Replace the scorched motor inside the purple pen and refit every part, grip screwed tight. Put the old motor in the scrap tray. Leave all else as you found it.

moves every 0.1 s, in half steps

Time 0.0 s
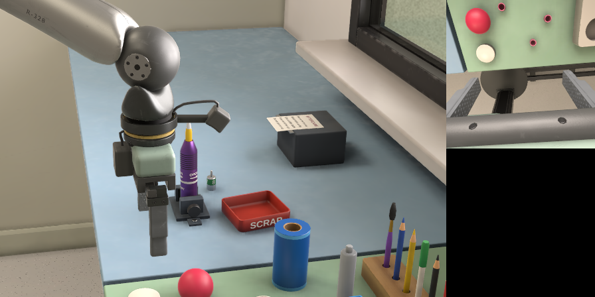C524 R477620459500600500522500402110e394531479

R500500500500500500466
R500494506500508500500
R501486513500522500500
R501482533500540500500
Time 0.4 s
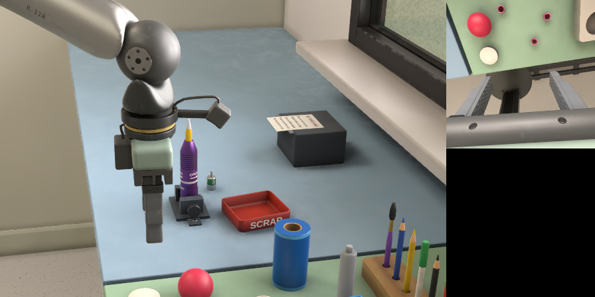C524 R477619461500600500510500401076e394531480

R503480558500556500500
R503480582500566500500
R503484596500568500500
R504488603500566500500
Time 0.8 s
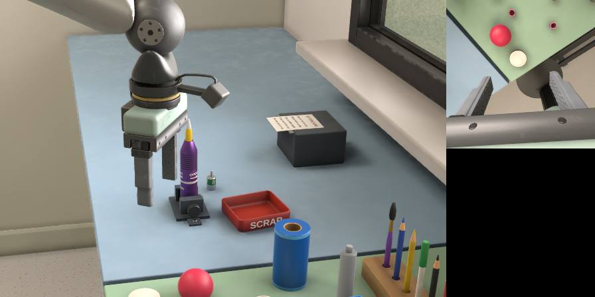C524 R478615480500600500462500407076e391531482

R506490605500566500500
R506492605500568500500
R504494606501568499500
R504494606501568499500
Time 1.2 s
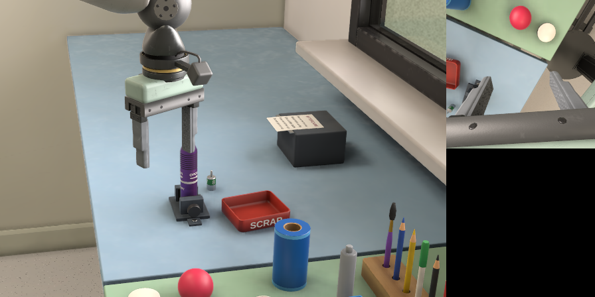C524 R479613503500600499422500438076e393531486

R504496603501568501500
R506498605501568501500
R506498605501568499500
R506498605501568499500
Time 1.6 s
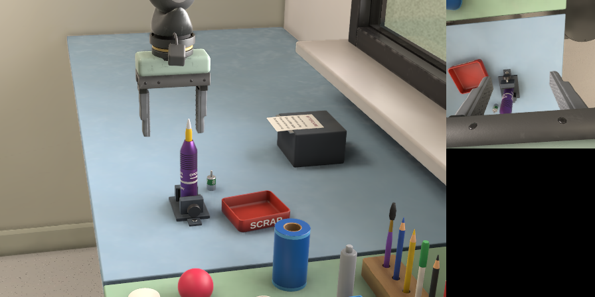C524 R481612526500600500401500485076e398533492

R504500603500566500500
R504502603500566500500
R504502603501568499500
R505502592501568499500
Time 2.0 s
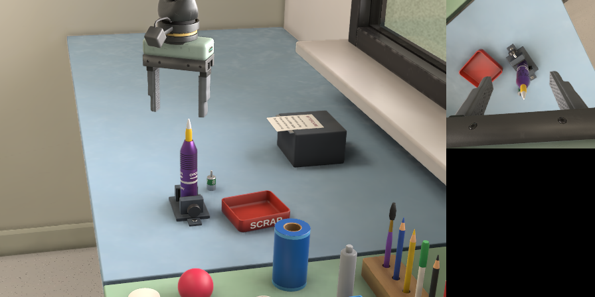C524 R482612549500600500406500535076e405537502

R504504576500566500500
R501504554500558500500
R502504534501546499500
R501502516501528499500
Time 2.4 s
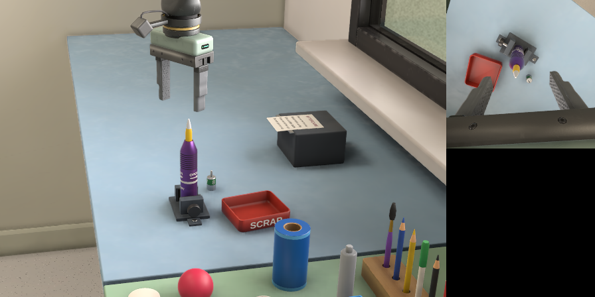C524 R482613560500600500427500569076e409540509

hold
hold
R501502499500500500474
R507514499
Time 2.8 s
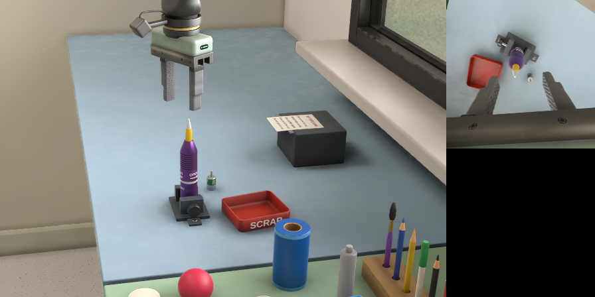C524 R482613560500600500429500570058e409540510

R513532499
R513558499
R510580499
R507586499
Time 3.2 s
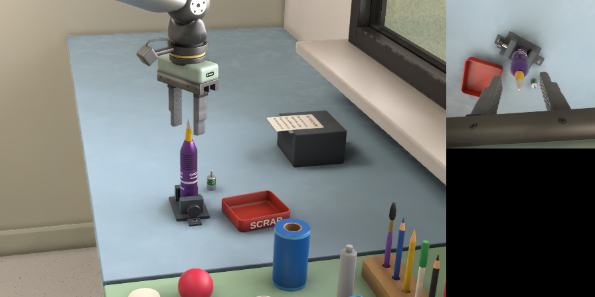C524 R485628560500600500429500570050e412542512

R504580499
R501560499
R500538500
R500518500
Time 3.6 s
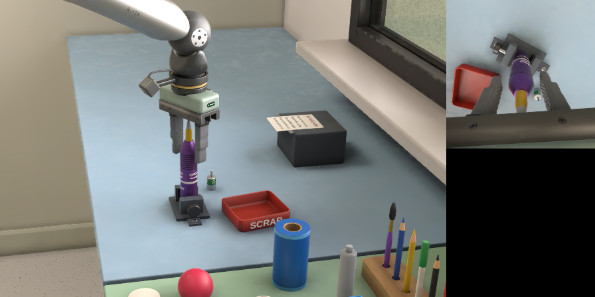C524 R486640559500600500429500570050e415545514

hold
hold
hold
R500498500500500500472
hold
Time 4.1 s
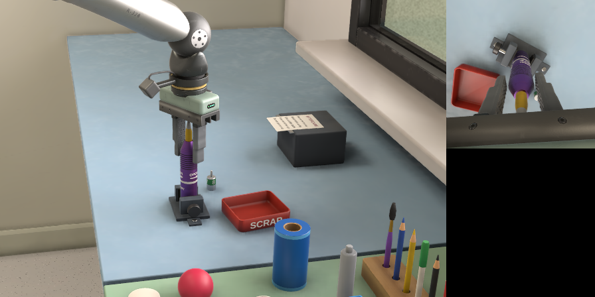C524 R485640560500600500429500570031e416545515

hold
R500500500
R500500500500482500500
R500500500500452500500
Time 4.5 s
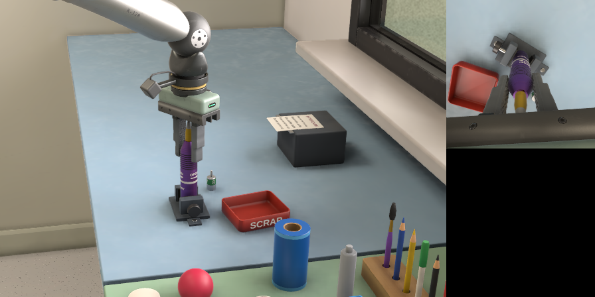C524 R486640560500600500425500566030e416545514

R500500500500422500500
R500500500500402500500
R500500500500394500500
R500500500500392500500
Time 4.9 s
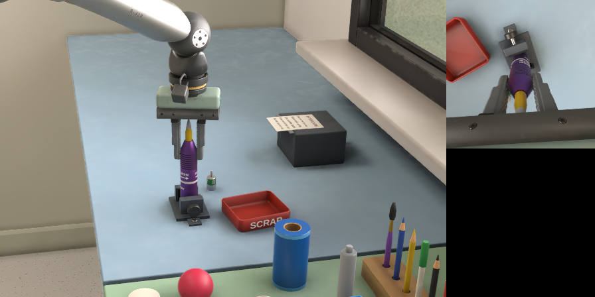C524 R485640560500600500400500504030e418545511

R500500500500390500500e518502475
R500500500500390500500
R501500499500392500500
R500500500500392500500
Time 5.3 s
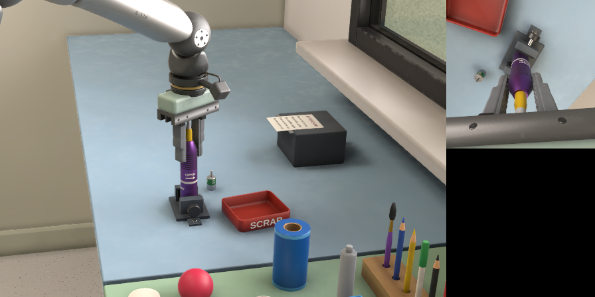C524 R485640560500600500430500429030e421545506

R500500500500390500500
R500500500500390500500
R501500499500392500500
R501500499500392500500
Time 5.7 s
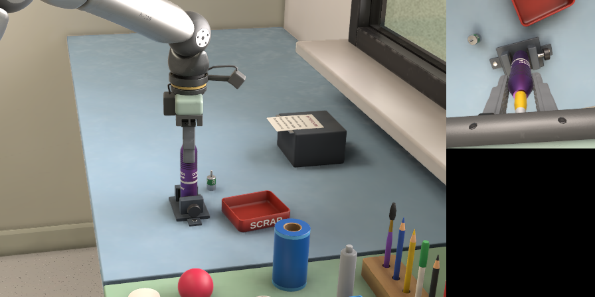C524 R485640560500600500516500401030e424546502

R500500500500392500500e520508475
R500500500500392500500
R500500500500390500500
R500500500500392500500
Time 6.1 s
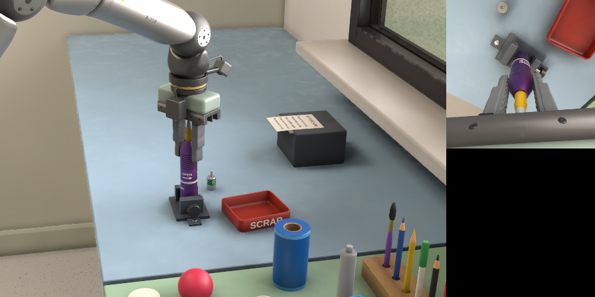C524 R485639560500600500584500445030e429548497

R501500499500392500500
R500500500500390500500
R500500500500390500500
R500500500500392500500e525516474
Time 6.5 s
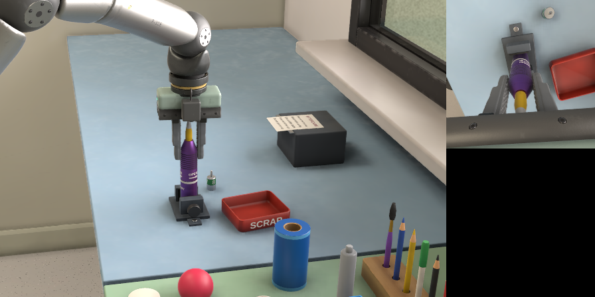C524 R485639560500600500597500525030e433550493

R500500500500392500500
R500500500500392500500
R500500500500392500500
R500500500500390500500
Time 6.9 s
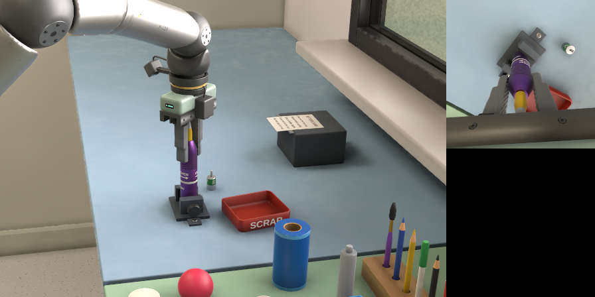C524 R485639560500600500556500583030e438554487

R500500500500390500500e529526472
R500500500500392500500
R501500499500410500500
R501500499500442500500
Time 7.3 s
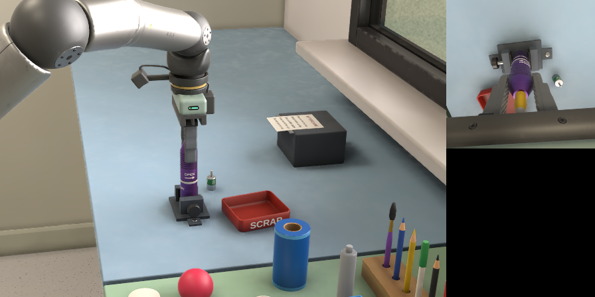C524 R485639560500600500476500597030e444560482

R500500500500470500500
hold
R500500500500498500500
hold
hold
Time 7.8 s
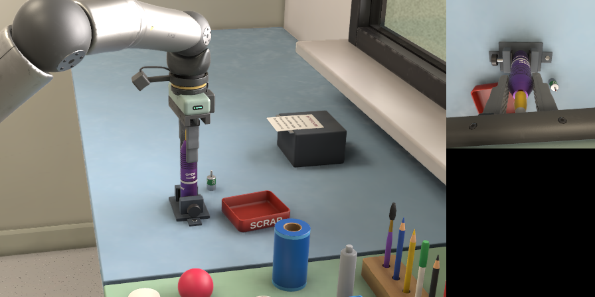C524 R485639560500600500468500595030e444561482

R501500499500500500513
hold
R500500500
hold
R499500501500518500500
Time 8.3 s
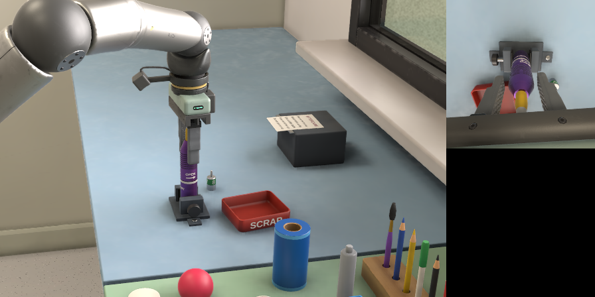C524 R486639559500600500468500595043e444561482

R500500500500548500500
R500500500500576500500
R500500500500596500500
R500500500500606500500e477478519
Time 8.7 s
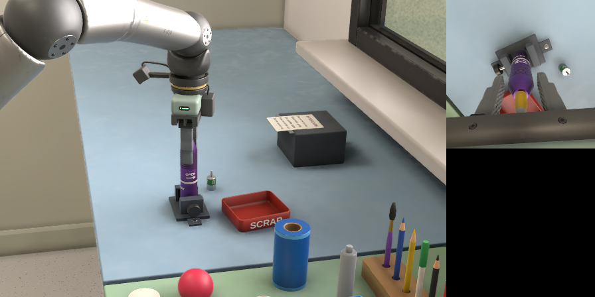C524 R486640559500600500511500599043e440556485

R500498500500608500500
R500500500500608500500
R499500501500608500500
R500500500500610500500
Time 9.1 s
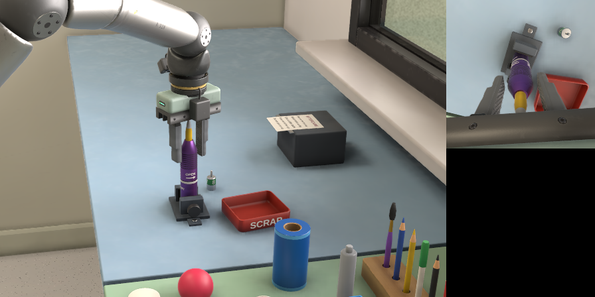C524 R486640560500600500586500551043e435552490

R500498500500610500500
R500498500500608500500e481488521
R500500500500608500500
R501500499500608500500
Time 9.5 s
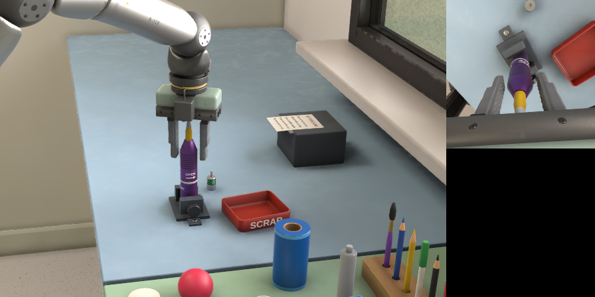C524 R486639559500600500598500480043e430549495

R499500501500608500500
R500500500500610500500
R500500500500610500500
R500500500500608500500
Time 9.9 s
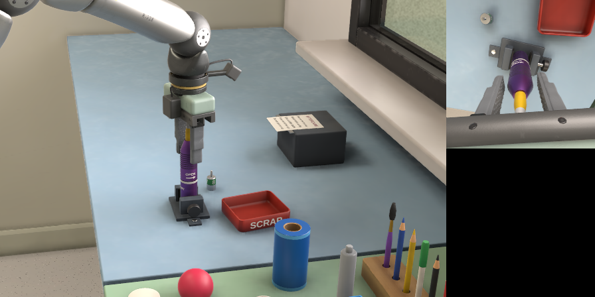C524 R486639560500600500542500409043e426547501

R500500500500608500500e490496515
R500500500500608500500
R501500499500608500500
R499500501500608500500
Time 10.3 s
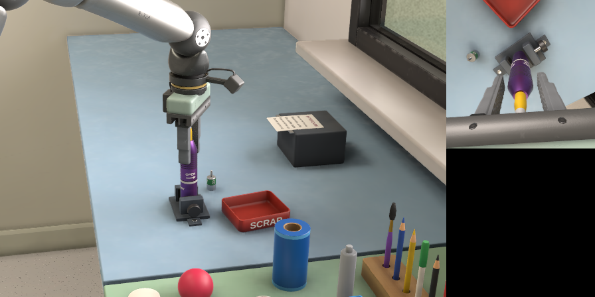C524 R486639559500600500471500404043e423546505

R500500500500608500500
R500500500500608500500
R500500500500610500500
R500500500500610500500
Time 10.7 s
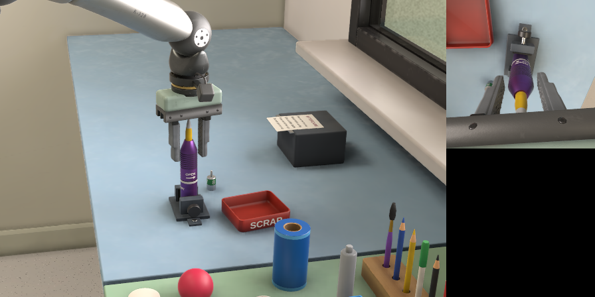C524 R486639560500600500406500466043e420545509

R500500500500608500500
R500500500500608500500
R500500500500608500500
R500500500499590499500e490500510
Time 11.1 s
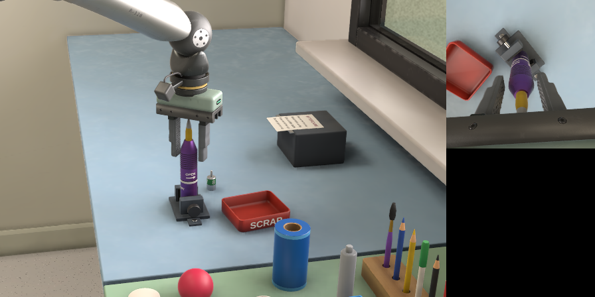C524 R486639560500600500412499547043e417545513

R500500500499556499500
R500500500500528500478
R500500500500512500500
hold
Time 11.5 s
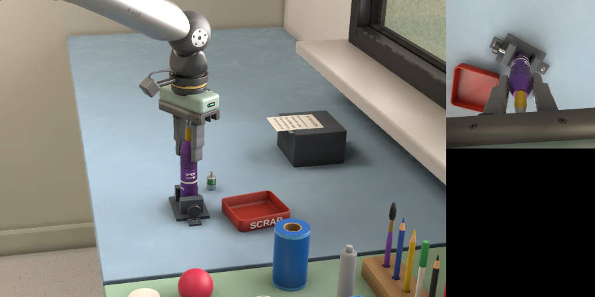C524 R486639560500600500428500570030e416545514

hold
hold
R500502500500500500500
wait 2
R500502500500468500500
R500502500500432500500
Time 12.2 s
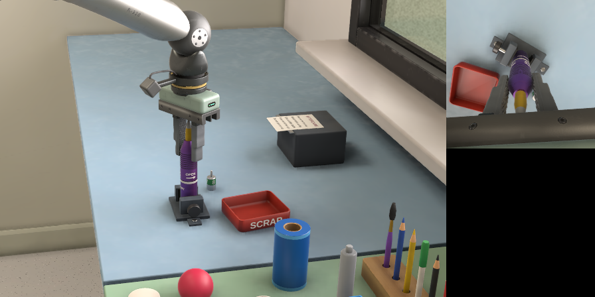C524 R486639560500600500422500563030e416545514

R500502500500410500500
R500500500500398500500
R501500499500390500500
R501500499500390500500
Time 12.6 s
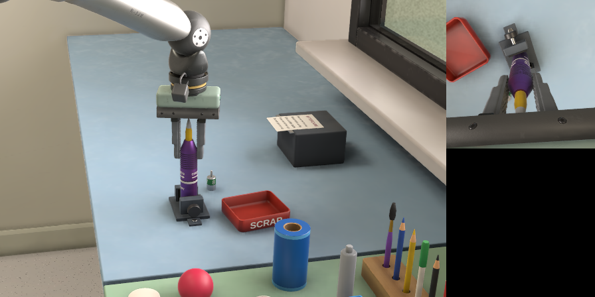C524 R485639560500600500400500493030e418545510

R501500499500392500500
R501500499500392500500
R501500499500390500500
R501500499500390500500e519504476
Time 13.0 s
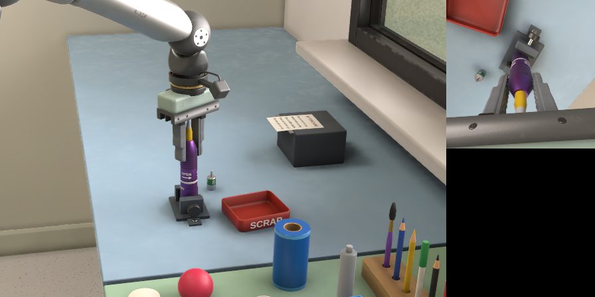C524 R485639560500600500438500422030e421545506

R501500499500392500500
R501500499500392500500
R501500499500390500500
R501500499500390500500
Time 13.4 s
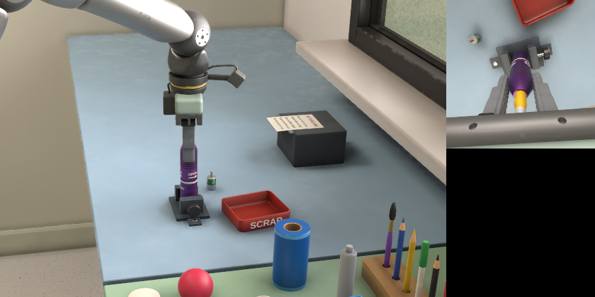C524 R485639560500600500516500401030e425546502

R501500499500392500500
R501500499500392500500e522510477
R500500500500392500500
R500500500500390500500
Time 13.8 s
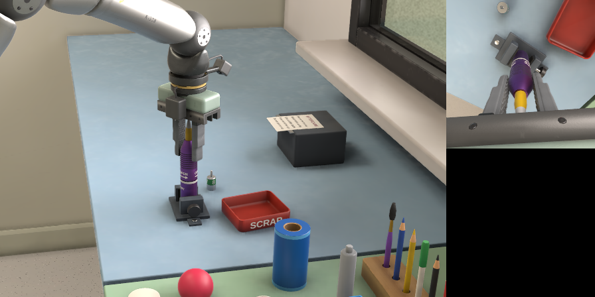C524 R485639559500600500584500445030e429548497

R500500500500390500500
R500500500500392500500
R500500500500392500500e526516475
R500500500500392500500
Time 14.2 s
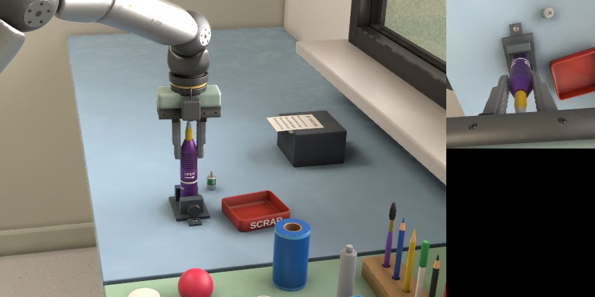C524 R485639560500600500597500525030e433551492

R500500500500392500500
R500500500500390500500
R500500500500390500500
R500498500500392500500
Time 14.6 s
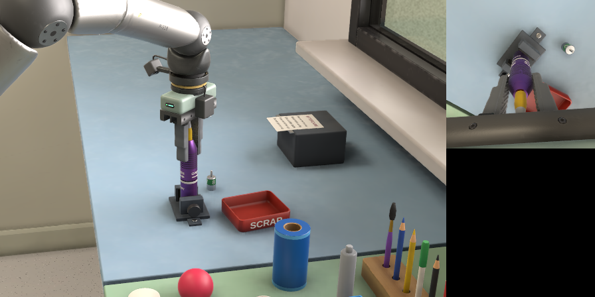C524 R486639560500600500546500589030e438555487

R500498500500392500500e528526474
R500496500500396500500
R500496500500424500500
R500494500500458500500
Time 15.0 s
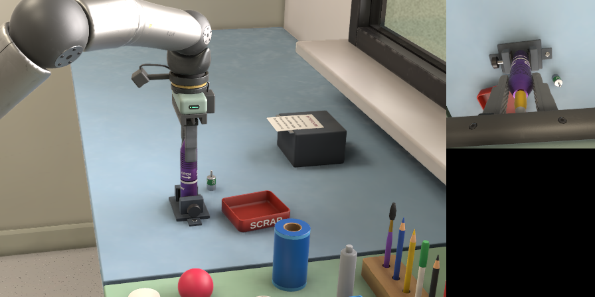C524 R486639560500600500476500597030e444560482

R500494500500482500500
hold
hold
R500494500500500500512
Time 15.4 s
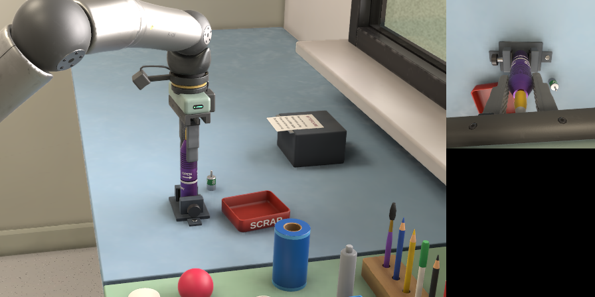C524 R486639560500600500468500595030e444560482

hold
hold
hold
R499502499500506500500
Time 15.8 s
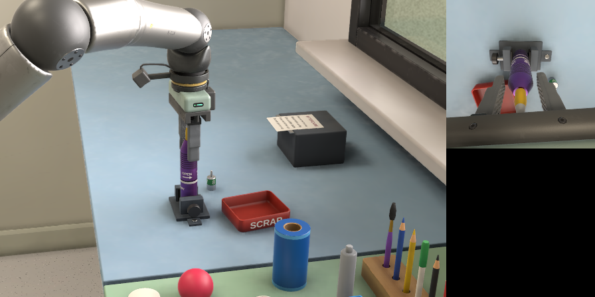C524 R486638560500600500468500595042e444560482

R499502499500532500500
R500502500500562500500
R500500500500588500500
R500500500500602500500e480480519
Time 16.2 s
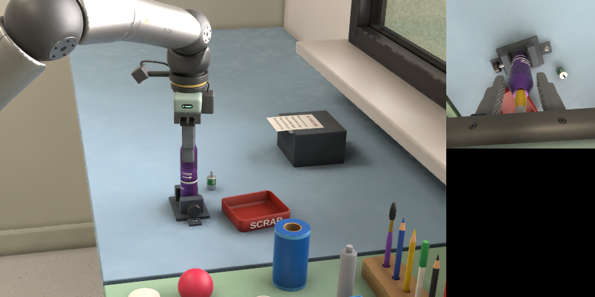C524 R486638559500600500511500599042e441557484

R500500500500608500500
R500502500500608500500
R500500500500608500500
R500500500500608500500
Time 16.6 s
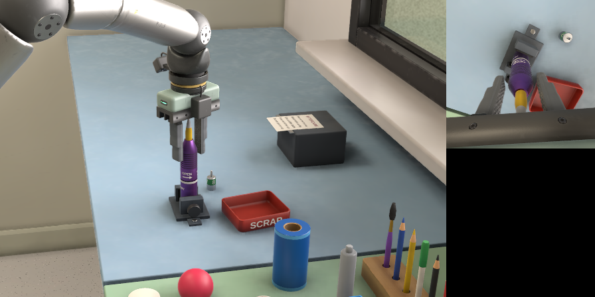C524 R485639560500600500574500568042e435552489

R500500500500610500500
R500500500500610500500
R500500500500608500500
R500500500500608500500e484492518
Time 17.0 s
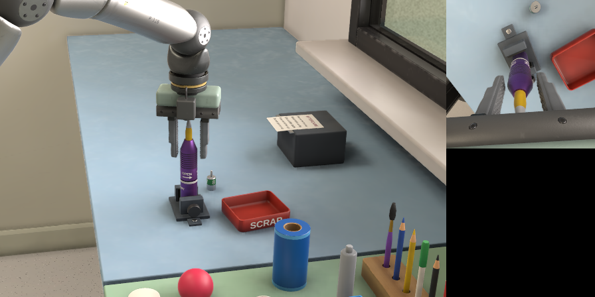C524 R486639559500600500598500480042e430549495

R500500500500608500500
R500500500500608500500
R499500501500608500500
R500502500500610500500
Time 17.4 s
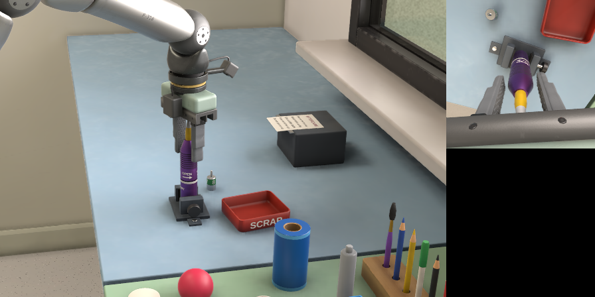C524 R485639560500600500552500414042e426547500

R501500499500610500500
R500500500500608500500
R500500500500608500500
R500500500500608500500
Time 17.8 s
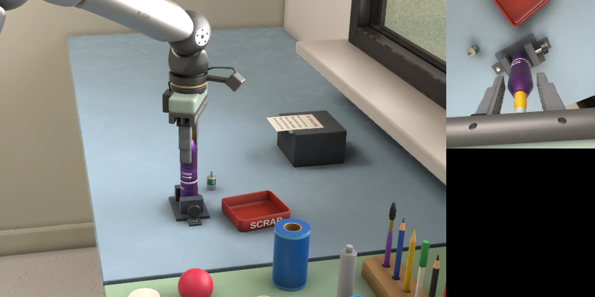C524 R486639559500600500471500404042e423546504

R500500500500608500500
R500500500500608500500e491498514
R500500500500608500500
R500502500500608500500
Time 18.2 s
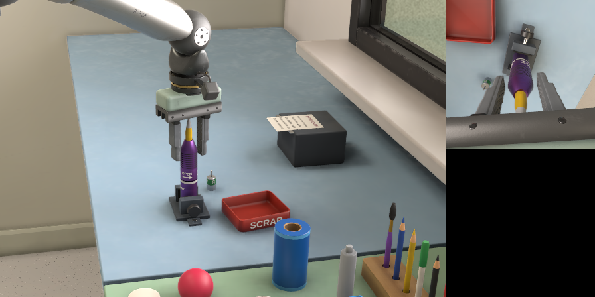C524 R486639559500600500410500456042e420545508

R500502503500610500500
R500500500500610500500
R500500500500608500500
R500500500500602500500
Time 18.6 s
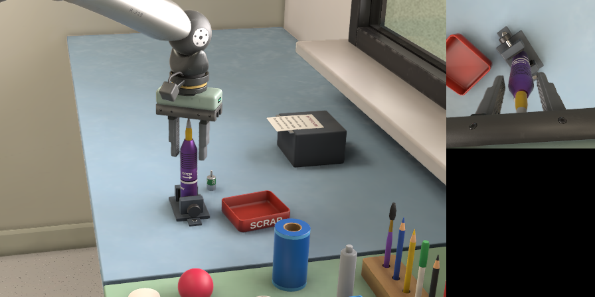C524 R486639560500600500407500538042e417545513

R500500500499574499500
R499500499499542499479
R500502500500518500500
R500502500500506500500
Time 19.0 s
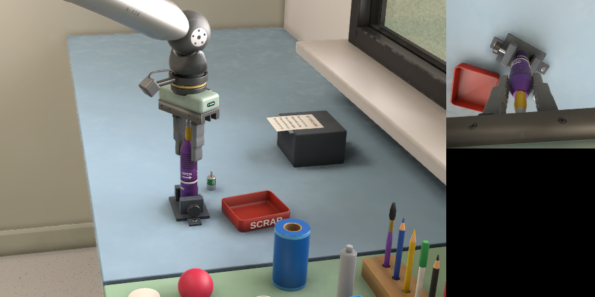C524 R485639560500600500428500570030e415545515

hold
hold
R500502500500468500500
R500502500500432500500
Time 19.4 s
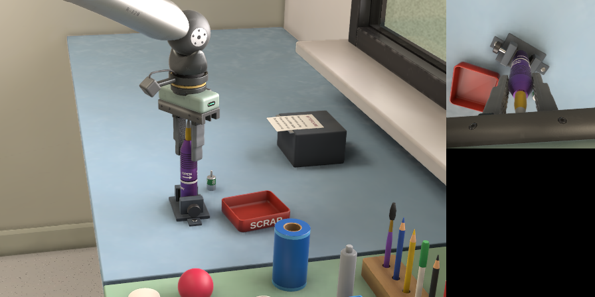C524 R485639560500600500427500568030e415545514

R500502500500410500500
R500500500500396500500e518500475
R500500500500390500500
R500500500500390500500
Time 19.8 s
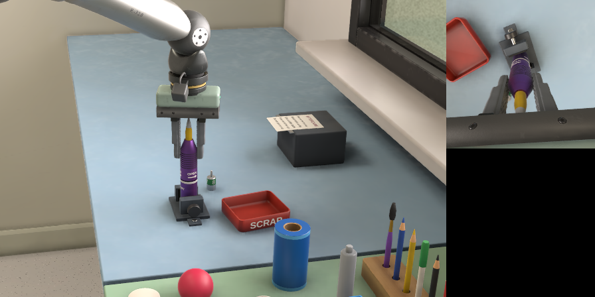C524 R485639560500600500400500494030e418545510

R500500500500390500500
R500500500500390500500
R500500500500392500500
R500500500500392500500
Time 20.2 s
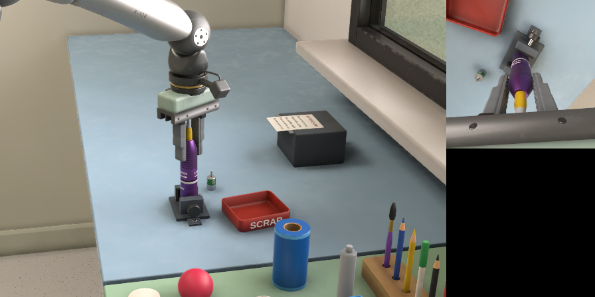C524 R485639560500600500438500422030e421545506

R500500500500392500500
R500500500500392500500
R500500500500390500500
R500500500500390500500e522508477
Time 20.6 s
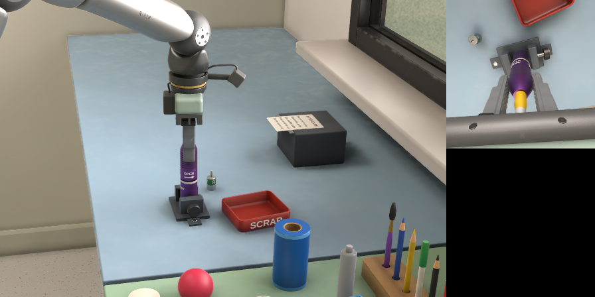C524 R485639560500600500516500401030e424546502

R500500500500392500500
R500500500500392500500
R500500500500390500500
R500500500500390500500
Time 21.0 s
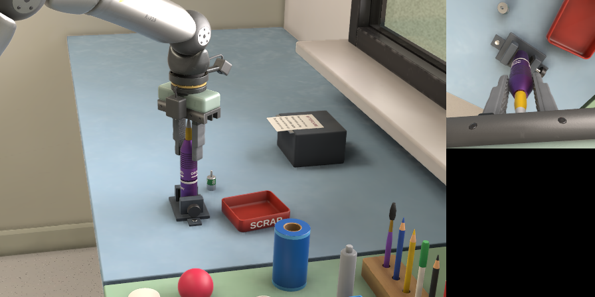C524 R485639560500600500584500446030e429548497

R500500500500392500500
R501500499500392500500e525514474
R501500499500392500500
R501500499500392500500
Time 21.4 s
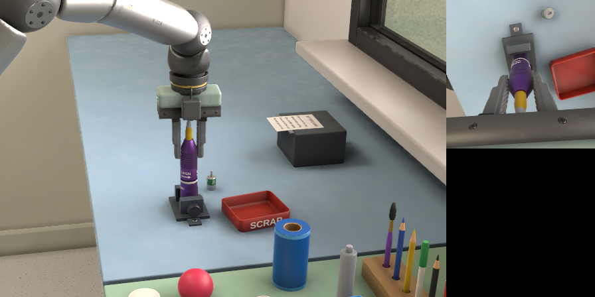C524 R485639560500600500597500525030e434551492

R500500500500390500500
R500500500500390500500
R500500500500392500500e526522472
R501498499500392500500
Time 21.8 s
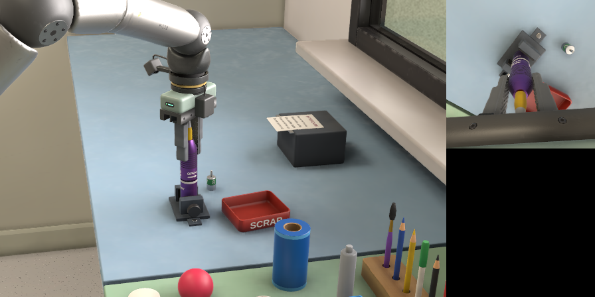C524 R485639560500600500547500588030e439555487

R501498499500392500500
R501496499500398500500
R500496500500424500500
R500494500500456500500
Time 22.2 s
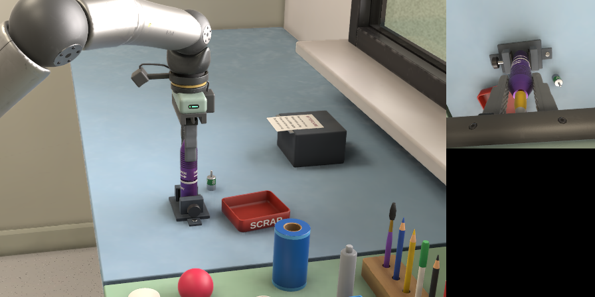C524 R485639560500600500481500598030e443559482

R500494500500482500500
hold
R501494499500500500500
hold
R501494499500500500512
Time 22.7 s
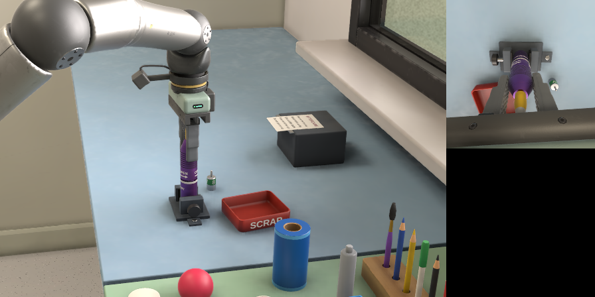C524 R485639560500600500468500595030e444560482

hold
hold
R499502501
R499502501500506500500
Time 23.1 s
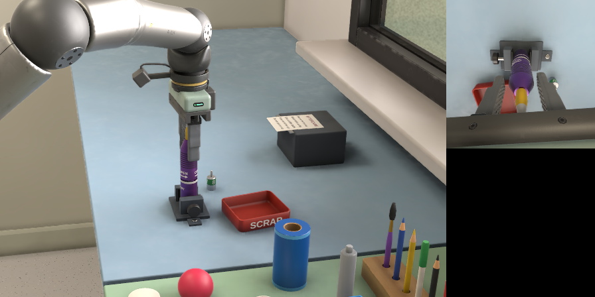C524 R486638560500600500468500595042e444560482

R500502500500532500500
R500502500500562500500
R499500501500588500500e481482515
R499500499500602500500
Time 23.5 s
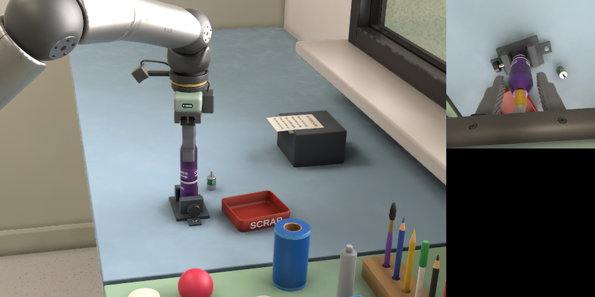C524 R486638560500600500511500599042e441557484

R500500500500608500500
R500500500500608500500
R500500500500608500500
R500500500500610500500
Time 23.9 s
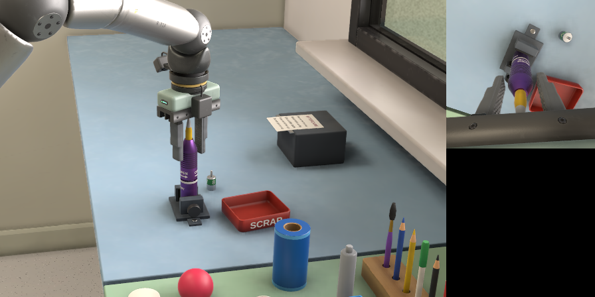C524 R486638559500600500574500568042e435552490

R500500500500610500500e481486521
R500500500500608500500
R500500500500608500500
R499500501500608500500
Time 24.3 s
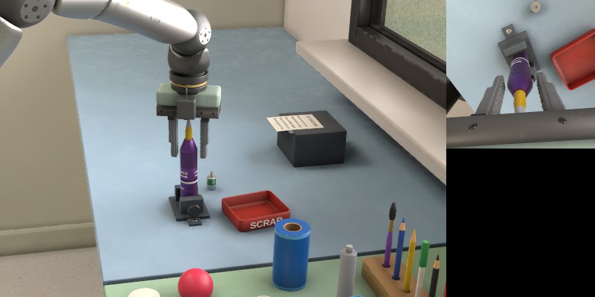C524 R486638560500600500598500480042e431549495

R500500500500608500500
R500500500500608500500
R500500500500608500500
R500502500500608500500
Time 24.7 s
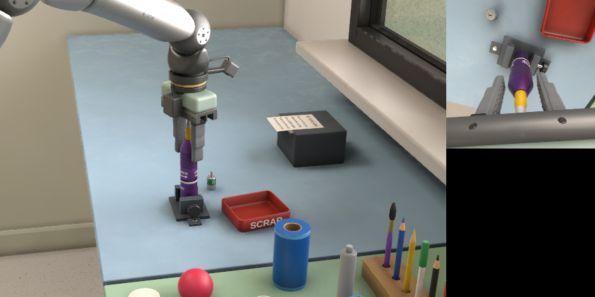C524 R486639560500600500552500414042e426547500

R500500500500608500500e488498517
R500500500500610500500
R500500500500610500500
R499500501500608500500
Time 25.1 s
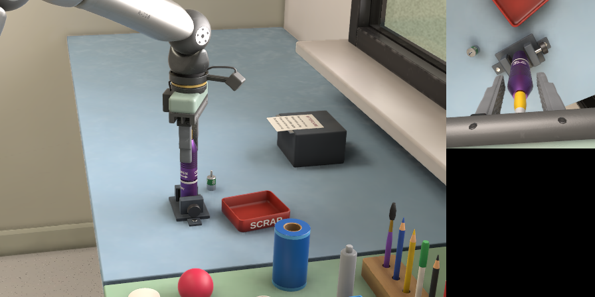C524 R486639560500600500471500404042e423546504

R500500500500608500500
R501500499500608500500
R500500500500608500500
R500502500500608500500
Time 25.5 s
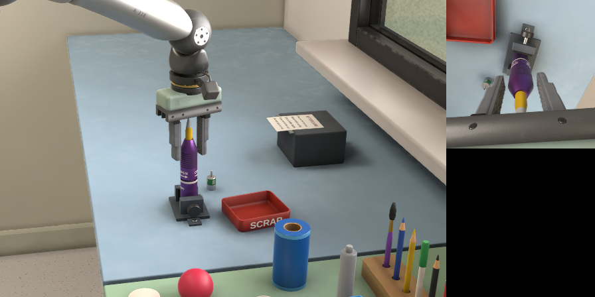C524 R486639559500600500410500457042e420545508

R500502500500608500500
R500500500500610500500
R500500500500610500500e490498512
R500500500500602500500
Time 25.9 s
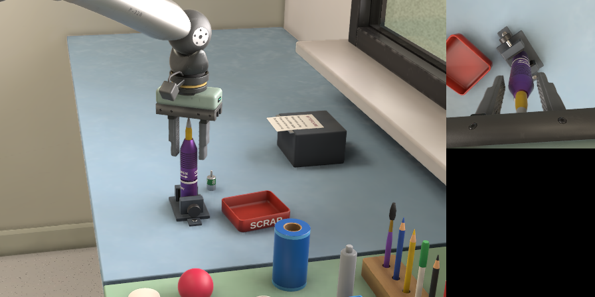C524 R486639560500600500407500538042e417545512

R500502500500574500500
R499502501499542499479
R500500500500518500500
R500500500500506500500
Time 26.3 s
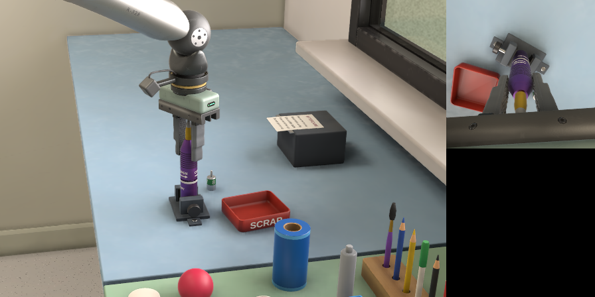C524 R486639560500600500428500570030e416545514

hold
hold
hold
hold
R500498500500468500500
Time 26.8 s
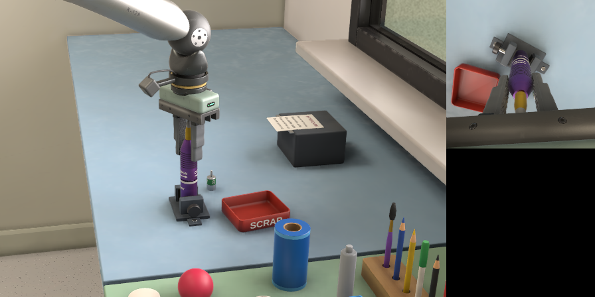C524 R486639560500600500426500568030e416545514

R500498500500432500500
R500498500500410500500
R500498500500398500500
R501498499500394500500
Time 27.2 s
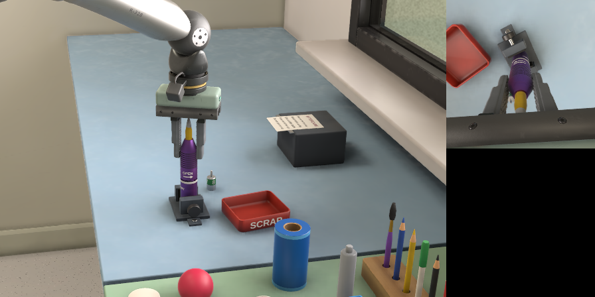C524 R485639560500600500400500504030e418545511

R501498499500392500500
R501498499500390500500
R501498499500390500500e518502475
R501498499500392500500
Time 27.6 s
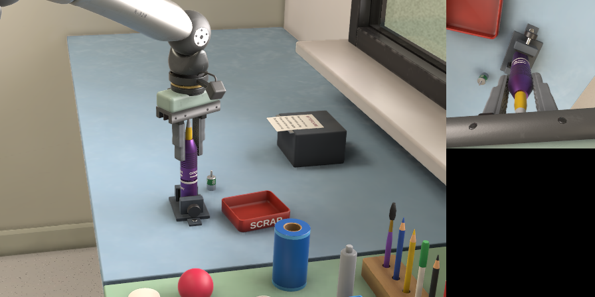C524 R485639560500600500423500436030e421545507

R501498499500392500500
R501498499500390500500
R501498499500390500500
R501498499500392500500
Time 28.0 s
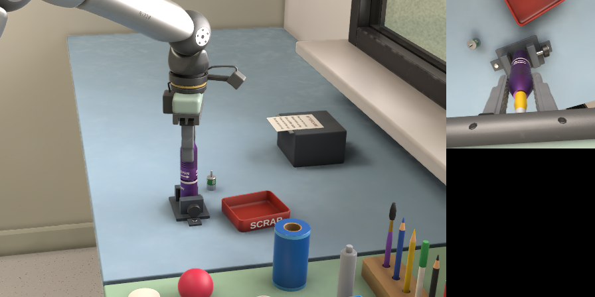C524 R485639560500600500506500400030e424546503

R501498499500392500500
R500498500500392500500
R500498500500390500500e520510475
R501498499500390500500
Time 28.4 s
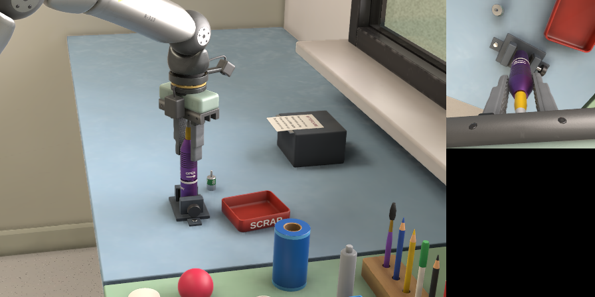C524 R485639560500600500578500437030e428548498

R501498499500392500500
R500498500500392500500
R500498500500392500500
R500498500500392500500
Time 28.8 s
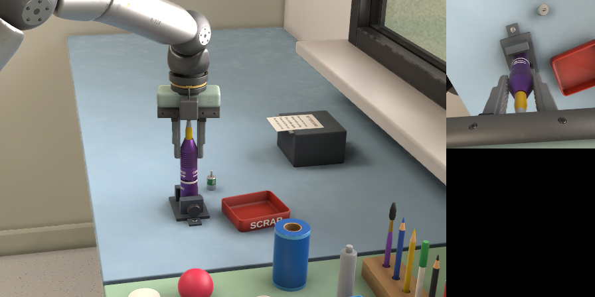C524 R485639560500600500599500515030e432550493

R500498500500390500500e526516472
R500498500500390500500
R500498500500392500500
R500498500500392500500
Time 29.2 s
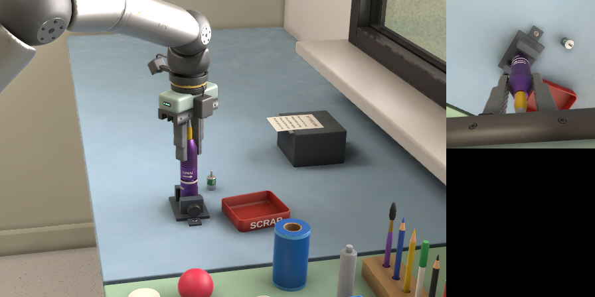C524 R486639560500600500556500583030e437554488

R500496500500390500500
R500496500500390500500
R500494500500396500500e526526475
R500494500500426500500
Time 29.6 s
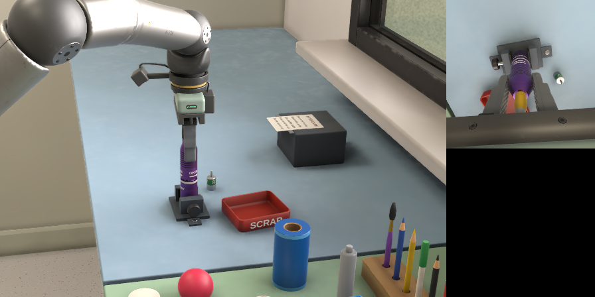C524 R486639560500600500481500598030e443559483

R500492500500458500500
R500492500500480500500
hold
hold
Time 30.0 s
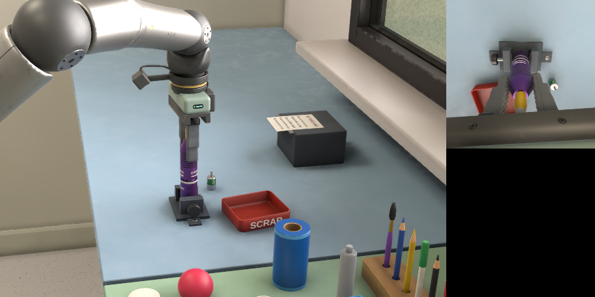C524 R486639560500600500468500595030e444560481

R500492500500502500512
hold
hold
hold
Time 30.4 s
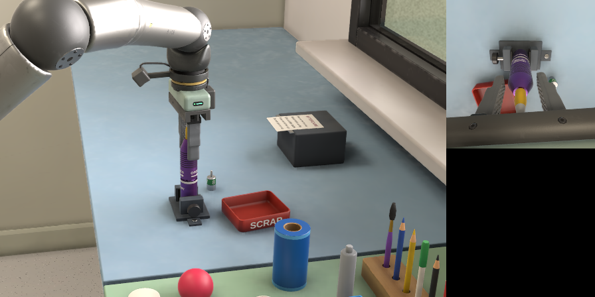C524 R486638560500600500468500595042e444560482

R499502499500504500500
R499502499500532500500
R500502500500564500500
R500502500500588500500
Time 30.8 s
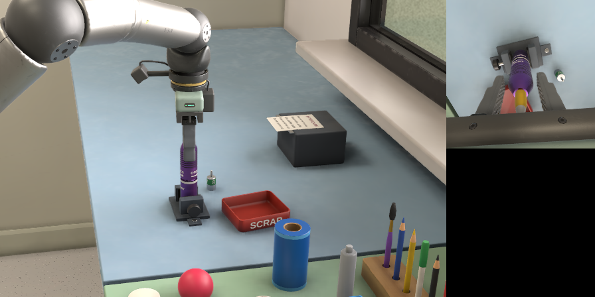C524 R486638560500600500501500600042e442558483

R500500500500602500500
R500500500500608500500
R500500500500608500500e478482521
R500500500500608500500
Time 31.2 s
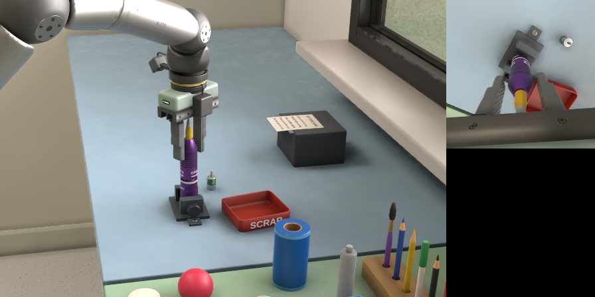C524 R486638559500600500574500567042e437553488

R500500500500608500500
R500500500500608500500
R500500500500610500500
R500500500500610500500
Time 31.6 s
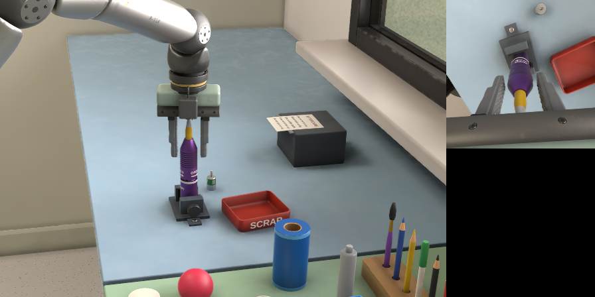C524 R486638560500600500600500490042e431549494

R500500500500608500500
R500500500500608500500e487494518
R500500500500608500500
R500500500500608500500
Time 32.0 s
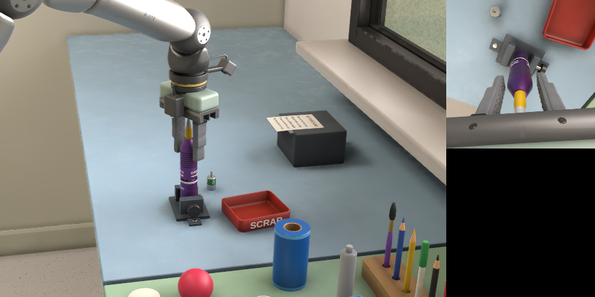C524 R486638559500600500560500420042e427547498

R500500500500608500500
R500500500500608500500
R500502500500610500500
R500502500500610500500
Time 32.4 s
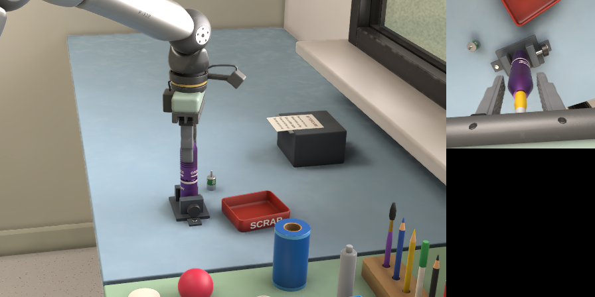C524 R486639560500600500481500402042e424546503

R500500500500608500500
R500500500500608500500
R500500500500608500500
R500500500500608500500
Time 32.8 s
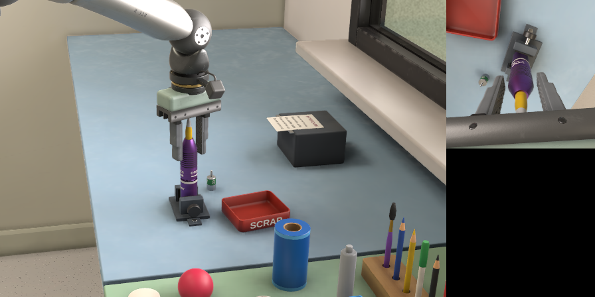C524 R486639559500600500415500447042e420545508

R500500500500608500500e490498512
R500500500500610500500
R500502500500610500500
R499502501499608499500
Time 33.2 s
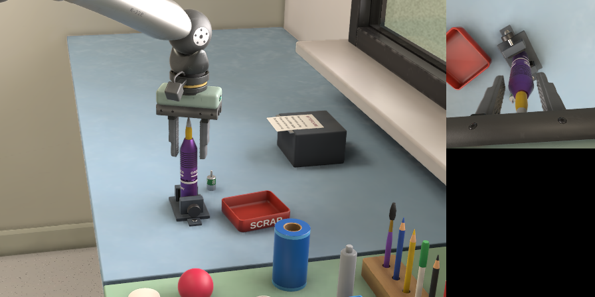C524 R486639559500600500402499518042e418545511

R500500500499602499500
R500500500500574500500
R500500500500542500479
R500500500500518500500
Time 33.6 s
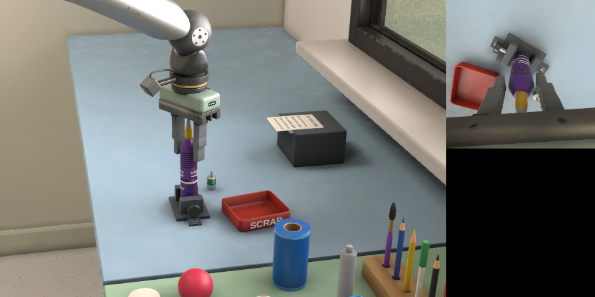C524 R486639559500600500427500568040e416545514

R500500500500506500500
hold
hold
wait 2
R500500500500468500500
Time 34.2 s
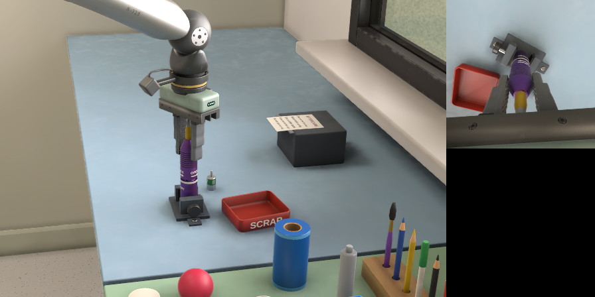C524 R486639560500600500427500568030e415545515

R500500500500432500500
R500500500500410500500
R500500500500398500500
R501500499500392500500e518500475
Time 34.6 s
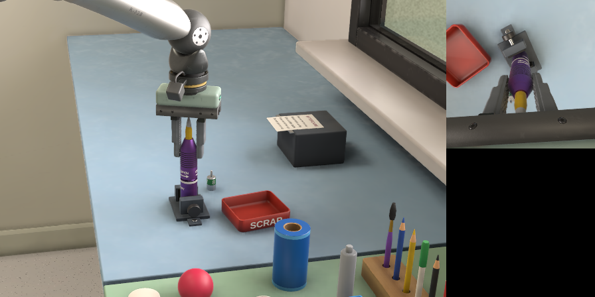C524 R485639560500600500400500504030e417545512

R501500499500392500500
R501500499500392500500
R500500500500392500500
R500500500500392500500
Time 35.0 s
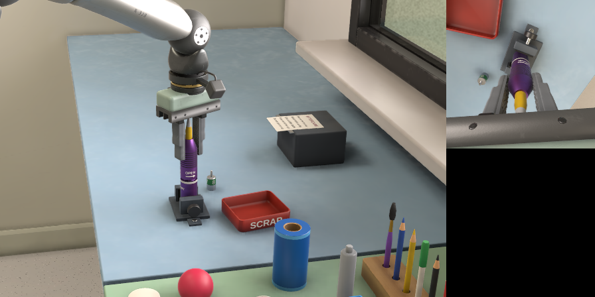C524 R485639560500600500430500429030e421545507

R500500500500390500500
R500500500500390500500
R500500500500392500500
R500500500500392500500
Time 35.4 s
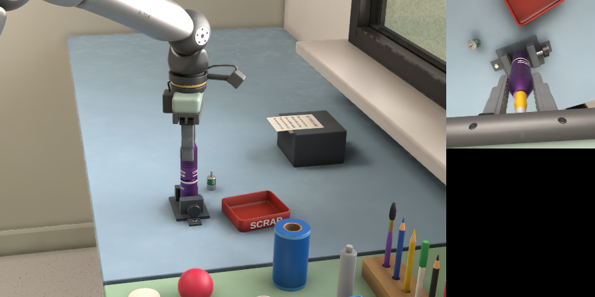C524 R486639560500600500506500400030e424546503

R500500500500390500500e520508475
R500500500500392500500
R501500499500392500500
R500500500500392500500
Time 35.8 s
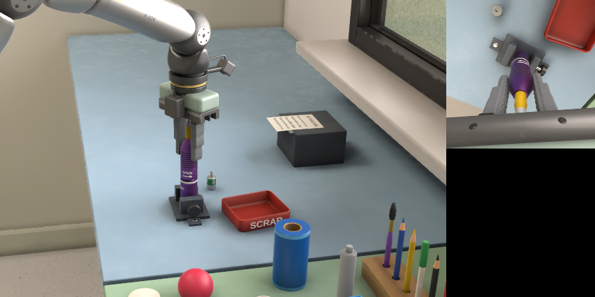C524 R486639560500600500577500437030e428547498

R500500500500390500500
R500500500500390500500
R500500500500392500500
R500500500500392500500e525516474
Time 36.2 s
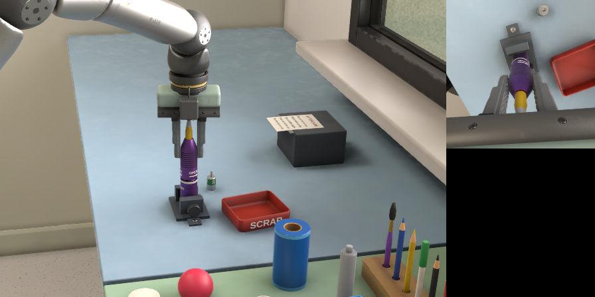C524 R486639560500600500600500505030e432550493

R500498500500392500500
R500498500500392500500
R500500500500392500500
R500500500500392500500
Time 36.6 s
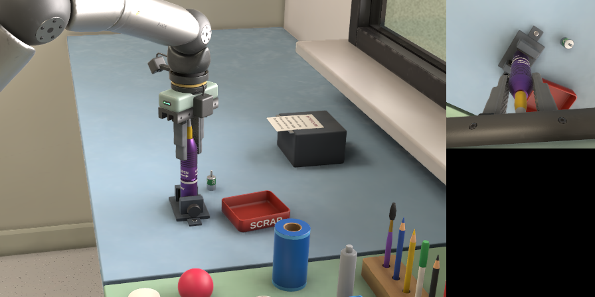C524 R486638560500600500564500577030e437553488

R500498500500390500500e528524474
R500498500500390500500
R501498499500398500500
R500498500500426500500
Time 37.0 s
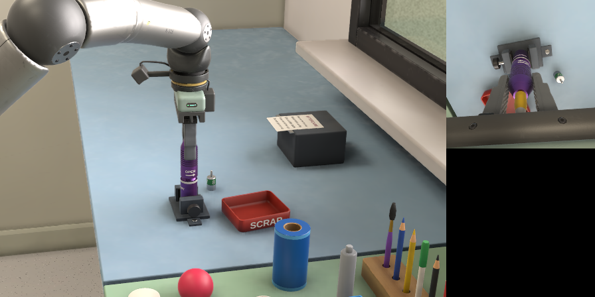C524 R486638559500600500481500598030e442559483

R500498500500456500500
R499498501500480500500
hold
R500500500
hold
R500498500
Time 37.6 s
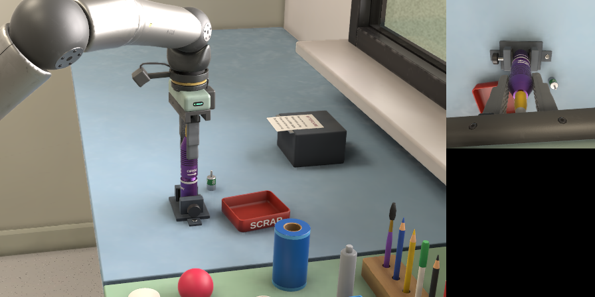C524 R486638560500600500468500595030e444560482

R500486500
R500472500
R500448500
R500430500
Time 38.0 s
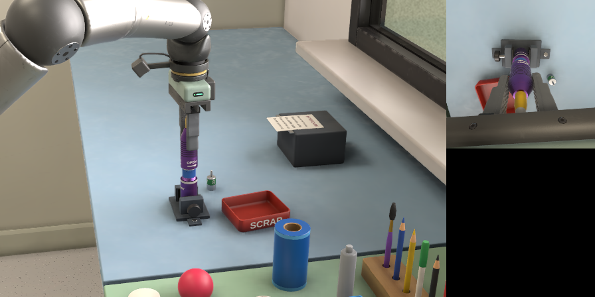C524 R486631560500600500468500595030e442558482

R499428499
R497436500500504500500e487488501
R486454508500522500500
R470476518500546500500
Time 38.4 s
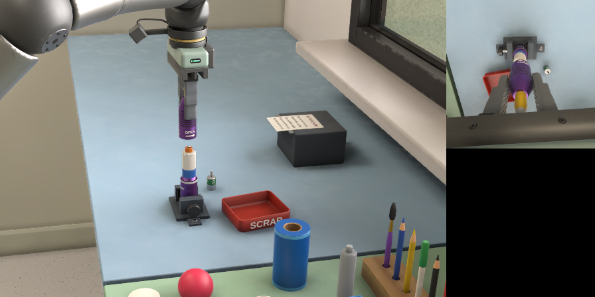C524 R485618560500600500472500596030e438554483

R450498528500572500500
R437518535500594500500
R435538536500602500500
R443554532500604500500
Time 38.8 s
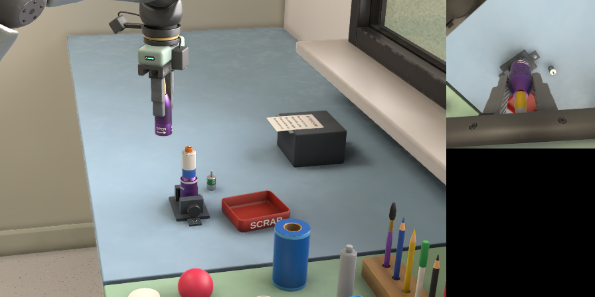C524 R472621567500600500539500592030e429547489

R453568526500606500500
R461576520501606501500
R473580515501604501500e496502531
R480582511500606500500e502506534
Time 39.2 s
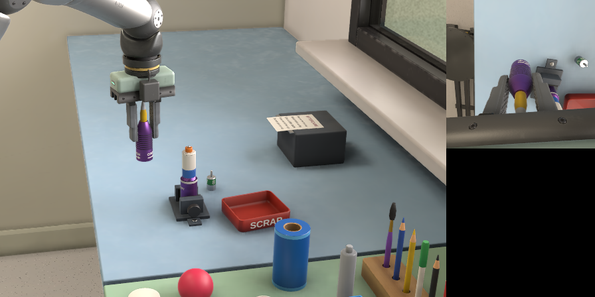C524 R463637572500600500594500535030e425546497

R486578508500606500500
R493566504500600500500
R499552501500582500500
R499538501500560500500
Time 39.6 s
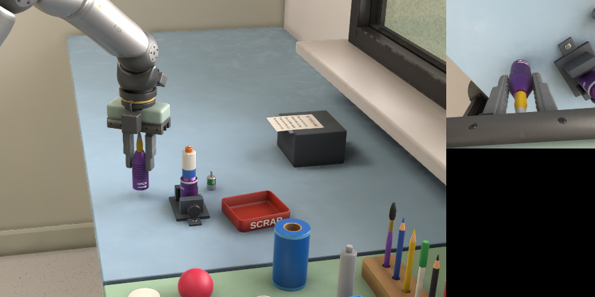C524 R461652573500600500593500464030e425547505

R497524500500532500500
R500514500
R501508499
hold
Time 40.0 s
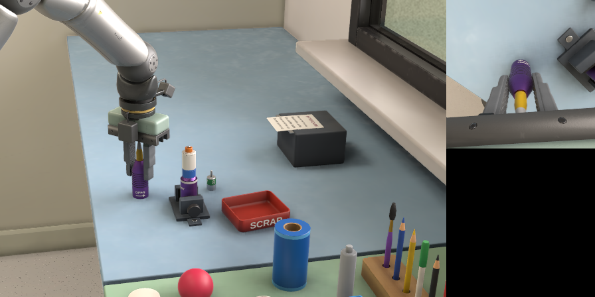C524 R461656573500600500587500451030e425548506

R500502500500500500500
hold
R500502500500500500514
hold
hold
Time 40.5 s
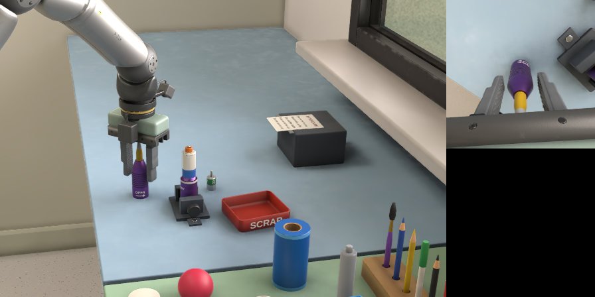C524 R461656573500600500587500450044e425548506

hold
R500498500
R500488500
R500472500
R500448500
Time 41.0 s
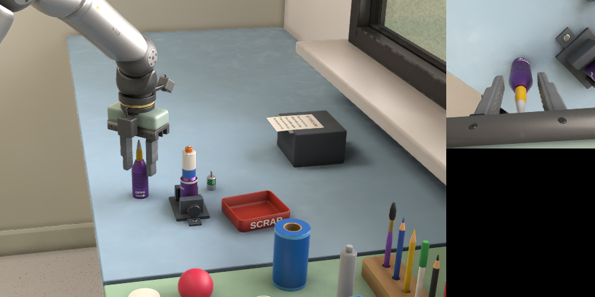C524 R461653573500600500587500451044e424547506

R500428500
R500420500
R503422500500500500495
R516436491
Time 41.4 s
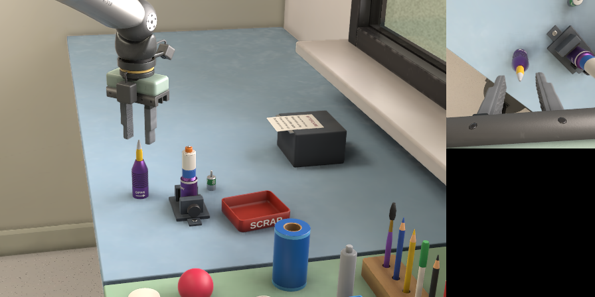C524 R462635573500600500587500451039e418542502

R534454481
R557472470
R570484461
R575494457
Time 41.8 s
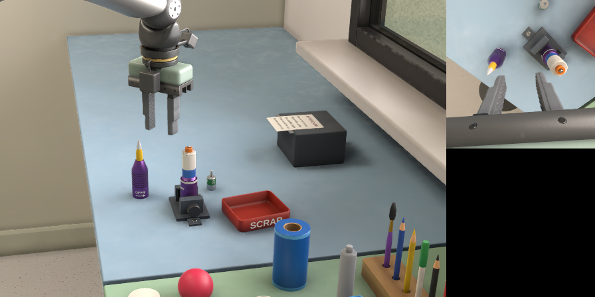C524 R475629566500600500587500450039e420542499

R570504461e537520484
R556516469
R539526480
R519538491
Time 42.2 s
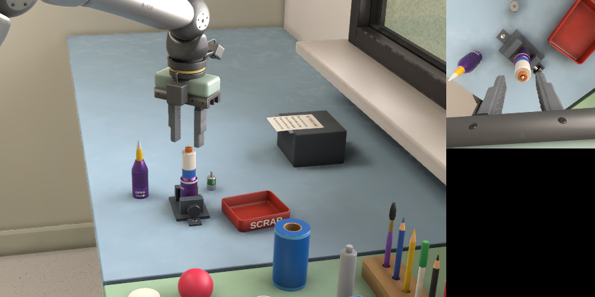C524 R485633560500600500587500451039e426546496

R506550497
R500556500
R499556501
R500544500
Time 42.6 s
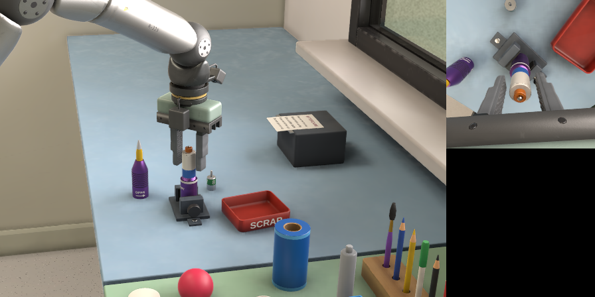C524 R486644560500600500587500451039e430549498

R500528500
R500512500
hold
hold
hold
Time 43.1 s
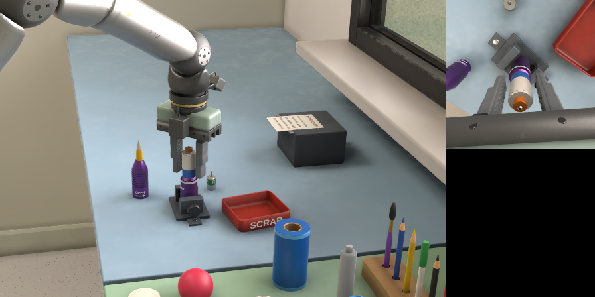C524 R486648559500600500587500451039e431550498

R500500500500500500479
hold
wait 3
R500498500
hold
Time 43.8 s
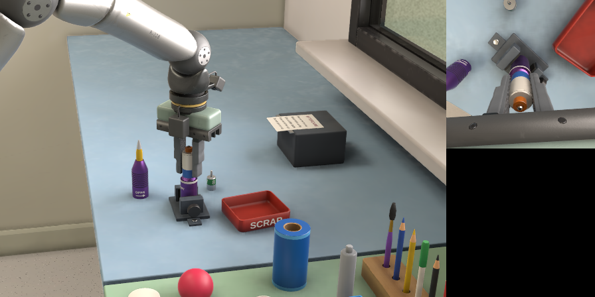C524 R486648559500600500587500451024e431550498

R500498500
R500498500
R500496500
hold
R500496500
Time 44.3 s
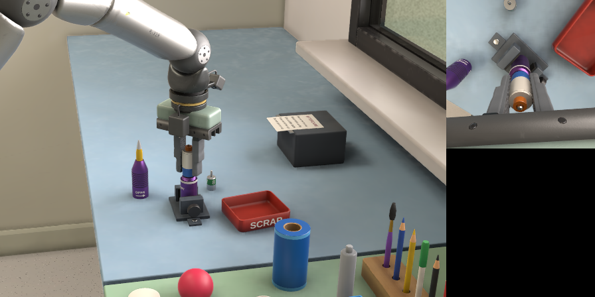C524 R486647559500600500587500451024e431550498

hold
R500498500
R500498500
R500496500
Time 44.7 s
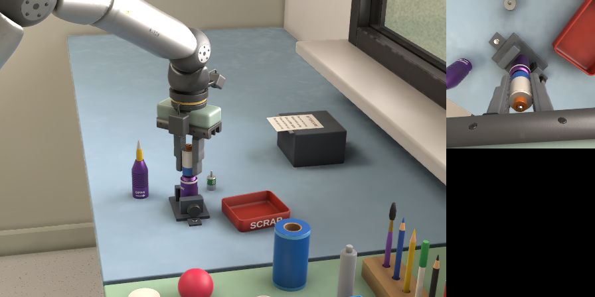C524 R486646559500600500587500451024e431550498

R500496500
R500496500
R500494500
R500492500
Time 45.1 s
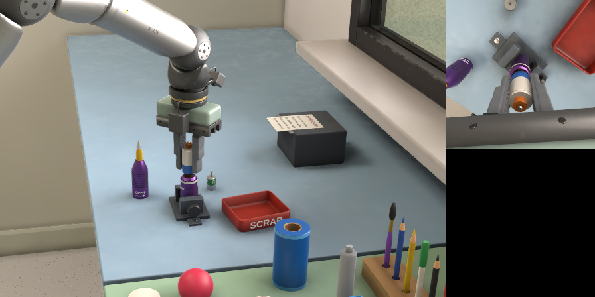C524 R486645559500600500587500451024e431550498

R500490500
R500482500
R500474500
R500474500
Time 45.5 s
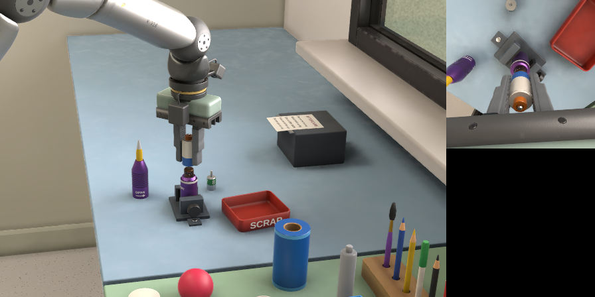C524 R486641559500600500587500451024e429548497

R500480500
R500490500
hold
hold
R500498500
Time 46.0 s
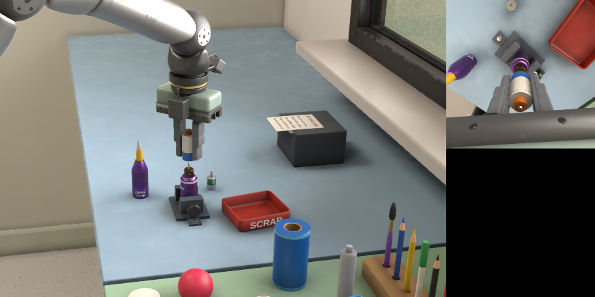C524 R486639559500600500587500451024e428548497

R499496499
R495490491
R486486480
R473492462
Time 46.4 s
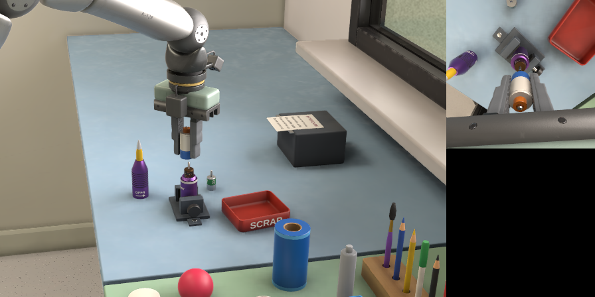C524 R484637557500600500587500451024e426546496

R463508447
R459530442
R462550445
R469566455
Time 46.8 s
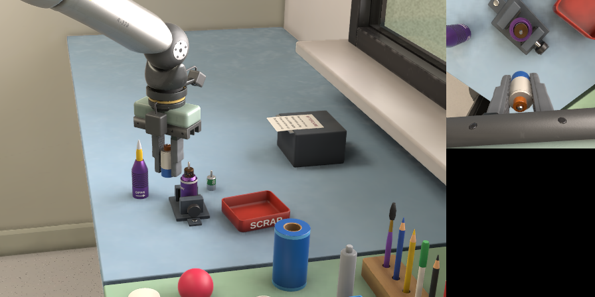C524 R476643546500600500587500451024e419541490

R475574465
R485574478
R492568488
R497554494
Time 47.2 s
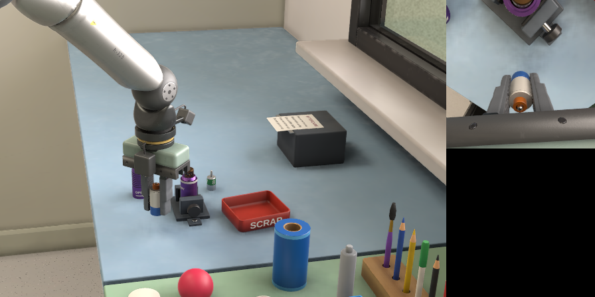C524 R472657540500600500587500451024e423543490

R497540497
R500526500
R500516500
R500506500
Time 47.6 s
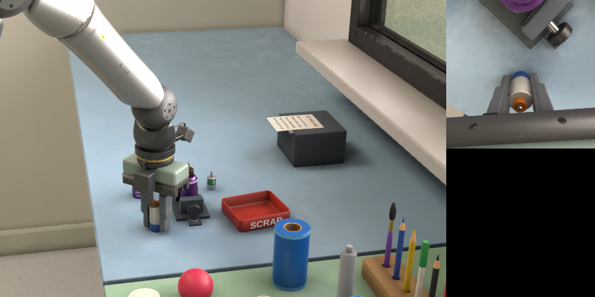C524 R472666540500600500587500451024e426545492

R500502500
hold
hold
R500502500500500500513
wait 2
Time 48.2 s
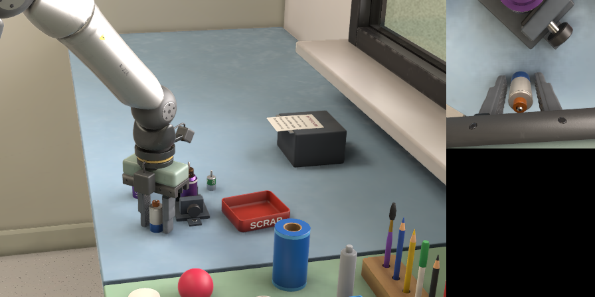C524 R472666540500600500587500450037e426545492

hold
R500490500
R500474500e492492488
R500448500
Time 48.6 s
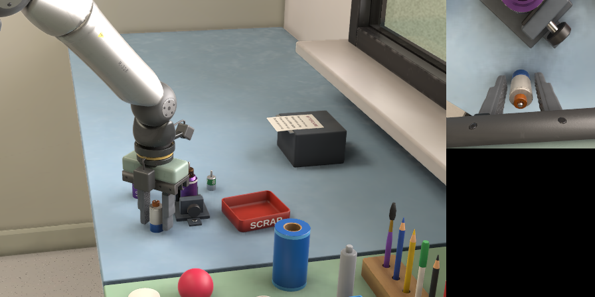C524 R472663540500600500587500451037e425545490

R501420499
R507404510500500500495
R519406529
R537426553
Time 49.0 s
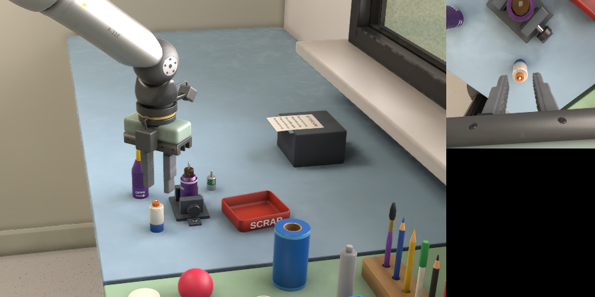C524 R473647541501600500587500451032e417540489

R550454574
R552486575
R542512562
R527530540
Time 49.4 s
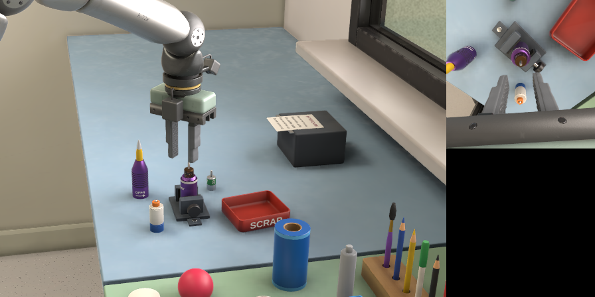C524 R483638556500600500587500451032e427546496

R512542516500500500500
R503540503
R500530500
R500516500
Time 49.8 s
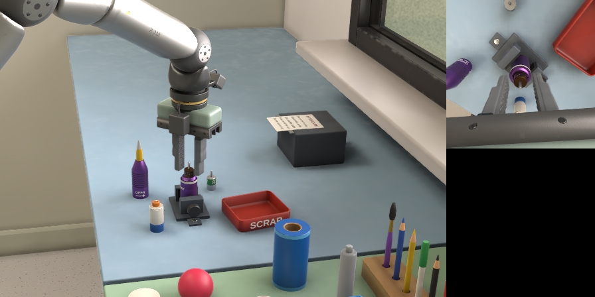C524 R486647560500600500587500451032e431550498

R499506499
hold
hold
hold
R500500500500500500482
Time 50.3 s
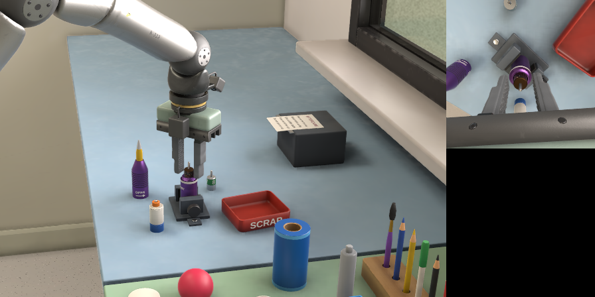C524 R486648559500600500587500451032e431550498

hold
hold
hold
R500496500
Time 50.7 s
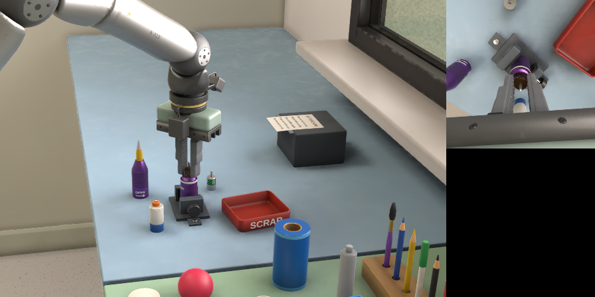C524 R486648559500600500587500451016e431550498

R500488500
R500478500
R500468500
R511466497
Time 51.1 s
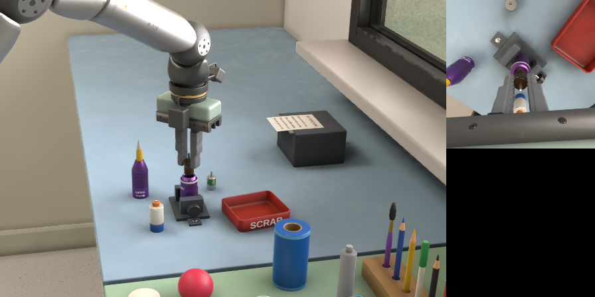C524 R486643560500600500587500451016e430549498

R531470492
R557482487
R580496482
R594510480
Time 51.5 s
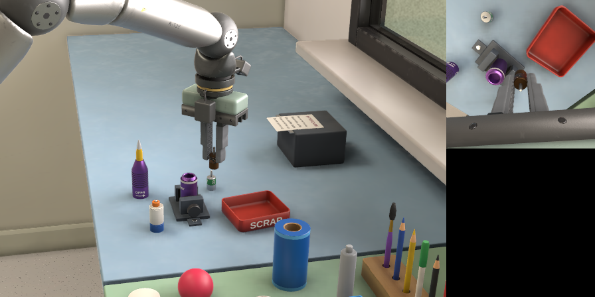C524 R500639556500600500587500451016e435553497

R595524479e559558502
R580538482
R558548486
R534546492
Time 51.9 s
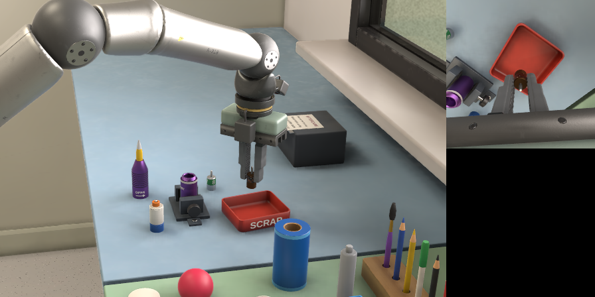C524 R515648553500600500587500451016e446565498

R516534496
R504520499
hold
hold
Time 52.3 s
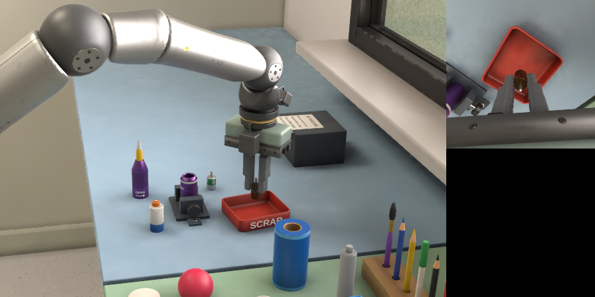C524 R517652552500600500587500451016e448567499

hold
hold
R500514500
R500528500
R500538500
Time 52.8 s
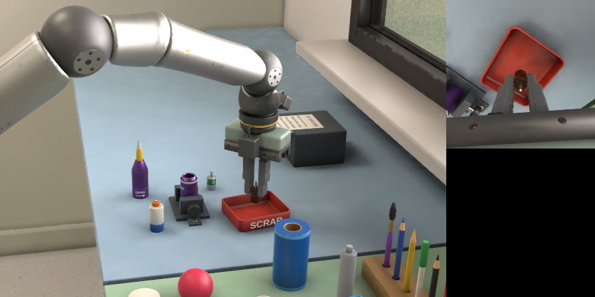C524 R517655552500600500587500451016e449568499

R500540500
R500532500
R500518500
R500506500
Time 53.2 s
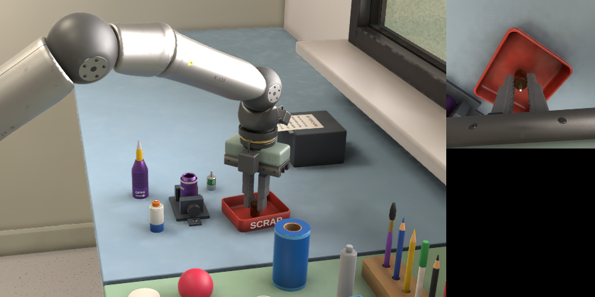C524 R517662552500600500587500451016e450571499

hold
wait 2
R500502500500500500516
hold
hold
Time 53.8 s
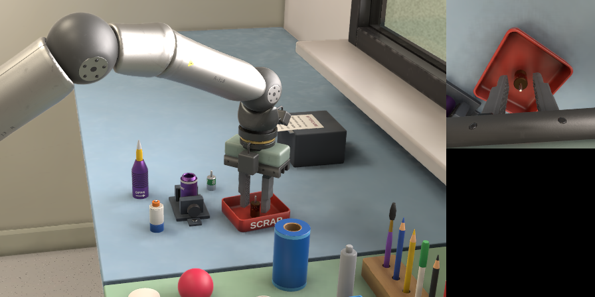C524 R517662552500600500587500451032e450571499

hold
R500498500
R500490500
R500478500
R500464500
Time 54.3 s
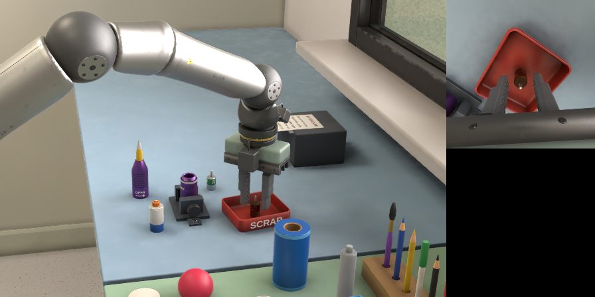C524 R517660552500600500587500451032e450570499

R498456504
R488462517
R475472535
R460482557
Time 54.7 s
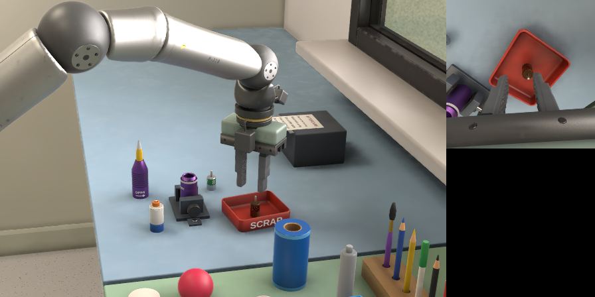C524 R514651556500600500587500451032e447566501

R449490571
R443500579
R444504578e488502536
R451512568
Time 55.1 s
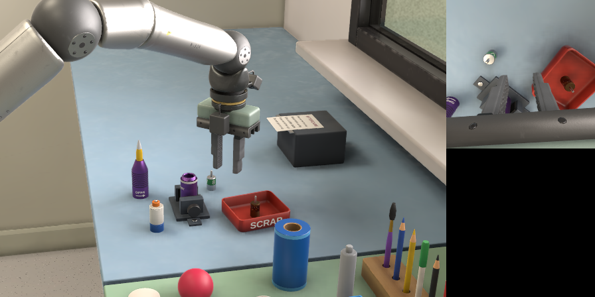C524 R504650571500600500587500451032e443565509

R462516553
R475518535
R488518517
hold
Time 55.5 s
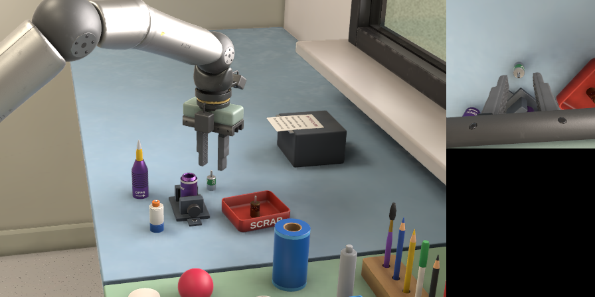C524 R496654581500600500587500451032e443567514

hold
R500500500
hold
R500502500
R500516500
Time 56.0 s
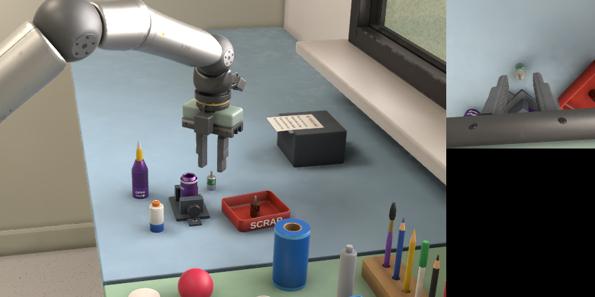C524 R496655581500600500587500451032e443567514

R500530500
R499534501
R499530501
R500518500
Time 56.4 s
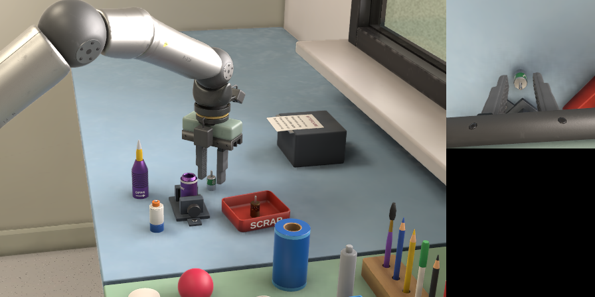C524 R496662581500600500587500451032e444569515

hold
hold
R500500500500500500481
hold
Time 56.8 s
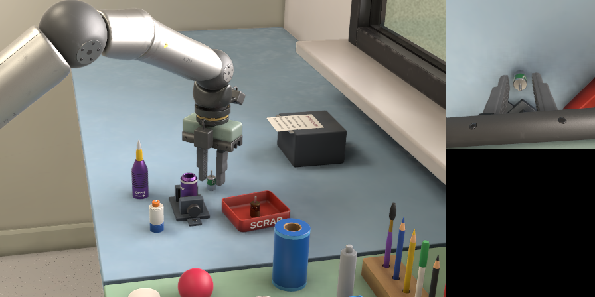C524 R496662581500600500587500451017e444570515

hold
hold
R500498500
R500486500
R499468499
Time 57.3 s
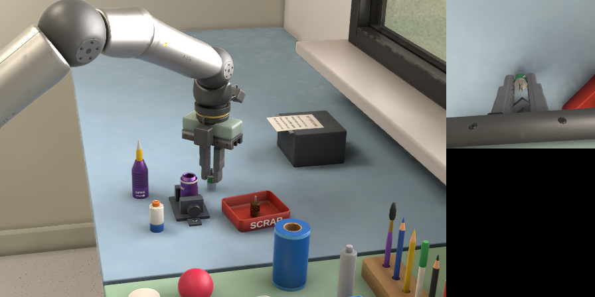C524 R496660581500600500587500451016e444569515

R495442491
R489420477
R477418453
R467434430
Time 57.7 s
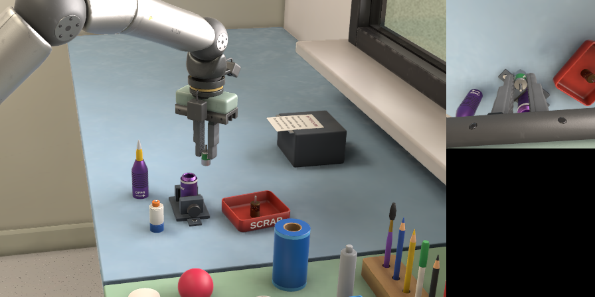C524 R492644574500600500587500451016e438560509

R464462421
R467488427
R476508451
R487514474
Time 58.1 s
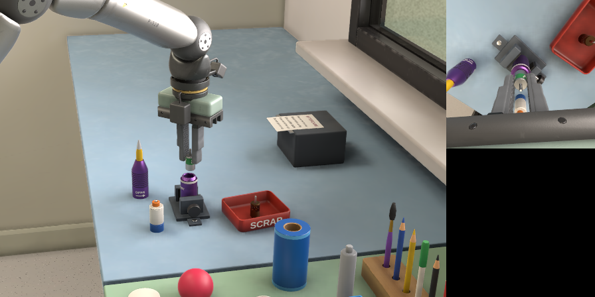C524 R486642560500600500587500451016e430549499

R495512489
hold
R500500500
hold
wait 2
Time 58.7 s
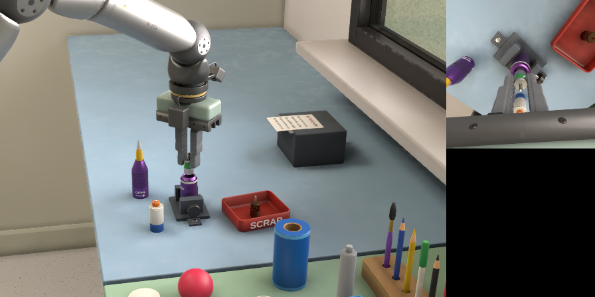C524 R486643560500600500587500451016e429549498

R501504501
R501508501
R500512500e510506496
R499514499
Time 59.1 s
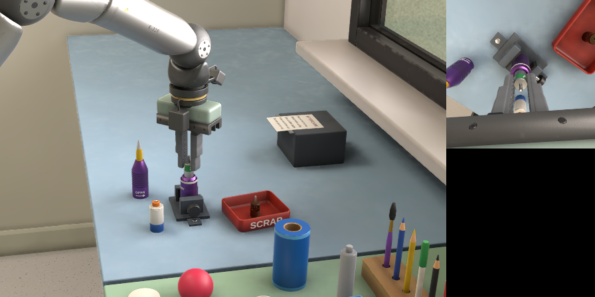C524 R486645560500600500587500451016e430550498

R500516500
R499514501
R500512500
hold
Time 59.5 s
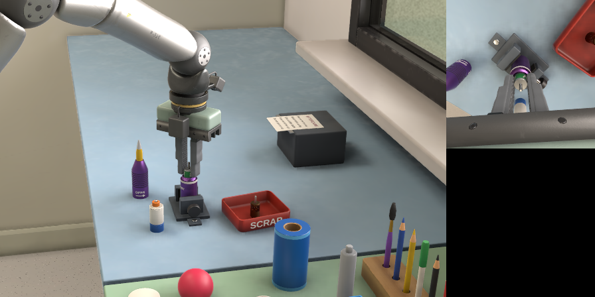C524 R485648560500600500587500451016e432550498

R500502500
hold
hold
R500502500500500500523
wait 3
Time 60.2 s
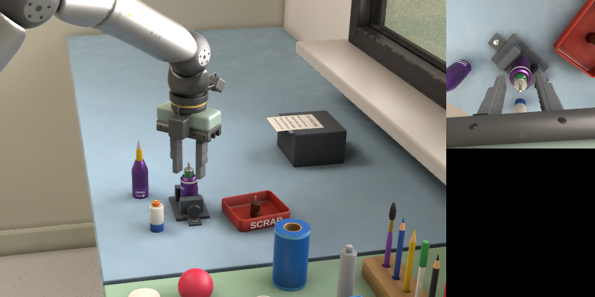C524 R485648560500600500587500451039e432551498

R500496500
R500486500
R500472500
R500460500
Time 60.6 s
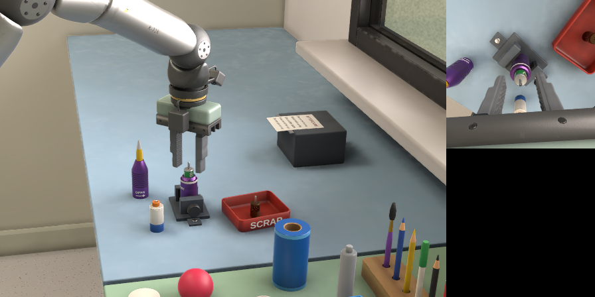C524 R485644560500600500587500451039e431550498

R493458490
R478466468
R462482445
R450506426
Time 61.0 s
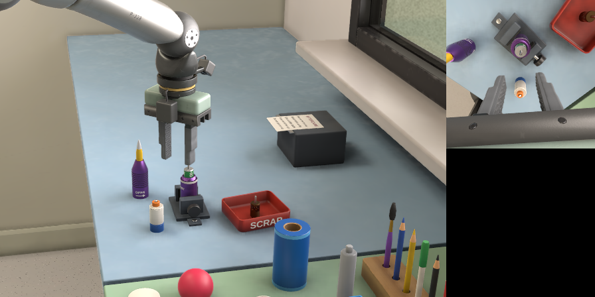C524 R479638551500600500587500451039e423544493

R450530426
R462550442
R477552467
R488540484
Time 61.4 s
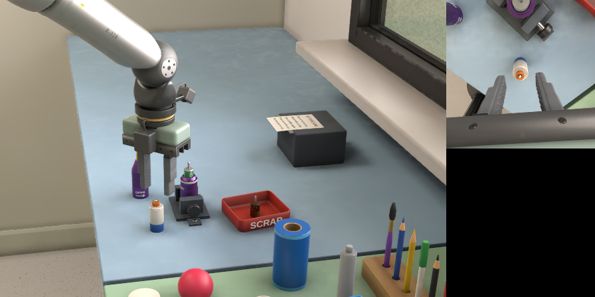C524 R472647541500600500587500451039e417539488

R496524496
hold
hold
hold
hold
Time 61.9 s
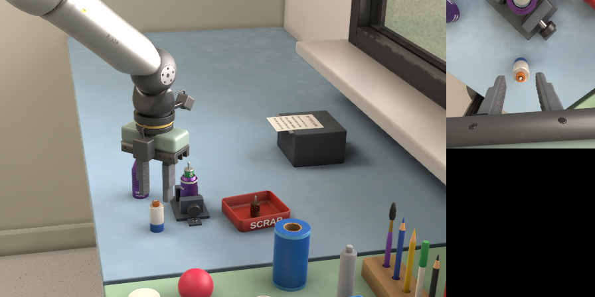C524 R472650540500600500587500451039e418540489

R501516499
R500534497
R500554500
R499564501
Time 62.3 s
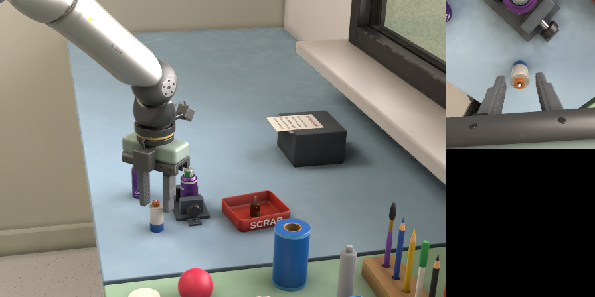C524 R472657540500600500587500451039e422542490

R500554500
R500534500
R499516501
R500506500
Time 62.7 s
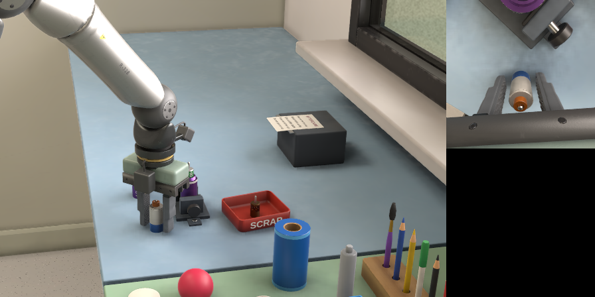C524 R472666540500600500587500451039e426545491

hold
hold
R500500500500500500476
hold
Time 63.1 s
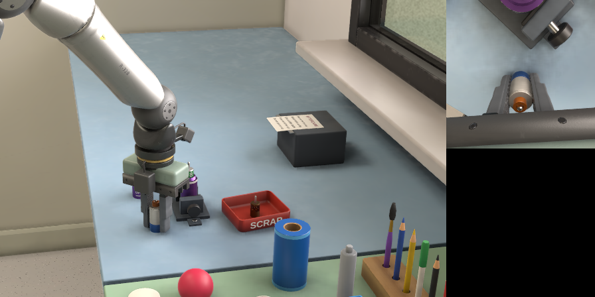C524 R472666540500600500587500451024e426545491

hold
hold
R500498500
R500488500
R500474500
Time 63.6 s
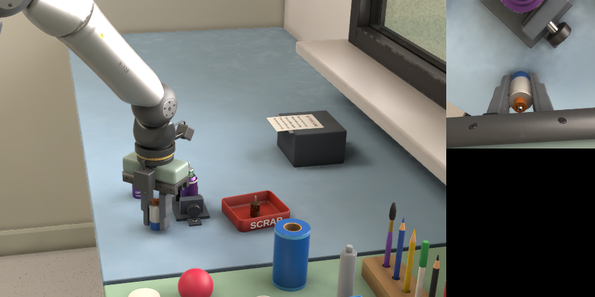C524 R472664540500600500587500451024e426545491

R500452500
R501432501
R507420507
R511420514
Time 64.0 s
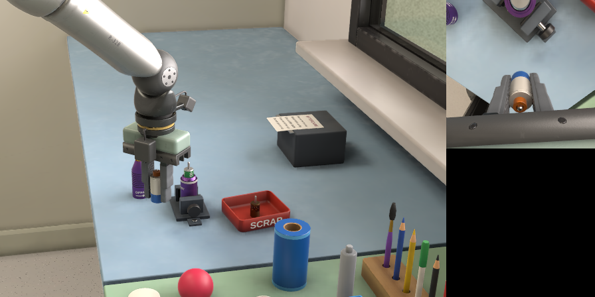C524 R473649541500600500587500451024e418541489

R520428533
R533440549e518510510
R541462558
R542480559
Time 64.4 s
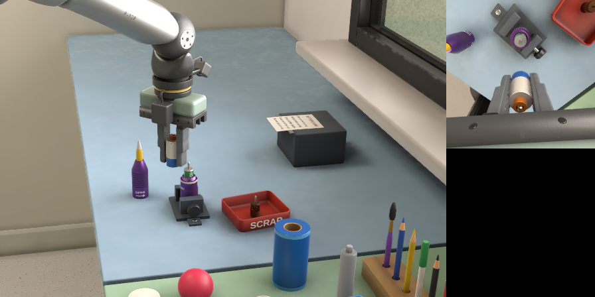C524 R480637552500600500587500451024e421542491

R537496553
R529508542
R518512525
R508512512
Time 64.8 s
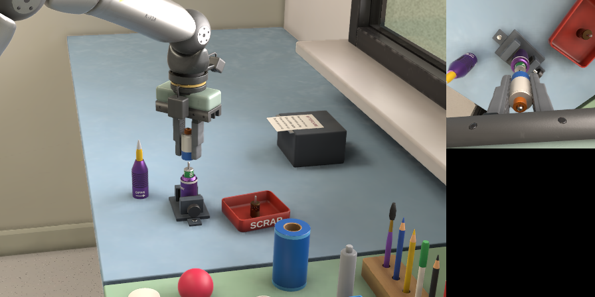C524 R485639559500600500587500451024e428548497

R501508504
hold
hold
hold
R501502499
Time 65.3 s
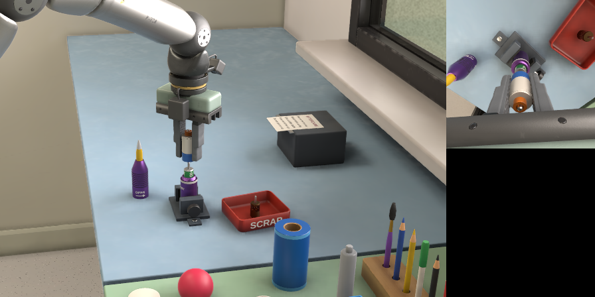C524 R486640560500600500587500451024e429548497

R501504499
R500516500
R500526500
R500524500
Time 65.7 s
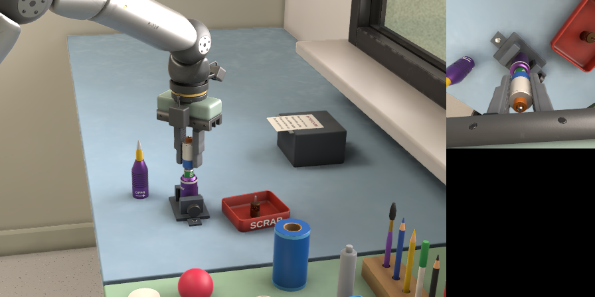C524 R486643560500600500587500451024e430549498

R500516500
R499514499
R500514500
R500514500
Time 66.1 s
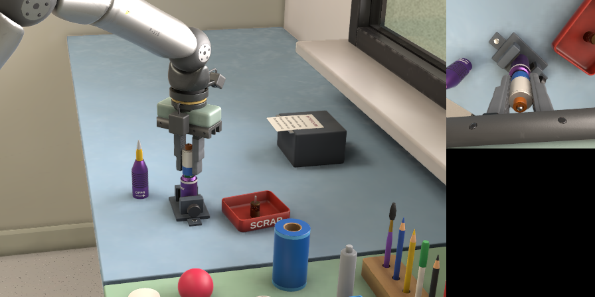C524 R486647559500600500587500451024e431550498

R499512501
R500512500
R500514500
R500518500
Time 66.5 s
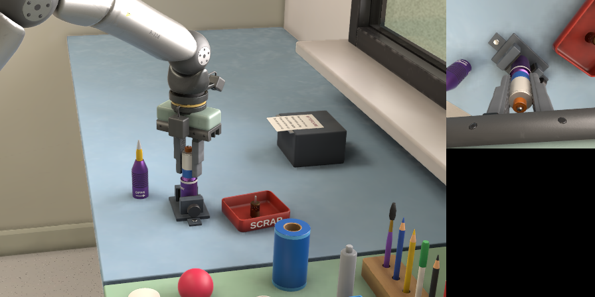C524 R486648560500600500587500451024e432550498

R500522500
R500514500
R500506500
R500504500
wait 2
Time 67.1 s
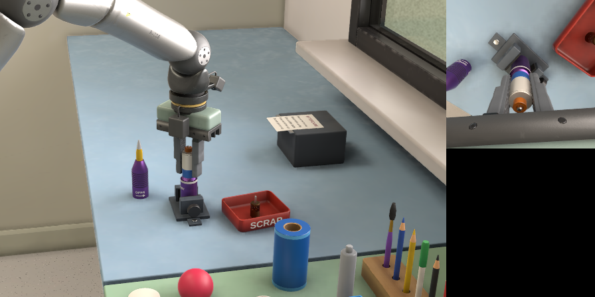C524 R486648560500600500587500451024e431550498

R500504500500500500512
hold
hold
hold
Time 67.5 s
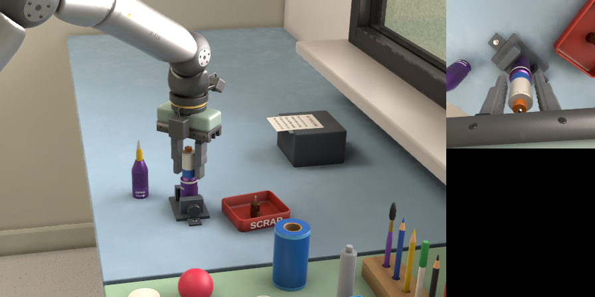C524 R486648560500600500587500451036e432550498

R500490500
R500474500
R499452501
R497430503
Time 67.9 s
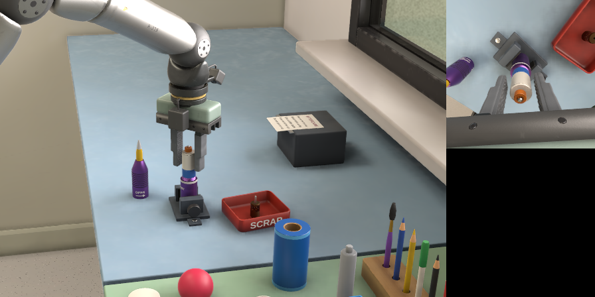C524 R485643560500600500587500451036e429549498

R494432503
R490452504
R493476504
hold
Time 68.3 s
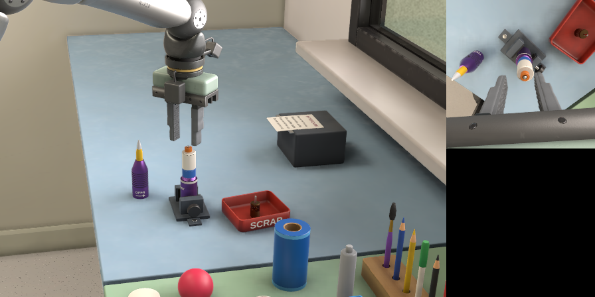C524 R484631560500600500587500451036e425546497

R499500501
R500502500500500500473
hold
hold
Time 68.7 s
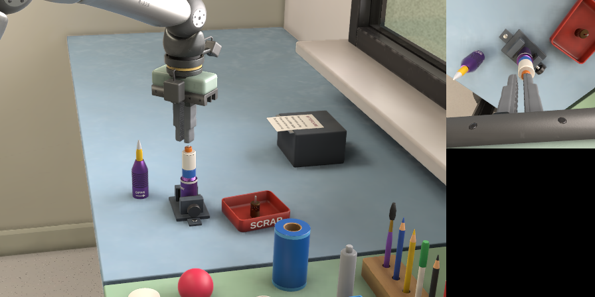C524 R484631561500600500587500451007e425545497

R500500500
hold
R500506500
R500514500
R500520500
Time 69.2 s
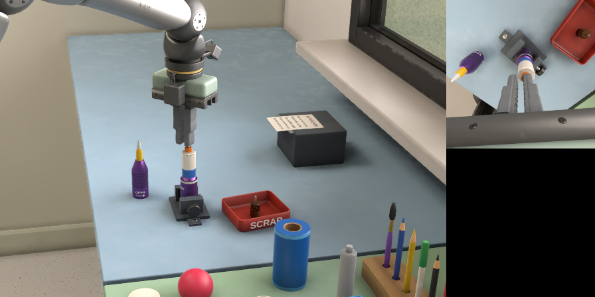C524 R484633561500600500587500451007e426546497

R500520500
R499520499
R499526499
R499526499
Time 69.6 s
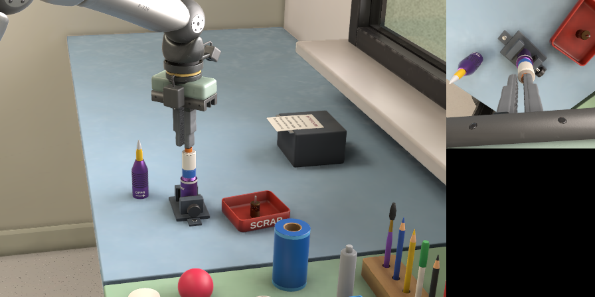C524 R484634561502600500587499451007e426546497

R499524499
R499510499
R499496499
R500492500
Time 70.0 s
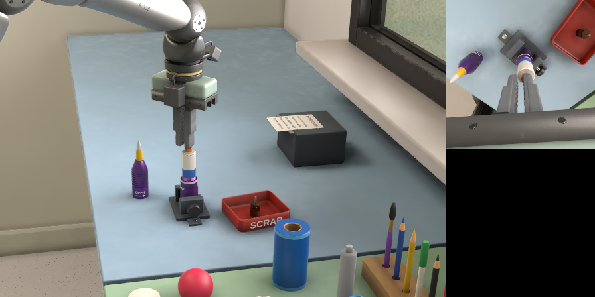C524 R484633561500600500587500451007e425546497

R500492500
R507496496e509504492
R513500493
R510508493
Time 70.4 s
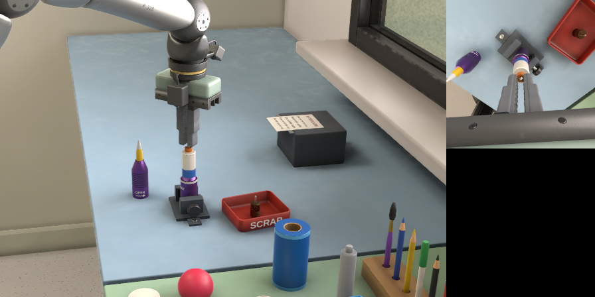C524 R485633560500600500587500451007e427547496

R503512500
R500516500
R500518500
R500522500
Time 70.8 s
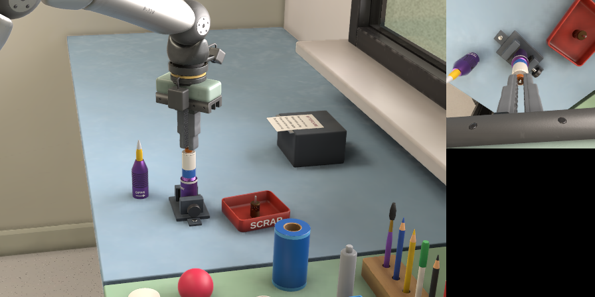C524 R486634560501600500587500451007e427547496

R500526500
R500528500
R500526500
R500516500
R500504500
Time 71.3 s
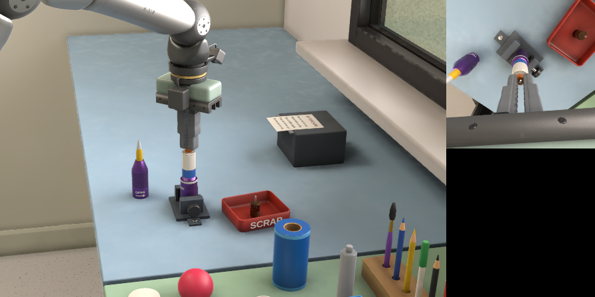C524 R486634560500600500587500451007e427547496

R500502500
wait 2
R500492500
R496482501500500500538
R477474514
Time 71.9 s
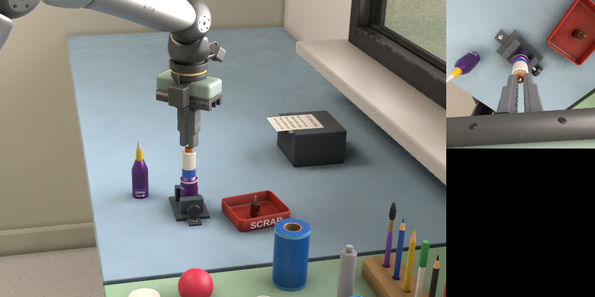C524 R486633560500600500587500451007e427547496

R455474526
R430486539
R414500546
R418514544
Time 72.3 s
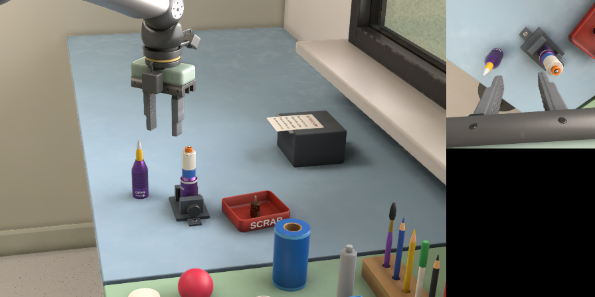C524 R471630568500600500587500451045e420543499

R434524538
R460526524
R481522509
R494514503
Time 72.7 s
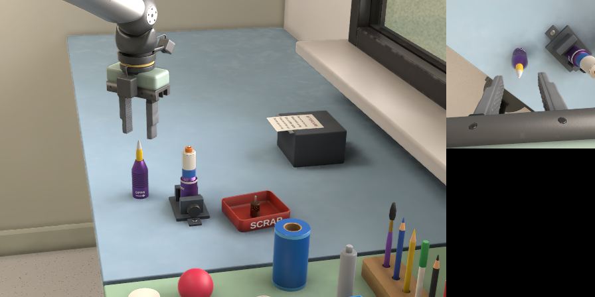C524 R461635573500600500587500451045e417542502

R499506501
hold
hold
R500510500
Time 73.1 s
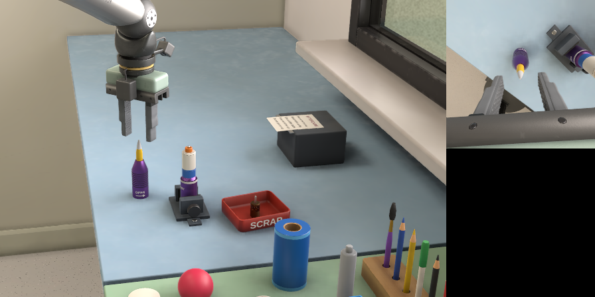C524 R461635573500600500587500451045e418542502

R500526500
R500548500
R500566500
R501570499
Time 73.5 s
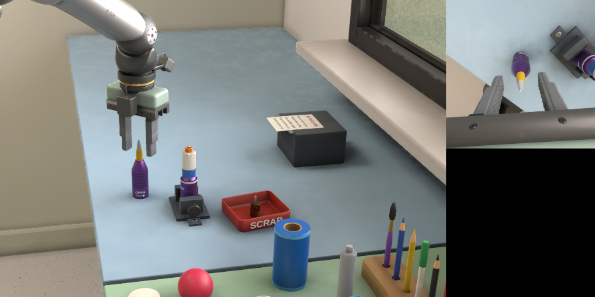C524 R461645573500600500587500451045e421545504

R500564500
R500546500
R499528499
R499512499
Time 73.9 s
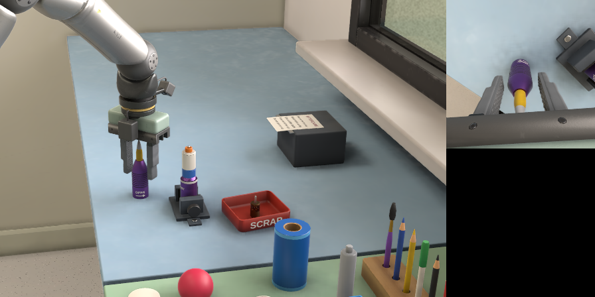C524 R461655573500600500587500451045e425548506

R500504500500500500476
R501500501
hold
hold
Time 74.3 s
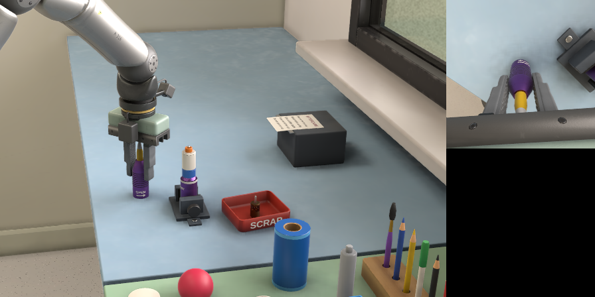C524 R461656573500600500587500451030e425548507

R500498500
R500490500
R500478500
R500462500
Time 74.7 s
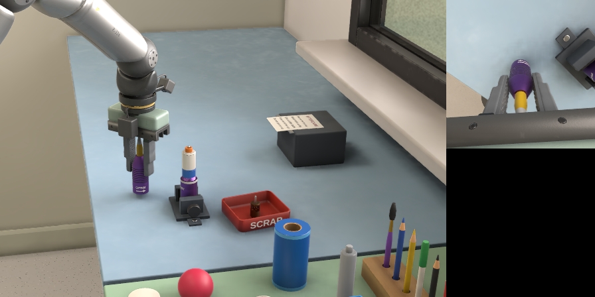C524 R461654573500600500587500451030e424547506

R500446500
R499436499
R501432499500496500500e482484481
R504432499500478500500
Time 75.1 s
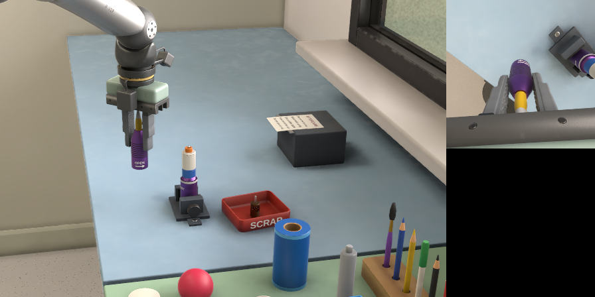C524 R461639573500600500589500454030e420543502

R509434495500454500500
R517438489499426501500
R529444484499406501500
R540452478500398500500
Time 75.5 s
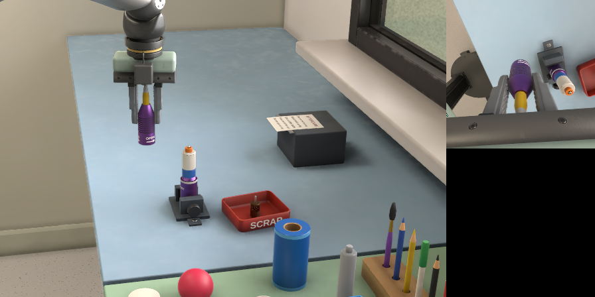C524 R466625570500600500599500512030e420542497

R546460476500396500500
R553470472500394500500e539520469
R556480469500394500500e545524466
R553490472500394500500
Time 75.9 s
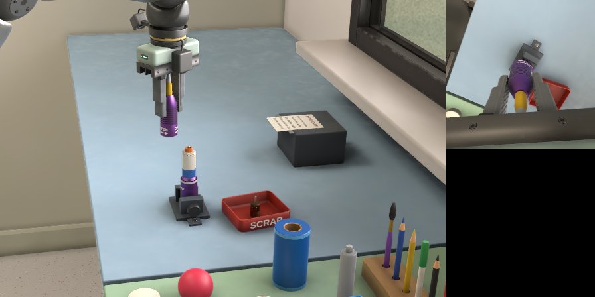C524 R476619565500600500568500573030e427546490

R546500476500394500500
R539508480500396500500
R529510484501400499500
R514510492501418499500
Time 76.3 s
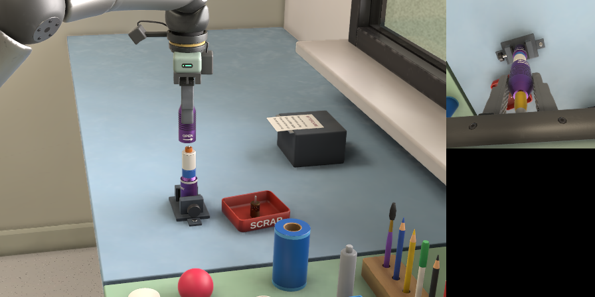C524 R485621560500600500488500599030e436552485

R506508497500440500500
R501506499500468500500
R500502500500490500500
hold
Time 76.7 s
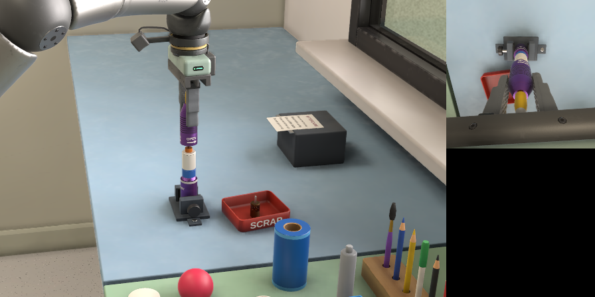C524 R486622560500600500468500595030e438554483

hold
R501502501
R501506501
R501512501
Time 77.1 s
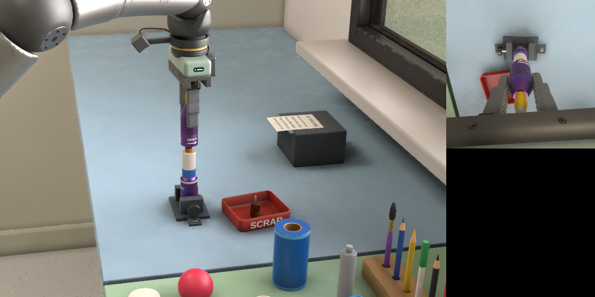C524 R486623560500600500468500595030e438554483

R500516500
R500522500
R500524500e510510496
R500526500
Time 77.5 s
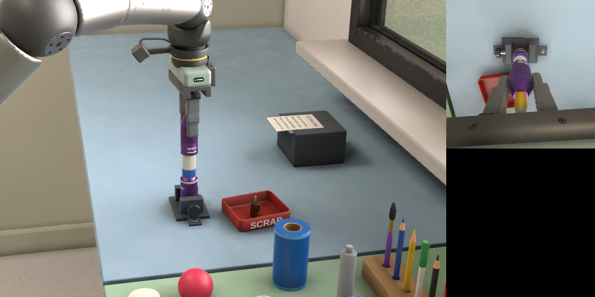C524 R486628560500600500468500595030e440556483

R501528499
R500530500
R500532500
R500530500
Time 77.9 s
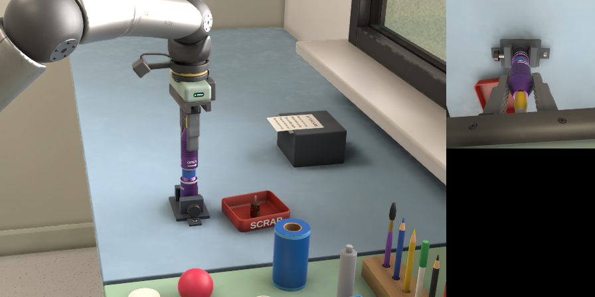C524 R486634560500600500468500595030e442558483

R500528500
R500522500
R500518500
R500512500
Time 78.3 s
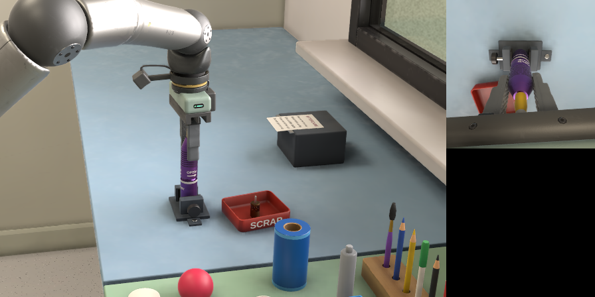C524 R486639560500600500468500595030e443559483

hold
hold
R503502500500532500500
R501502501500566500500
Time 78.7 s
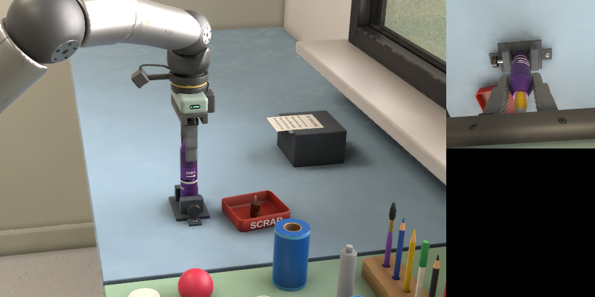C524 R486639560500600500484500599030e442558483

R501502501500590500500
R501502501500604500500
R501502501500608500500e481482521
R501502501500610500500
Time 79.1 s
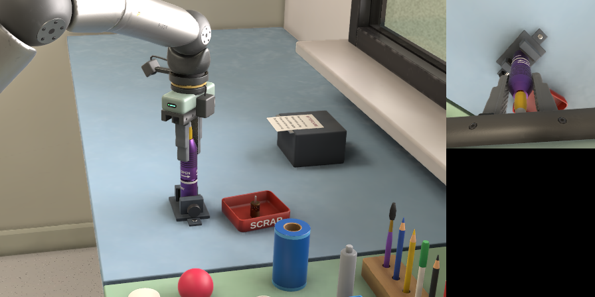C524 R486639560500600500549500587030e437554488

R501502501500610500500
R501502501500610500500
R501502501500610500500
R503502503500610500500
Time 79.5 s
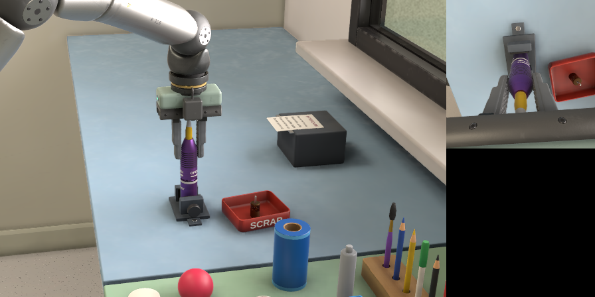C524 R485639559500600500599500512030e432550493

R503502503500610500500
R503502503500610500500
R503502503500610500500
R503502503500610500500e485496517
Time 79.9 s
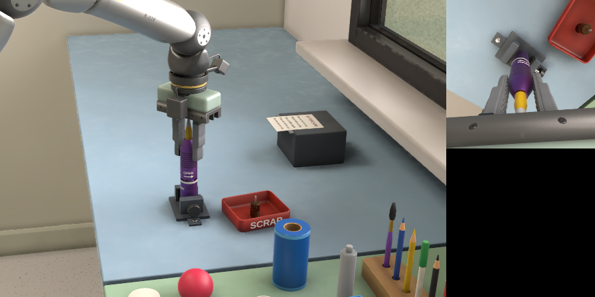C524 R485639559500600500576500435030e428547499

R503502503500610500500
R504502502500610500500
R504502502500610500500
R504504502500610500500
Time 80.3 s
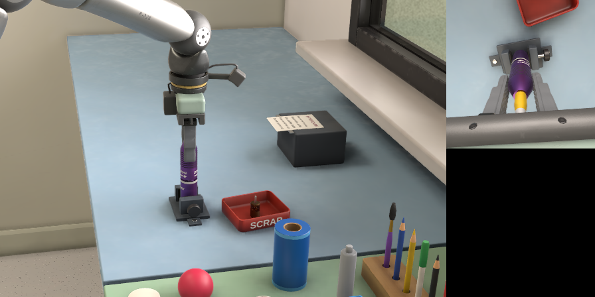C524 R485639560500600500503500400030e424546503

R504502502500610500500
R504502502500610500500
R504502502500610500500
R504504502499610499500
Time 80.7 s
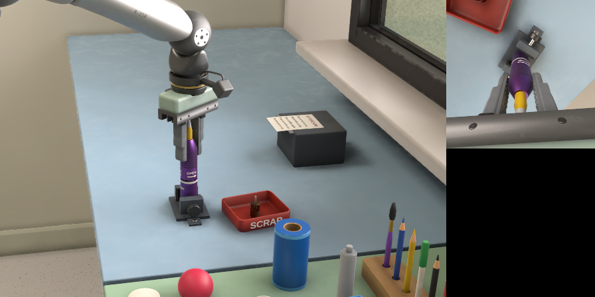C524 R485639560500600500428500431030e421545507

R503504500499610499500
R503504500500610500500
R503504500500610500500e493500515
R503504500500610500500
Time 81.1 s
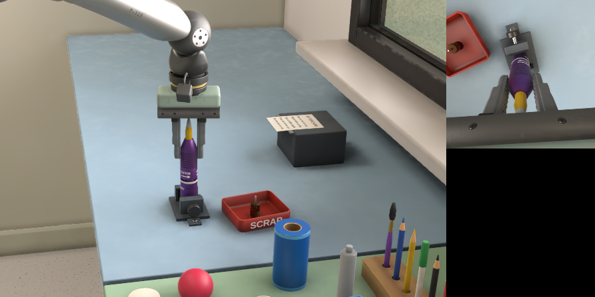C524 R485639560500600500400500496030e418545511

R503504500500610500500
R503504500499604501500
R503502500500576500500
R503502500500544500500
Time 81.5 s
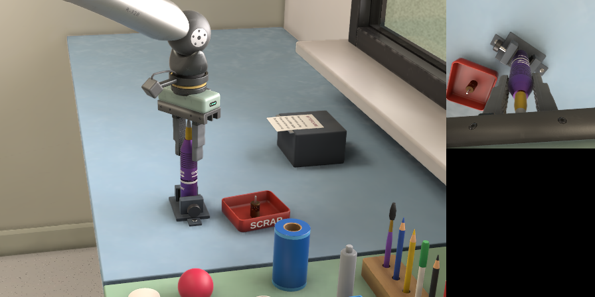C524 R486639560500600500422500563030e415545515

R503502500500520500500
hold
R501502501500502500500
hold
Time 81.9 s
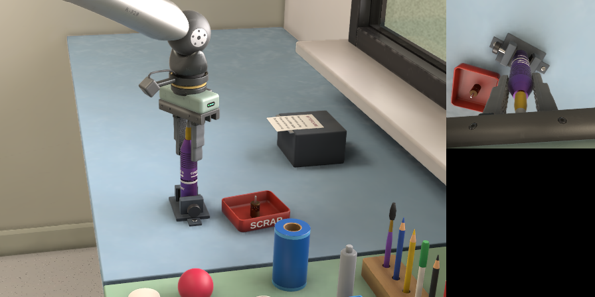C524 R486639560500600500429500570030e415545516

hold
R503504500500500500513
hold
R500500500500494500500
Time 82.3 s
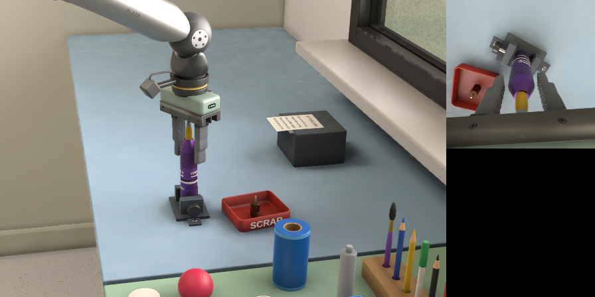C524 R486640560500600500428500570043e415545516

R499498501500466500500
R500500500500436500500
R500500500500414500500
R500500500500398500500
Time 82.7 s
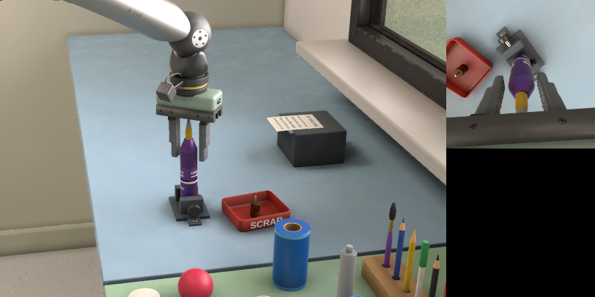C524 R486639560500600500403500524043e416545514

R500500500500392500500
R500500500500392500500
R500500500500392500500e519502476
R500500500500390500500
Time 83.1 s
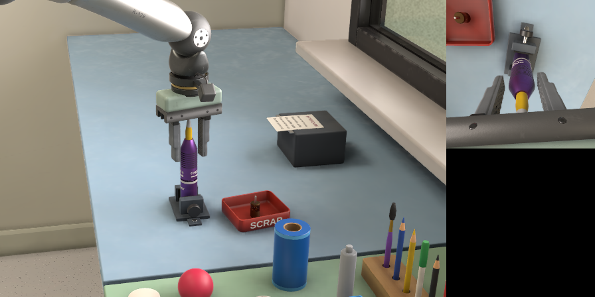C524 R486640560500600500417500445043e420545509

R501500499500392500500
R499500501500392500500
R500500500500392500500
R500500500500390500500
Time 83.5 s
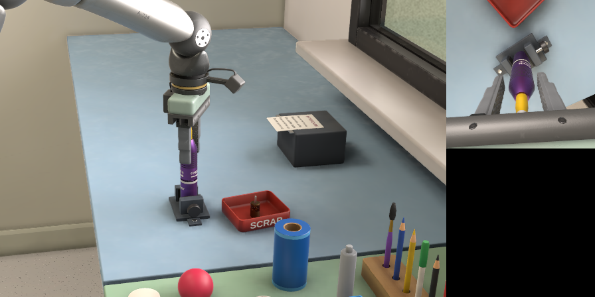C524 R486639560500600500485500401043e423546505

R500500500500390500500
R500500500500392500500
R500500500500392500500
R500500500500392500500e522510477
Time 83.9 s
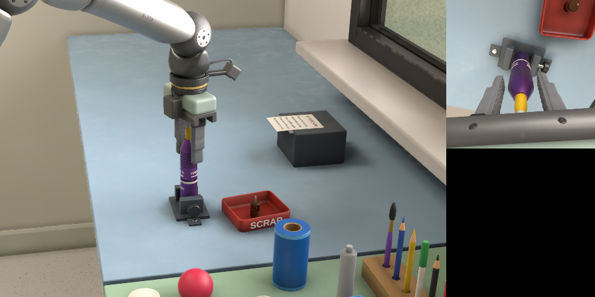C524 R486639560500600500563500422043e426547501

R501500499500392500500
R501500499500392500500
R499502501500392500500
R500500500500392500500
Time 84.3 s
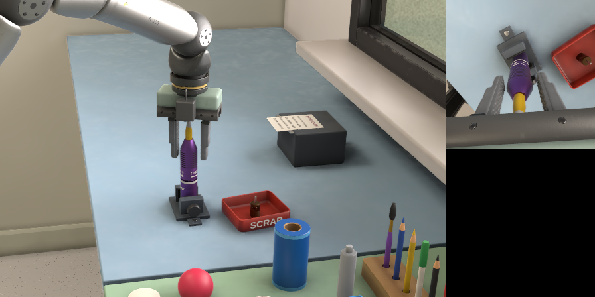C524 R486639560500600500600500494043e430549496

R500500500500390500500
R500500500500390500500e525516474
R500500500500392500500
R501500499500392500500
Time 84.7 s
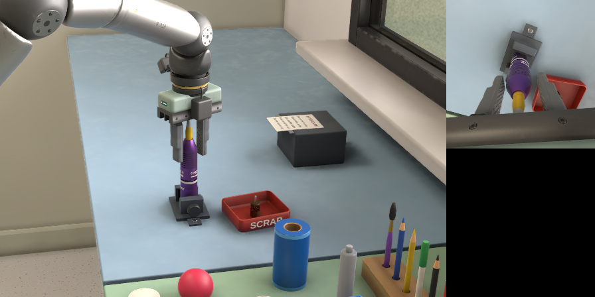C524 R486639560500600500571500570043e435552490

R500502500500392500500
R500502500500392500500
R499500499500392500500
R500500500501396499500e526524472
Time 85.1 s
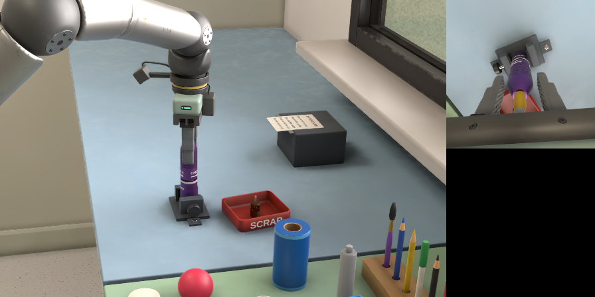C524 R486639560500600500497500600043e440556486

R500500500500426500500
R500500500500458500478
R499500501500482500500
R500502500500494500500
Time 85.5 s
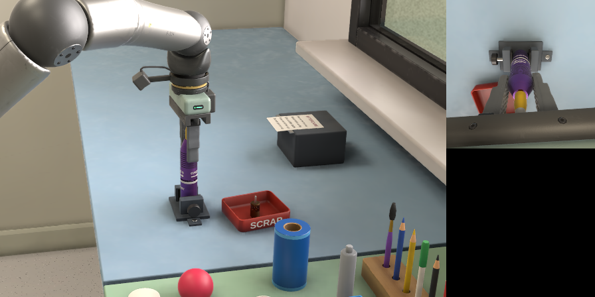C524 R486639560500600500468500595030e443559483

hold
hold
hold
hold
R500502500500534500500
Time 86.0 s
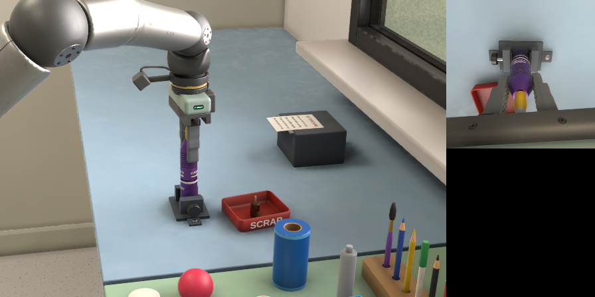C524 R486639560500600500471500596030e443559483

R500502500500568500500
R500502500500590500500
R500502500500602500500
R501502501500608500500
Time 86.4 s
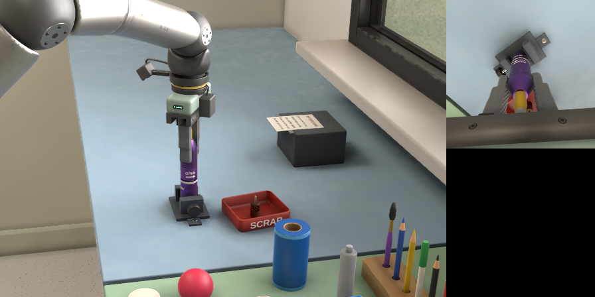C524 R486639559500600500540500592030e439555487

R500502503500608500500
R500502503500608500500e481486521
R500502503500610500500
R501502504500608500500
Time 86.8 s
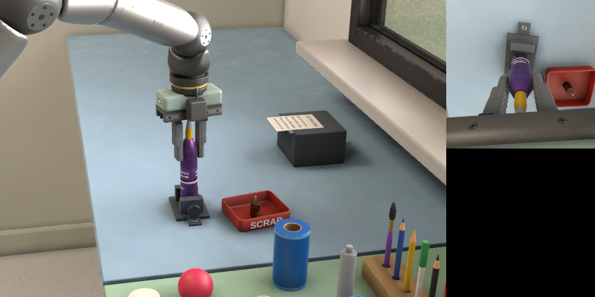C524 R486639559500600499595500532030e434551492

R501502504500608500500
R501502504500608500500
R503502503500608500500
R504502504500610500500
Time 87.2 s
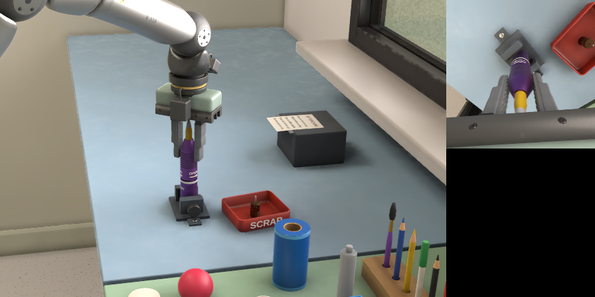C524 R485639559500600500587500451030e429548497

R504502504500610500500
R504502504500608500500
R506502503500608500500e488496517
R506502503500608500500
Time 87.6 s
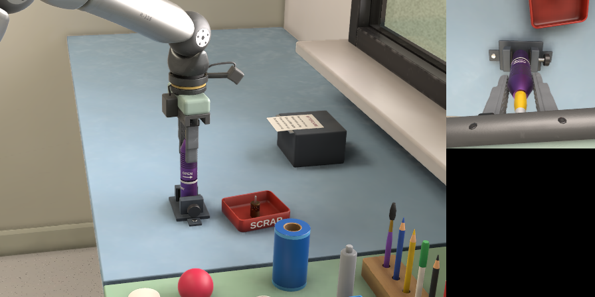C524 R485639560499600500523500403030e425546502

R506502503500610500500
R506502503499610499500
R506502500499608499500
R506502500499608499500
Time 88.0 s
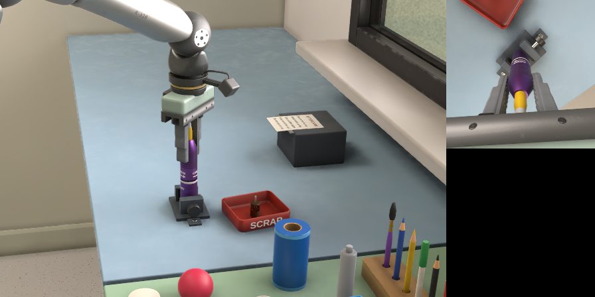C524 R485639560500600500444500417030e422545506

R506502500499610499500
R506502500499610499500
R504502499499608499500
R504502499500608500500e491502514
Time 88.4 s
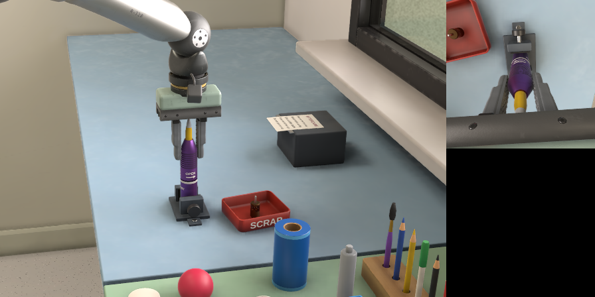C524 R485639560500600500403500476030e418545511

R504502499499608501500
R503502500499608501500
R501502499499604501500
R501502499499576501500
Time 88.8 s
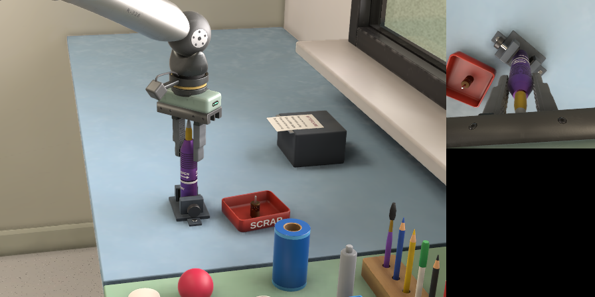C524 R486639560500600500420500560030e416545515

R501502499499542501500
R501502499500518500500
hold
hold
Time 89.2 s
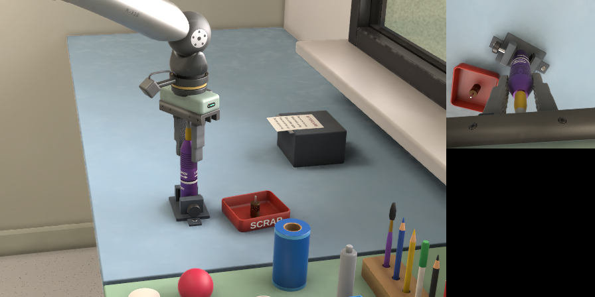C524 R486639560500600500429500570030e415545516

R500502500500500500512
hold
hold
R500500500
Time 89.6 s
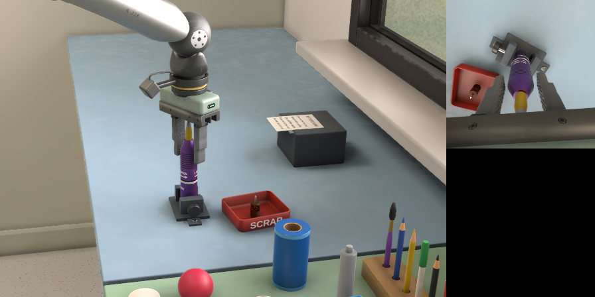C524 R486640560500600500429500570042e415545516

R500500500500494500500
R500500500500468500500
R500500500500438500500
R500500500500412500500
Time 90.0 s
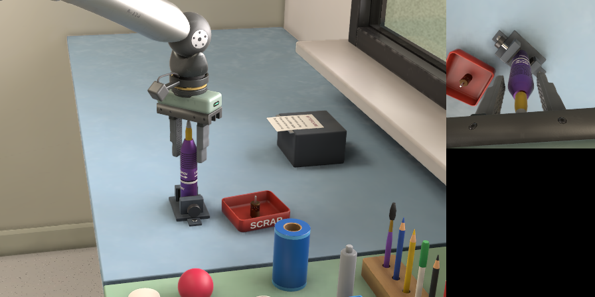C524 R486640560500600500410500543042e416545515

R500500500500398500500
R500500500500392500500
R500500500500390500500e519500476
R500500500500392500500
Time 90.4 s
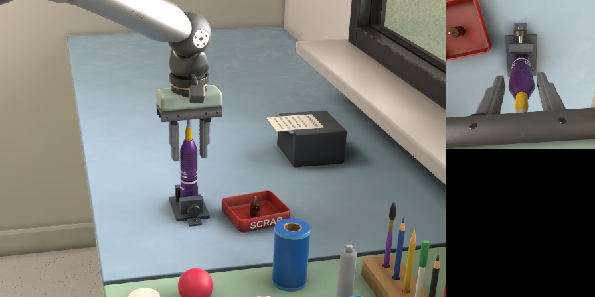C524 R486640560500600500407500463042e419545510

R501500499500392500500
R499500501500390500500
R500500500500390500500
R500500500500392500500
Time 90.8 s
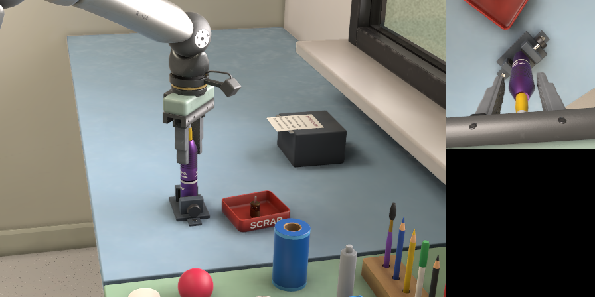C524 R486640560500600500465500406042e422546506

R500500500500392500500
R500500500500392500500
R500500500500392500500
R500500500500392500500e522508477
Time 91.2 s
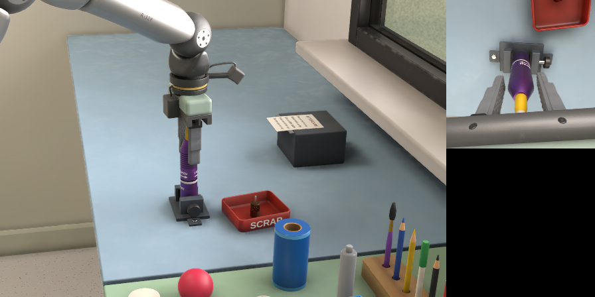C524 R486640560500600500545500411042e425546502

R500500500500390500500
R501500499500390500500
R500500500500392500500
R500500500500392500500
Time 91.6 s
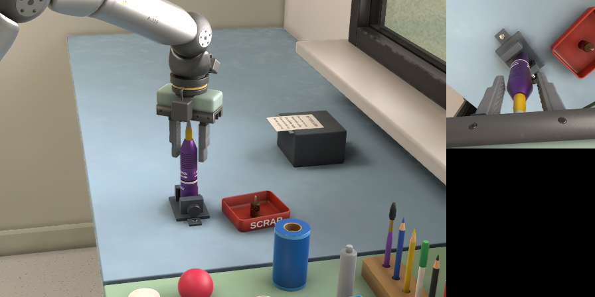C524 R486640560500600500593500464042e429548497

R500500500500392500500
R500500500500392500500
R500500500500392500500e525516474
R500500500500392500500
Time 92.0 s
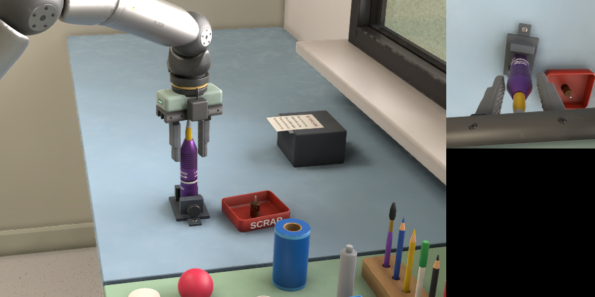C524 R486640560500600500585500553042e434551492

R500502500500392500500
R500500500500390500500
R500500500500390500500
R500500500500392500500
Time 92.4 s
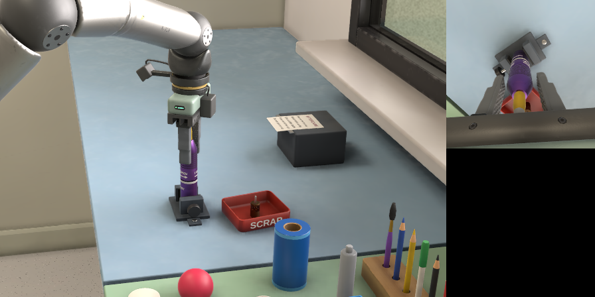C524 R486640560500600499517501599042e439555487

R500500500500398500500e528526474
R500500500500426500500
R500502500500458500479
R499500501500482500500
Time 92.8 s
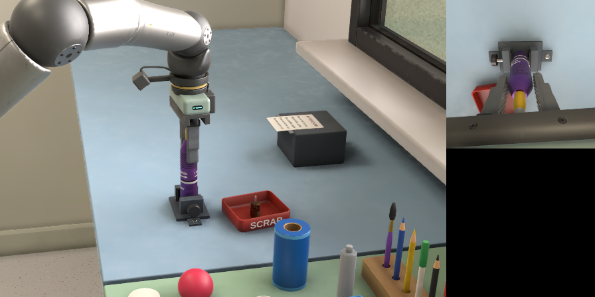C524 R486640560500600499469501595031e443559483

R501500499501494501500
hold
hold
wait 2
R500500500500532500500
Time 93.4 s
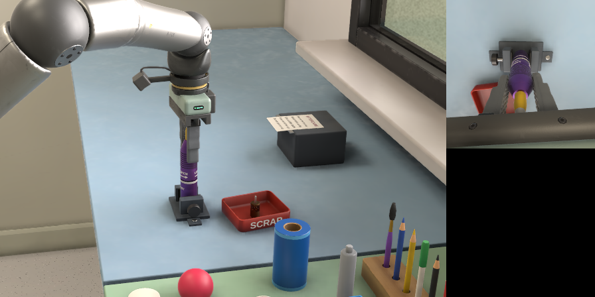C524 R486640560500600499468501595030e443559483

R500500500500568500500
R500500500500590500500
R501502501501602499500
R501502501501608499500
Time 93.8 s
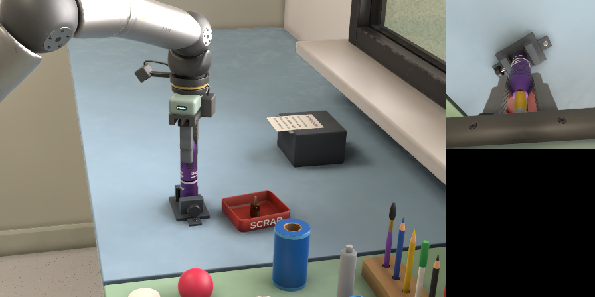C524 R486640559500600499531501595030e439555487

R501502501500608500500
R500502503501608499500
R500502503501608499500e480486519
R501502504500608500500
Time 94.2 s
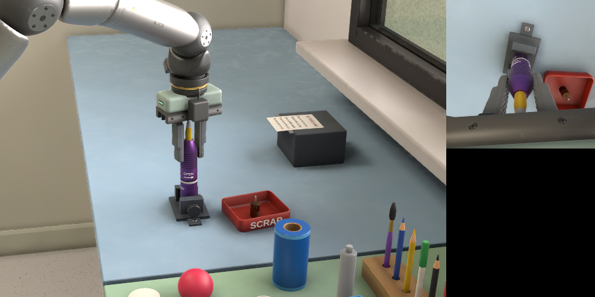C524 R486640559499600500591501541030e434551492

R503502503501608499500
R503502503499608499500
R503502503499608499500
R504502504499610499500
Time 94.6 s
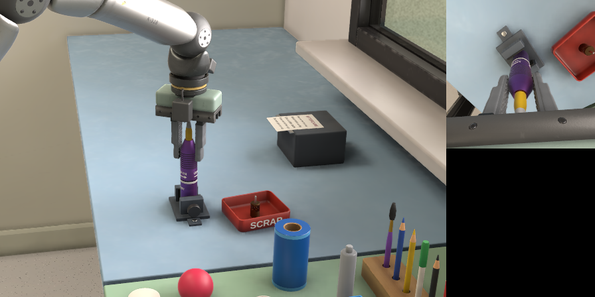C524 R485640559499600500592501461030e429548497

R504502504499610499500
R504502504499608499500
R506502503499608499500
R506502503499608499500e488498517
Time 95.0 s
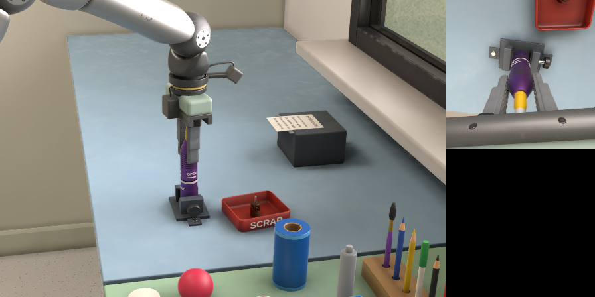C524 R485640559499600500533500405030e425546502

R506502503499608499500
R504502502499610499500
R504502502499610499500
R506502500499608499500
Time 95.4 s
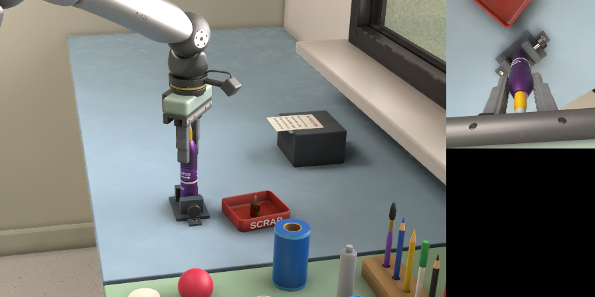C524 R485640560500600500452500412030e422546506

R506502500500608500500
R506502500499608501500
R504502499499608501500
R504502499499610501500
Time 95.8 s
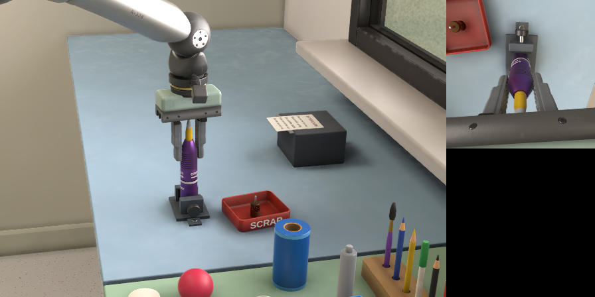C524 R485640560500600501403500476030e418545511

R503502500499610501500
R503502500499608501500
R501502499499602501500
R501502499499576501500e497502508
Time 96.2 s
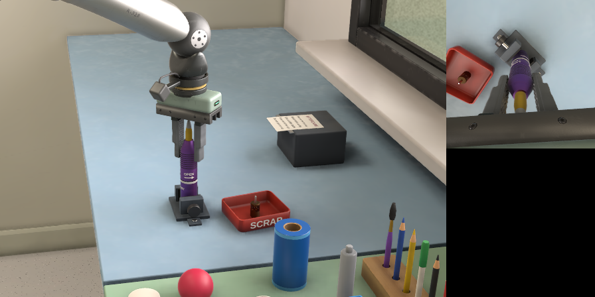C524 R486640560500600500416500554030e415545515

R501502499500544500500
R501502499500518500500
hold
hold
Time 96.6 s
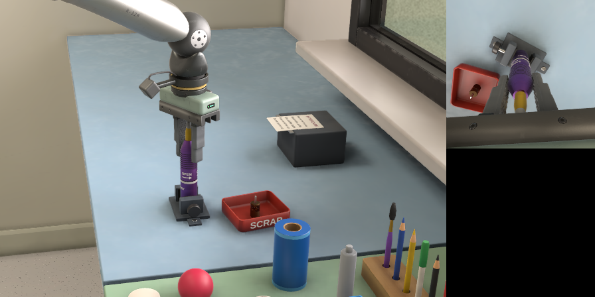C524 R486640560500600500429500570030e415545515

R500502500500500500512
hold
hold
R500500500
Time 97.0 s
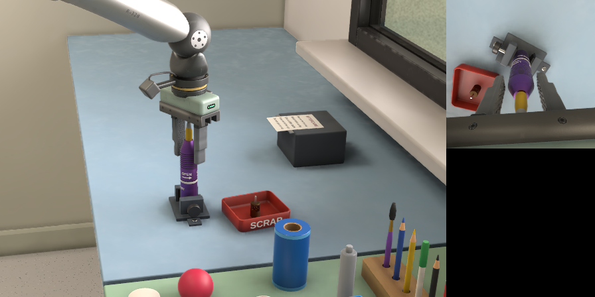C524 R486640560501600500429500570042e415545515

R500500500499494501500
R500500500499466501500
R500500500500436500500
R500500500500412500500
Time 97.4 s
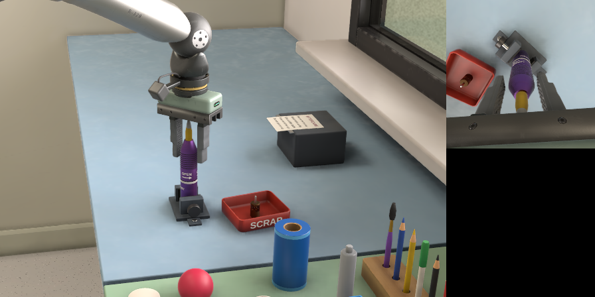C524 R486640560500600500410500543042e416545515

R500500500500398500500
R500500500500392500500
R499500499501392501500
R500500500501392501500
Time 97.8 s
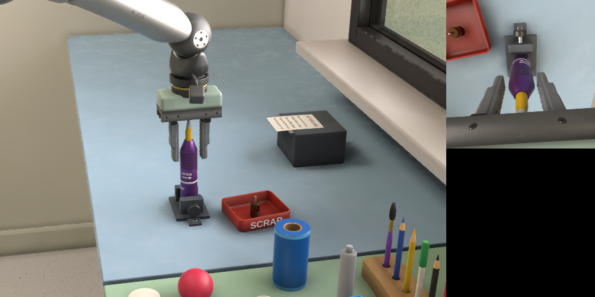C524 R486640560500600500407500463042e419545511

R500500500500390500500
R500500500500390500500
R500500500500392500500
R501500499500392500500e519504476
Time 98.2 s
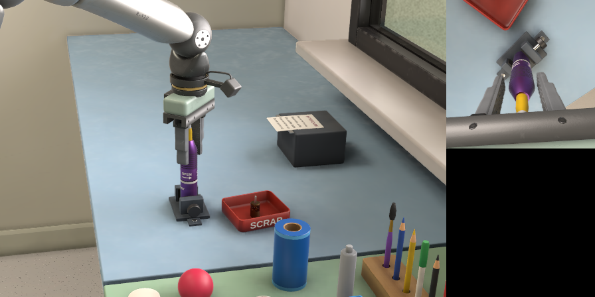C524 R486640560500600500465500406042e422546507

R500500500500392500500
R500500500500392500500
R499500501500390500500
R500500500500390500500
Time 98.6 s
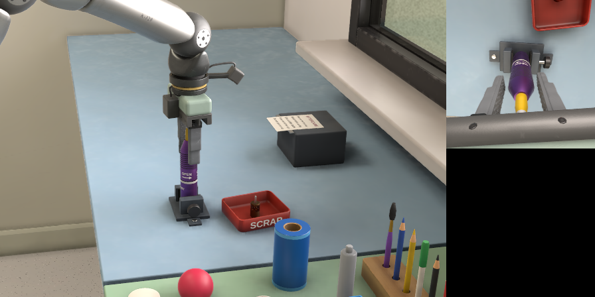C524 R486640560500600500536500407042e425547502

R501500499500392500500
R500500500500392500500
R500500500500392500500e523510475
R500500500500392500500
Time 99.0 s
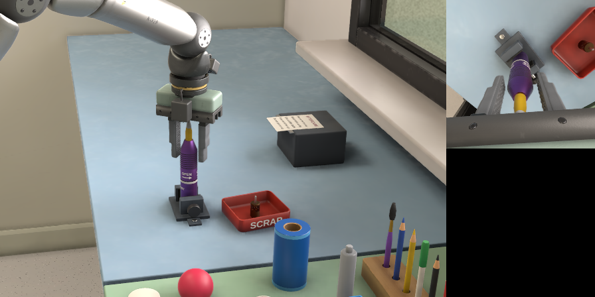C524 R486640560500600500593500464042e429548497

R501500499500392500500
R500502500500390500500
R500500500500390500500
R500500500500392500500
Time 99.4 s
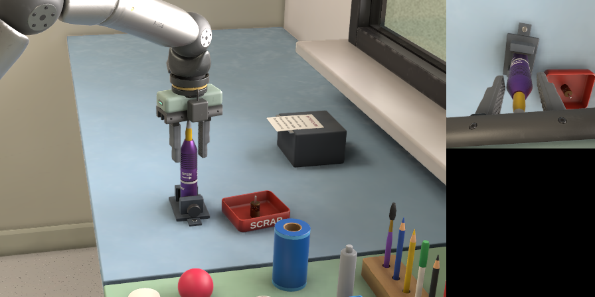C524 R486640560500600500584500554042e434551492

R500500500500392500500
R500500500500392500500e526522472
R500500500500392500500
R500502500500392500500
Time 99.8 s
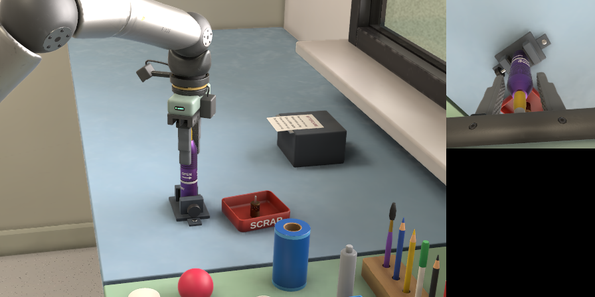C524 R486640560500600500517500598042e439556487

R500500500500396500500
R500500500500426500500
R500500500500460500479
R500500500500482500500
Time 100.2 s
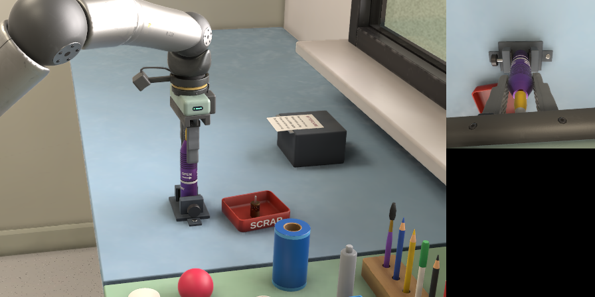C524 R486640560500600500470500595030e443559483

R500500500500494500500
R500500500500498500500
hold
hold
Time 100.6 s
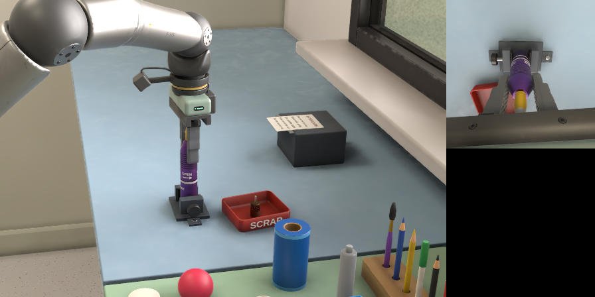C524 R486640560500600500468500595030e443559483

R500500500500534500500
R500500500500568500500
R500500500500588500500e484484515
R500500500500602500500
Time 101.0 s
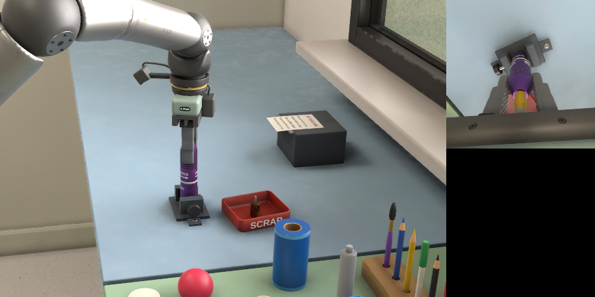C524 R486640560500600500521500598030e440556486

R499502501500608500500
R500502503500608500500
R500502503500608500500
R500500503500608500500
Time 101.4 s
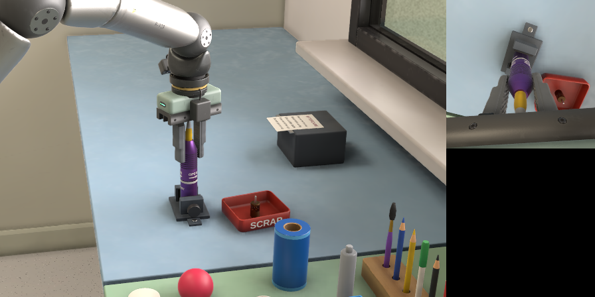C524 R486640559500600500580500559030e435552491

R501502504500608500500
R501502504500610500500
R501502504500610500500
R503502506500608500500e485492519
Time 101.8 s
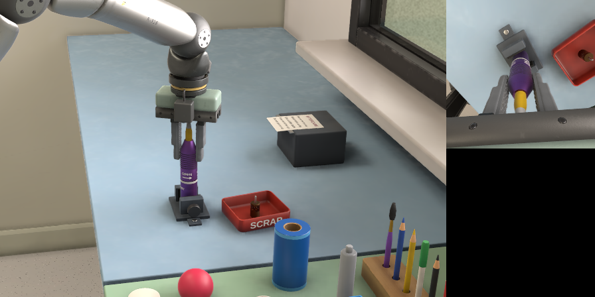C524 R485640559500600500595500470030e430549496

R504502504500608500500
R504502504500608500500
R504502504500608500500
R506502503500608500500
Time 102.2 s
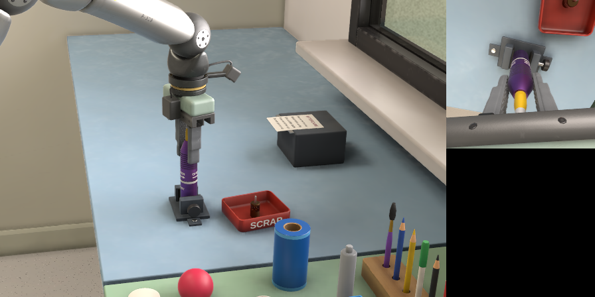C524 R485640559500600500543500410030e426547501

R506502503500610500500
R506502503500610500500
R506502503499608499500
R507502502499608499500
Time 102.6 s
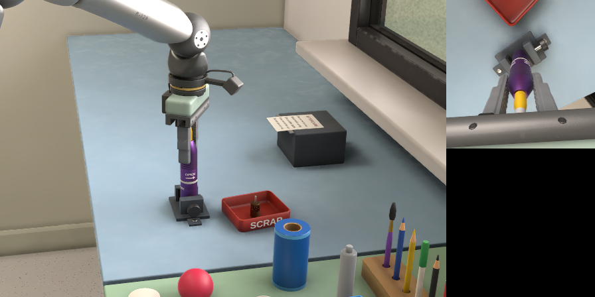C524 R485640560500600500472500404030e422546506

R506502500500610500500e491500514
R506502500500610500500
R506502500499608499500
R504502499499608499500
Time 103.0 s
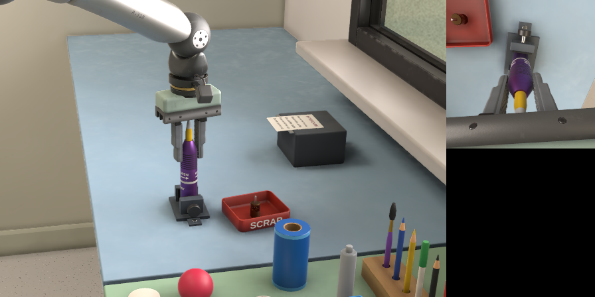C524 R485640560500600500406500466030e419545510

R504502499500608500500
R504502499499608501500
R503502497499610501500
R501502499499604501500
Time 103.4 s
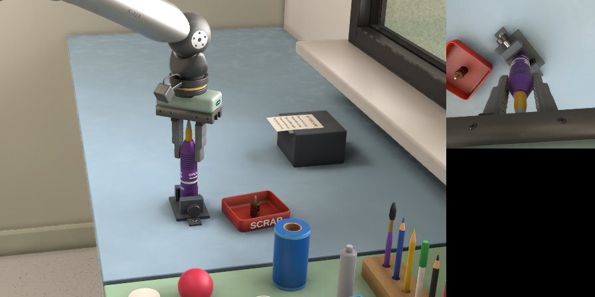C524 R486640560500600500412500547030e416545514

R501502499499574501500
R501502499499542501500
R501502499500520500500
hold
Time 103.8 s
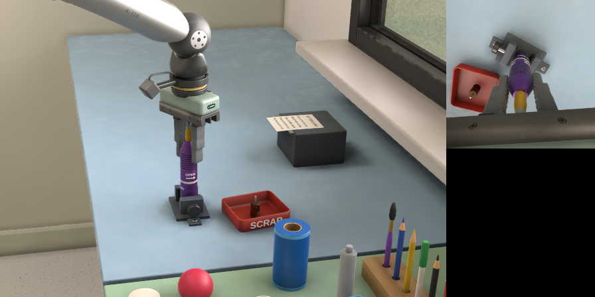C524 R486640560500600500429500570030e415545516

hold
R500502500499498501512
hold
R500500500
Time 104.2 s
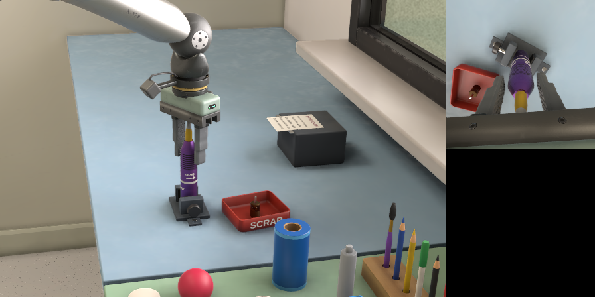C524 R486640560500600500429500570042e415546517

hold
R500500500500494500500
R500500500500468500500
R500500500500438500500
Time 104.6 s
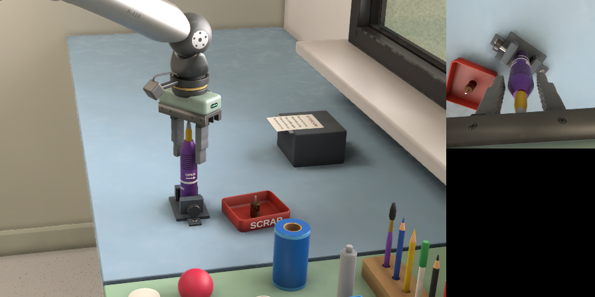C524 R486640560500600500418500557042e415546516

R500500500500414500500
R500500500500400500500e515498475
R500500500501394501500
R500500500501392501500
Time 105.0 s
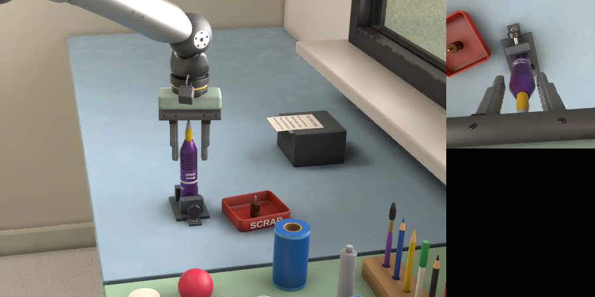C524 R486640560500600500400500495042e418545512

R499500501500392500500
R499500499500392500500
R501500499500392500500
R500500500500394500500
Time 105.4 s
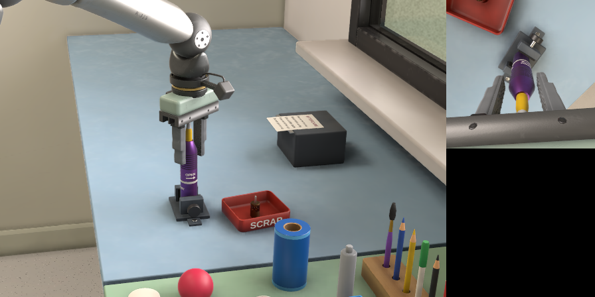C524 R486640560500600500445500417042e421546508

R500500500500394500500
R500500500500392500500
R500500500500392500500
R500500500500394500500e520508475
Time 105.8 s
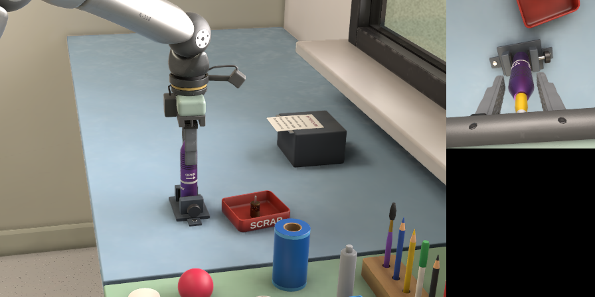C524 R486640560500600500513500401042e424546504

R500502500500392500500
R501502499500392500500
R499500501500394500500
R500500500500394500500
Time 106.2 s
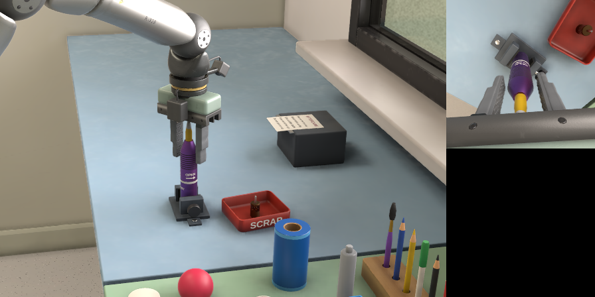C524 R486640560500600500581500442042e428548498

R501500499500392500500
R500500500500398500500
R500500500500428500500
R500500500500460500479
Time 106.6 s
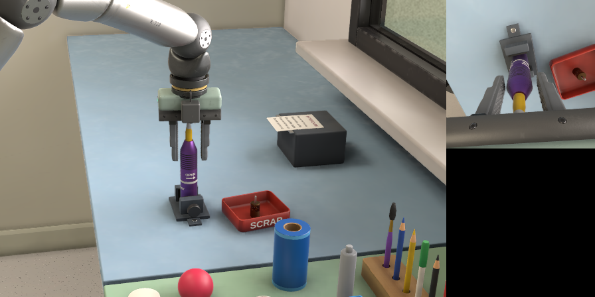C524 R486640560500600500600500509042e431550494

R500500500500480500500
hold
hold
hold
hold
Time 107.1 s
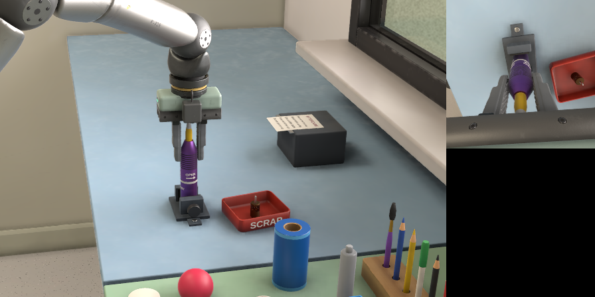C524 R485640560500600500598500518030e432550494

R503500500499530499500
R503500500499562499500
R503500500500582500500e488494514
R503500500500594500500
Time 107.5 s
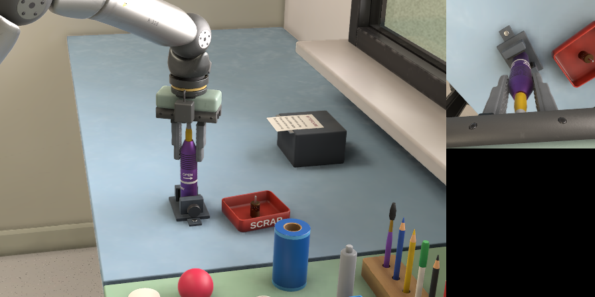C524 R485640560500600500596500472030e430549496

R503500500499600499500
R503500500500600500500
R503500500500600500500
R503500500500602500500
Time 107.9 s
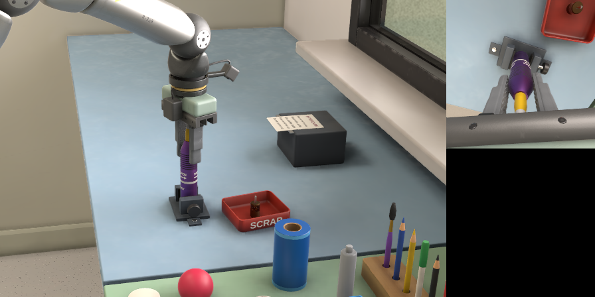C524 R485640560500600500551500414030e426547500

R503500500500602500500
R503500500500602500500
R503500500500602500500
R501500501499606501500e493498515
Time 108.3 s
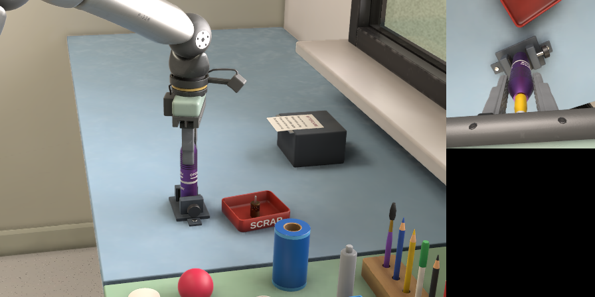C524 R486640559500600500482500402032e423546505

R499500501500608500500
R500500503500608500500
R498500504500606500500
R500500503501606499500
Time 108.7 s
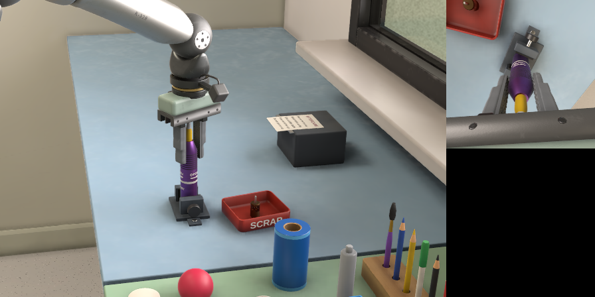C524 R486640559500600500420500440031e421546508

R500500506500578500500
R501500504500550500500
R503500503501528499500
hold
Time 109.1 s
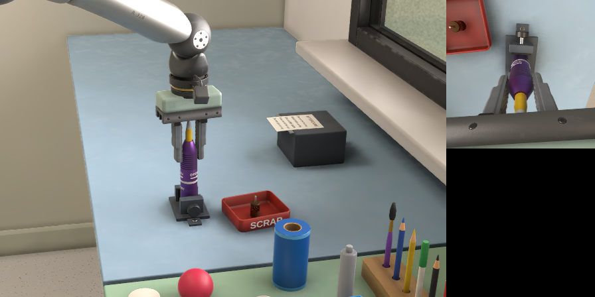C524 R485640560500600500407500464030e419545510

hold
R503500503500508500534
hold
hold
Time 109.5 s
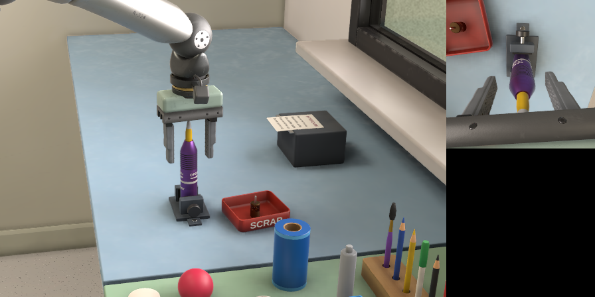C524 R486640560500600500406500466064e419545510

hold
R499498499
R500488500
R500474500
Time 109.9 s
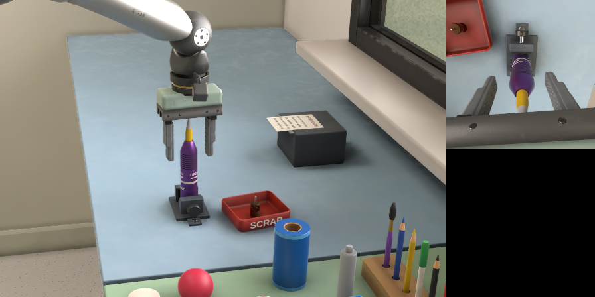C524 R486638560500600500405500468064e419545510

R500452500
R500432500
R500416500
R500412500
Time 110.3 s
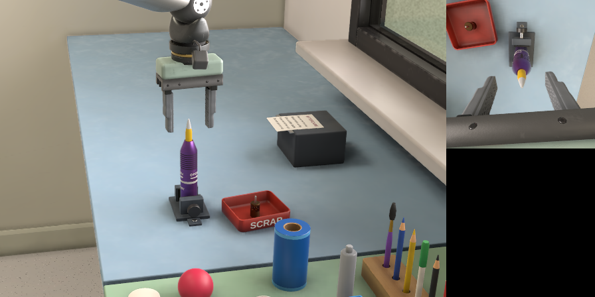C524 R486622560500600500405500468064e415543508

R500422500
R500436500
R500456500
R500474500
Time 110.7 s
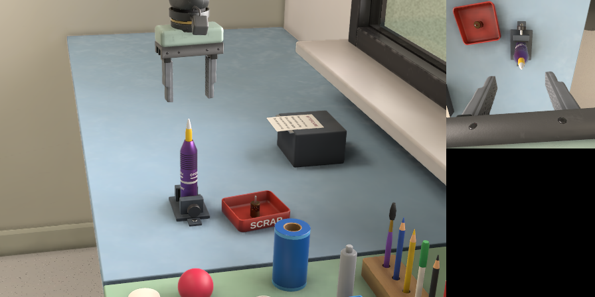C524 R486610560500600500405500468064e413541507

R500488500
hold
hold
hold
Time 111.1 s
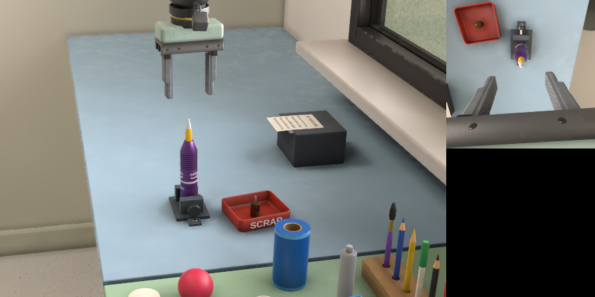C524 R486609560500600500405500468064e413541507

hold
hold
hold
hold
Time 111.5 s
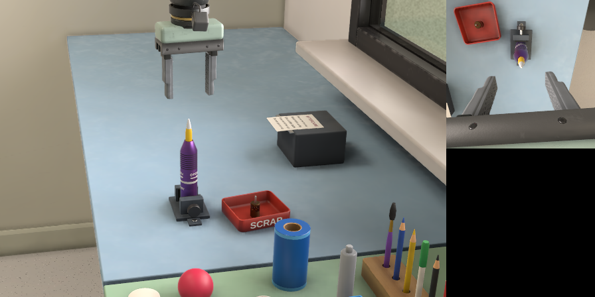C524 R486609560500600500405500468064e413541507

hold
hold
hold
hold
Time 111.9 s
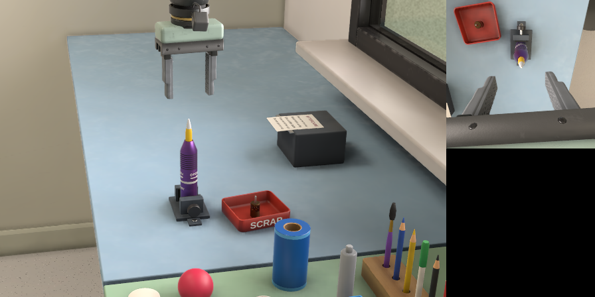C524 R486609560500600500405500468064e413541507

done
